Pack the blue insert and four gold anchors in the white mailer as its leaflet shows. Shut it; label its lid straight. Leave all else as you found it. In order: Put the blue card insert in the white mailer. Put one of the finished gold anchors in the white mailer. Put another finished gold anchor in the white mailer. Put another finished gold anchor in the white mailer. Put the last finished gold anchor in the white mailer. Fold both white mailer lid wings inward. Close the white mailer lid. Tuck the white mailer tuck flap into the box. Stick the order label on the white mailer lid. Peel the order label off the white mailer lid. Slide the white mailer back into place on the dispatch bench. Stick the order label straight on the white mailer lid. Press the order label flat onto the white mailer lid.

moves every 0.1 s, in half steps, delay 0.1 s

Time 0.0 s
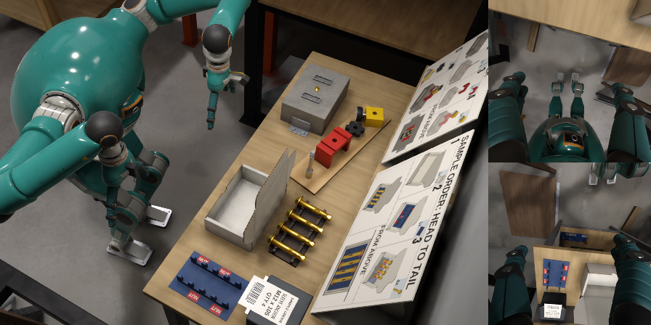C553 R424743407499600500533501594126t500425646i512574647m488574647e361719386 L477756489500600501467501406126t500575645i512426647m488426647e487708561

hold
R500494500 L500494500
R498482501e497480503 L500480500e503500497
R498466501499500498500e491460505 L498464501499500498500e502490496
R498452501e488444508 L497452500e499478496
R497446500499500498500e488438511 L498446501500500497500e493470495
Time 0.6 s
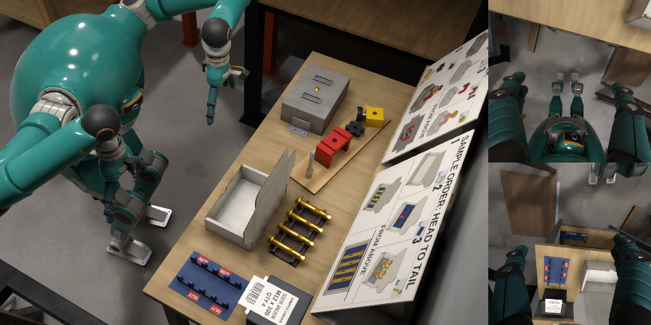C553 R423737407500600499533501594126t500425646i512574647m488574647e360715387 L477750489501600500467500406126t500575645i512426647m488426647e487707561

R497448500e485436513 L500448500e492466497
R498456501e482434513 L499454498e489464499
R500456500e479430516 L497456500e487460501
R500460500499500498500e477426520 L498458501e486458505
R498460501e476424524 L500460500499500498500e484462503
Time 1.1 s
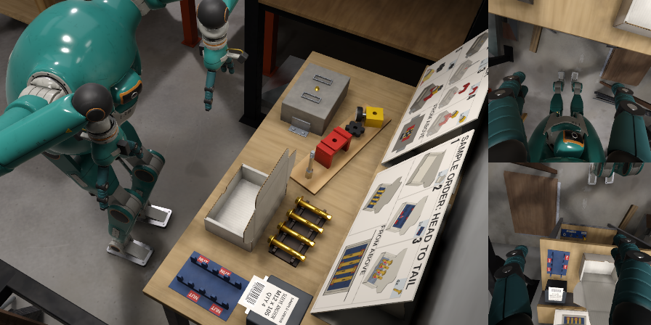C553 R423724407501600499533501594126t500425646i512574647m488574647e356697390 L476736489502600500467501406126t500575645i512426647m488426647e485697560

R498460501e477422525 L500464500e484464503
R499464498e478416530 L500466500e481464503
R502468496e479406537 L502470499501500502500e477466501
R505480496501498502500e484402543 L503484497501500504500e474472501
R506498498503500503500e498436531 L504502499e484492500
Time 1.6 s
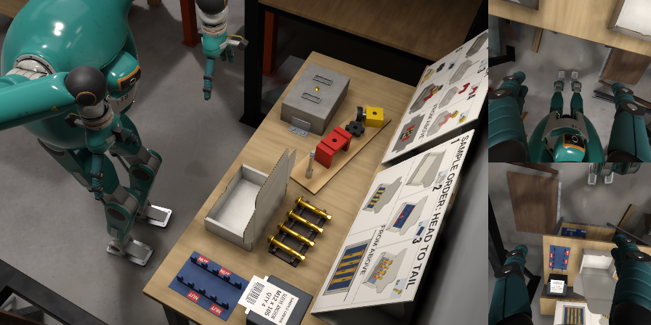C553 R423714407501600499533501594126t500425646i512574647m488574647e350674399 L476726489502600500467501406126t500575645i512426647m488426647e480687561

R504508499e504478510 L504510499500500503500
Re505506496
R502494499499498498500
hold
hold
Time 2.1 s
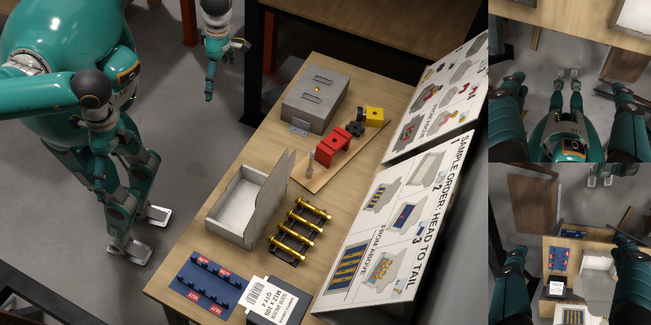C553 R424715406499600500533501595126t500425646i512574647m488574647e350665403 L477728489500600500467500406126t500575645i512426647m488426647e478687561

hold
R497500497502502499500
R495500491502504499500
R494500487500506497500
R491500484502508496500
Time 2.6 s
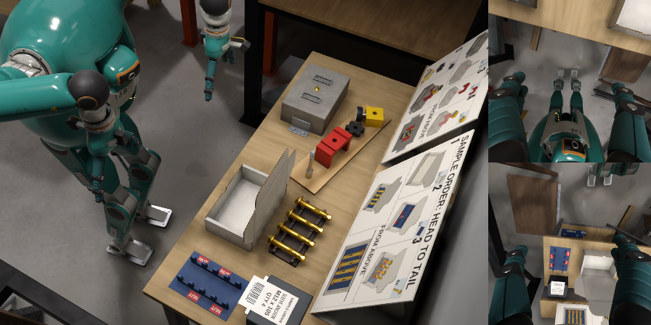C553 R423715405500600500534500594126t500425646i512574647m488574647e349666402 L477727489500600500467500406126t500575645i512426647m488426647e478686561

R489504481503510495500e482520489
R487506476505512493500e480522489
R490508477506512495500
R492514478506512495500e486536481
R494520478507512496500e487540479
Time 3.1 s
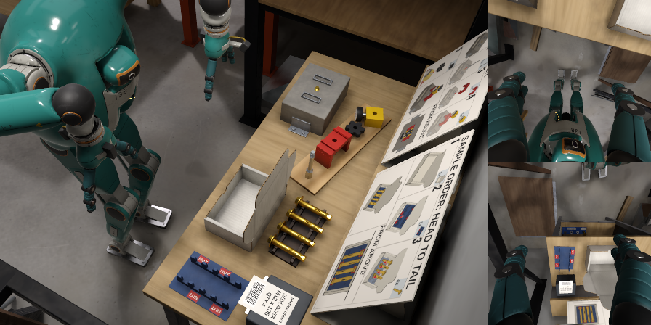C553 R421716400505600504544494590126t500425646i512574647m488574647e345673398 L477727489500600500467500406126t500575645i512426647m488426647e478686561

R498522483509512495500e492544478
R504526486510510496500e499548477
R511530491509508498500e507550475
R519534497510506499500e517552474
R527532506510504499500e524550476
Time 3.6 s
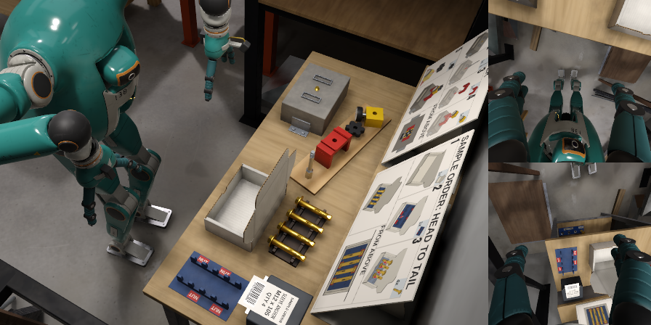C553 R422724396509599512552485584126t500425646i512574647m488574647e344685392 L477727489500600500467500406126t500575645i512426647m488426647e478687561

R532532515507502499500e533546480
R537532521507498502500e542542482
R545528527505496503500e552536484
R550520533501494502500e559530488
R548522540500492503500e560522493
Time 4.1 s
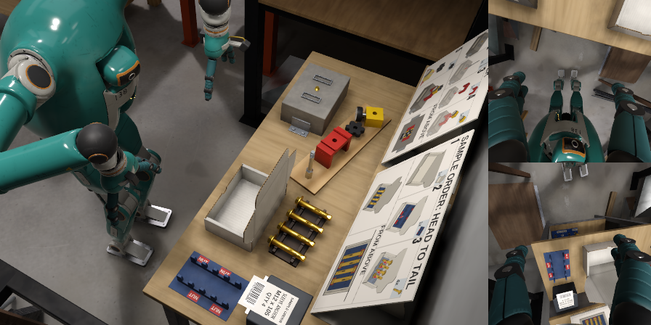C553 R432731401508598519551480583126t500425646i512574647m488574647e355697386 L477727489500600500467500406126t500575645i512426647m488426647e478686561

R548514543498492504500e564512497
R548510543495490504500e568504502
R547508544493490504500e565502504
R542500543490490504500e560494508
R537498542490490504500e557490511
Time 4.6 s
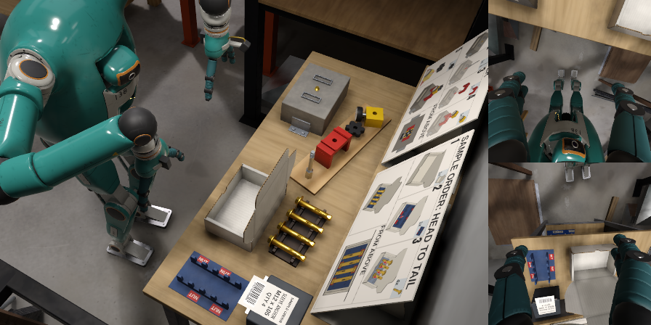C553 R444735413503599515544486588126t500425646i512574647m488574647e372701386 L477727489500600500467500406126t500575645i512426647m488426647e478686561

R534494539489492502500e553488512
R530494535489492502500e546486513
R525496531490494501500e537484512
R520492525492494499500e529484512
R514496519492496499500e525488510
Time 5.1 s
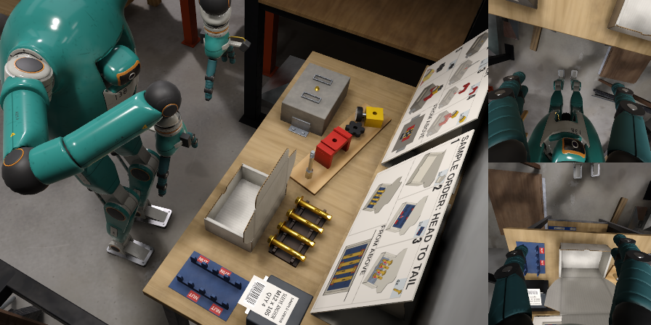C553 R452734422500600505538496592126t500425646i512574647m488574647e386697390 L477727489500600500467500406126t500575645i512426647m488426647e478686561

R512494514493498501500e518490508 L500500500
R506498510496498501500
R504498505
hold
hold
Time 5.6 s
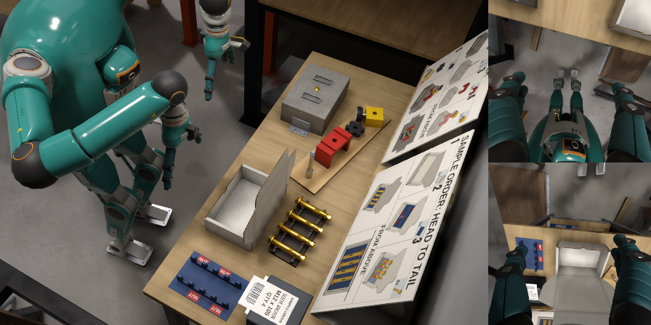C553 R454733425500600500536500593126t500425646i512574647m488574647e391695392 L477727489500600500467500406126t500575645i512426647m488426647e478686561

hold
B502499499
B507494496
B514487492
B522481488
B529475485
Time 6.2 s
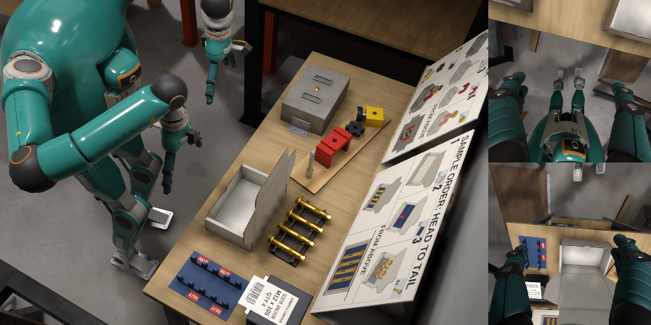C553 R455732419500600500538500593126t500425646i512574647m488574647e391695388 L479727483500600500466500406126t500575645i512426647m488426647e480686556

B534471482
B537467480
B539465478
B540465478
B540466479
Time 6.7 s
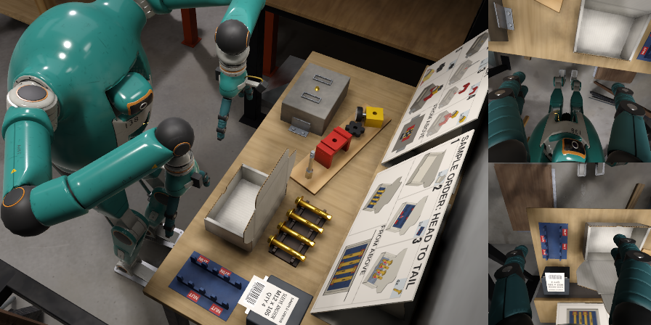C553 R459733390500600500544500590126t500425646i512574647m488574647e393695366 L488727452500600500459500409126t500575645i512426647m488426647e494686527

B537468480
B533470482
B528475484
B522481488
B516487491
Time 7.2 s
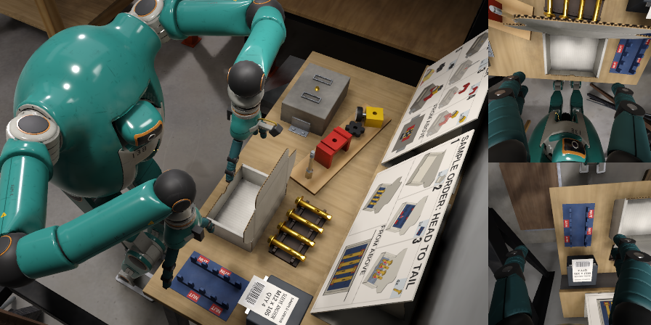C553 R462733363500600500550500586126t500425646i512574647m488574647e394695342 L494727422500600501453501412126t500575645i512426647m488426647e505686496

B508493496
hold
hold
hold
hold
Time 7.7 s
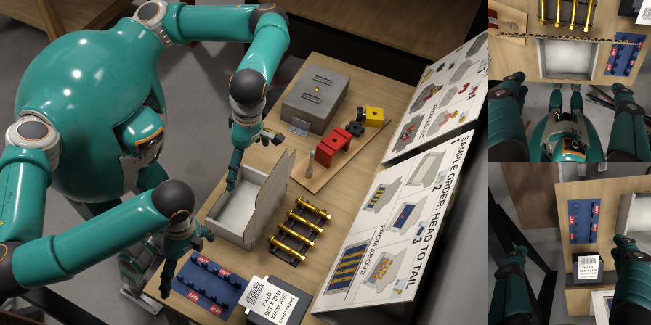C553 R461733359500600500551500586126t500425646i512574647m488574647e394695337 L495727418500600500452500412126t500575645i512426647m488426647e508686489

hold
hold
hold
R500502503t500501500i500499500m500499500 L502500504500502500500t500499500i500501500m500501500
R508520509t500509500i500491500m500491500 L513504519497508500500t500491500i500509500m500509500
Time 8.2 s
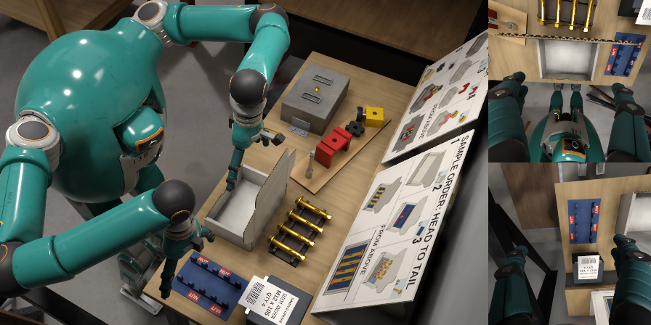C553 R462733359500600500551500586126t500425646i512574647m488574647e394695337 L495727418500600500452500413126t500575645i512426647m488426647e508686489

R516542518t500512500i500488500m500488500 L527508537493518502500t500488500i500512500m500512500
R524562527t500511500i500489500m500489500 L542512560489528504500t500489500i500511500m500511500
R531574535t500508499i500490499m500490499 L555514578486536504500t500492500i500511500m500511500
R529578534t500506500i500489500m500489500 L567516586483540505500t500493500i500511500m500511500
R523578529498502499500t500506500i500490500m500490500 L575516585483540505500t500494500i500511500m500511500
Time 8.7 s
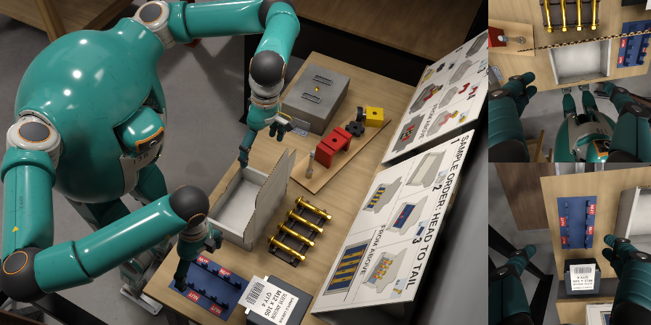C553 R467747365499600500551500586101t500440646i512557647m488557647e399701337 L505730433497600492432491427101t500561646i512442647m488442647e513691505

R513572519t500506500i500495500m500495500 L586514572483532505500t500494500i500511500m500511500
R506564508t500507500i500496500m500496500 L598514554484520507500t500494500i500511500m500511500
R502550501t500500501i500497500m500497500 L608512532484508510500t500493500i500511500m500511500
R500534500t500512501i500487500m500487500 L610514510486496511500t500492500i500511500m500511500
R498516499t500503500i500499500m500499500 L601530484488486511500t500491500i500512500m500512500
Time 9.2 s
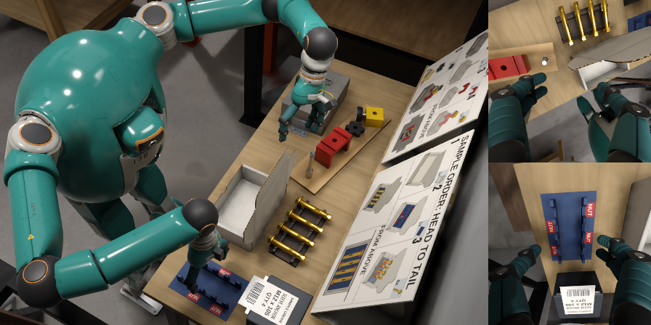C553 R470764369500600500552500585086t500446646i512549647m488549647e403710338 L530734448487596477421475444075t500551646i512459647m488459647e515700528

R498506499t500507499i500496500m500496500 L581550458493478512500t500491500i500512500m500512500
Rt500498499i500506500m500506500 L547570435498474512500t500491500i500512500m500512500
Rt500498499 L516580423502472510500t500490500i500512500m500512500
L498580421505472507500t500489500i500506500m500506500
L493574427505474507500t500488500i500505500m500505500
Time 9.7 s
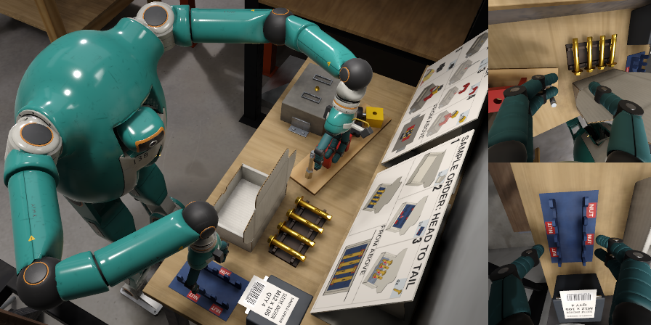C553 R470765369500600500552500585080t500451646i512548647m488548647e402711337 L545750434482594470438466430044t500537646i512476647m488476647e517708515

L493566442503482505500t500487499
L493556458503488503500t500492498i500508498m500508498
L495544475t500496500i500501500m500501500
L494530488t500498500i500499500m500499500
L495514496
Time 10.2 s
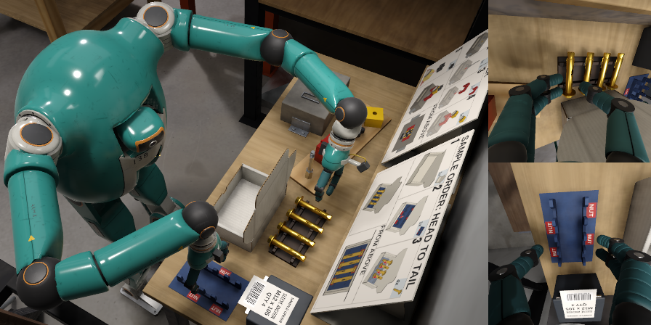C553 R470765369500600500552500585082t500450645i512549647m488549647e402711337 L543765422482594471448466421025t500524645i512481646m488481646e515716502

hold
hold
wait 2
R500516500t500503500e500500500
R500534500t500511500i500493500m500493500
R500544500t500503500i500497500m500497500
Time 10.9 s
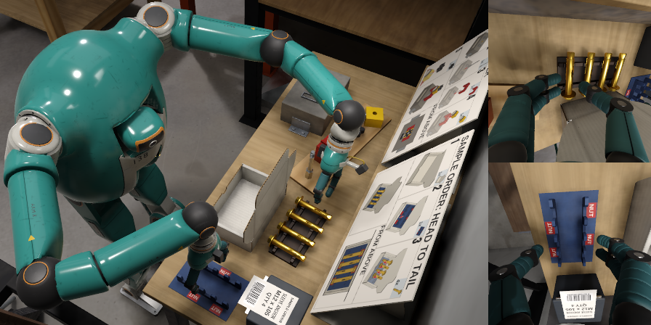C553 R470767369500600500552500585081t500451645i512549647m488549647e402711337 L543766422483594471448466422027t500523645i512479647m488479647e515717502

R499546502t500508500i500494500m500494500
R499538502t500497500i500500499m500500499
R500524500
R500512500i500501500m500501500
hold
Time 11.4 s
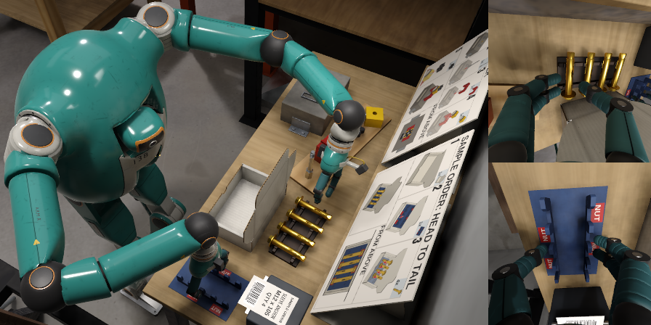C553 R470777369500600500552500585072t500456645i512544646m488544646e402715338 L543766422483594471448466422027t500523645i512479647m488479647e515717502

hold
hold
Rt500505500i500495500m500495500
R500500500
Rt500505500i500495500m500495500
Rt500505500i500495500m500495500
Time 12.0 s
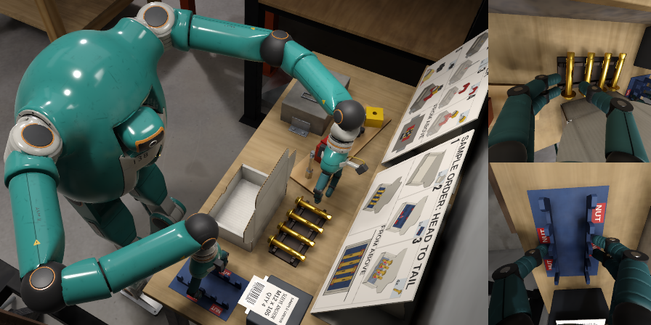C553 R470777369500600500552500585066t500458645i512541647m488541647e402716338 L543766422483594471448466422027t500523645i512479647m488479647e515717502

Rt500503500i500498500m500498500
Rt500514498i500489499m500489499
Rt500526493i500481496m500480496
Rt500530491i500477495m500475494
R500488500t500523494i500486497m500480496
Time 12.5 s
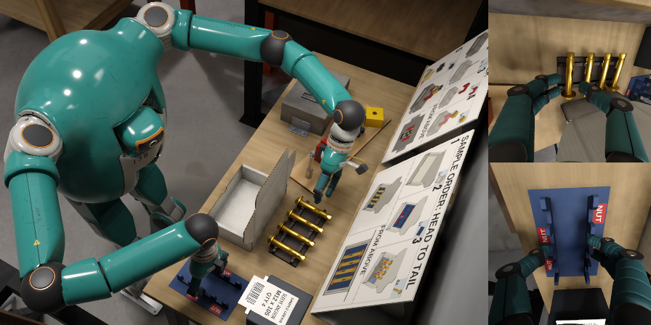C553 R470777369500600500552500585055t500464645i512534646m488539647e402716338 L543766422483594471448466422027t500523645i512479647m488479647e515717502

R500468500t500518496i500487498m500482497
R500444500t500512498i500492499m500486498
R500424500t500509499i500495499m500489499
R500408503500502500500t500506500i500497500m500491500
R498402506502504501500t500505500i500499500m500492500
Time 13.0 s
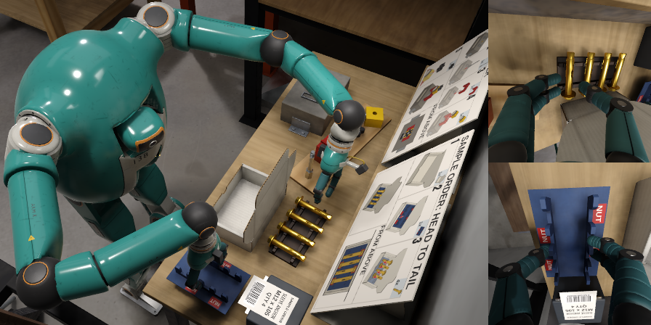C553 R470764369500600500552500585056t500463645i512534646m488539647e402711337 L543766422483594471448466422027t500523645i512479647m488479647e515717502

R487414523502518501500t500505500m500493500e502454504
R470436550500540500500t500505499i500500499m500493499
R461466574500556500500i500501500m500494499
R461490589502568501500t500504499
R480500594502574501500t500506499i500498500m500491499
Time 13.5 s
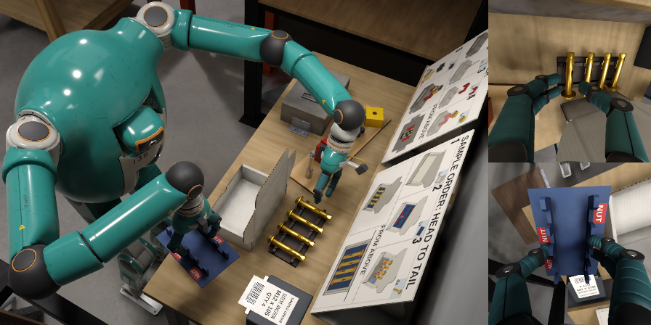C553 R463747381500600500577500564057t500463645i512535646m488540647e402701338 L543766422483594471448466422027t500523645i512479647m488479647e515716502

R510504596502576501500t500507499i500496500m500489499
R539504591503574500500t500508499e582490539
R561502586501572498500m500491499
R572502579500568500500t500507499i500499500m500492499
R575504579502566501500t500506499m500493499
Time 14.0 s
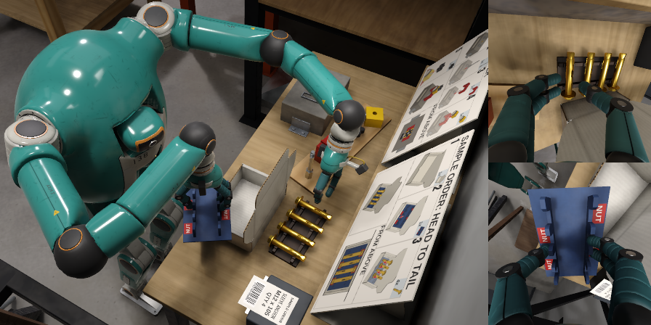C553 R470748405500600499600500501057t500463645i512534647m488539647e420698347 L543766422483594471448466422027t500523645i512479647m488479647e515716502

R570504575501564498500t500505500i500501500
R565508569501558498500t500504500m500494499
R549524550501542498500
R525546526501524498500t500506499i500499500m500491499
R508550509t500507499i500498500e509520505
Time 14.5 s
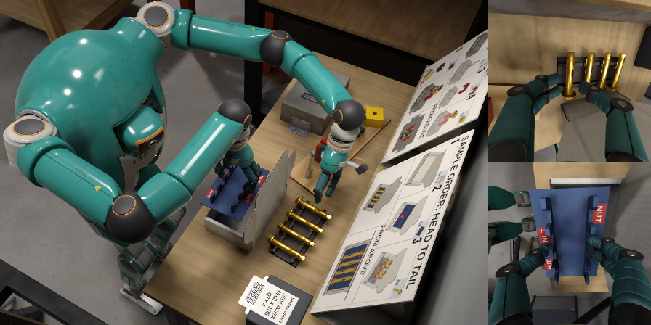C553 R486752423499600500588501453058t500462646i512535647m488539647e440699364 L543766422483594471448466422027t500523645i512479647m488479647e515716502

R502538501m500490499
R500522500498500499500m500492499
Rt500506499i500499500
Rm500493500
Rt500505500i500500499
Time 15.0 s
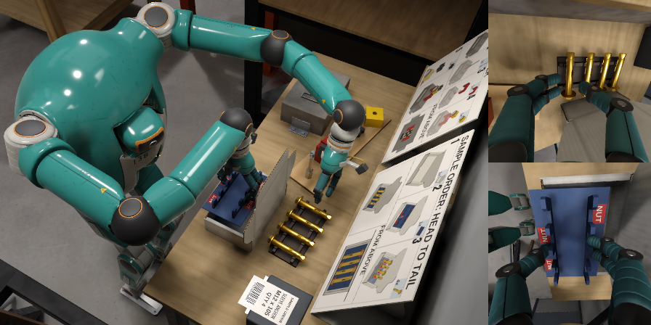C553 R487759423500600499587500451057t500463646i512534647m488539647e441702365 L543766422483594471448466422027t500523645i512479647m488479647e515717503

Rm500494500
R500500500t500504499
Rt500505499i500499500m500492499
Rt500506499m500491499
Rt500507499i500497500m500489498
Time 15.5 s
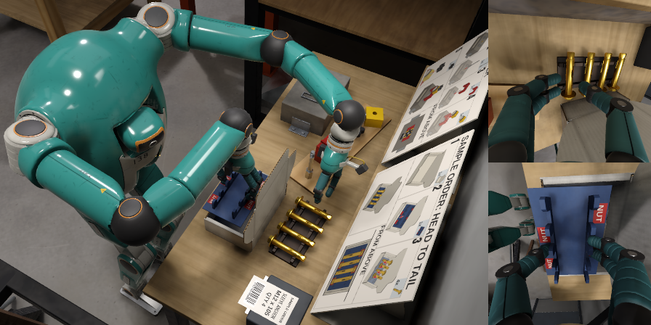C553 R487759423500600500587500451057t500463645i512535646m488539647e441703365 L543766422483594471448466422027t500523645i512479647m488479647e515717503

R507500495t500508499 L496510499
R521500486i500498500m500491499 L486526499
R525512485500498500500t500507499i500499500m500492499 L481538498
R517534488t500506499m500493499 L482544493
R511550493i500500501 L488542490
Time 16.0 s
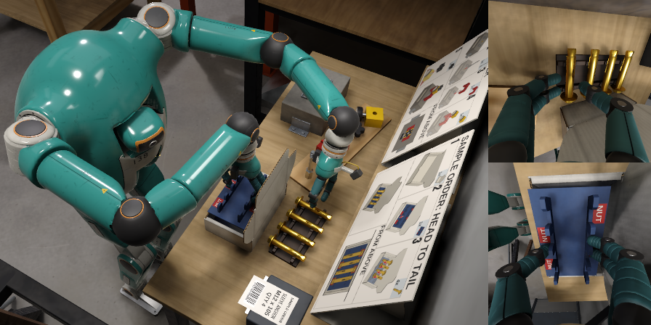C553 R491761421500600500588500452057t500463645i512534646m488539647e442703365 L540772421483594471448466422027t500523645i512479647m488479647e515719504

R505556497t500505499 L492534491
R503550497i500499500 L497518495
R500540500 L497508497
R500530500
R500526500
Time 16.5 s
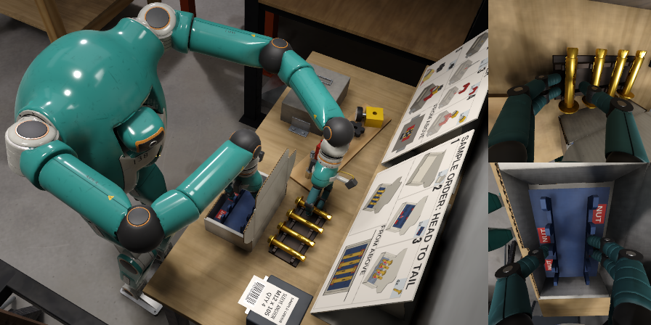C553 R492773420500600500588500452057t500463645i512534647m488539647e442711365 L539778419483594471448466422027t500523645i512479647m488479647e514723503

R500518500
Rt500506499m500492499
hold
hold
Rt500503500m500496500 Lt500495500i500505500m500505500
R500502500t500499500m500499500
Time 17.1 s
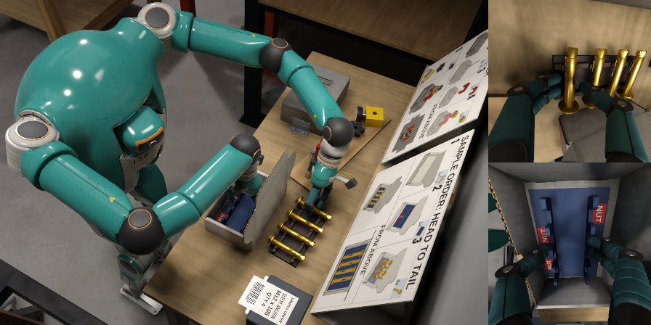C553 R492776420500600500588500452057t500463645i512534647m488539647e442713365 L539779419483594471448466422026t500523645i512479647m488479647e514723503

R500500500t500498500i500502500m500502500 Lt500495500i500505500m500505500
R500496500t500497500i500503500m500503500 Lt500495500i500505500m500505500
R500482500t500496500i500505500m500504500 Lt500495500i500505500m500505500
R500466500i500505500 Lt500495500i500505500m500505500
R500454500i500505500m500499500 Lt500498499i500502499m500502499
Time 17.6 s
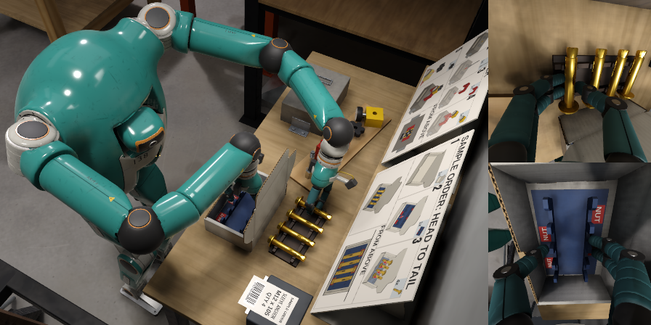C553 R492774420500600500588500452064t500459645i512537647m488543647e442712365 L539779419483594471448466422013t500516646i512486647m488486647e514723503

R500450500e499466502 Lt500494497i500505497m500505497
R500468500m500498500 Lt500490495i500508496m500508496
Lt500488495i500509497m500509497
R500502500 Li500509497m500509497
R500500500
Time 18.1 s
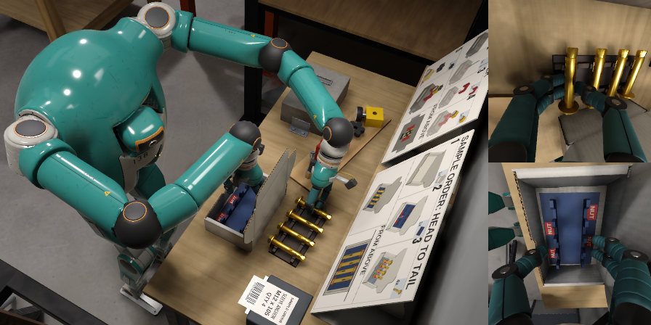C553 R492766420500600500588500452067t500457645i512541647m488542647e442707365 L538779419483594471448466422011t500515645i512487646m488487646e514723502

hold
hold
R491480505t500508500i500492500m500492500 L506478502
R478458508503504500500t500512500i500488500m500488500 L512454507
R465438489506520499500t500512500i500488500m500488500 L520430519
R455432466510540500500t500512500i500488500m500488500 L526418529
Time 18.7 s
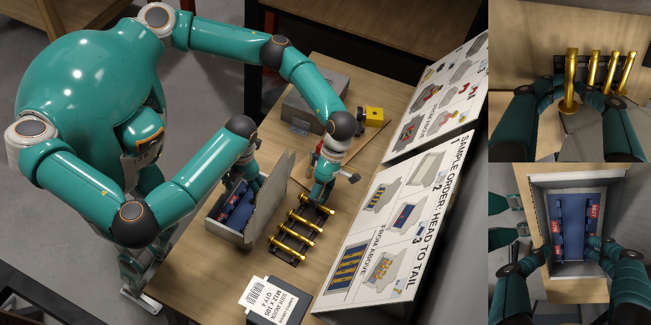C553 R489760421500600501586500450051t500466645i512533647m488534647e441704364 L540772421483594471448466422011t500515645i512487646m488487647e515720503

R450428441516558500500t500502500i500499500m500499500 L532404534
R448428424518570500500t500505499i500496499m500496499e406466426 L534398538501500498500
R454428414521574499500t500503500i500497500m500496500e395466430 L526398544
R468430409523576501500t500505500i500495500m500495500 L514400550501500498500
R494442402524574502500t500504500i500496500m500496500 L484406557503498500500
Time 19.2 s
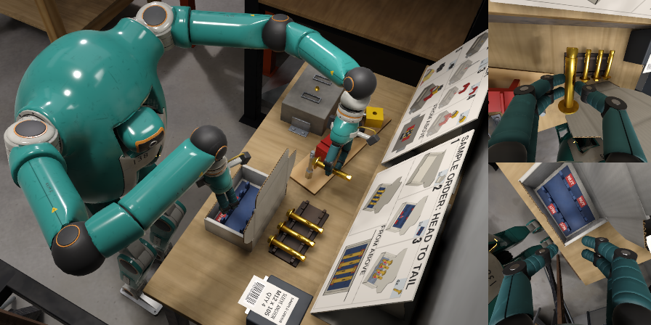C553 R476741403507599515543511411034t500474645i512525646m488525646e420696347 L548746431484594471448467421011t500514645i512487646m488487647e516708507

R525456399526568503500t500502500i500499500m500498500 L455420561503496500500e499458574
R556476403525556505500t500506499i500495499m500495499 L427448561
R575492411522548505500t500501500i500499500m500499500 L408468559502496501500
R588516430518546507500t500505499i500496499m500496499 L399484552503496503500
R594538448515546507500t500498501i500500501m500500501 L393490542503496503500
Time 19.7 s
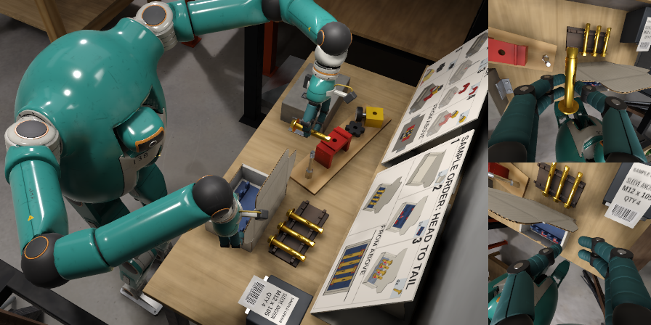C553 R489732378516594531489533406024t500480645i512521646m488521646e409696341 L531730447486595472451469419011t500514645i512487646m488487647e515699527

R589564482508540506500 L390502518504496501500
R580584513502534507500e560528531 L388516491505496497500
R569594533498530509500 L400530458508498494500
R558590540498526509500 L418540430508500494500
R545584537498520506500 L431548413509500492500
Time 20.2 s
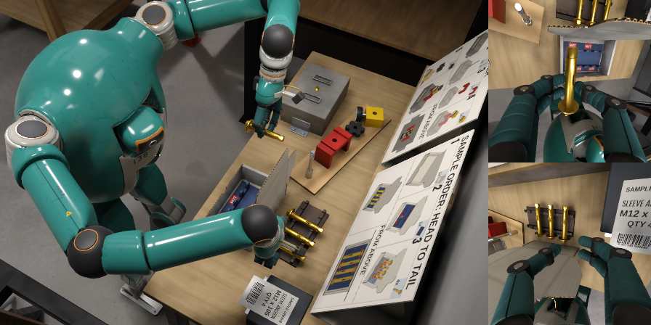C553 R511751378519593531455536418026t500478646i512521647m488521647e424703349 L503734444490597476452475416011t500514645i512487646m488487647e514697532

R531568528497512503500 L440548409508500491500
R518548520 L441546408506500489500
R507534513 L443548412506500489500
R502518507 L451556421504500493500
L465562433497500497500e485524433
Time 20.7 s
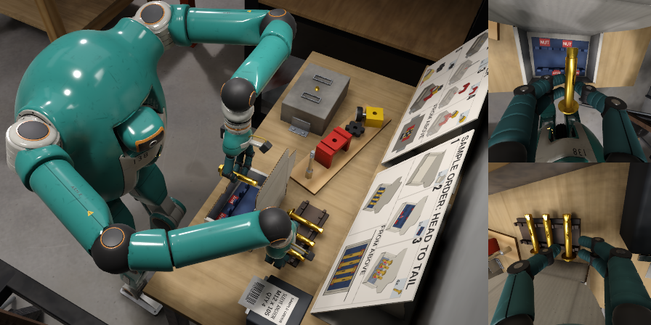C553 R517765384519594529448534422026t500478646i512521647m488521647e432711354 L488747420499599484450486415011t500514645i512487646m488487647e514699501

L486566457489500504500
L502564481484500507500
L511548496485500506500
L508532499489500504500
L503514500495500503500
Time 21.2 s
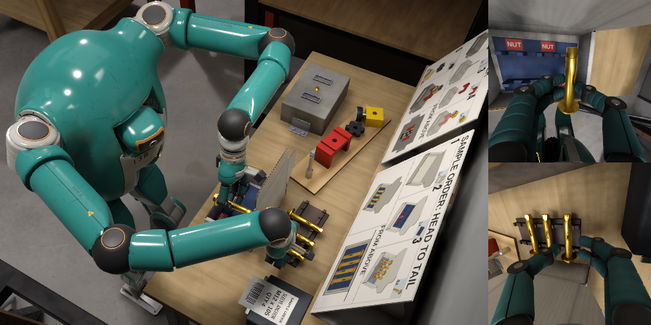C553 R517766384519594529448534422026t500478646i512521647m488521647e432711354 L486763412497597475451476416011t500514645i512487646m488487647e514709496

hold
hold
hold
hold
R501516508 L507516495500502500500
R502530517500502500500 L512532492500504500500
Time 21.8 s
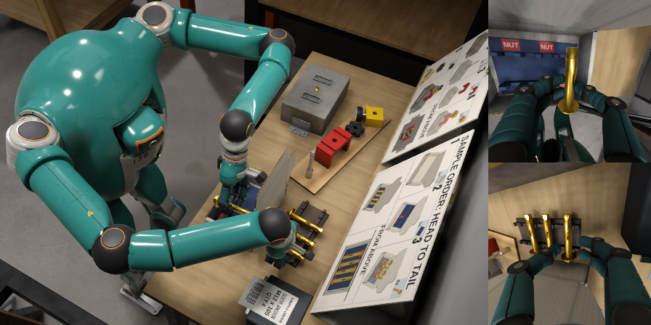C553 R517766384519594529448534422026t500478646i512521647m488521647e432711354 L486764412495596473451474417011t500514645i512487646m488487647e514711497

R503540518 L508540494500504500500
R506538515 L503536497
R504532511 L500534500
R505522507e508504506 L500528500
R503512503 L500522500
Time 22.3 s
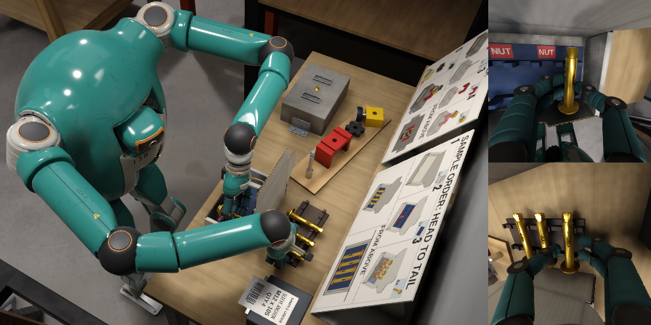C553 R518775388519594529448535422026t500478646i512521647m488521647e434716356 L488775411495596474449475418011t500514645i512487646m488487647e514717497

L500518500
L500510500
L500504500
L500500500
hold
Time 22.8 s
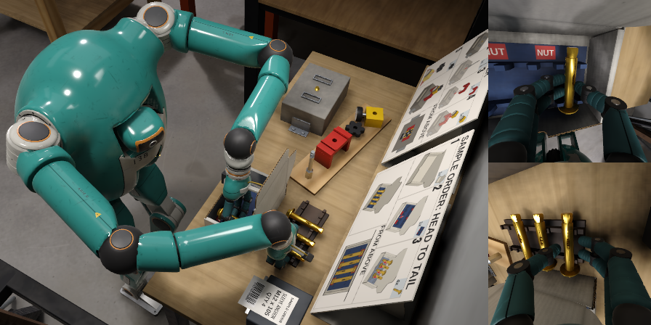C553 R518776388519594529448535422026t500478646i512521647m488521647e434716356 L488778411495596473449475418011t500514645i512487646m488487647e513719497

hold
Rt500506500i500494500m500494500 Lt500495498i500505498m500505498
Lt500501500i500501500m500501500
Rt500506500i500494500m500494500 Lt500502500i500498500m500498500
Rt500506500i500494500m500493500 L500500500t500502500i500497500m500497500
Rt500501500i500494500m500494500 Lt500503500i500496500m500496500
Ri500497499m500498499
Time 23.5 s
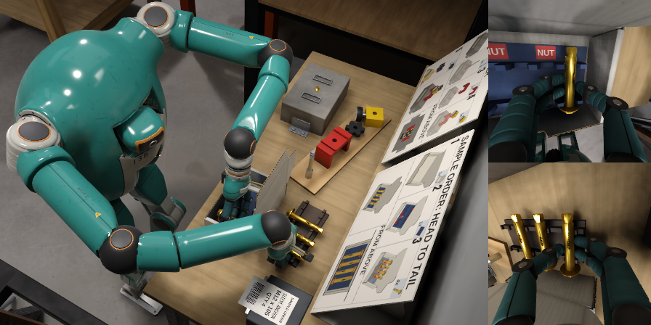C553 R518776388519594529448535422014t500484646i512515647m488514647e434716356 L488778411495596473449475418015t500517645i512485647m488485647e513719497

Rt500506497i500496498m500496498 Li500497500m500497500
Rt500512495i500494497m500494497
Rt500515494i500492497m500491497
Rm500491496
hold
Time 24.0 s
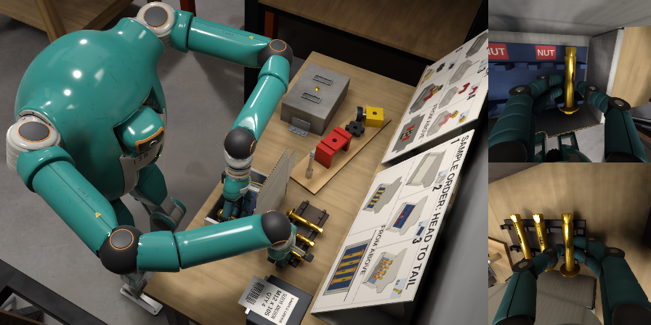C553 R518776388519594529448534422011t500485645i512513647m488513647e434716356 L488778411495596473449475418022t500520645i512481647m488481647e513719497

Ri500491496m500490496
R500496500 L502496501
R499478494 L502478504
R499454486500498500500 L501454508501500498500
R499434473495484496500 L493432512508500496500
R496426461492466494500 L485420516515500491500
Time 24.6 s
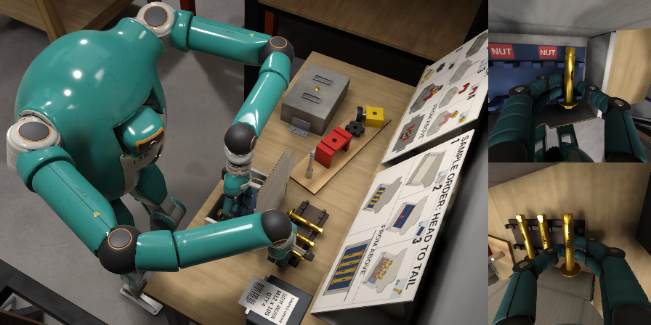C553 R518771387519594529448534422011t500485645i512513646m488513647e434714356 L488773412495596474449475418022t500520645i512481647m488481647e514716498

R496416445489448491500 L486410533513502493500
R495410437487436487500 L497408554510502498500
R490408443484428485500 L518420579501504506500
R481412451483424483500 L532434593493504512500
R461422466484422485500e476458485 L543442599487504515500e510488637
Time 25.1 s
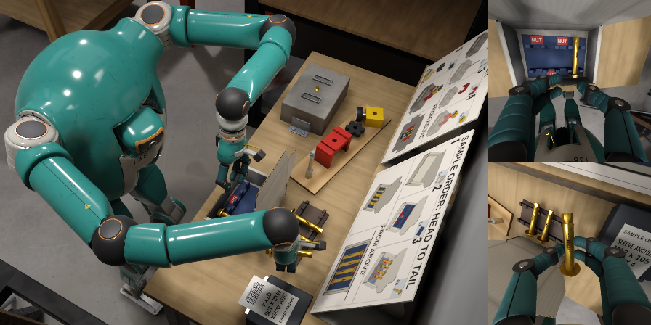C553 R516749373516595527496528404011t500485645i512513646m488513647e433704356 L487750423498598481447483417022t500520645i512481647m488481647e515702503

R440434485486424486500 L552444591487506515500e498488632
R418450505485428487500 L572448577489506514500
R403468524486432489500 L591458556490502512500
R394480538488438490500 L607470530494500508500
R395484546490440490500 L616482507496500505500
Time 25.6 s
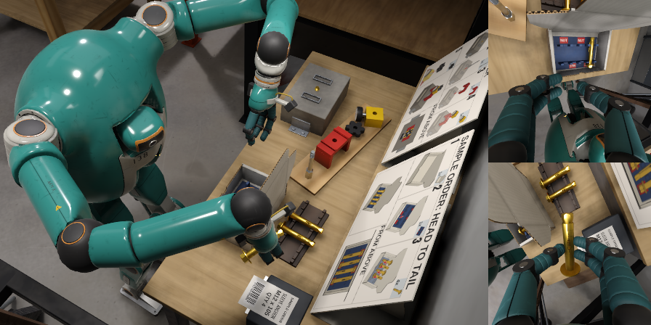C553 R498733371512597522561510422011t500485645i512513646m488513647e420696347 L503735445484594470447466422022t500520645i512481647m488481647e514700535

R403492555490436490500 L618494485497500503500
R418498565489430491500e457494483 L612506470
R447508578489424491500e493496496 L599528452500498500500
R479518589490424490500 L574552434
R511530597490422490500 L543574422498498499500
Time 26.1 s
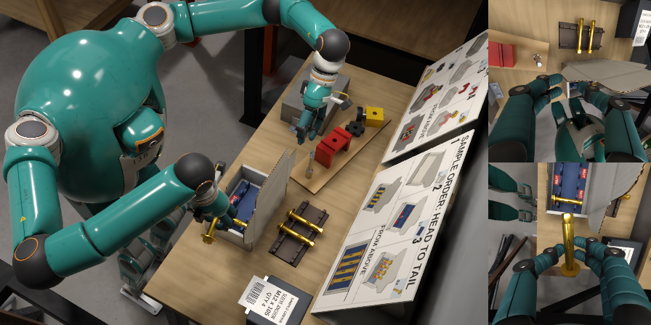C553 R475732386510598518596495472011t500485645i512513646m488513647e406695340 L533735441480593467449462423022t500520645i512481647m488481647e516703526

R534536597489422491500 L515582415498500499500
R547540600489422491500 L499586416500500500500
R550540600490422490500 L492582421
R548538599490424490500 L491574436498500499500
R549540594490428490500e577516568 L491560451
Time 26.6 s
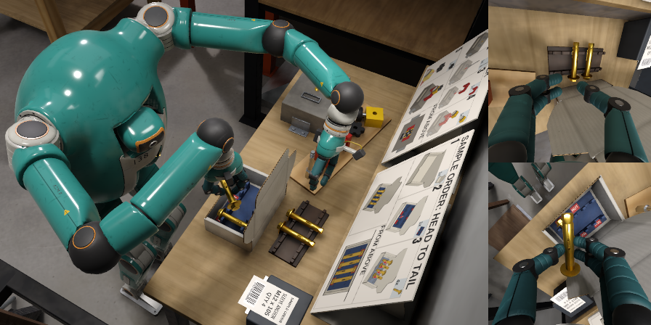C553 R483742412507599514589488545011t500485645i512513646m488513647e428701351 L538756421479592467449461423022t500520645i512481647m488481647e516713505

R545544584494436488500e559520561 L492546472
R539550566500446487500e538532542 L493532487
R526558534510466485500e508546506 L496516492
R518562507518486484500
R511548493519498487500
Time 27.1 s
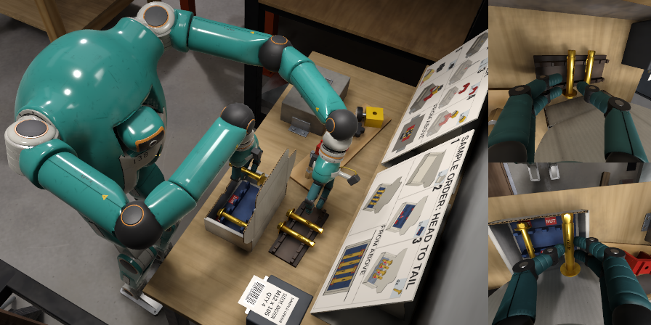C553 R494755432510598517552481584011t500485645i512513646m488513647e441709364 L537767413480592467449461424022t500520645i512481647m488481647e514718498

R505532494513500493500
R503514497
R501504498501500498500 L500500503
hold
hold
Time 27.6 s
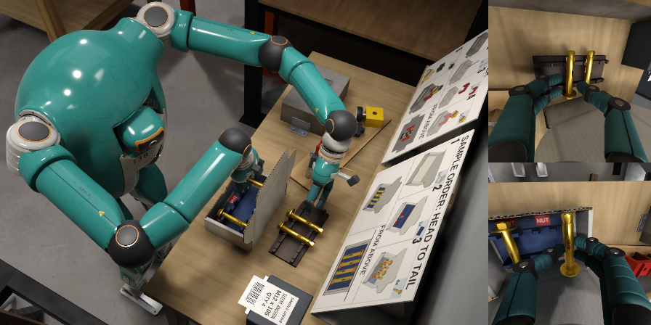C553 R495763431516595526549469582011t500485645i512513646m488513647e437717360 L537767413480592467449461424022t500520645i512481647m488481647e514718499

hold
R508514496 L491516498t500502500i500498500m500498500
R518530494 L484532495
R515540494 L482544490m500499500
R505538497 L486542489
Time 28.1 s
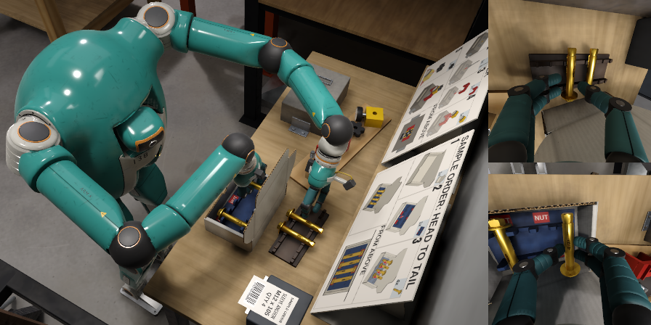C553 R498767430516595526549469582011t500485645i512513646m488513647e438719360 L534772412480592467449461424025t500521645i512479647m488479647e514720499

R500536500 L490534490
R500530500 L494524492
R500524500 L497512495
R500520500
R500512500 L500500500
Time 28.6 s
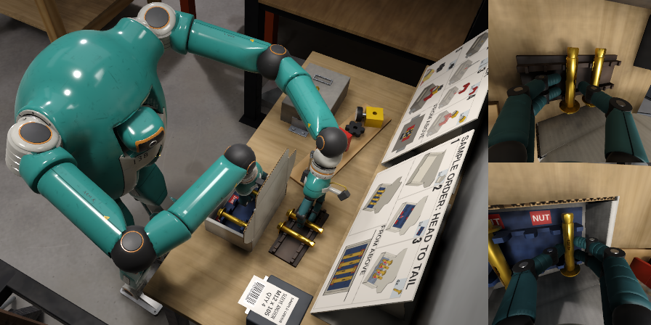C553 R498776430516595526549469582011t500485645i512513646m488513647e437724361 L532779410480592467449461424025t500521645i512479647m488479647e513724497

hold
hold
Rt500510496i500494498m500492497 Lt500496500i500505500m500505500
Rt500503499i500498499m500497499 L498498499t500495500
Rt500499500i500501500m500501500 Lt500495500i500505500m500506500
Rt500498500i500502500m500502500 Lt500495500i500505500m500506500
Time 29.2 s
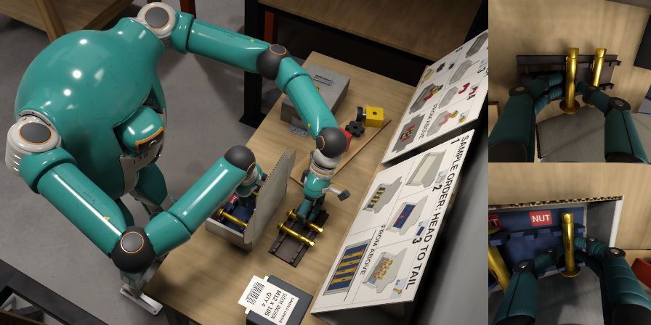C553 R498777430516595527549469582011t500485646i512513646m488513647e437725361 L532779410480592467449461424020t500519645i512482647m488482647e513724497

Rt500497500i500503500m500503500 L500500500t500495500i500505500m500506500
Rt500496500i500504500m500504500 Lt500501500i500505500m500506500
Lt500497499i500502499m500503499
Rt500499500m500503500 Lt500492497i500505498m500505498
Lt500486495i500507497m500507496
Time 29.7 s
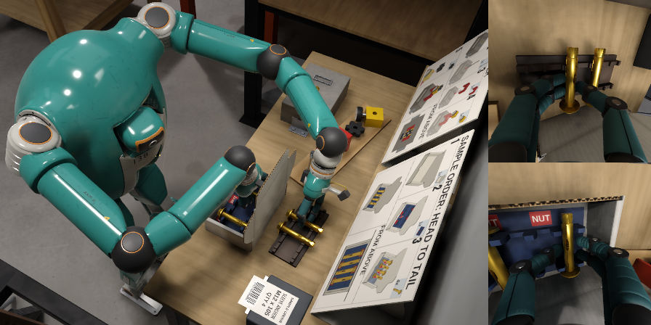C553 R498777430516595526549469582020t500480646i512518647m488517647e437725361 L532778410480592467448461424013t500517646i512487647m488487648e513724497

Ri500501500 Lt500486494i500508496m500509496
Lt500491496i500506497m500506497
hold
R498496499t500498500i500502500m500502500 L502496501t500492497m500507497
R495478496 L506478505
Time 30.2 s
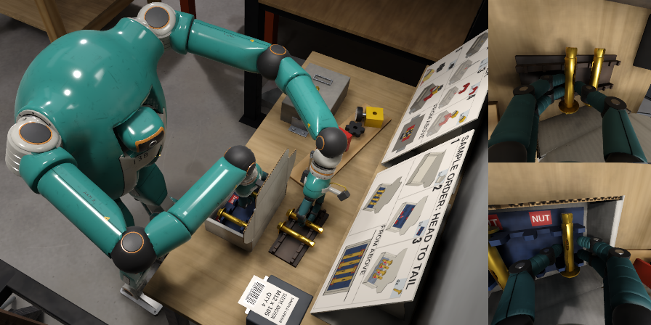C553 R498777430516595526549469582022t500480646i512519647m488519647e437725361 L532778410480592467448461424011t500514645i512486646m488486647e513724497

R494456495497500500500 L512456510
R489432501491500505500 L524436525
R478418505483504512500 L534426543
R468414489486520517500e512426507 L542416560501500498500t500490496i500508497m500509497
R458416466492538519500 L544414567503500497500t500489495
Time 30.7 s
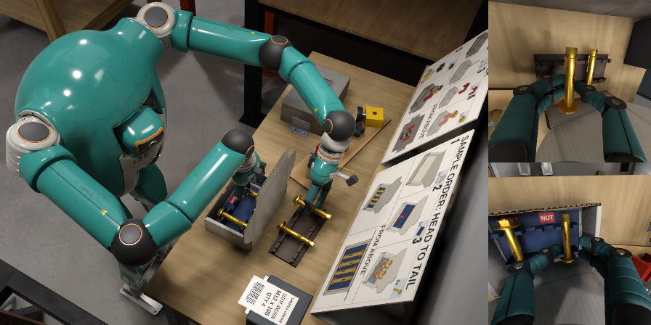C553 R495763429513597520551477583025t500478646i512521647m488521647e439715362 L537766415480592467449461423011t500515645i512486646m488486647e515717501

R449430435506556518500 L542414568504498498500i500509497m500510496
R447444416517570514500 L537414569504498498500
R446454405521576512500 L516414572504500498500
R446452405520578511500 L488418578504498498500
R454454408518576512500e398476445 L451436573505496497500
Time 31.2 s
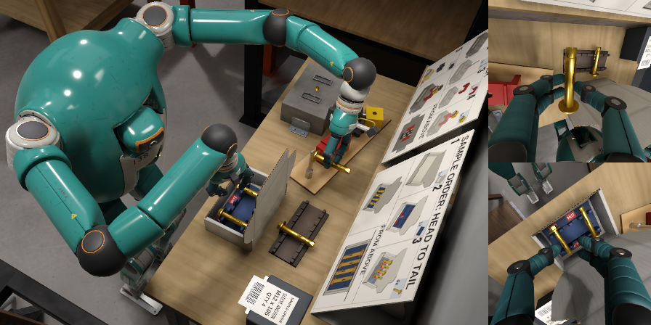C553 R482745412509597521589483543026t500478646i512521647m488521647e425705349 L546743434482593469449464422011t500514645i512486646m488486647e516705513

R464458408520578514500e403474457 L418454562507496498500
R484466409519576515500e423482471 L398472549507496501500e489478574
R504476410520576516500e447488483 L389486538507496501500e488478560
R531484412519576518500 L384498519511496496500
R551492415519576521500 L385512499516496490500
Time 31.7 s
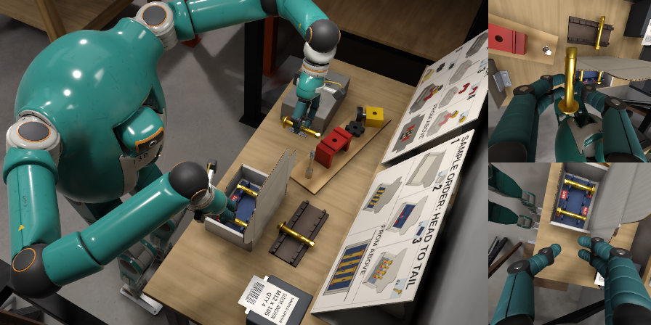C553 R476735387515594530595494471026t500478646i512521647m488521647e402700338 L525731450486595473451470418011t500514645i512486646m488486647e514698534

R570502423518574522500 L394532468523496485500
R582512435518572522500 L409546441528498479500
R583526459518574522500 L424558422529498477500
R579534485517574524500 L437562415529498474500
R577544514517574524500e558508530 L451568421531500474500
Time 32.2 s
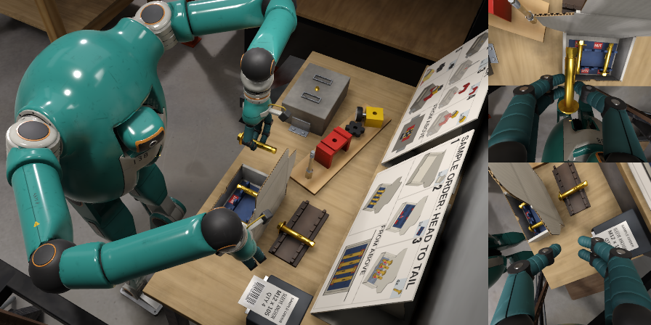C553 R494736369518592536552521417026t500478646i512521647m488521647e412701342 L499741440503600494451496413011t500514645i512486646m488487647e515695514

R572552538517574524500 L462572433534500474500e457496354
R567558557516572521500 L480572455532500477500e453490384
R561562568516570521500 L496566476529500480500e457492416
R554560567515562520500 L506550489521500486500e470498445
R546552561512554517500 L507532495512500492500e481498466
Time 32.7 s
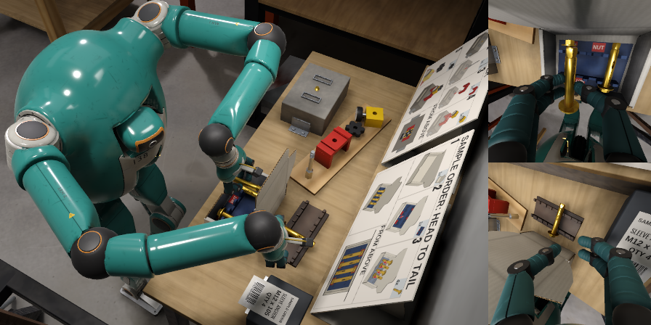C553 R513750380522590537483541410026t500478646i512521647m488521647e427705350 L492759425525594525455534417011t500514645i512486646m488487647e505694479

R536546548510542513500 L504514498505500497500e490496487
R527542537506528508500
R517540524503514503500 L499498502500502500500
R510532516 L499502502
R505514507
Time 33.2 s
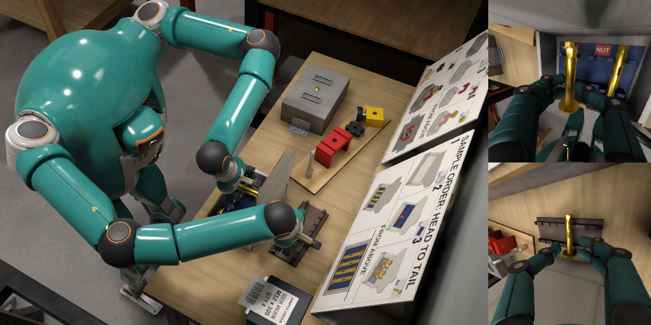C553 R522763392524590536450544425026t500478646i512521647m488521647e435711357 L493764425528591530456541420011t500514645i512486646m488487647e502694475

R500504500500500500500
R498500499
hold
hold
R500516510 L507514495
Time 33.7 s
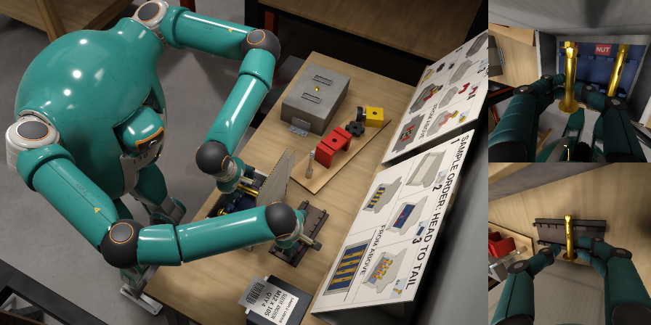C553 R523765392524590536450544425026t500478646i512521647m488521647e435712358 L493764425529591530455540420011t500514645i512486646m488487647e502694475

R498534519 L513530490
R502544523 L511538493
R508540519 L504536495
R506534515 L501534498
R504524511 L500530500
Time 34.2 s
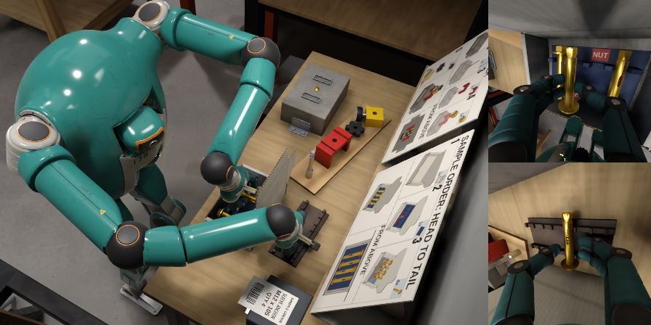C553 R524774397524590536450544425026t500478646i512521647m488521647e437716359 L495772424529591530455541420011t500514645i512486646m488487647e502698473

R503512505 L498524499
L498520499
L500510500
hold
hold
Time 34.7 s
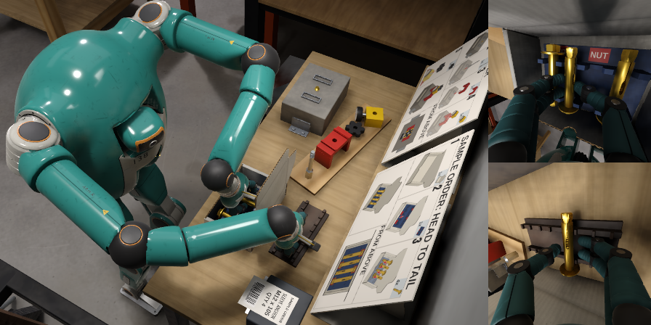C553 R524776398524590536450544425026t500478646i512521647m488521647e437718360 L495777424529591530455541420011t500514645i512486646m488487647e502702473

Rt500506500i500495500m500494500 L499500502t500494498i500505498m500505498
Lt500501500i500501500m500501500
Rt500506500i500495500m500494500 L500500500t500501500i500498500m500498500
Ri500495500m500494500 Lt500502500i500497500m500497500
Rt500500499i500495500m500494500 Lt500502500i500497500m500497500
Ri500495500m500497500
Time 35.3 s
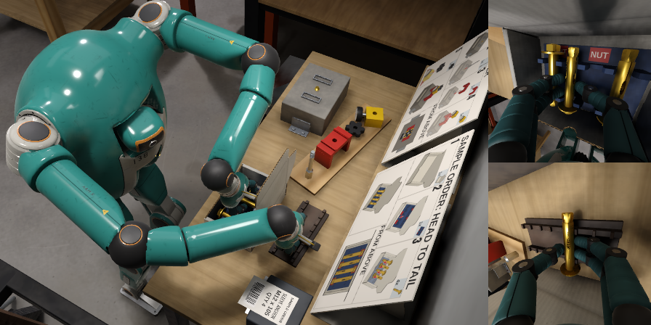C553 R524776398524590536450544425014t500484646i512515647m488514647e437718360 L495777424529591530455541420016t500517646i512485646m488485647e502702473

Rt500502499i500499500m500498499
R502500501t500508498i500498499m500496498 Li500499500m500498500
Rt500513496i500495497m500492497 Lm500499500
Rt500514495i500491496m500490496 Li500499500
hold
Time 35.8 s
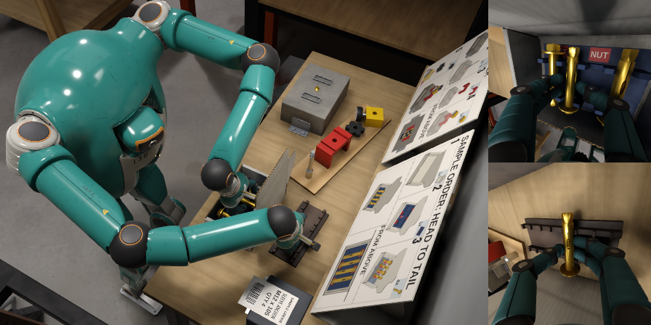C553 R524776398524590536450544425011t500485645i512513647m488513647e437718360 L495777424529591530455541420019t500519646i512483647m488482647e502702473

Rm500489495
hold
hold
Lt500501500
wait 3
L497478495
R500498497 L492452491499500502500
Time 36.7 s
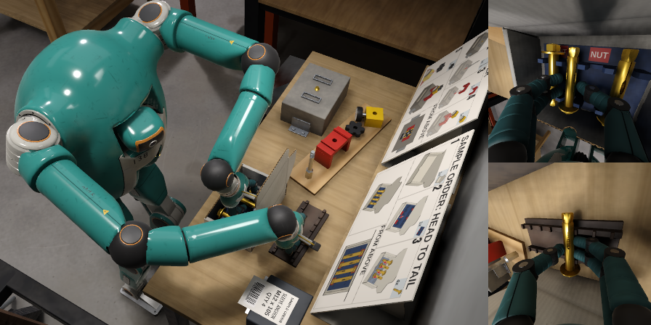C553 R524776398524590536450544425011t500485645i512513646m488513647e438718360 L495777424529591530455541420020t500519646i512482647m488482647e502702473

R499478492 L488428496491500505500
R495456483498498499500 L485414506481500510500
R488436467495484493500 L489402520475510515500
R480428452493466487500 L496402530473522517500
R471422438490446481500e468464469 L512420539475540515500
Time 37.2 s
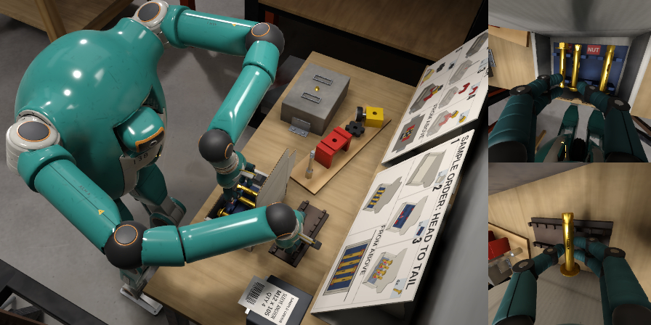C553 R523768394524590536455543422011t500485645i512513646m488513647e436714358 L492758424523596518451527417020t500519646i512482647m488482647e506691482

R464418430485432477500e466462469 L529442544477558512500
R460418432483428473500e466466472 L542462550481570508500
R455418435482424472500 L549468553482576506500
R444424452482424475500 L555470547482578503500
R433438468479424478500 L559474538482580503500
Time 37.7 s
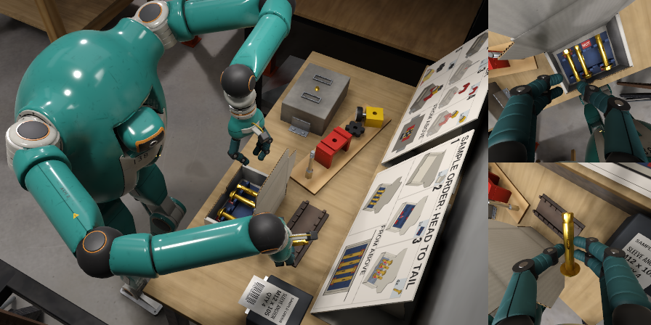C553 R513746376523590538518534408011t500485645i512513646m488513647e426705350 L500742435513598487412505453020t500519646i512482647m488482647e514688514

R419448488478422479500 L567472526483580505500
R408456505477422481500 L571472511483576505500e498520550
R400468522475424483500 L567474500483568505500
R397476535474424484500e435478475 L562476494485560503500
R410488548475422487500e453482485 L553482492489550501500
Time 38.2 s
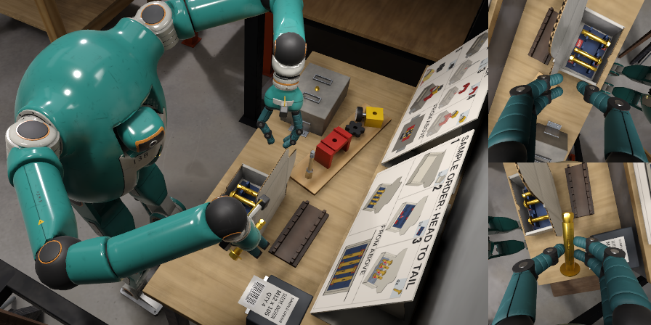C553 R490733374516593532580507440011t500485645i512513646m488513647e411700341 L517735441492595469402499520020t500519646i512482647m488482647e514695532

R432498558476420488500e479490494 L542488493492540501500
R460512568479420491500 L523504491494524501500
R482524576481420492500 L508518491498510499500
R509532584484420492500 L499512494
R528542590484420495500
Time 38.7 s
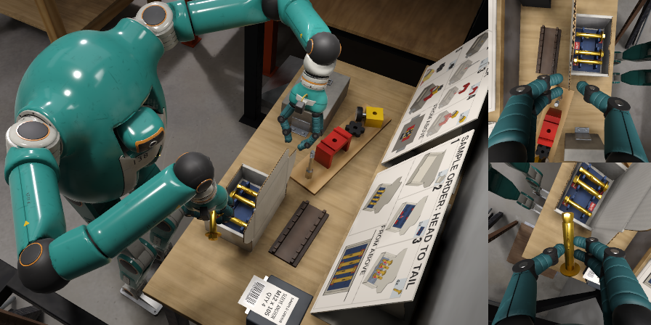C553 R474735389508598519599490510011t500485645i512513646m488512647e408698340 L525734439481592466413500549020t500519646i512482647m488482647e515699528

R535550593484420495500 L500502500500500500500
R539550591484422495500
R537548582487430494500
R532550568491442495500e559518548
R524558540498462493500
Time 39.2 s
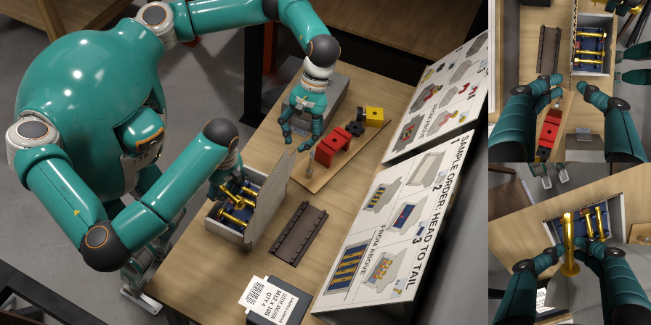C553 R482747412503600508566492574011t500485645i512513646m488512647e431705354 L525735439481592466413500549020t500519646i512482647m488482647e515699527

R520562514505480491500
R513552500508492494500
R508534496507498495500
R503516497
hold
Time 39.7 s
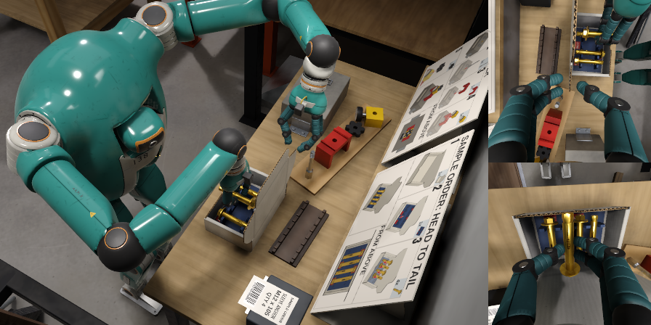C553 R487761418506599512550487586011t500485645i512513646m488512647e434713356 L525735438481592466413500549020t500519646i512482647m488482647e515699527

hold
hold
hold
R509514495
R518528491
R513538493
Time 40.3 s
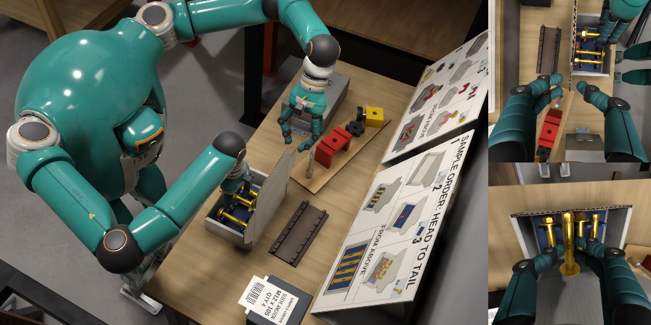C553 R488763417507599512550486585011t500485645i512513646m488512647e433714356 L525734439481592466413500549020t500519646i512482647m488482647e515699527

R505538497
R500536500
R500528500
R500524500
R498520499
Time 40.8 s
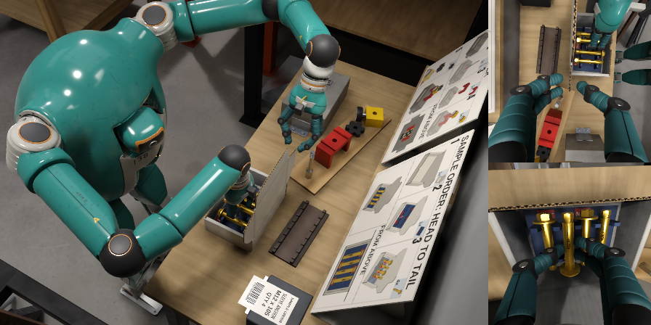C553 R490772416507599512550486585011t500485645i512513646m488512647e434719356 L525734439481592466413500549020t500519646i512482647m488482647e515699527

R500510500
hold
R500500500
hold
Rt500509496i500493497m500492497
Rt500503499i500497499m500497499
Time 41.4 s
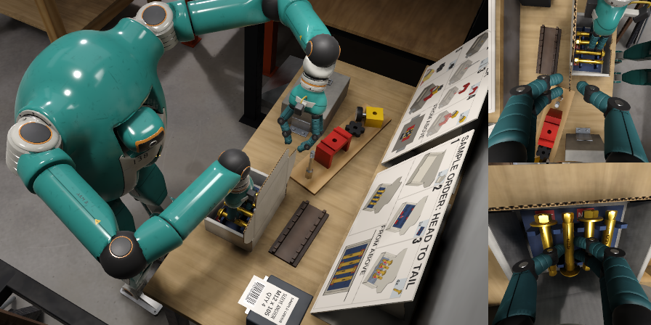C553 R490775416507599512550486585011t500485645i512513646m488512647e433721356 L525734439481592466413500549020t500519646i512482647m488482647e515699527

Rt500499500i500501500m500501500
Rt500498500i500502500m500502500
Rt500497500i500503500m500503500
Rt500496500i500503500m500503500
hold
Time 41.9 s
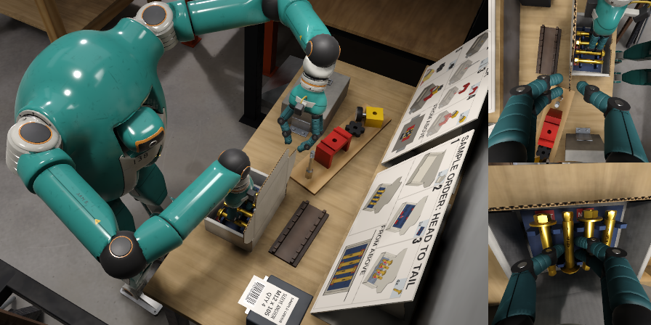C553 R490775416507599512550486585015t500484645i512515647m488515647e433721356 L525735439481592466413500549020t500519646i512482647m488482647e515699527

hold
Rt500496501
R498502499t500496501
Rt500495501
hold
Rt500495501
R498498499t500494502
R497480497
R495456496
R492432501496500502500
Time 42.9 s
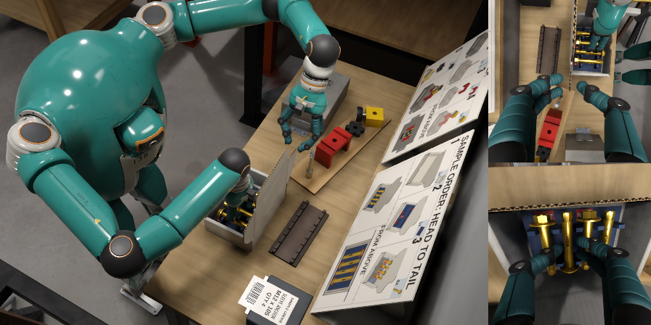C553 R490774416507599512550486585020t500480646i512517647m488517647e433720356 L525735439481592466413500549020t500519646i512482647m488482647e515699527

R485414506493498502500t500502500i500501500m500502500e509442505
R478404505492488501500t500504499m500501500e503436503
R473404498493476499500e494440498
R471422484496456492500
R473444470498440483500
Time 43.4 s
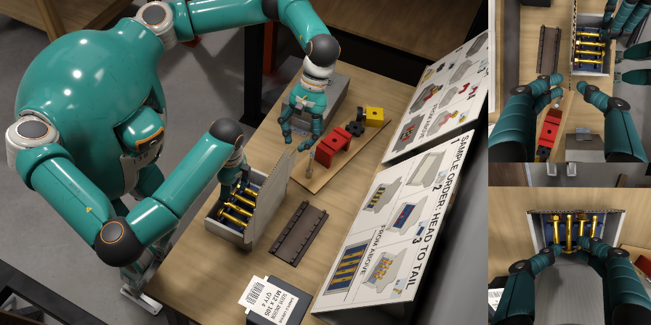C553 R485751416506600507542491590021t500480646i512518647m488518647e434706356 L525734439481592466413500549020t500519646i512482647m488482647e515699527

R474460459501430480500
R480466452501426480500
R490470446501424480500
R502472437502424478500
R517474429502424478500
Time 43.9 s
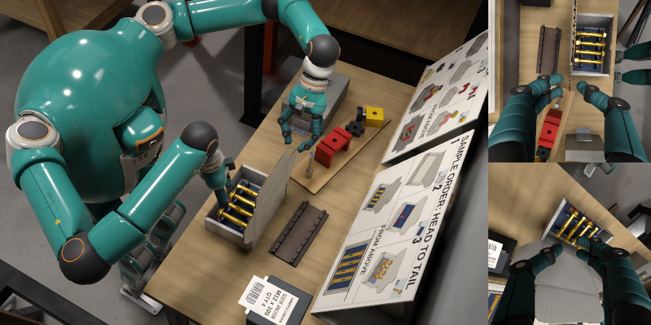C553 R479739405517597515478489597020t500481646i512518647m488518647e419704345 L525734439481592466413500549020t500519646i512482647m488482647e515699527

R528478425501428480500
R533480428501434483500
R532484436501442483500
R529488449501454486500
R523494459500464490500
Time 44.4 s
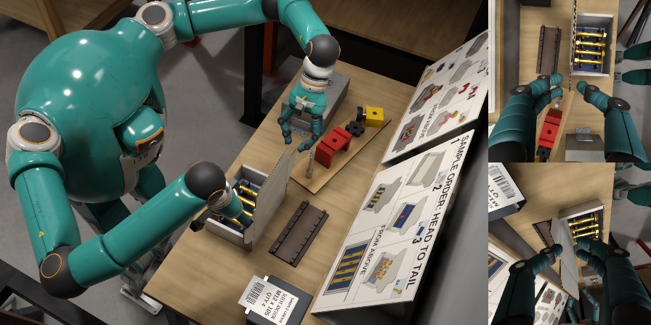C553 R487733387520593530423496564020t500481646i512518647m488518647e412708341 L525735439481592466413500549020t500519646i512482647m488482647e515699527

R516506480498478493500
R510518498498490496500
R505516504
hold
hold
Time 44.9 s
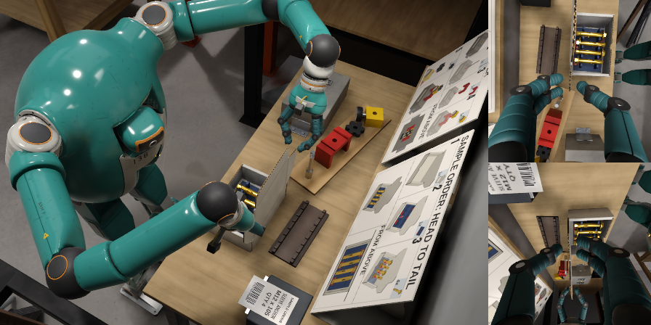C553 R491734382519592534413500548020t500481646i512518647m488518647e414711342 L525735439481592466413500549020t500519646i512482647m488482647e515699527

hold
hold
R505512507t500499500i500501500m500501500 L494516498t500501500i500499500m500499500
R511526512 L487530497
R511536514 L486540491
R510536513 L492538488
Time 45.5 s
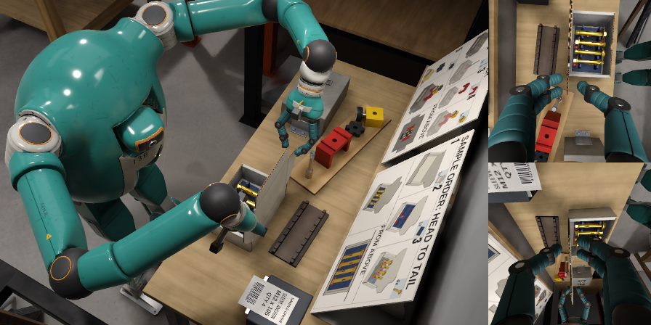C553 R492738384519592534413500549022t500480646i512519647m488518647e415712343 L523739438481592466413500549022t500520646i512481647m488482647e515700528

R506530512 L492532488
R504520508 L494520492
L498510496
Re498494499
R500500500
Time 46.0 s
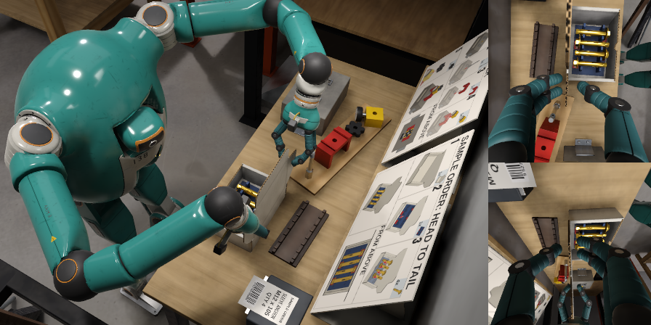C553 R493744386519592534413500549022t500480646i512519647m488519647e416716343 L522745436481592466413500549022t500520646i512481647m488481647e516703527

hold
Rt500505500i500496500m500495500 Lt500495500i500505500m500505500
Ri500495500m500494500 L500500500m500506500
Rt500505500i500495500m500494500 Lt500494500i500505500m500506500
Rt500505500i500495500m500493500 Lt500494500i500506500m500506500
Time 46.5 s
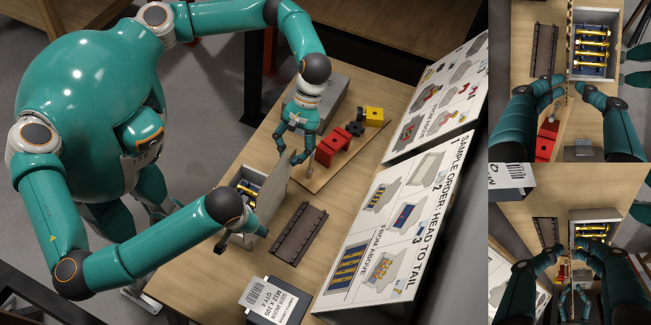C553 R493744386519592534413500549014t500484646i512516647m488514647e415715343 L522745436481592466413500549014t500516646i512485647m488486647e516704527

Rt500505500i500495500m500494500 Lt500495500i500505500m500506500
Rt500505500i500495500m500493499 Lt500495500i500506500m500506500
Rt500505500i500494500m500494499 Lt500495500i500506500m500502500
Rt500505500i500494500m500499499 Lt500495500i500501500m500500499
Rt500501500i500499500m500498499 Lt500496498i500504498m500505498
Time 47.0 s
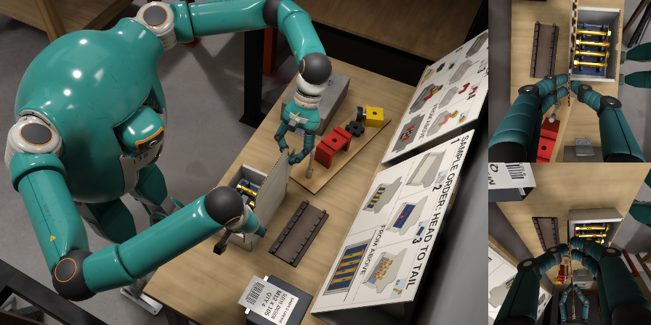C553 R493744386519592534413500549001t500490646i512509647m488508648e415715343 L522745436481592466413500549001t500509646i512491648m488491648e516704527

Rt500512494i500491496m500488495 Lt500486492i500513493m500515493
Rt500523486i500482490m500479489 Lt500476484i500523488m500524488
Rt500530479i500476485m500473484 Lt500472480i500526485m500526485
Rt500529480i500477486m500474485 L499500502500498500500i500525486m500525486
R497498500500506500500m500473485 L499498502500492500500m500526486
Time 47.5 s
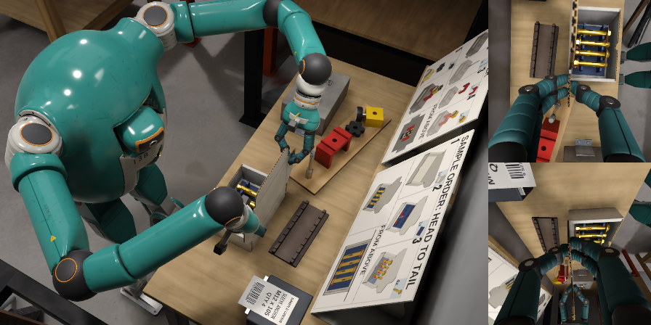C553 R493744386519592534413500549000t500493645i512506646m488507646e415715343 L522745436481592466413500549000t500506644i512492646m488493646e516704527

R496498502500514500500i500477487 L497500503499486502500
R496498502500522500500 L495500503499480502500
R493498505500530500500 L495500503500472500500
R491498508500540500500 L492498504500460500500
R490496510500552500500 L487498503502448501500
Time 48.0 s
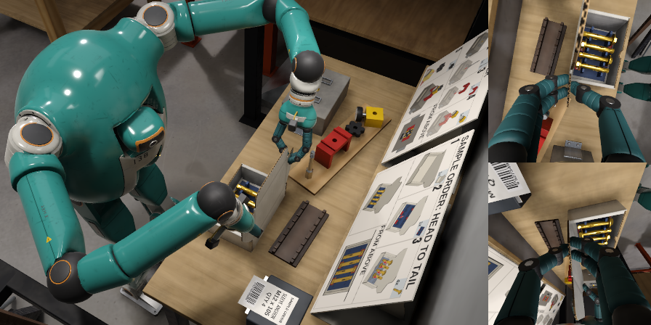C553 R492744387525592530424500565000t500493644i512506646m488507646e413715342 L521745436488592463405500531000t500506644i512493646m488493646e515703530

R489496514500564500500 L485500503500436503500
R489498520500574500500 L482500500499426502500e495472509
R491498524500580500500 L480502499499420502500
R495496525500584500500 L481500495500418503500
R500496526500582500500e540476520 L481500492500418503500
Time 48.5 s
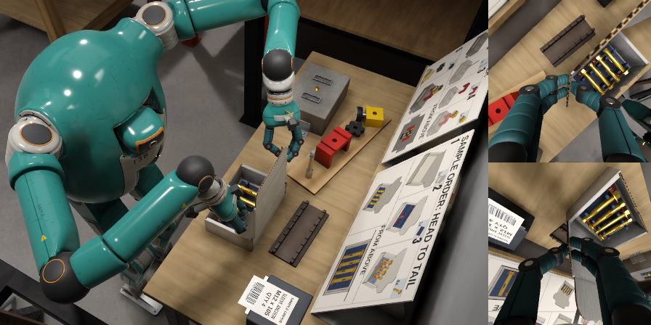C553 R490744391538592508478500598000t500493644i512506646m488507647e411712341 L518745436513592463406501467000t500506644i512493646m488492647e514697533

R502498523500578500500 L483502489499422502500
R504498521501568498500 L486502489499432502500
R503498518500560500500 L488502490502442501500
R504496514502546501500 L492500491502454501500
R505496509502536501500 L494500492499464502500
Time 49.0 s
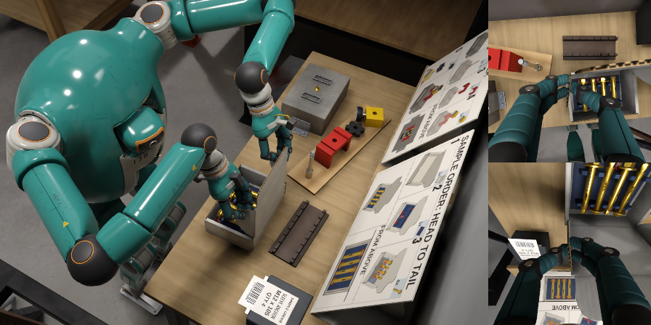C553 R490744396536592484541500591000t500493645i512506646m488507646e423708347 L515745435533592478443501418000t500506644i512493646m488492647e515693521

R504498508500526500500e520488516 L495502493499474502500t500473482i500523487m500527484
R502498504500518500500e512482510 L495502496500484500500
R500498503 L495500496500492500500
L497502497
hold
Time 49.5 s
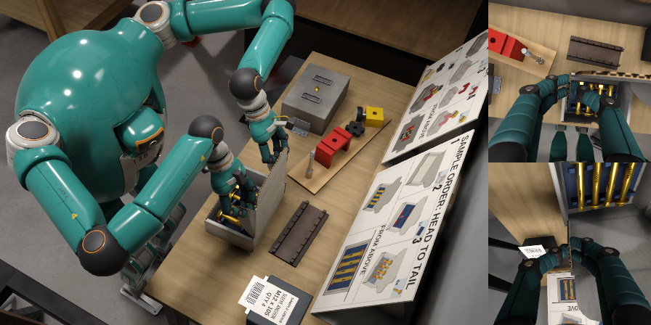C553 R491744397532592478556500583000t500493645i512506646m488507646e428706351 L515745434536592484459500409000t500506644i512493646m488492646e515692515

hold
R498498499500492500500 Lt500479487i500518491m500521489
R497498495500480500500 Lt500492496i500506497m500508497
R495498491500464500500 Lt500501500i500499500m500499500
R494498485500448500500 L497498500t500502500i500498500m500498500
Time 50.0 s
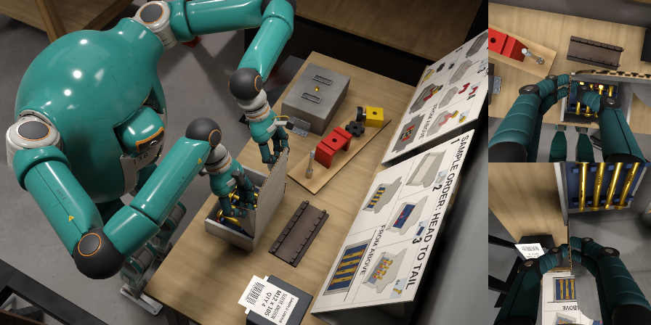C553 R491744396535592482547500588000t500493645i512506646m488507646e426706350 L515745434536592484459500409000t500507644i512492646m488492647e515692514

R494498479500428500500 L489480504t500503500i500497500m500497500
R495498475500412500500 L482456506499498502500t500504500i500497500m500497500
R498498470498406499500 L482434503495484509500t500503500i500497500m500499499
R503500471498408499500 L487424497490468515500
R508500478498420499500 L496422486483452525500t500501500m500500499
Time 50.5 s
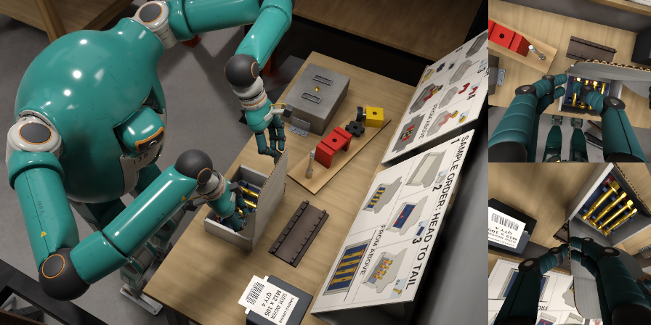C553 R490744391538592510475500597000t500493645i512506646m488506646e412709341 L512734434533593484467496406007t500512644i512488646m488487647e514688515

R508498484498436499500 L503426474479440532500t500502501i500499500e489470486
R506498489499456502500 L513446456477434535500t500503501i500499500
R502498494499472502500 L521466440475430534500i500499500
R501504496498486499500 L528484427475428537500
R501506498 L529490420474430535500
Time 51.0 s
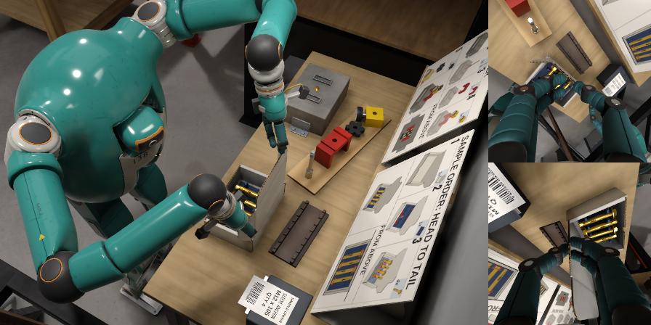C553 R491744388529592526435499576000t500493645i512507646m488506646e410712341 L514720423516596478529474408011t500514645i512487646m488486646e511683509

R500506500 L526498423475434534500
R499510502 L521506430478438531500
L504518438480446525500
L486530447482456522500
L475532464486468517500
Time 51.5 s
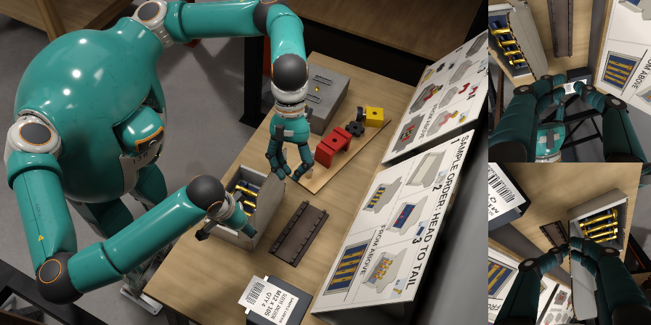C553 R491744388530592526435500576000t500493644i512507646m488506646e410712340 L518721404506593464580474446011t500515645i512486646m488486646e510687497

L468526482491476511500
L465510502496488505500
L465500515499496502500
L462500521i500497501
R504508498 L463504524
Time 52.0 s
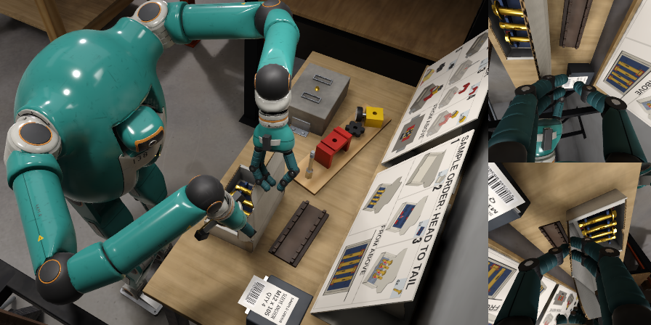C553 R491745388530592526434500575000t500494644i512507646m488507647e410712340 L509725402505591459589477460010t500515645i512490645m488486646e511690497

L464510522i500494502
Rt500527483m500471484 L462514521i500492502
R502504494499502502500 L464518519i500491502
L465522521i500490502
L468526520i500490502
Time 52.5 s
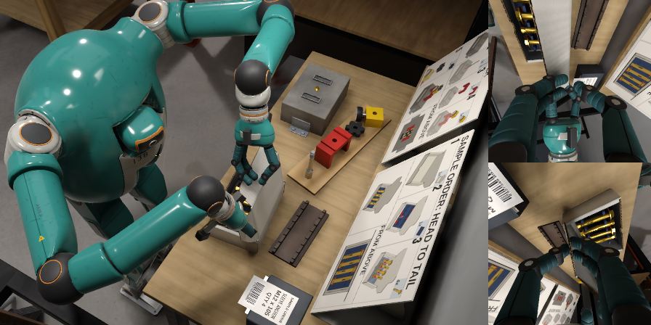C553 R491745388530592526434500575000t500494644i512506646m488508647e410713340 L499728407505591459589477460010t500515645i512490645m488486646e512690502

L469528519i500490503
L470530517
L473534514i500489504
L478540511i500489504e505510507
L484542507e505512507
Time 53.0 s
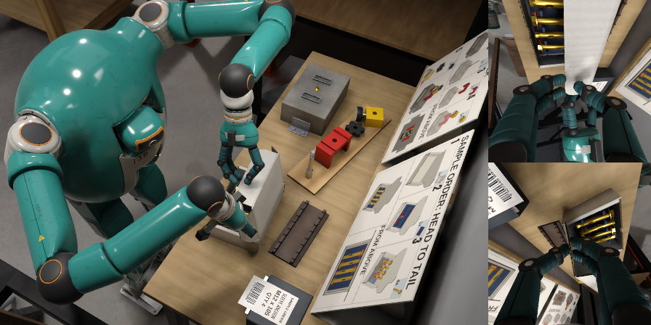C553 R491745388530592526434500575000t500494644i512507646m488508647e410713340 L492736412505591459589477460013t500515645i512483647m488486646e513692505

L492540504i500503499e505516504
L497534500i500506498
L500524500i500506498
hold
hold
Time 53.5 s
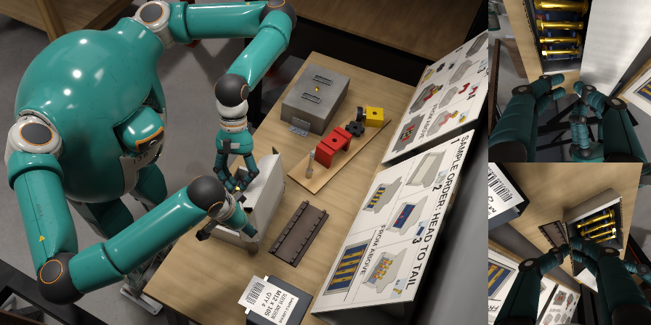C553 R491745388530592526434500575000t500494644i512507646m488507647e410713340 L489743413505591459589477460012t500515645i512484647m488486646e514695505

L504502498i500501500
Rt500521488i500482490m500478489 L504498498t500505501i500496500m500495500
Rt500507497i500493497m500492497 L508482496t500516501i500488500m500487500
Rt500499500i500501500m500501500 L512460494t500518500
Rt500498500i500502500m500502500 L513444493t500517500
R498502496t500497500i500503500m500504500 L514440496500502500500t500511500m500496500
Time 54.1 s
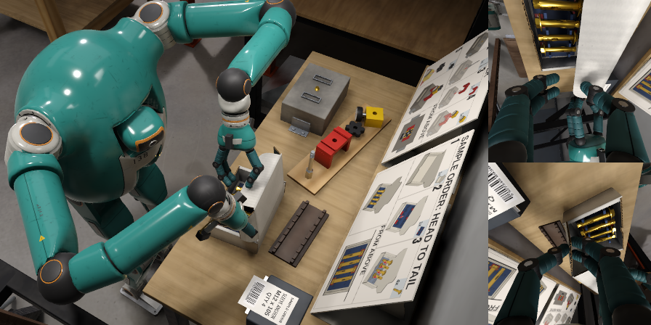C553 R492745388530592526434500575000t500492645i512509647m488509647e410713340 L491737413505591459589477460036t500528645i512475647m488476646e514693505

R492482491t500496500i500503500m500504500 L522442502501512498500t500502500
R487460487502504501500t500487500i500512500m500512500 L534450512505524497500t500496500
R490458487503518505500t500482500i500516500m500516500 L548470526509540495500t500494500
R496468486506536512500t500486501 L559490538513554493500
R504478488509554518500 L572500548518564491500
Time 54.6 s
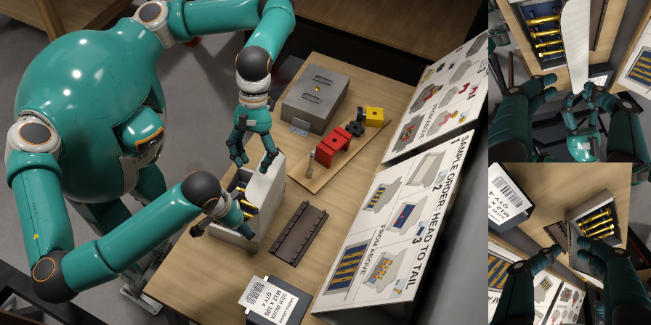C553 R489738385530592524442497582028t500476645i512522647m488522647e409709340 L500725416499593464577478440040t500530645i512473647m488473646e513688508

R510484488510566519500e515474507 L576500552519570490500
R511488486511572522500t500499500e518474510 L575504551518572491500
R510488485512576523500e521476512 L569510548516566493500
R511488486512578523500 L559532545513552493500
R511488486512578523500 L548556542511536493500
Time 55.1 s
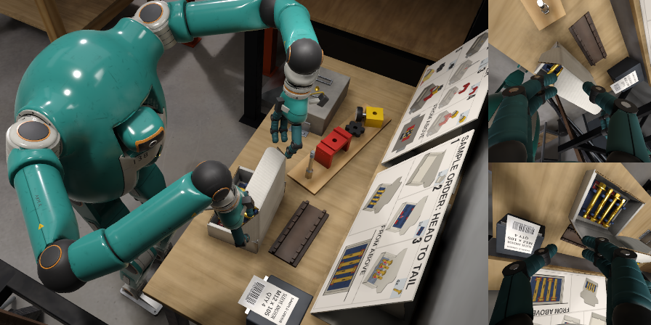C553 R492734381524596516505482598038t500472646i512527647m488527647e413703342 L519727431488598484526487404039t500529645i512473647m488473646e514691510

R513492487512578523500 L532566534504520495500
R513496490512578523500 L517560524
R514508501512576523500 L509546515
R518520510512574520500e527494517 L504530508
R517528517510566519500 L502516504
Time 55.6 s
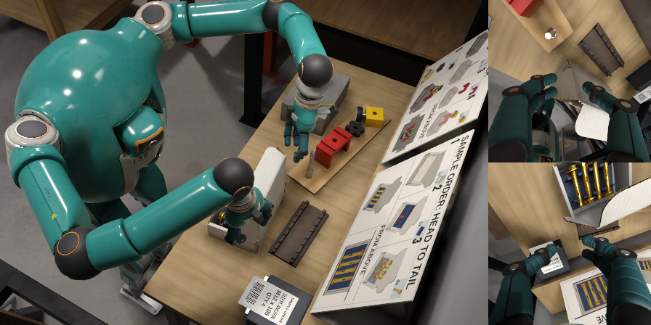C553 R495733379513598514572481567038t500472646i512527647m488527647e420700347 L525741438488599488513489401039t500529645i512473647m488473646e516699516

R516530518507556516500
R515526517507546513500
R511522514505536509500
R506516508505526507500
R503510505502516504500
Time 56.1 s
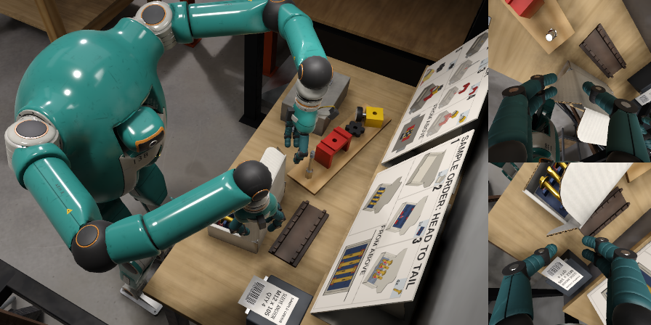C553 R499740384507599516595489528038t500472646i512527647m488527647e427701351 L525743439489599488513489401039t500529645i512473647m488473646e516700517

hold
R502500501500502500500
hold
hold
hold
R497506513 L489504491500502500500
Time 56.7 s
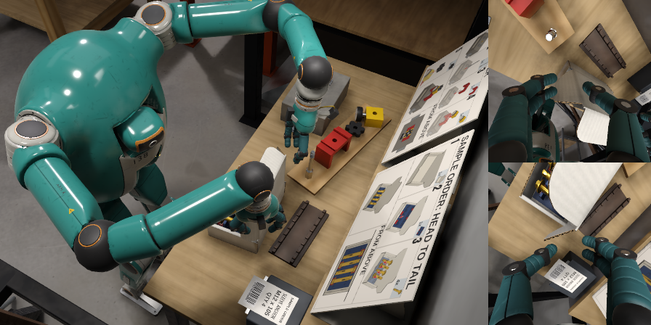C553 R499741384506599516597490522038t500472646i512527647m488527647e427701351 L525743439489599488513489401039t500529645i512473647m488473646e516700517

R494510526 L477508484
R492510532500502500500 L472510480500502500500
R491508534500504500500 L472508480
R492506535498506499500 L470504483
R492504535497506497500 L467502486500496500500
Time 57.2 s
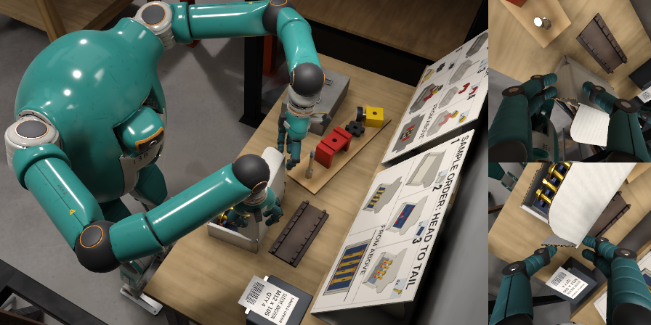C553 R498743390507599515597490521038t500472646i512527647m488527647e428702351 L520744435489599488512489401039t500529645i512473647m488472647e516701514

R486504533 L468506492
R482508529500500497500 L468508495497500500500m500502500
R477512522503498497500 L467512502496502499500m500503500
R475514518503496497500e481504485 L470514509496502499500
R475516515502498494500 L473516511496500499500m500505499
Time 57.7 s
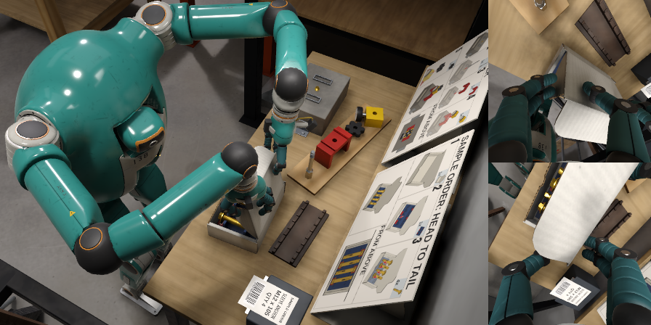C553 R493745398509599514597488519039t500471646i512527647m488527647e427704350 L511746433490599487512488401040t500529645i512473647m488470647e516701514

R474520513502498494500 L474520513496500499500t500499500
R474522510504498495500t500502500 L476522514496500499500m500506499e500504526
R475524508504500495500 L477524515496500499500m500506499
R475524505502500494500t500503499 L480526515494500498500m500507499
R476528504502498494500 L482530516493502499500
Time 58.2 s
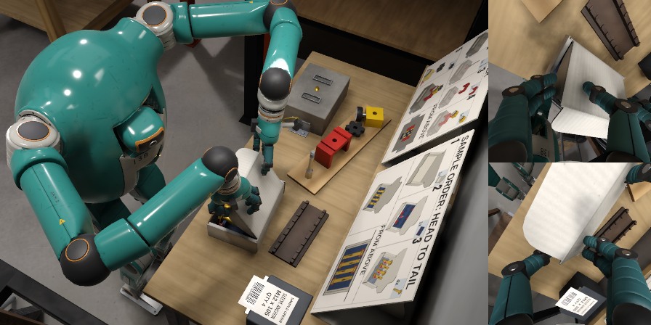C553 R487750401514598517596483520040t500470646i512528647m488527647e420706346 L505751436491598482512483402040t500529646i512473647m488471647e516703520

R480526502502496494500 L486526514493502499500t500498500m500507498
R486522501501496496500t500503499i500497500 L488522511496502499500t500497500
R492512501501498498500t500503499i500496499 L493514505
Rt500504499i500495499 Lt500496499m500503499
Lm500502500
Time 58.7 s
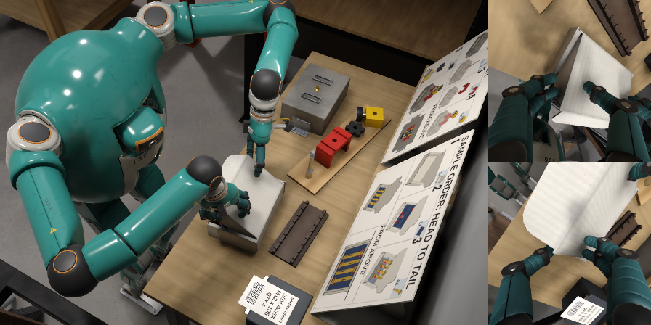C553 R482756401518597519595478522040t500471645i512530647m488527647e415710343 L501757439492597477510478403038t500530646i512473647m488476646e516707526

R502500501i500494499 Lt500496499m500501500
L500498503500498500500t500500499i500496500m500496500
Ri500494499 L503480505502490501500t500503500i500494500m500493500
L506458508500478503500t500504500m500492500
Ri500494499 L510436510500466503500t500504501
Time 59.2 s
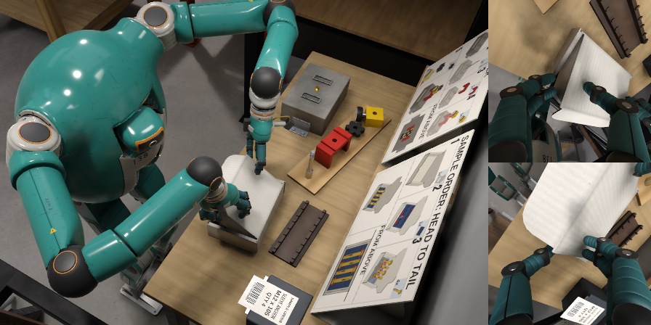C553 R482756401518597519595478522039t500471645i512529647m488527647e415710343 L501755439493597477515478404043t500530645i512469647m488471646e516706526

Ri500493499 L506428512502456504500t500503500
L491438498502446507500
Ri500493499 L475458480502436507500
Ri500493499 L463476467502432507500
Rt500504500 L456488462501432508500
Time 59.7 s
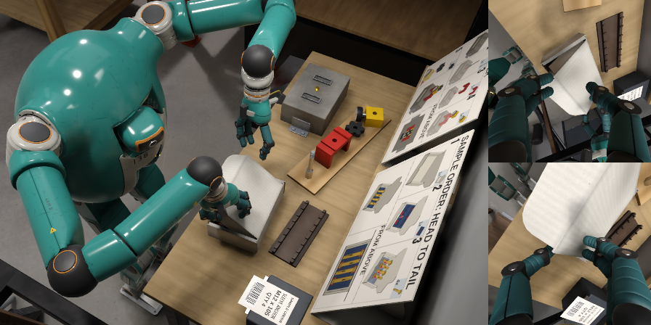C553 R482756401518596519595478522039t500471645i512528647m488527647e415710343 L499740438500597476560481423050t500534645i512467647m488467646e515696525

Ri500492499 L457498465501438508500
L458504469502448507500
Rt500504499i500492498 L459520477502464504500e496490458
Ri500492498 L461534484500480503500
L469534490
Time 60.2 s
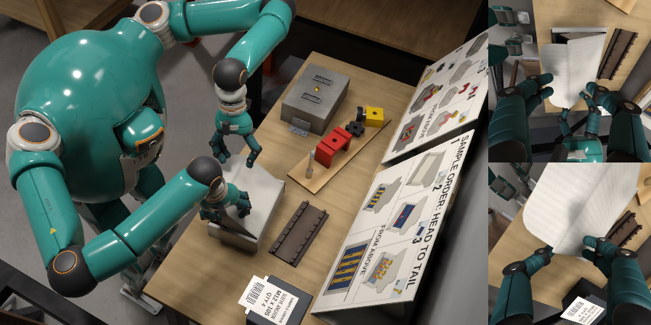C553 R482756401518596519595478522039t500472646i512528647m488527647e415710343 L488742430506597478589485458050t500534645i512467647m488467646e514692511

Ri500491498 L481526495
L491514498
hold
hold
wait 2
Ri500491498 L500510500
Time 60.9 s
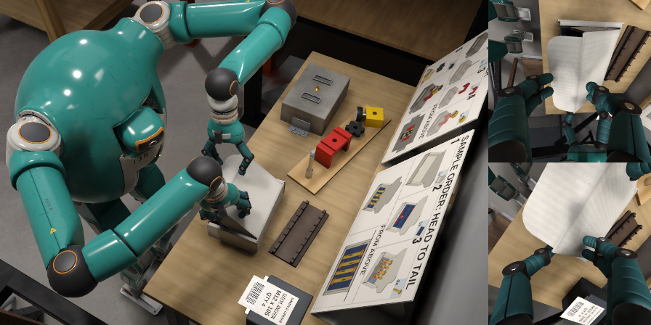C553 R482756401518596519595478522039t500472646i512528647m488527647e415710343 L484746428506597478590485459050t500534645i512467647m488467646e514694507

L501522498
Ri500490498 L504528498500498500500
L504528498498498499500
Ri500490498 L500526500494500488500
R498498499i500492498 L500524500491500477500
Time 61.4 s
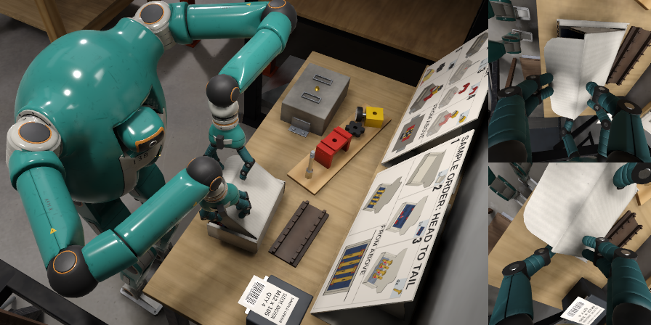C553 R482756401518596519595478522038t500472646i512526647m488527647e415710343 L485752428506597478590485460050t500534645i512467647m488467646e515697507

R496486489 L501522498489500476500
R496472476i500495498 L508524496490500481500i500499500
R492462460t500500499i500503501 L516526493495500493500
R487462446t500497501i500507502 L522528489502500504500
R482468434t500497501i500507502 L523524491507500513500i500501500
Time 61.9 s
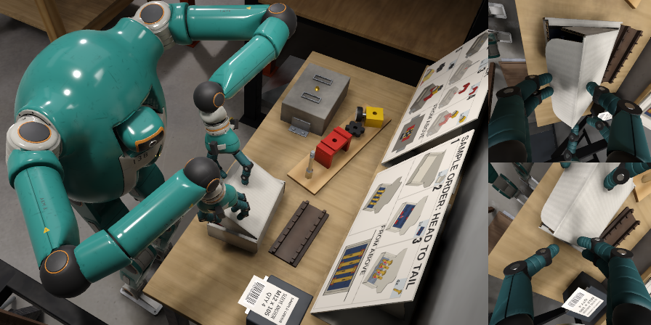C553 R481751397518597519595478522031t500475645i512520645m488527647e412707341 L487758427522593471586468461051t500534645i512466647m488467646e515699506

R477478427 L520520491509500518500
R479482431 L516520493507500516500t500496500i500504500m500503500
R481486444 L509520495506500515500t500494499i500506499m500505499
R487490459i500501500 L507518498506500512500i500507499m500507500
R493494474 L504516498506498512500t500497500m500507499
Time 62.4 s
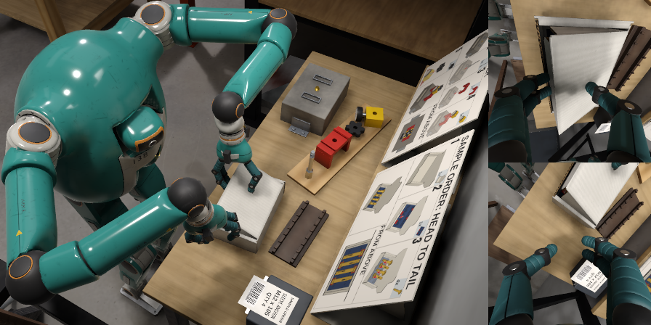C553 R476744380518596519595478522037t500472646i512526647m488527647e399704337 L490762425510597476590481460051t500532645i512463647m488465646e516703507

R497498487 L493514505505498507500t500499501m500508499e500500500
R501500496 L484510510502500501500t500498500m500506499
L484508510502500504500t500495500m500506499
L487510507t500492499i500506499m500506499
L492506504503500505500t500490498i500505499m500505499
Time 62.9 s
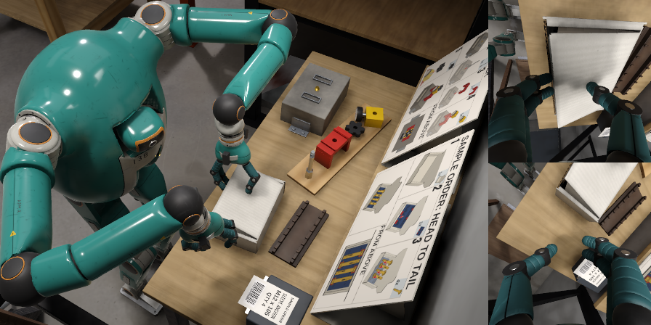C553 R475744376518596519595478522037t500472646i512527647m488527647e397704336 L488764427506597478590485460049t500534645i512468646m488469646e516703507

Lt500493499m500504500
Li500502500m500502500
Lt500497500i500501500
L496504502502500504500i500500501m500501500
L495508503506500512500t500499500i500498500m500499500
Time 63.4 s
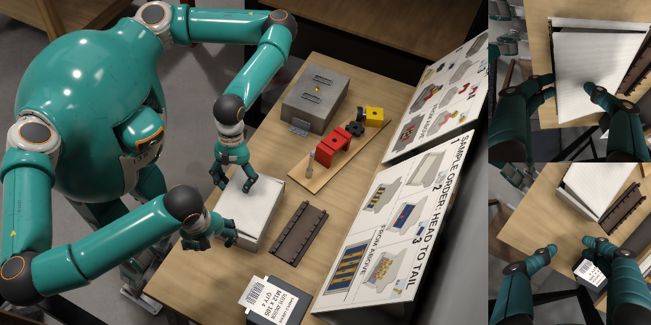C553 R475744376518597519595478522038t500472646i512527647m488527647e397704336 L487765427505598479591486460042t500530645i512471646m488472646e516704507

L495512503511500524500t500503501i500495501m500495501
L495512503514500530500t500506500i500494500m500492500
L496510502513500529500t500506500i500495500m500493500
L497508500509500520500t500505500i500497500
L497508500506500512500
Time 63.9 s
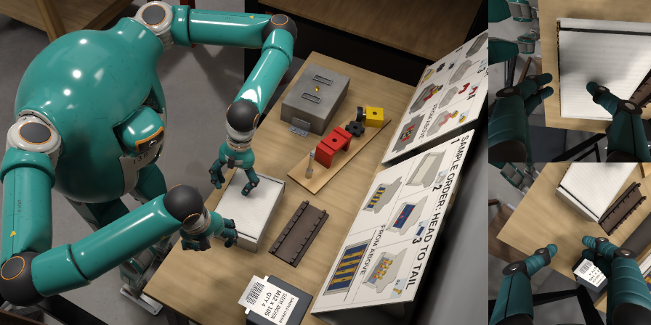C553 R475744376518597519595478522038t500472646i512527647m488527647e397704336 L486767428487598487591506460053t500536645i512466646m488466646e516707506

hold
L499508502
Lt500502501
hold
R501500498t500505500i500495500m500495500 L499504502t500497501i500504500m500504500
R505500494497508495500m500494500 L499484502t500489500i500512500m500512500
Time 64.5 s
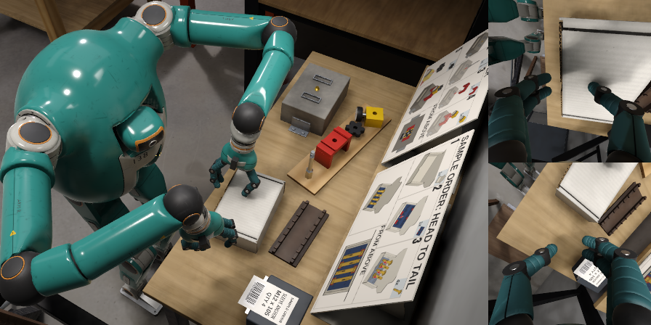C553 R475744376518597519595478522037t500472646i512527647m488527647e397704336 L486767428483598488591511460056t500537645i512464647m488464646e516708506

R510500488496516489500t500505500i500495500 L500462503500504503500t500488500i500512500
R515500481494526482500t500505500i500495500m500494500 L511446506497518497500t500488500i500512500m500512500
R520502475491536477500t500505500i500495500m500495500 L520450511494534492500t500496499i500503499m500502499
R525504469487546471500t500508497i500494498m500493498e473492496 L529468518490548490500t500486496i500511497m500510498
R532506464487552466500t500502500i500497500m500498500 L536480522487558487500t500498500i500501500m500501500
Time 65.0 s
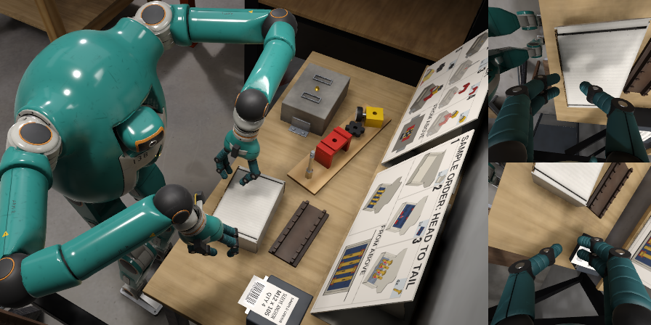C553 R479744371535593507593465502021t500481646i512519647m488518647e393703336 L488756429484598488583506444029t500524645i512478646m488477646e516704508

R533506465485552465500 L539486524486564486500t500489497i500509498m500509498
R531506468485550467500 L541486523484566485500t500502502i500499501m500500501
R527510473488546470500 L542488524484566485500t500494498i500505499m500505499
R525514476490538474500 L542488524486566486500t500485494i500511496m500512496
R517528483493526484500 L541486523486566486500t500504501i500497501m500498501
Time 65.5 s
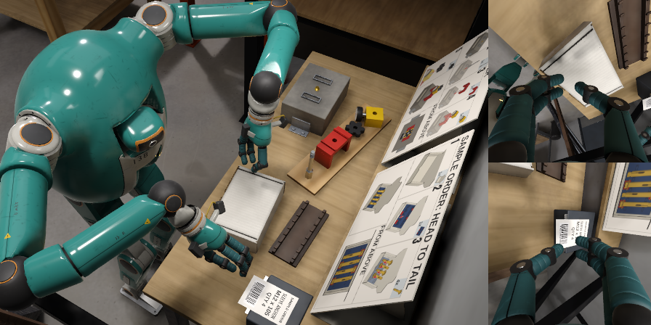C553 R488746362557578475571437469018t500482646i512517647m488517647e392705335 L500752436489598483536488407014t500515643i512485645m488484645e516704518

R508544491495516491500 L541486523484566485500
R504540495 L538488523486564486500i500492503
R501528498 L535490521487558487500t500505502e496498533
R500514500 L530490517489546488500
L524492515492536491500
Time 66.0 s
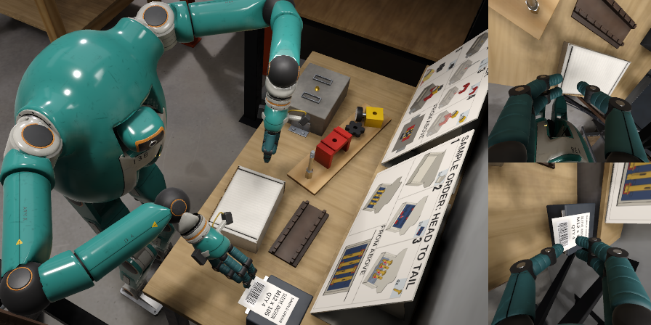C553 R490754359559573466564432464018t500482646i512517647m488517647e395712336 L510749442489597477478475406022t500520645i512482646m488481646e516704528

R500502500 L515496510495526493500
L509498505495518496500
hold
L502500501
hold
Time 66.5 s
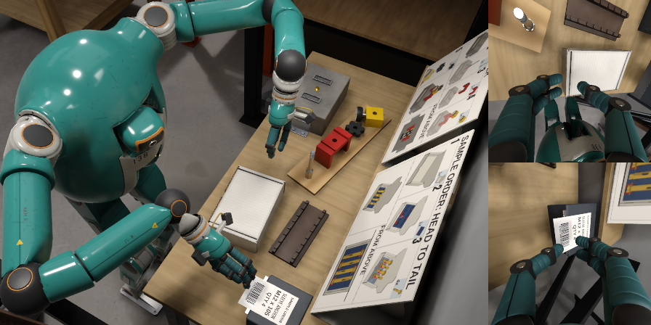C553 R490754360559573467564432464018t500482646i512517647m488517647e395712336 L513748444489596475461472412022t500520645i512482646m488481646e515705532

hold
R502518501
R502536501
R503544500
R506542499e504518501
R508534496e509512502
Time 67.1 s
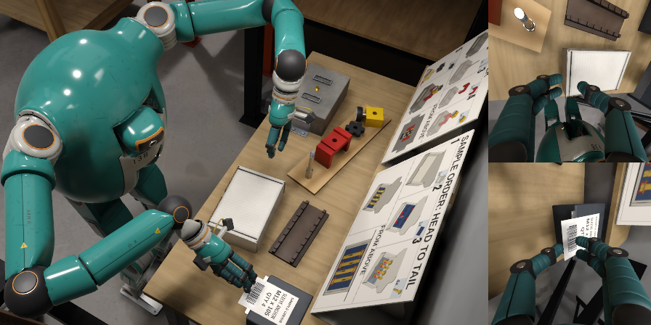C553 R491762360559573467564432464018t500482646i512517647m488517647e395716336 L513748444489596475461472412022t500520645i512482646m488481646e515705532

R513522493
R518510491
R516502490
R511500493
hold
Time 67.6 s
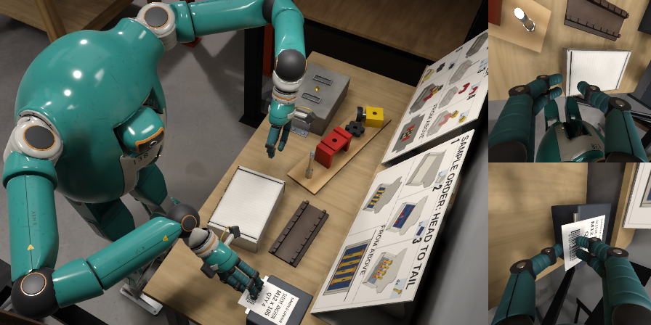C553 R494766357559573467564432464018t500482646i512517647m488517647e397718336 L513748444489596475461472412022t500520645i512482646m488481646e515705532

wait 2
R500498500t500505500i500495500m500494500
R498496499
R498494499t500505500i500495500m500494500
R499494502t500505500i500494500m500494500
R499494502t500505500i500495500m500494500
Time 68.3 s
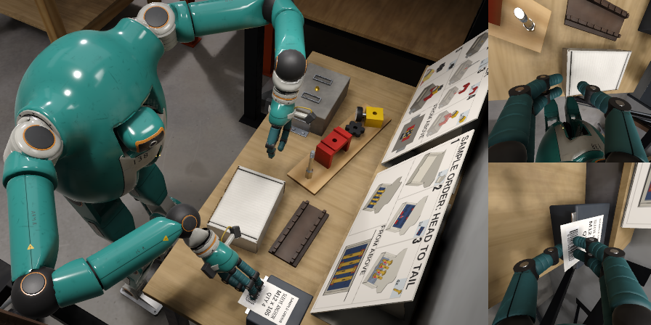C553 R495765357559573467564432464009t500486646i512513647m488512647e397718336 L513748444489596475461472412022t500520645i512482646m488481646e515705532

R500496500t500505500i500494500m500499500
R500498500t500506500i500499500m500499499
R500496500t500507497i500494497m500492497
R500482500t500518490i500484492m500482492
R500466500t500526482i500475486m500474486
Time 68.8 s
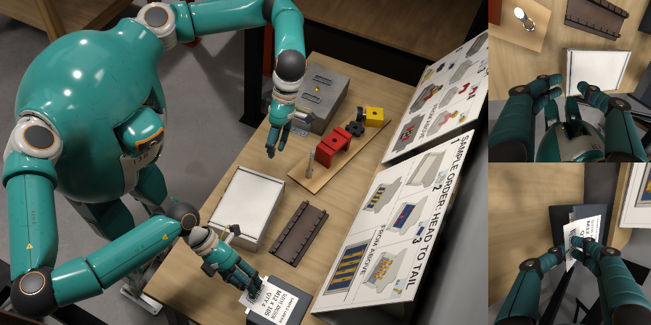C553 R494763358559573467564432464000t500492646i512510648m488510647e397717336 L513748444489596475461472412022t500520645i512482646m488481646e515705532

R499452502t500527480i500475485m500474485
R499440502t500526482i500476487m500475486
R497428503500502500500i500476487
R496422507e502456501
R496428527502498501500
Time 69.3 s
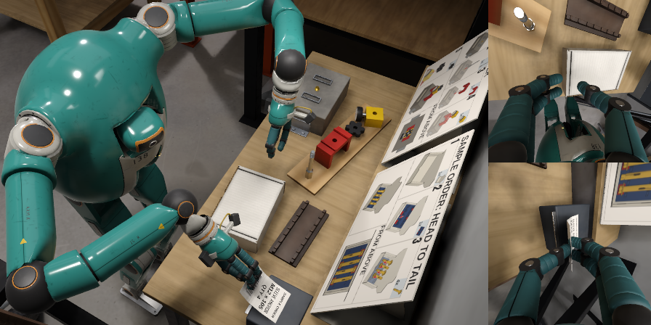C553 R494750358559573466564432464000t500495643i512506646m488506646e398711336 L513748444489596475461472412022t500520645i512482646m488481646e515705532

R495442553502498504500
R500468580504496508500
R504488596504496508500
R505498605505496507500
R504500606505494509500e576492536
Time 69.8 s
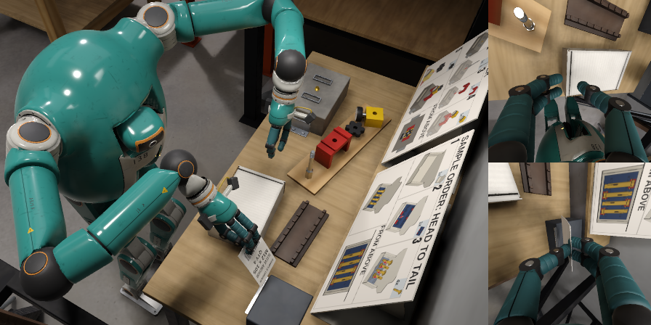C553 R493737374557576469567435464000t500495643i512506646m488506646e408704340 L513748444489596475461472412022t500520645i512482646m488481646e515705532

R502500605505494509500e577488542
R505500605505494509500e577490548
R503502603505494509500
R503498601505496507500
R503498588505496507500
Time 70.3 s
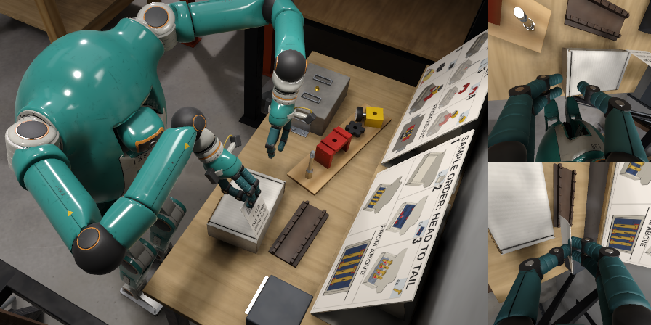C553 R494738402552582475574443466000t500495643i512506646m488506646e429702352 L513748444489596475461472412022t500520645i512482646m488481646e515705532

R503500572503496505500e543482545
R500508544502498504500e521476528
R501514521e508484512
R499512507502498501500e502496501
hold
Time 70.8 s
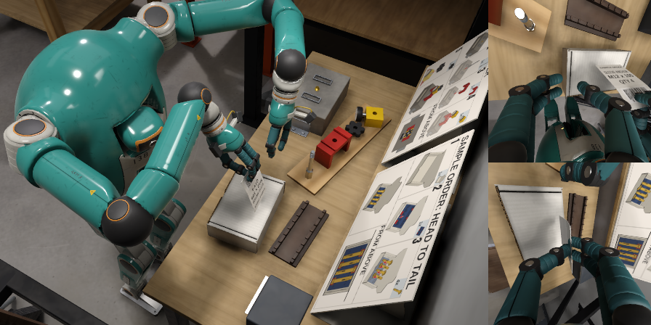C553 R494739418549585478577447466000t500495643i512506646m488506646e438698362 L513748444489596475461472412022t500520645i512482646m488481646e515705532

hold
R500500500
hold
hold
hold
R512512492
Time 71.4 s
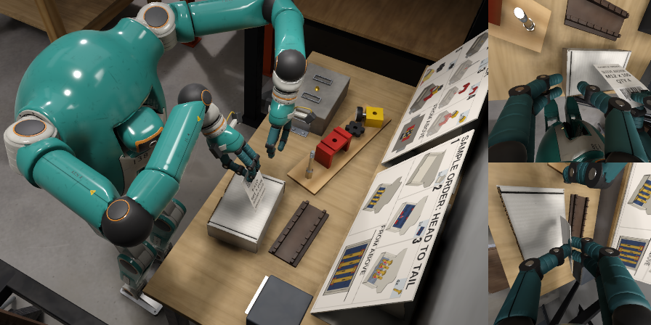C553 R494740419549585479578447466000t500495643i512506646m488506646e438698362 L513748444489596475461472412022t500520645i512482646m488481646e515705532

R523526485
R519532487
R505530494
R485528506
R469528516
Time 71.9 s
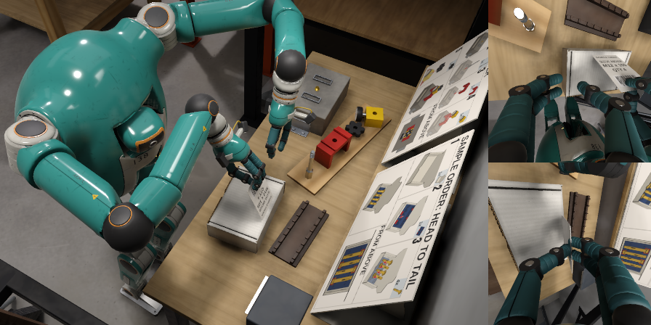C553 R497746416548585479578447466000t500495643i512506646m488506646e438702361 L513748444489596475461472412022t500520645i512482646m488481646e515705532

R464528519t500525484i500475486
R463530517
R469536513
R474540513
R478544511
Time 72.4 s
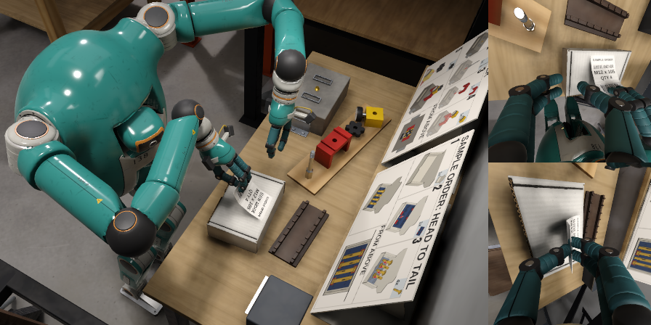C553 R488754420549585479578447466000t500495643i512506646m488506646e439707361 L513748444489596475461472412022t500520645i512482646m488481646e515705532

R482544509e500522503
R485540506e500518503
R489530504
R493518502
R499508502m500474485
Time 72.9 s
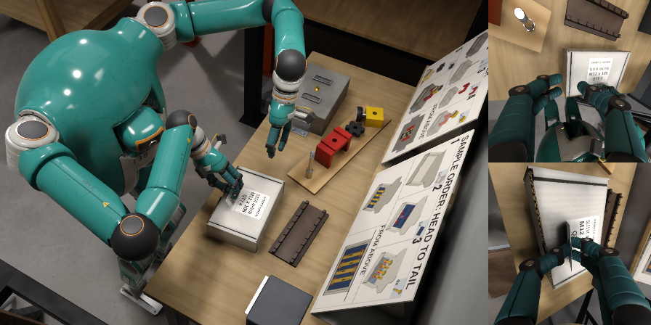C553 R484764422549585479578447466000t500495643i512506646m488506646e439713362 L513748444489596475461472412022t500520645i512482646m488481646e515705532

hold
hold
Rt500513493i500487494m500486494 L495508481505500497500
R504504498t500501500i500499500m500499500 L490516458511500496500
R505504497t500499500i500501500m500501500 L483522435516500493500
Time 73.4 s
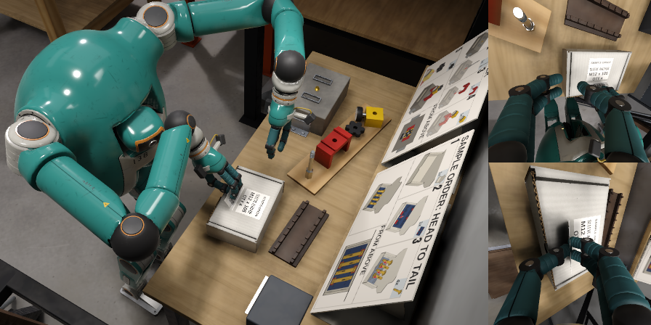C553 R483764422549584478577446466000t500495644i512506646m488506646e439714362 L512749443489597476461474412022t500520645i512482646m488481646e516705530

R508502496t500498500i500503500m500503500 L480528420520500491500
R509500495t500496500i500504500m500503500 L478532413522500489500
R509498495t500491501i500507500m500508500 L479532415519498490500
Rt500488502 L480532432515498491500
R504500498t500486503i500505500 L485534452511500493500
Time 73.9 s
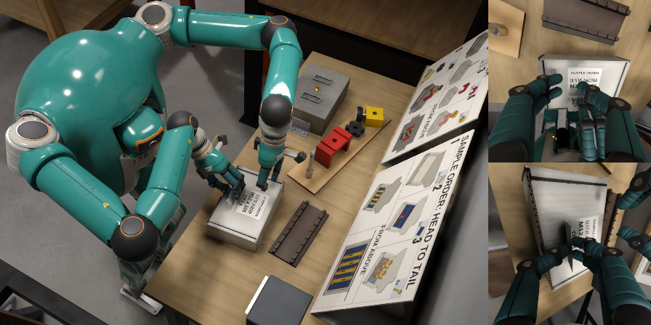C553 R485764422549585479578447466001t500492643i512511646m488511647e439713362 L507756422497600494460493409022t500520645i512481646m488481646e515705500

Rt500487503 L490538471507500495500
Rt500489503 L495540483
R504502498t500492503 L498538493500500500500
L498530496
Rt500499502 L494516501
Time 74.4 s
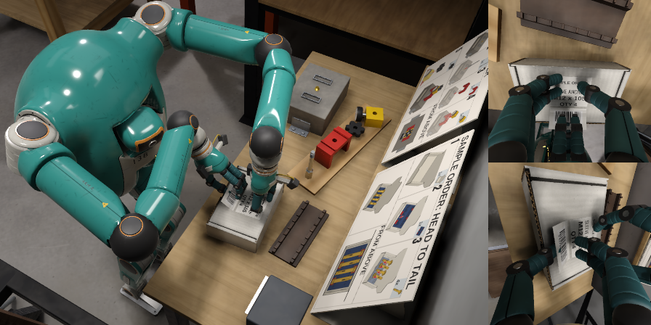C553 R485764422548585479578447466022t500477646i512516646m488516647e439713362 L505766415500600500460500408022t500520645i512481646m488481646e511709489

Rt500501501 L492510504
Rt500502501 L493510505
Rt500502500 Li500499501m500500501
Rt500503500
Rt500503500
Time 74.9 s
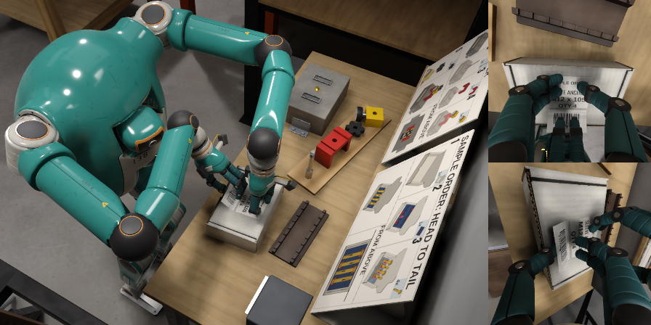C553 R485764422548585479578447466021t500478647i512516646m488516647e439713362 L504767415501600499460500408021t500520645i512482646m488481646e511710489

Rt500503500 Li500498501m500499501
Rt500502500
Rt500502500 Li500497501
Rt500501499 Li500497502
Lm500498502
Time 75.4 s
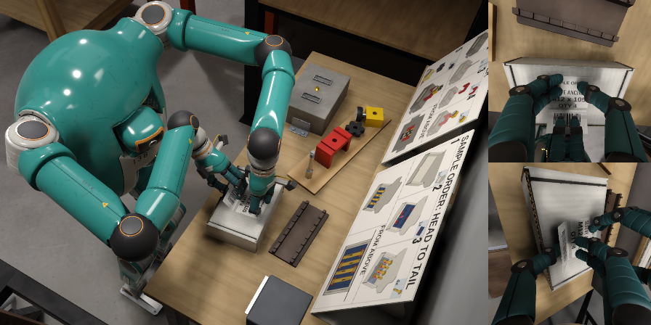C553 R485764422548585479578447466016t500483646i512516646m488516647e439713362 L504767415501600499460500408021t500520645i512482646m488482646e511710489

Li500496502
hold
Rt500499500
Li500495502m500497501
hold
R498500499
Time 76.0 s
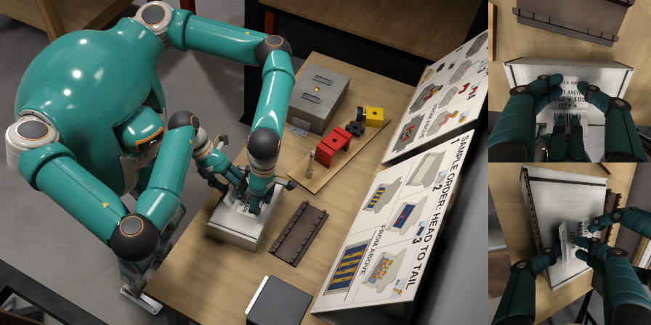C553 R485764422548585479578447466017t500482645i512516646m488516647e439713361 L504767415501600500460500408021t500520645i512482646m488482647e511710489

R492500504 Li500494502
R481498508
R476496511 Lm500497502
R473494511 Li500494502
R473488498502498504500t500501499 L502510501m500496502
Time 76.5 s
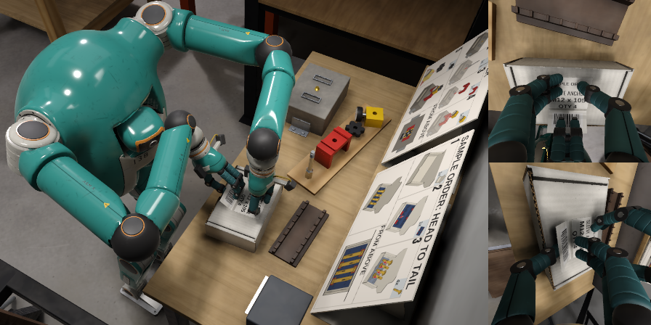C553 R483764422549585478578447466018t500481646i512516646m488516647e439714362 L504767415500600500460500408022t500520645i512482646m488482646e511710489

R471480482504498508500
R474470450506500512500 Lm500495501
R473460426509500518500
R475456407509500520500e412458431 Li500497501
R480454401508500522500 L500508503i500503499m500494502
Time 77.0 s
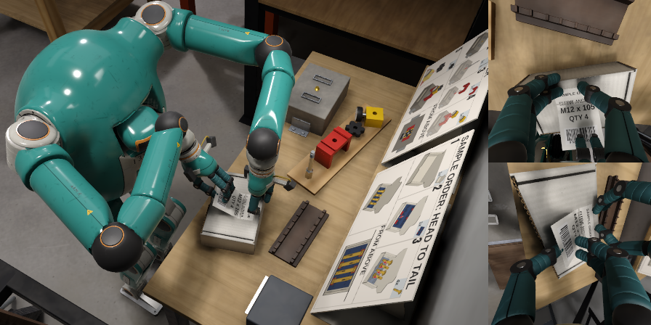C553 R476758414541589482582455464017t500482645i512516646m488516647e430709353 L503767415500600500460500408023t500520645i512477648m488483646e511710489

R488456400509500520500 L490510510m500494502
R495458398509500520500 L475510515
R496462404508500519500 L462510521i500502499
R496466414506500518500 L457510521m500494502
R496474432506500515500 L457512521
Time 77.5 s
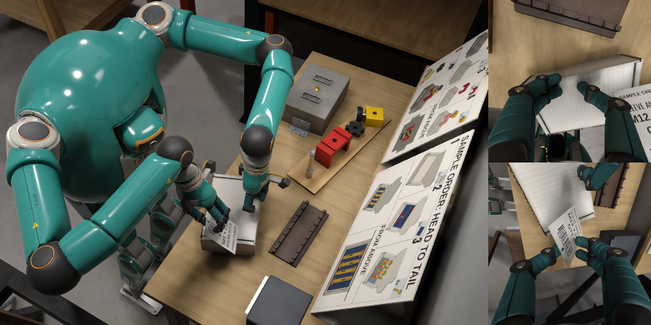C553 R472747388524597490589474462017t500482645i512516646m488516647e408701340 L499767417501600499460500408022t500520645i512479647m488482646e512710491

R498482452505500509500 L458512520i500503499m500493502
R497490475502500504500t500500501 L458512520m500493503
R499496492 L457512521i500504499
L464512519
L472514516i500505499
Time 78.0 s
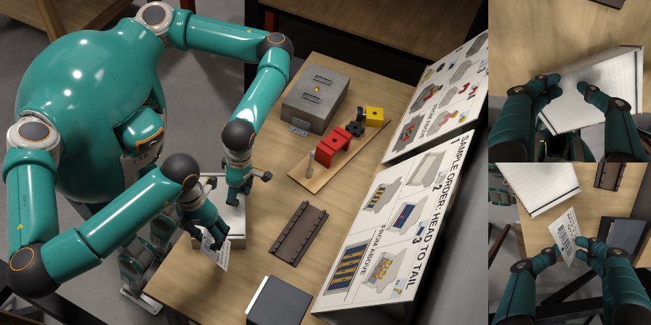C553 R471742377516598494591483461017t500482646i512516646m488516647e402699338 L489768421501600499460500408023t500520645i512478647m488482646e513710492

L481514510t500501501m500491504
L488514506i500506499
Lm500490504
Rt500500499 Li500507499
Li500507498
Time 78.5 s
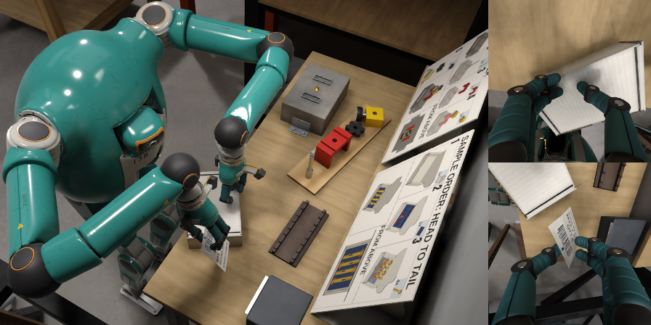C553 R471742377516598493590482461017t500482646i512516646m488516647e402699338 L486767423501600499460500408022t500520646i512478647m488483646e513710492

Li500508498m500489504
Rt500498500i500502501m500502500 Lt500503500i500507497m500487503
Rt500488500i500511501m500510500 L492500504t500512500i500498498m500477502
Rt500480499i500516500m500516500 L493478505t500519500i500492498m500470501
Rt500480499 L501454511t500515500i500489499m500470500
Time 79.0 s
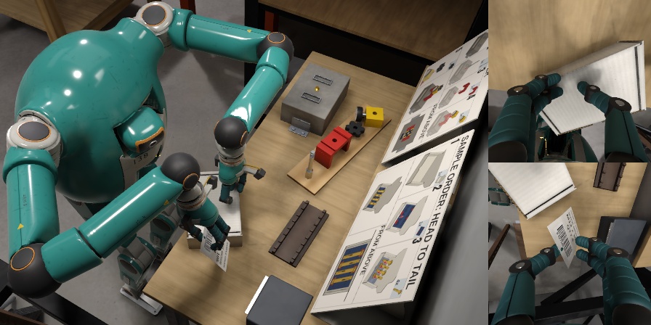C553 R471742377516598493590482461023t500479645i512519647m488519647e402699338 L486767423500600500460500408027t500523646i512479647m488479647e513710492

Rt500485499m500508500 L512440523500500500500t500506500i500490501m500495499
L526446544t500499500m500508499
Rt500497500 L538456567m500512500e515468574
Rt500501500 L545462581m500508499
Rt500503500 L549462586
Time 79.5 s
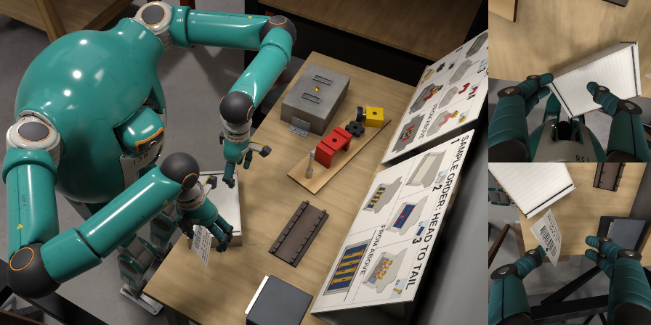C553 R471742377517598493590482461057t500458644i512532646m488532647e402699338 L490754432500600500460500408053t500535646i512468647m488463647e515702502

Rt500504501 L545466581
Rt500505501 L541470573
Rt500505501 L533474558
Rt500504500 L526480544
Rt500504500 L515490525
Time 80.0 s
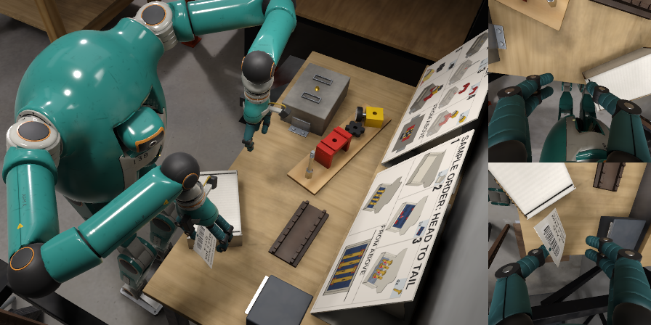C553 R471742377517598493590482461051t500463645i512532646m488532647e402699338 L501745453500600499460499408050t500535646i512468647m488467646e515698525

L507498511
hold
hold
L500500497
hold
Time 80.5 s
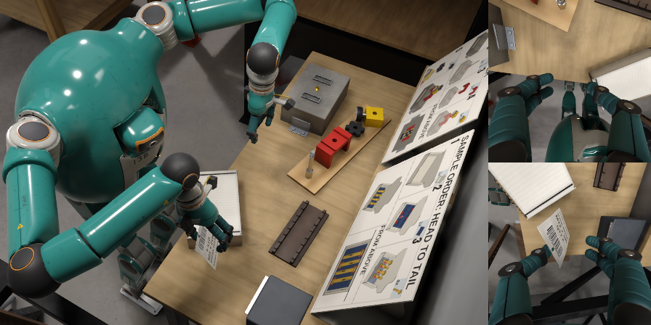C553 R471742377516598493590482461048t500467645i512532646m488532647e402699338 L503743456500600500460500408050t500534646i512468647m488467646e515697529

hold
hold
Ri500489500m500489500
Rt500502500i500485500m500484499
Rt500518501i500485500m500484499
Ri500484498m500484498
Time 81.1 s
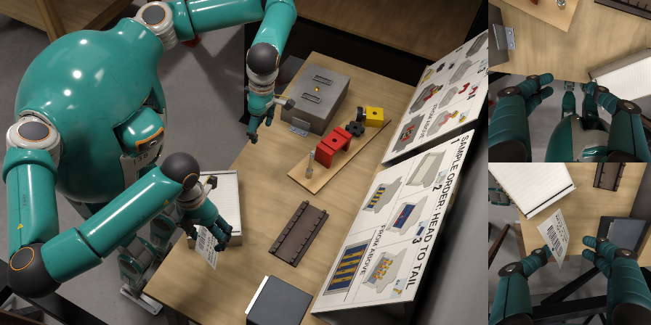C553 R471742377516598493590482461040t500468645i512524647m488524647e402699338 L503743456500600500460500408050t500534646i512468647m488467646e515697529

Ri500484497m500484497
Ri500487497m500488497
hold
hold
hold
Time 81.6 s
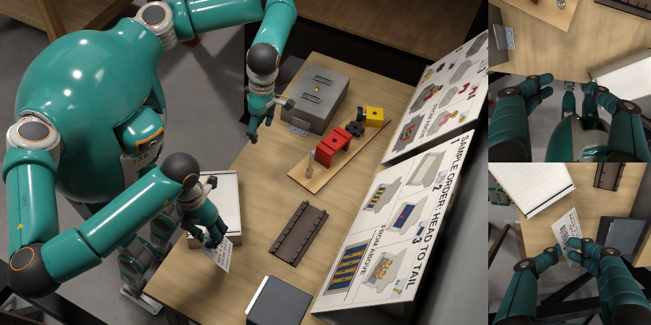C553 R471742377516598493590482461002t500485646i512504644m488504643e402699338 L503743456500600500460500408050t500534646i512468647m488467646e515697529

Rt500502499i500503503m500503503
Ri500502503m500502503
Ri500500503m500501503
Rt500503499i500501500m500501500
Rt500507497i500498498m500498498
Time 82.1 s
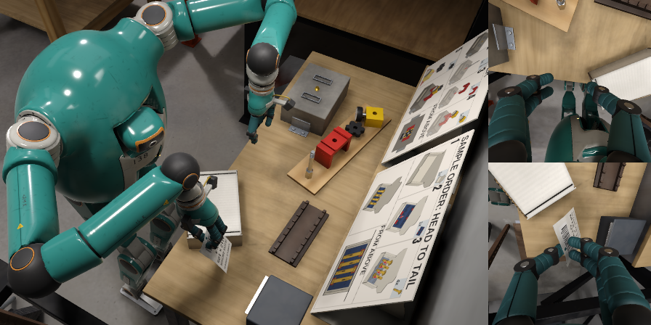C553 R471742377516598493590482461002t500487646i512505647m488506646e402699338 L503743456500600500460500408050t500534646i512468647m488467646e515697529

hold
Ri500498499m500498499
Rt500504499i500497499m500497499
Rt500505499i500496499m500496499
Rt500506498m500495498
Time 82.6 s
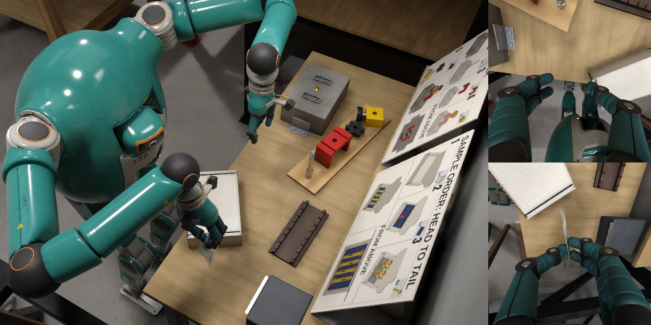C553 R471742377516598493590482461000t500491644i512505645m488505645e402699338 L503743456500600500460500408050t500534646i512468647m488467646e515697529

Ri500495498
Rt500507497m500494497 L498500499t500503500i500496500m500497500
Ri500494497 L483504489500496497500t500511500i500488500m500488500
L463508475500488497500t500519500i500480500m500481500
Rt500507497m500494498 L440512459499482494500
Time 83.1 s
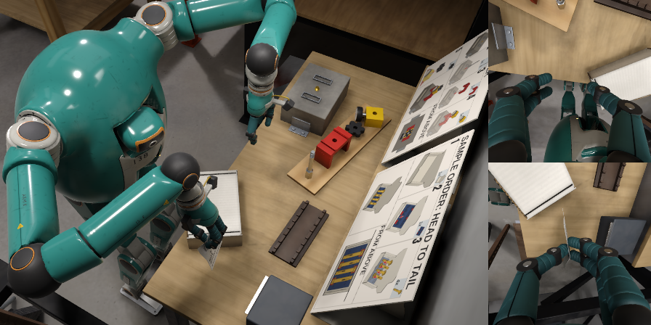C553 R471742377516598493590482461000t500491644i512504645m488505645e402699338 L502744455500600500461500408057t500538646i512464647m488463646e515697528

L421516448498478493500m500490500
Rm500493497 L413518442498474493500
Rt500508497 L412518441498472493500
Ri500494497 L410518439498474493500e478486394
Rt500509496i500493497m500493497 L410518439498474493500
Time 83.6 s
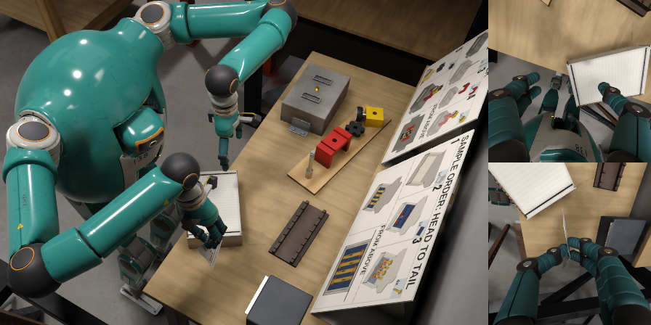C553 R471742377516598493590482461000t500492644i512504645m488505645e402699338 L482748441507600499481501402089t500553646i512447647m488447647e515696506

Rm500492497 L410518439498472493500
L412520441497474495500
Rt500509496m500491496 L413520442497474495500
Rt500510496i500492497 L417524443498474493500
L434542454499480494500
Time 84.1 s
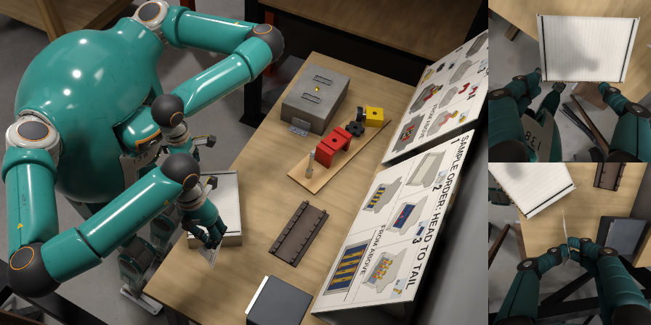C553 R471742377516598493590482461000t500492644i512504645m488504646e402699338 L458753425514599500506499400089t500554646i512447647m488447647e503694476

L458560469498486496500
L484570485
L501572496
L508560499499500502500
L510544500
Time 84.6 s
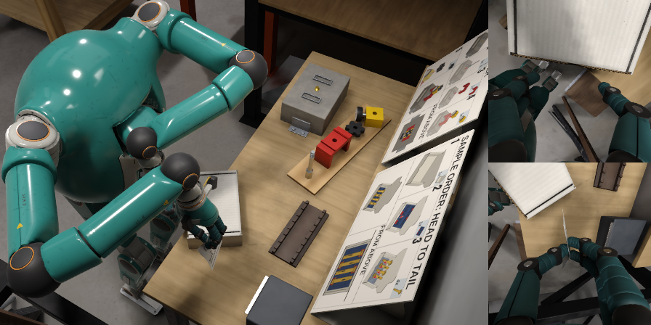C553 R471742377516598493590482461000t500492645i512504646m488504646e402699338 L449769417518598502517498401089t500554646i512447647m488447647e495701464

L516528503
L522518505500504500500
L526508509500512500500
L531502515500518500500
L535500518498522499500
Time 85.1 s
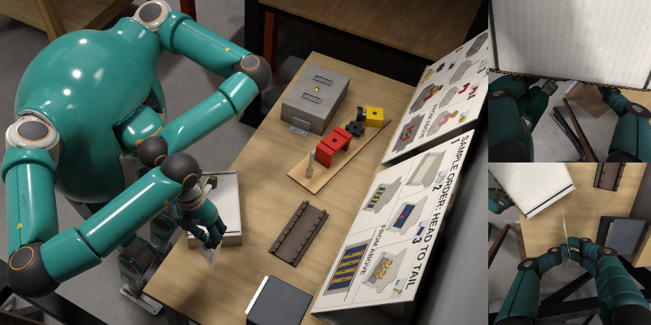C553 R471742377516598493590482461000t500492645i512504646m488504646e402699338 L454776418517598501513498401089t500554646i512447647m488447647e498705467

L537500518498524499500
L537500518500524500500
L535500518500522500500
L536500516500522500500t500501499
L536500516500522500500
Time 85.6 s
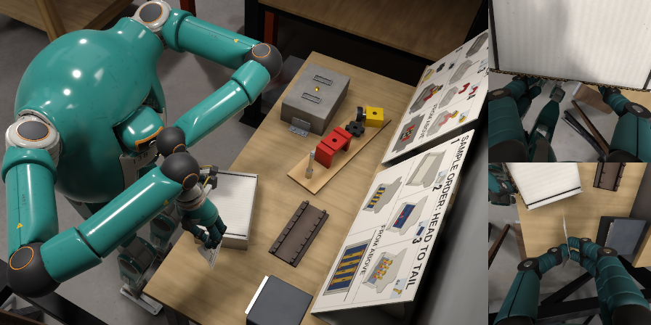C553 R471742377516598493590482461000t500492645i512504646m488504646e402699338 L463776423517598497492498400090t500554646i512447647m488447647e505704476

L537500515500522500500
L536500516500522500500
L537500515500522500500i500499500
L535500513500520500500t500500501
L531500512500518500500
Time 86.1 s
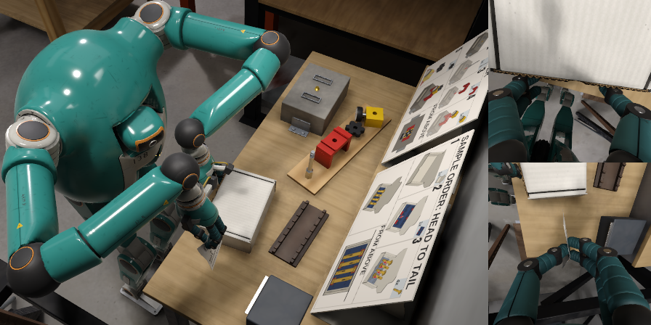C553 R471742377516598493590482461000t500492645i512504646m488504646e402699338 L473776427516599493471498404090t500555645i512447647m488447647e510704487

L525500510498516499500t500499501
L516500505
hold
Lt500499500
hold
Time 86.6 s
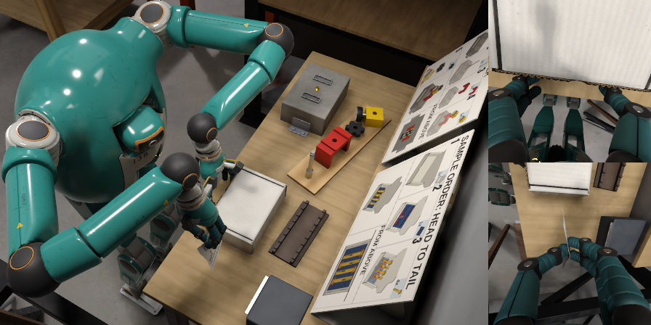C553 R471742377516598493590482461000t500492645i512504646m488504646e402699338 L478776430515598491461498408091t500555646i512447647m488447647e512703493

L500498500t500496500i500503500m500503500
L495484503t500488500i500512500m500512500
R500500503 L490468510
R506494515496502492500 L496446512t500491500i500512500m500512500
R510486532491504482500 L510430513502502501500i500512500m500512500e503450525
R516478547486504476500 L537432518496504507500t500497500i500512500m500512500
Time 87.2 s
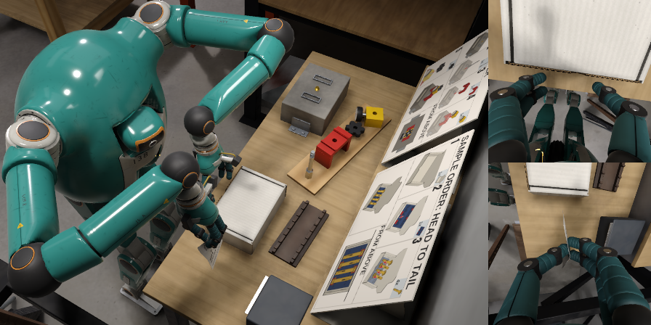C553 R472742378518598492590480461000t500492645i512504646m488504646e403699339 L477769431515598491461498408068t500543646i512458647m488459647e512699495

R521476556486504473500 L565444522493506512500t500495500i500512500m500512500
R528478567486504470500 L583456524492508516500t500489500i500512500m500512500
R530486571487504471500 L590464522490508518500t500488500i500512500m500512500
R533498571491504477500 L592470521489508520500t500488500i500505500m500505500
R536504573491504482500e577494548 L589470521489508517500t500487500i500505500m500505500
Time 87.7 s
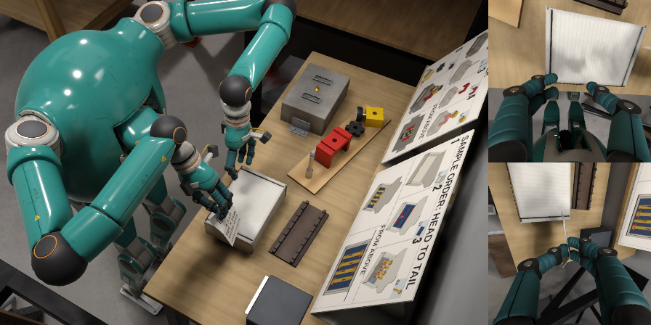C553 R478736393542588479580453462000t500492645i512504646m488504646e414697344 L494755437503599484457487411040t500533646i512476647m488476647e515694516

R537508574491502485500e578494553 L577474519490506515500t500488496i500510497m500510497
R537508574494502485500 L564478516493506512500t500497500i500503500m500502500
R532512565494502488500 L547488512495504509500t500493498i500505499m500505499
R529506557494502488500e551490552 L531488507496502505500t500485495i500510497m500510497
R521506540496502492500e534478541 L515496504497502503500t500500501i500498501m500498501
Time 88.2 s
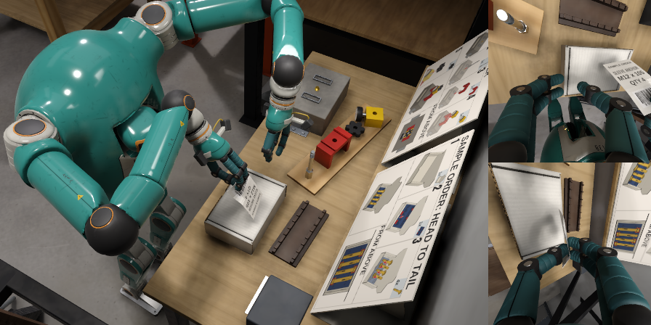C553 R488738413553580472571440463000t500492645i512504646m488504646e434696358 L512748441488596476455474415019t500520645i512483646m488483646e515697529

R513504529498500493500e520478529
R507504513e510490513 L500502500m500492502
Lt500504501
Li500498500
hold
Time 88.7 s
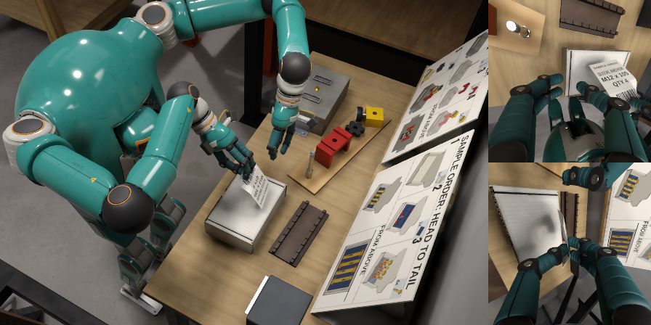C553 R492739419557576470567435464000t500492645i512504646m488504646e439693365 L514748442487596475454472415021t500519645i512482647m488482647e515698530

hold
hold
R501510496499510502500
R505520491496518502500e512492520
R506524489495520503500e513478526
R506522489496518502500e511474524
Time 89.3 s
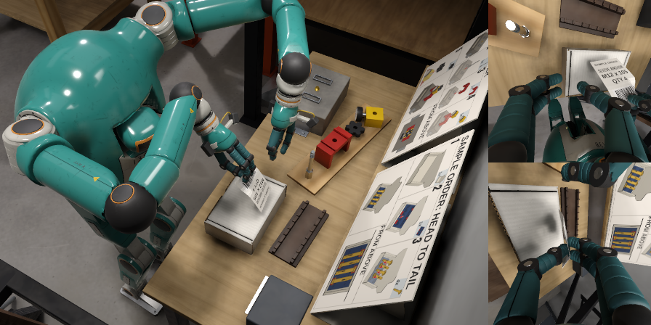C553 R492741418554577465566436460000t500492645i512504646m488504646e441692366 L514748442487596476454472415022t500520645i512481647m488481647e515697530

R504524493497512500500e507484516
R500518497e504490511
R500508500500502500500e501492506
hold
hold
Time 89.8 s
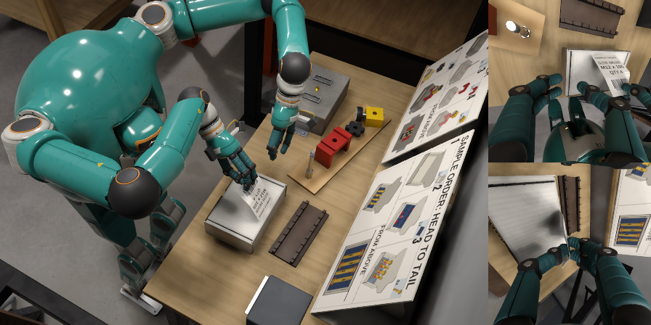C553 R493746416550576458562435456000t500492645i512504646m488504646e442688370 L514748442487596476454472415022t500520645i512481647m488481647e515697530

hold
hold
R500504500
R500506500499500502500
R500506500
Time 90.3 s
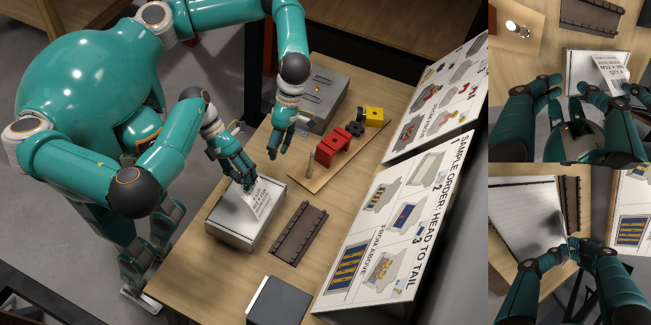C553 R493746416550576458562435456000t500492645i512504646m488504646e442688370 L514748442487596475454472415022t500520645i512481647m488481647e515697530

R499504502
R491508505498500499500
R484514510
R480518512500500497500
R480518512498500496500 L498502496501500498500
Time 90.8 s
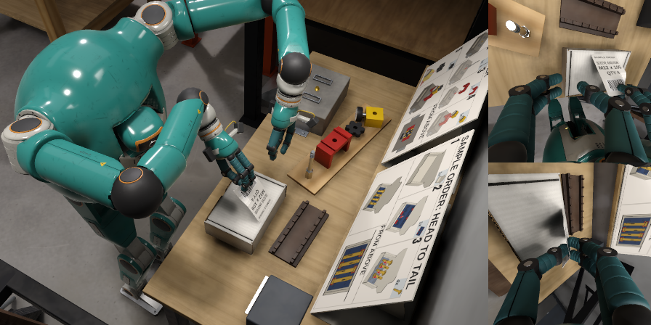C553 R491749417550576458562435456000t500492645i512504646m488504646e443689372 L514748442487596475454472415022t500520645i512481647m488481647e515697530

R481520510498500496500e510500513 L494510479508500496500
R484522510498500496500e509494515 L489520457516500493500
R485524509498500496500e509494518 L482530436523500488500
R487522507498500496500e509496518 L480532427525500485500
R487526507498500496500e511506514 L477536427524500486500
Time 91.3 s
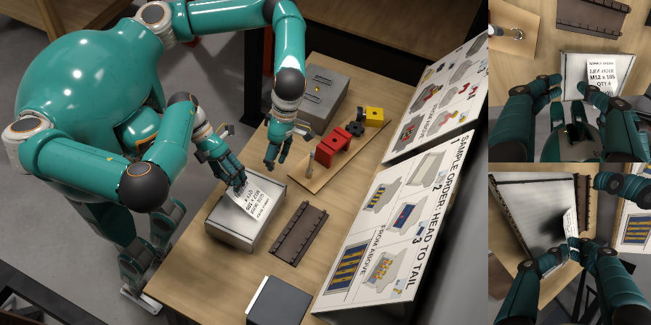C553 R486754420553573456559431458000t500492645i512504646m488504646e446689375 L512752434492599486453484413022t500520645i512481647m488481647e516697516

R489526507498498496500 L475534433517500488500
R493524505497500495500 L471530443509500492500
R493522505 L472528452
R496512505498500499500 L477522465500500500500
L483514476
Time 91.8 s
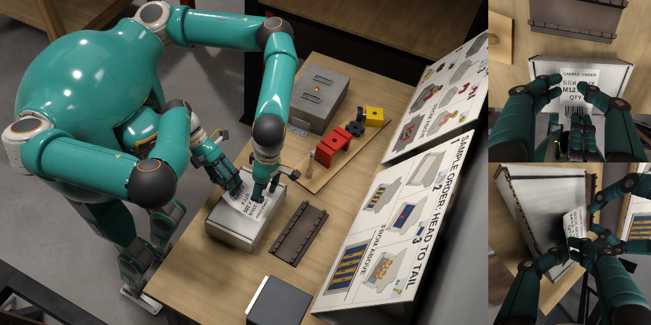C553 R484761421556570455556428459000t500492645i512504646m488504646e449693379 L506760417500600500452500412022t500520645i512481647m488481647e511699491

R500500500 L492508488
L498502496
L500500500
hold
hold
L500512500
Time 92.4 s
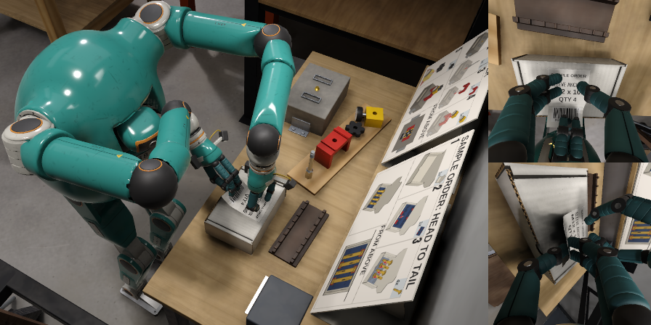C553 R484761421556569455556428459000t500492645i512504646m488504646e449693379 L503762414500600500452500412022t500520645i512481647m488481647e510700488

L500524500
L500526500
L500518500
L500514500
L500514500
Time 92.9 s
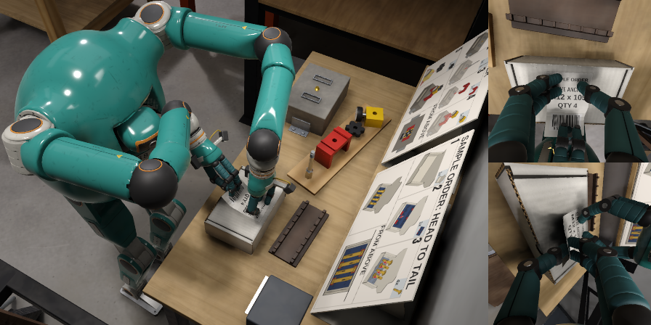C553 R484761421556569455556428459000t500492645i512504646m488504646e449693379 L504767414500600500452500412022t500520645i512481647m488481646e511702488

hold
Lm500500501
hold
L500512500
Rt500507497i500494497m500493497
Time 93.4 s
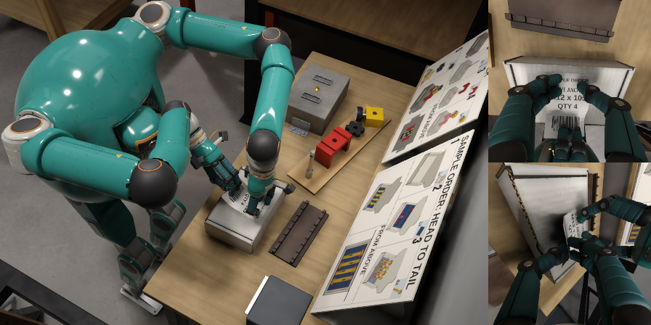C553 R484761421556569455556428459000t500492645i512504646m488504646e449693379 L504767414500600500452500412022t500520645i512481646m488481646e511703488

Rt500502499i500498499m500498499
R501500498t500499500i500501500m500501500
Rt500498500i500502500m500502500 Lm500500501
Rt500497500i500504500m500503500
Rt500496500i500505500m500505500 Li500500501
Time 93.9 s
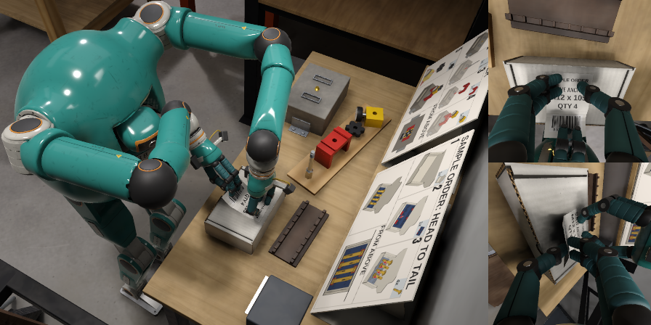C553 R484761421556569455556428459000t500490645i512505646m488506646e449693379 L504767414500600500452500412022t500520645i512481646m488481646e511703488

Rt500490500i500510500m500510500
Rt500490500 Lt500501500
Rt500490501i500507501m500506501 Lt500501500
Rt500494500m500503501 Lt500501501
Lm500499501
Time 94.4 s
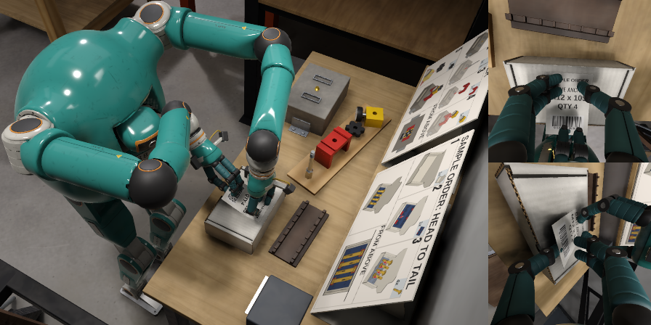C553 R484761421556569454556428459019t500479645i512515646m488515646e449693379 L504767414501600500452500412022t500520645i512481646m488481646e510703487

Rm500501500
R499500502t500501500 Li500500501
R499502502
Rt500502500
Rt500502500 Li500500501
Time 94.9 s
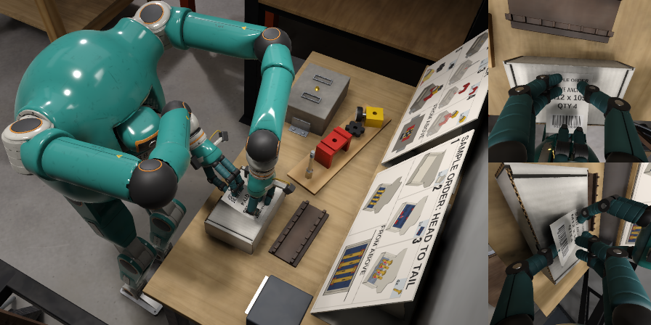C553 R484762421556569454556428459022t500477645i512516647m488517646e449694379 L504767414501600500452500412022t500520646i512481647m488481647e511703488

hold
Rt500502500
hold
Lt500502500
hold
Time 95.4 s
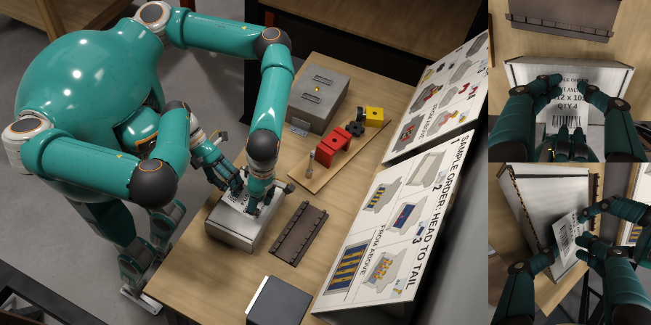C553 R483762421556569455556428459020t500480645i512516647m488517646e449694379 L504767414501600500452500412022t500520646i512481647m488481647e511703488

hold
hold
R504500498
hold
Rt500501501 Lm500498501
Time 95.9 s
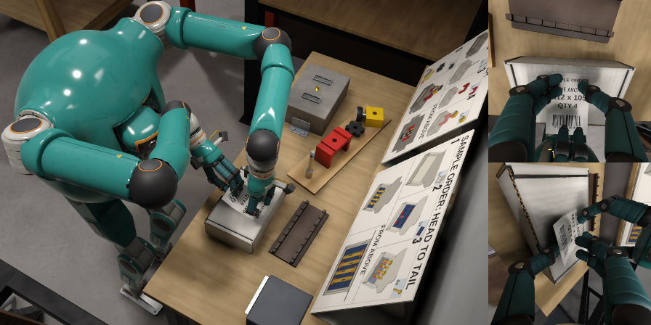C553 R484762421556569454556428459019t500480645i512516647m488517646e449694379 L504767414501600500452500412023t500521645i512481647m488481647e510703488

Lt500500501
Li500499501
hold
hold
R497502500t500499499e501492508
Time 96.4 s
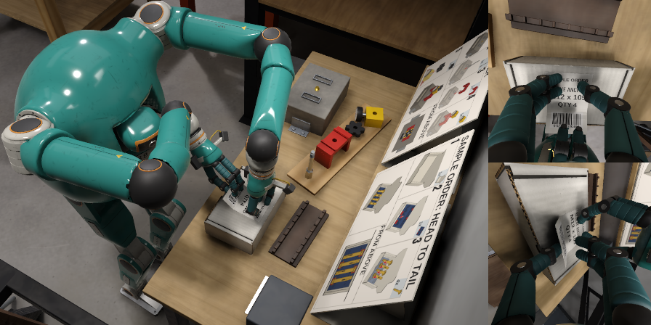C553 R484761421556569455556428459018t500481646i512516647m488517646e449694379 L503767414501600500452500412022t500520646i512481647m488481647e510703488

R492502504e503484513 Lt500500499
R491502505e503482515
R489502507500500500500e503486515 Lm500498500
R487500507e503490513
R485502506
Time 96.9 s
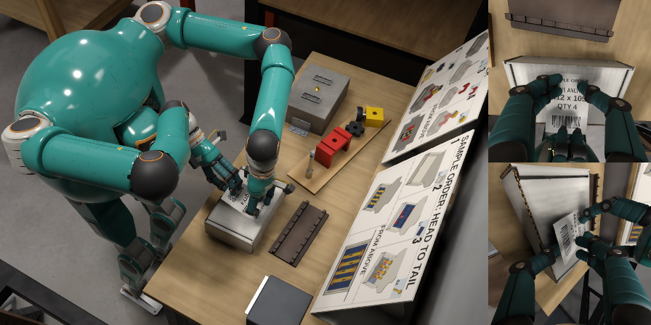C553 R482762422557569454555427460019t500480646i512516647m488517646e450690382 L503767414501600500452500412022t500520645i512482646m488481647e510702487

R489502504
Rt500501500 Li500497502
Lm500498501
hold
Rt500501500 Li500496501
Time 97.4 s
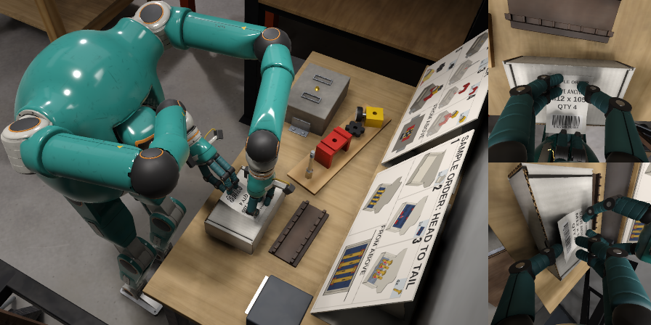C553 R481762423556569454556428460019t500481645i512516647m488517646e450690383 L503767414501600500452500412021t500520645i512483646m488481646e510703487

Li500496502
R500500500 Li500495502
R499500502
R495500503
R493500505 Li500494502
R493500505
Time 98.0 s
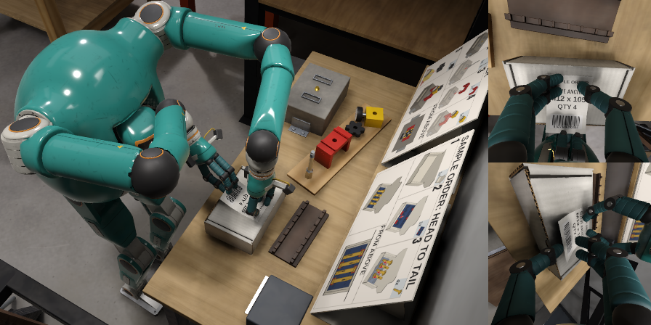C553 R480762423556569454556428459018t500482645i512516647m488517646e450690383 L503767414501600500452500412021t500520645i512482646m488481646e510703487

hold
Lm500498502
hold
R500502500 Li500493503
Li500493502
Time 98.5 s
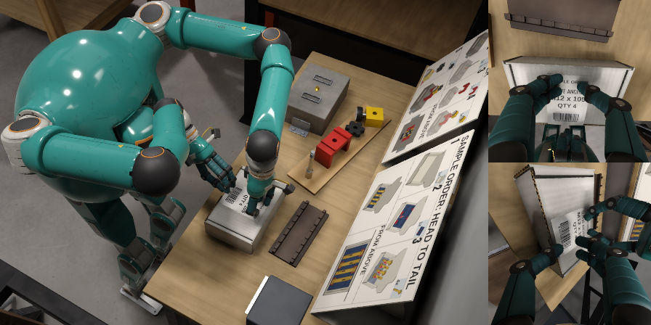C553 R479762424556569454556428460018t500482645i512516647m488517646e450690384 L503767414501600500452500412022t500520645i512482646m488481647e510703487

hold
R501498498t500497500i500504500m500504500
R495484491502500501500t500488500i500512500m500512500 L502504501
R487466481503498505500t500485500i500515500m500515500 L499494502
R479456457510496513500t500489500 L489490501m500498501
R474454430515494523500m500506500e411456391 L477488499i500499500m500500499
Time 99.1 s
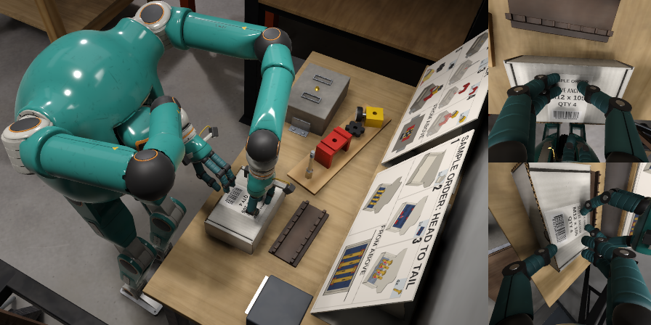C553 R477757421555572456559430459041t500470645i512528647m488528647e448688380 L503766414500600500452500412025t500520645i512476648m488480648e510702487

R474456412520492526500e381462377 L470496499i500504499m500501499
R476456403521492528500e362474382 L468508498i500505499
R477462399522492531500e358490399 L480518499i500504499
R481466397522492531500e366496427 L494520501
R482472402520494529500 L499516502
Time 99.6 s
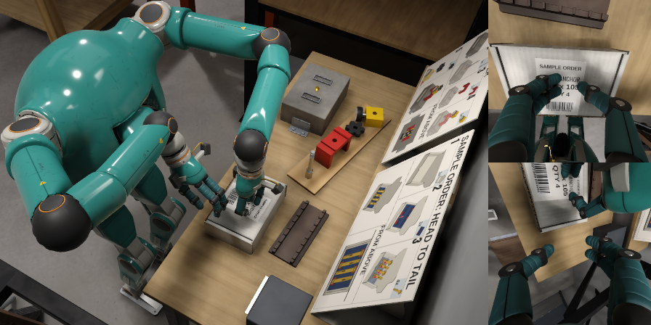C553 R469746397536590475576456453048t500467645i512532647m488532647e417679350 L497767413501600500452500412023t500520645i512480647m488480647e510702486

R482474411518494525500 L500512500
R487480427514494521500 L500504500
R490484446509494515500 L499494502
R496490471504498508500 L495488509
R498496490 L492488519
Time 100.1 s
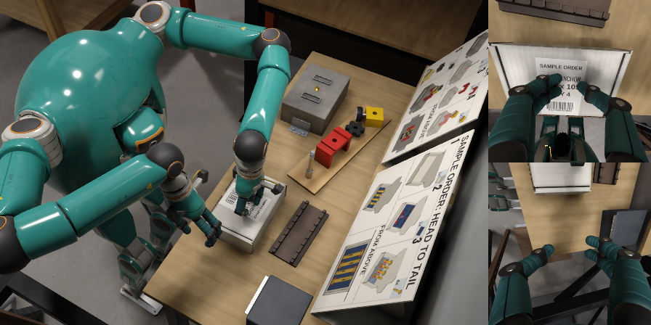C553 R466740379519598490585478452048t500467645i512532647m488532647e395681341 L497767414500600500452500412023t500520645i512481647m488480647e510702486

L490498525m500501500
R500502500500500500500 L490508525
L495516516
L498520506
L500514500
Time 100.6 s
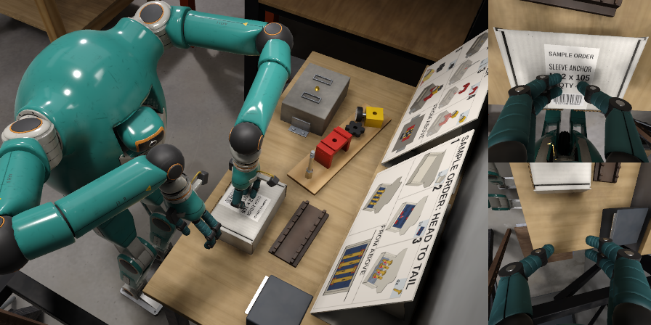C553 R465740378519598490585479452048t500467645i512532647m488532647e394681341 L494767419500600500452500412022t500520645i512481647m488481647e512702491

L498512499
L498504499m500499500
L496496499
L482490500
L465488505
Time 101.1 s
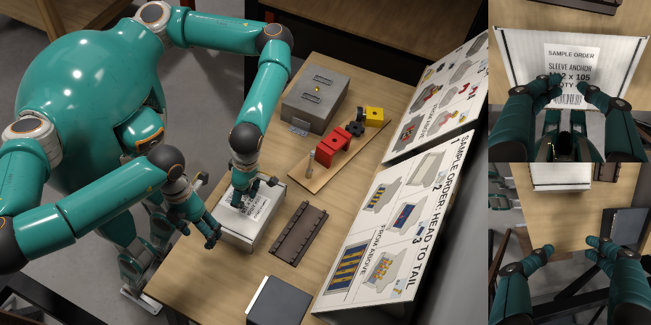C553 R466740378518598490585479452048t500467645i512532647m488532647e394681341 L494767419500600500452500412022t500520645i512481647m488481646e512702491

L454496509e495488493
L455508507
L472516503
L489522501
L499514502
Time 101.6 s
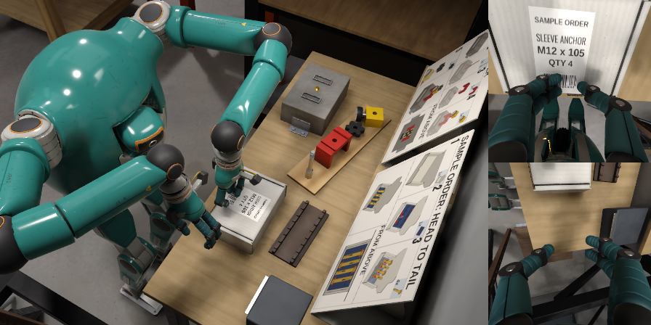C553 R465740378519598490585479452048t500467645i512532647m488532647e394681341 L484768420501600500452500412023t500520645i512481646m488481646e511700489

L500514500
Lt500498500i500501500m500501500
Lt500493498i500505499m500505499
L500506500t500488496i500508498m500509498
L499496502t500488496i500509498
L503488505t500506502i500497502m500496502
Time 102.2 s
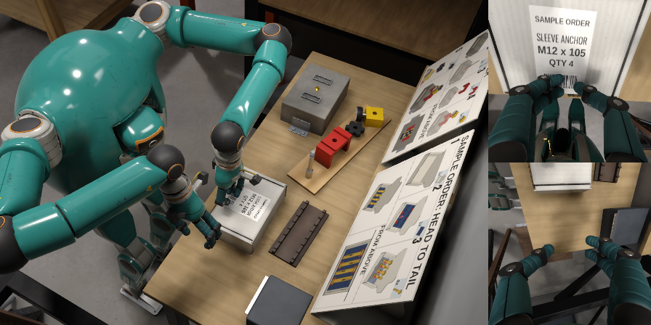C553 R465740378518598490585479452048t500467645i512532647m488532647e394681341 L484768421500600500452500412009t500512643i512485645m488486645e511700489

L508486512m500493502
L509496518i500494502
L509506518
L508516509
L503520503
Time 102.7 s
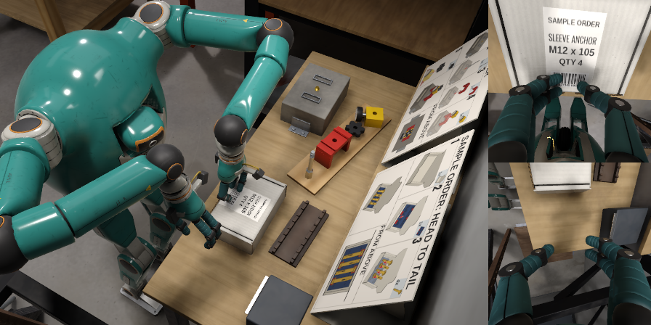C553 R465740378519598490585479452048t500467645i512532647m488532647e394681341 L486767424500600500452500412022t500520645i512481647m488481647e512700493

L500514500
L500514500
Li500499501
hold
L500504500
L500492500m500500501
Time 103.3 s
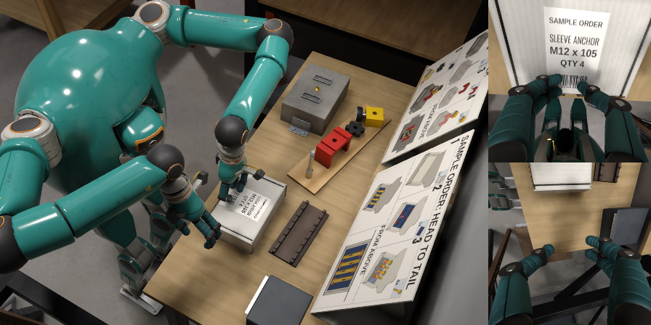C553 R465740378518598490585479452048t500467645i512532647m488532647e394681341 L486768424501600500452500412022t500520645i512482646m488481646e512700493

L502476501t500500501
L505460504
L505470504
hold
hold
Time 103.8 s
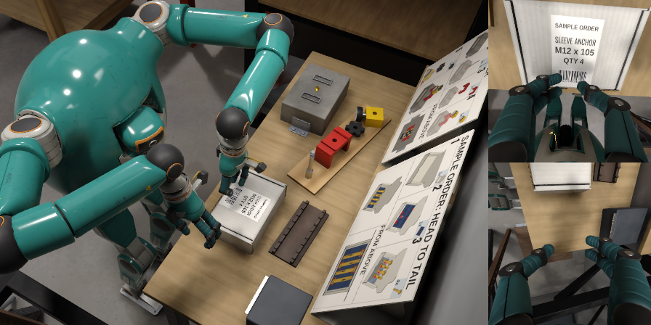C553 R465740378519598490585479452048t500467645i512532647m488532647e394681341 L487761425500600500452500412023t500520646i512481647m488481647e512697495

hold
hold
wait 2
R499502502
hold
hold
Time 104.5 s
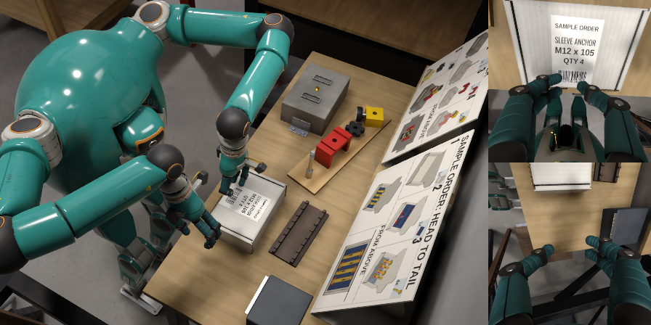C553 R465740379519598490585479452048t500467645i512532647m488532647e394681341 L487762425500600500452500412023t500520646i512481647m488481647e512697494

hold
L507482511t500506500i500494500m500493500
L515464523t500515500i500485500m500485500
L527452543t500515500i500485500m500485500
L536448560t500511499
L544452572
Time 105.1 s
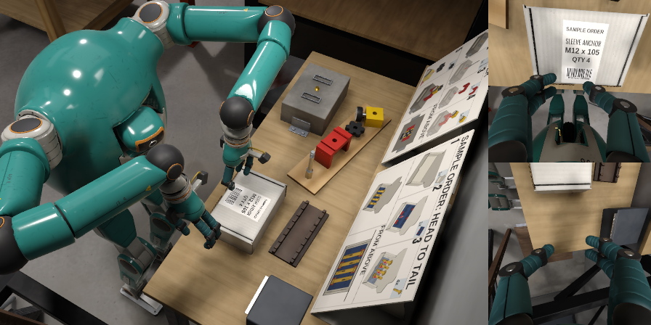C553 R465740378519598490585479452048t500467645i512532647m488532647e394681341 L490755430500600500452500412046t500532646i512469647m488470647e513694501

L548460578e504476586
L545466575e499476584
L541470567e495486573
L532474552
L522486539
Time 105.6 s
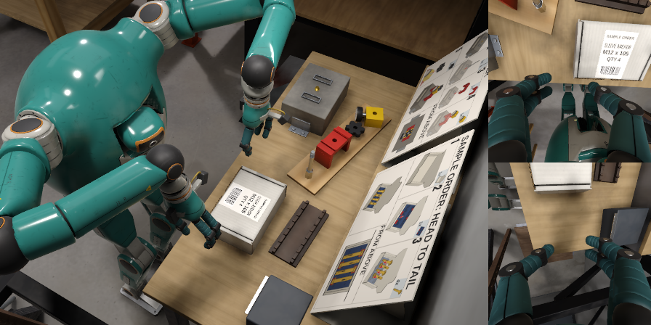C553 R465740379519598490585479452048t500467645i512532647m488532647e394681341 L502744449500600499452499412055t500537645i512465647m488465647e513688523

L512492520
hold
L501500498
hold
hold
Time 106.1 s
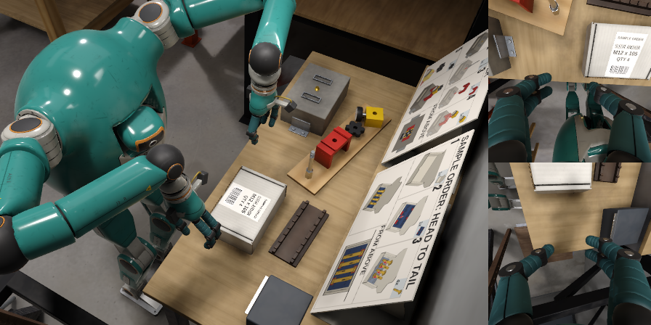C553 R465740379518598490585479452048t500467645i512532647m488532647e394681341 L505742455500600500452500412055t500537645i512465647m488465647e513688529

hold
hold
hold
hold
hold
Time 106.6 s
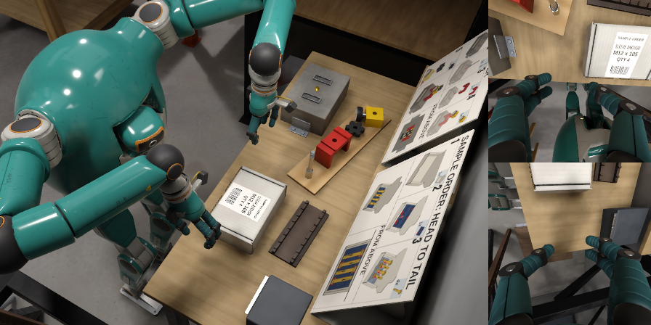C553 R465740379519598490585479452048t500467645i512532647m488532647e394681341 L505742454500600500452500412055t500537645i512465647m488465647e513688528

hold
hold
hold
hold
hold
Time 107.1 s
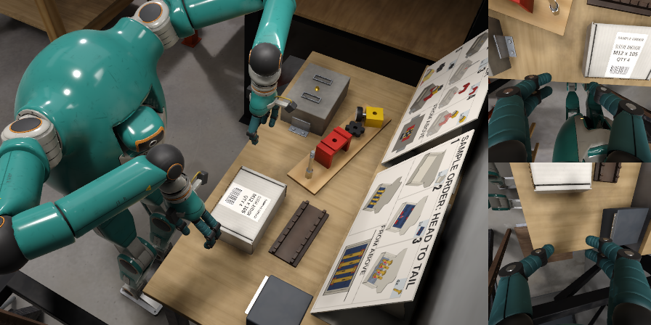C553 R465740379519598490585479452048t500467645i512532647m488532647e394681341 L505742454500600500452500412055t500537645i512465647m488465647e513688528

done
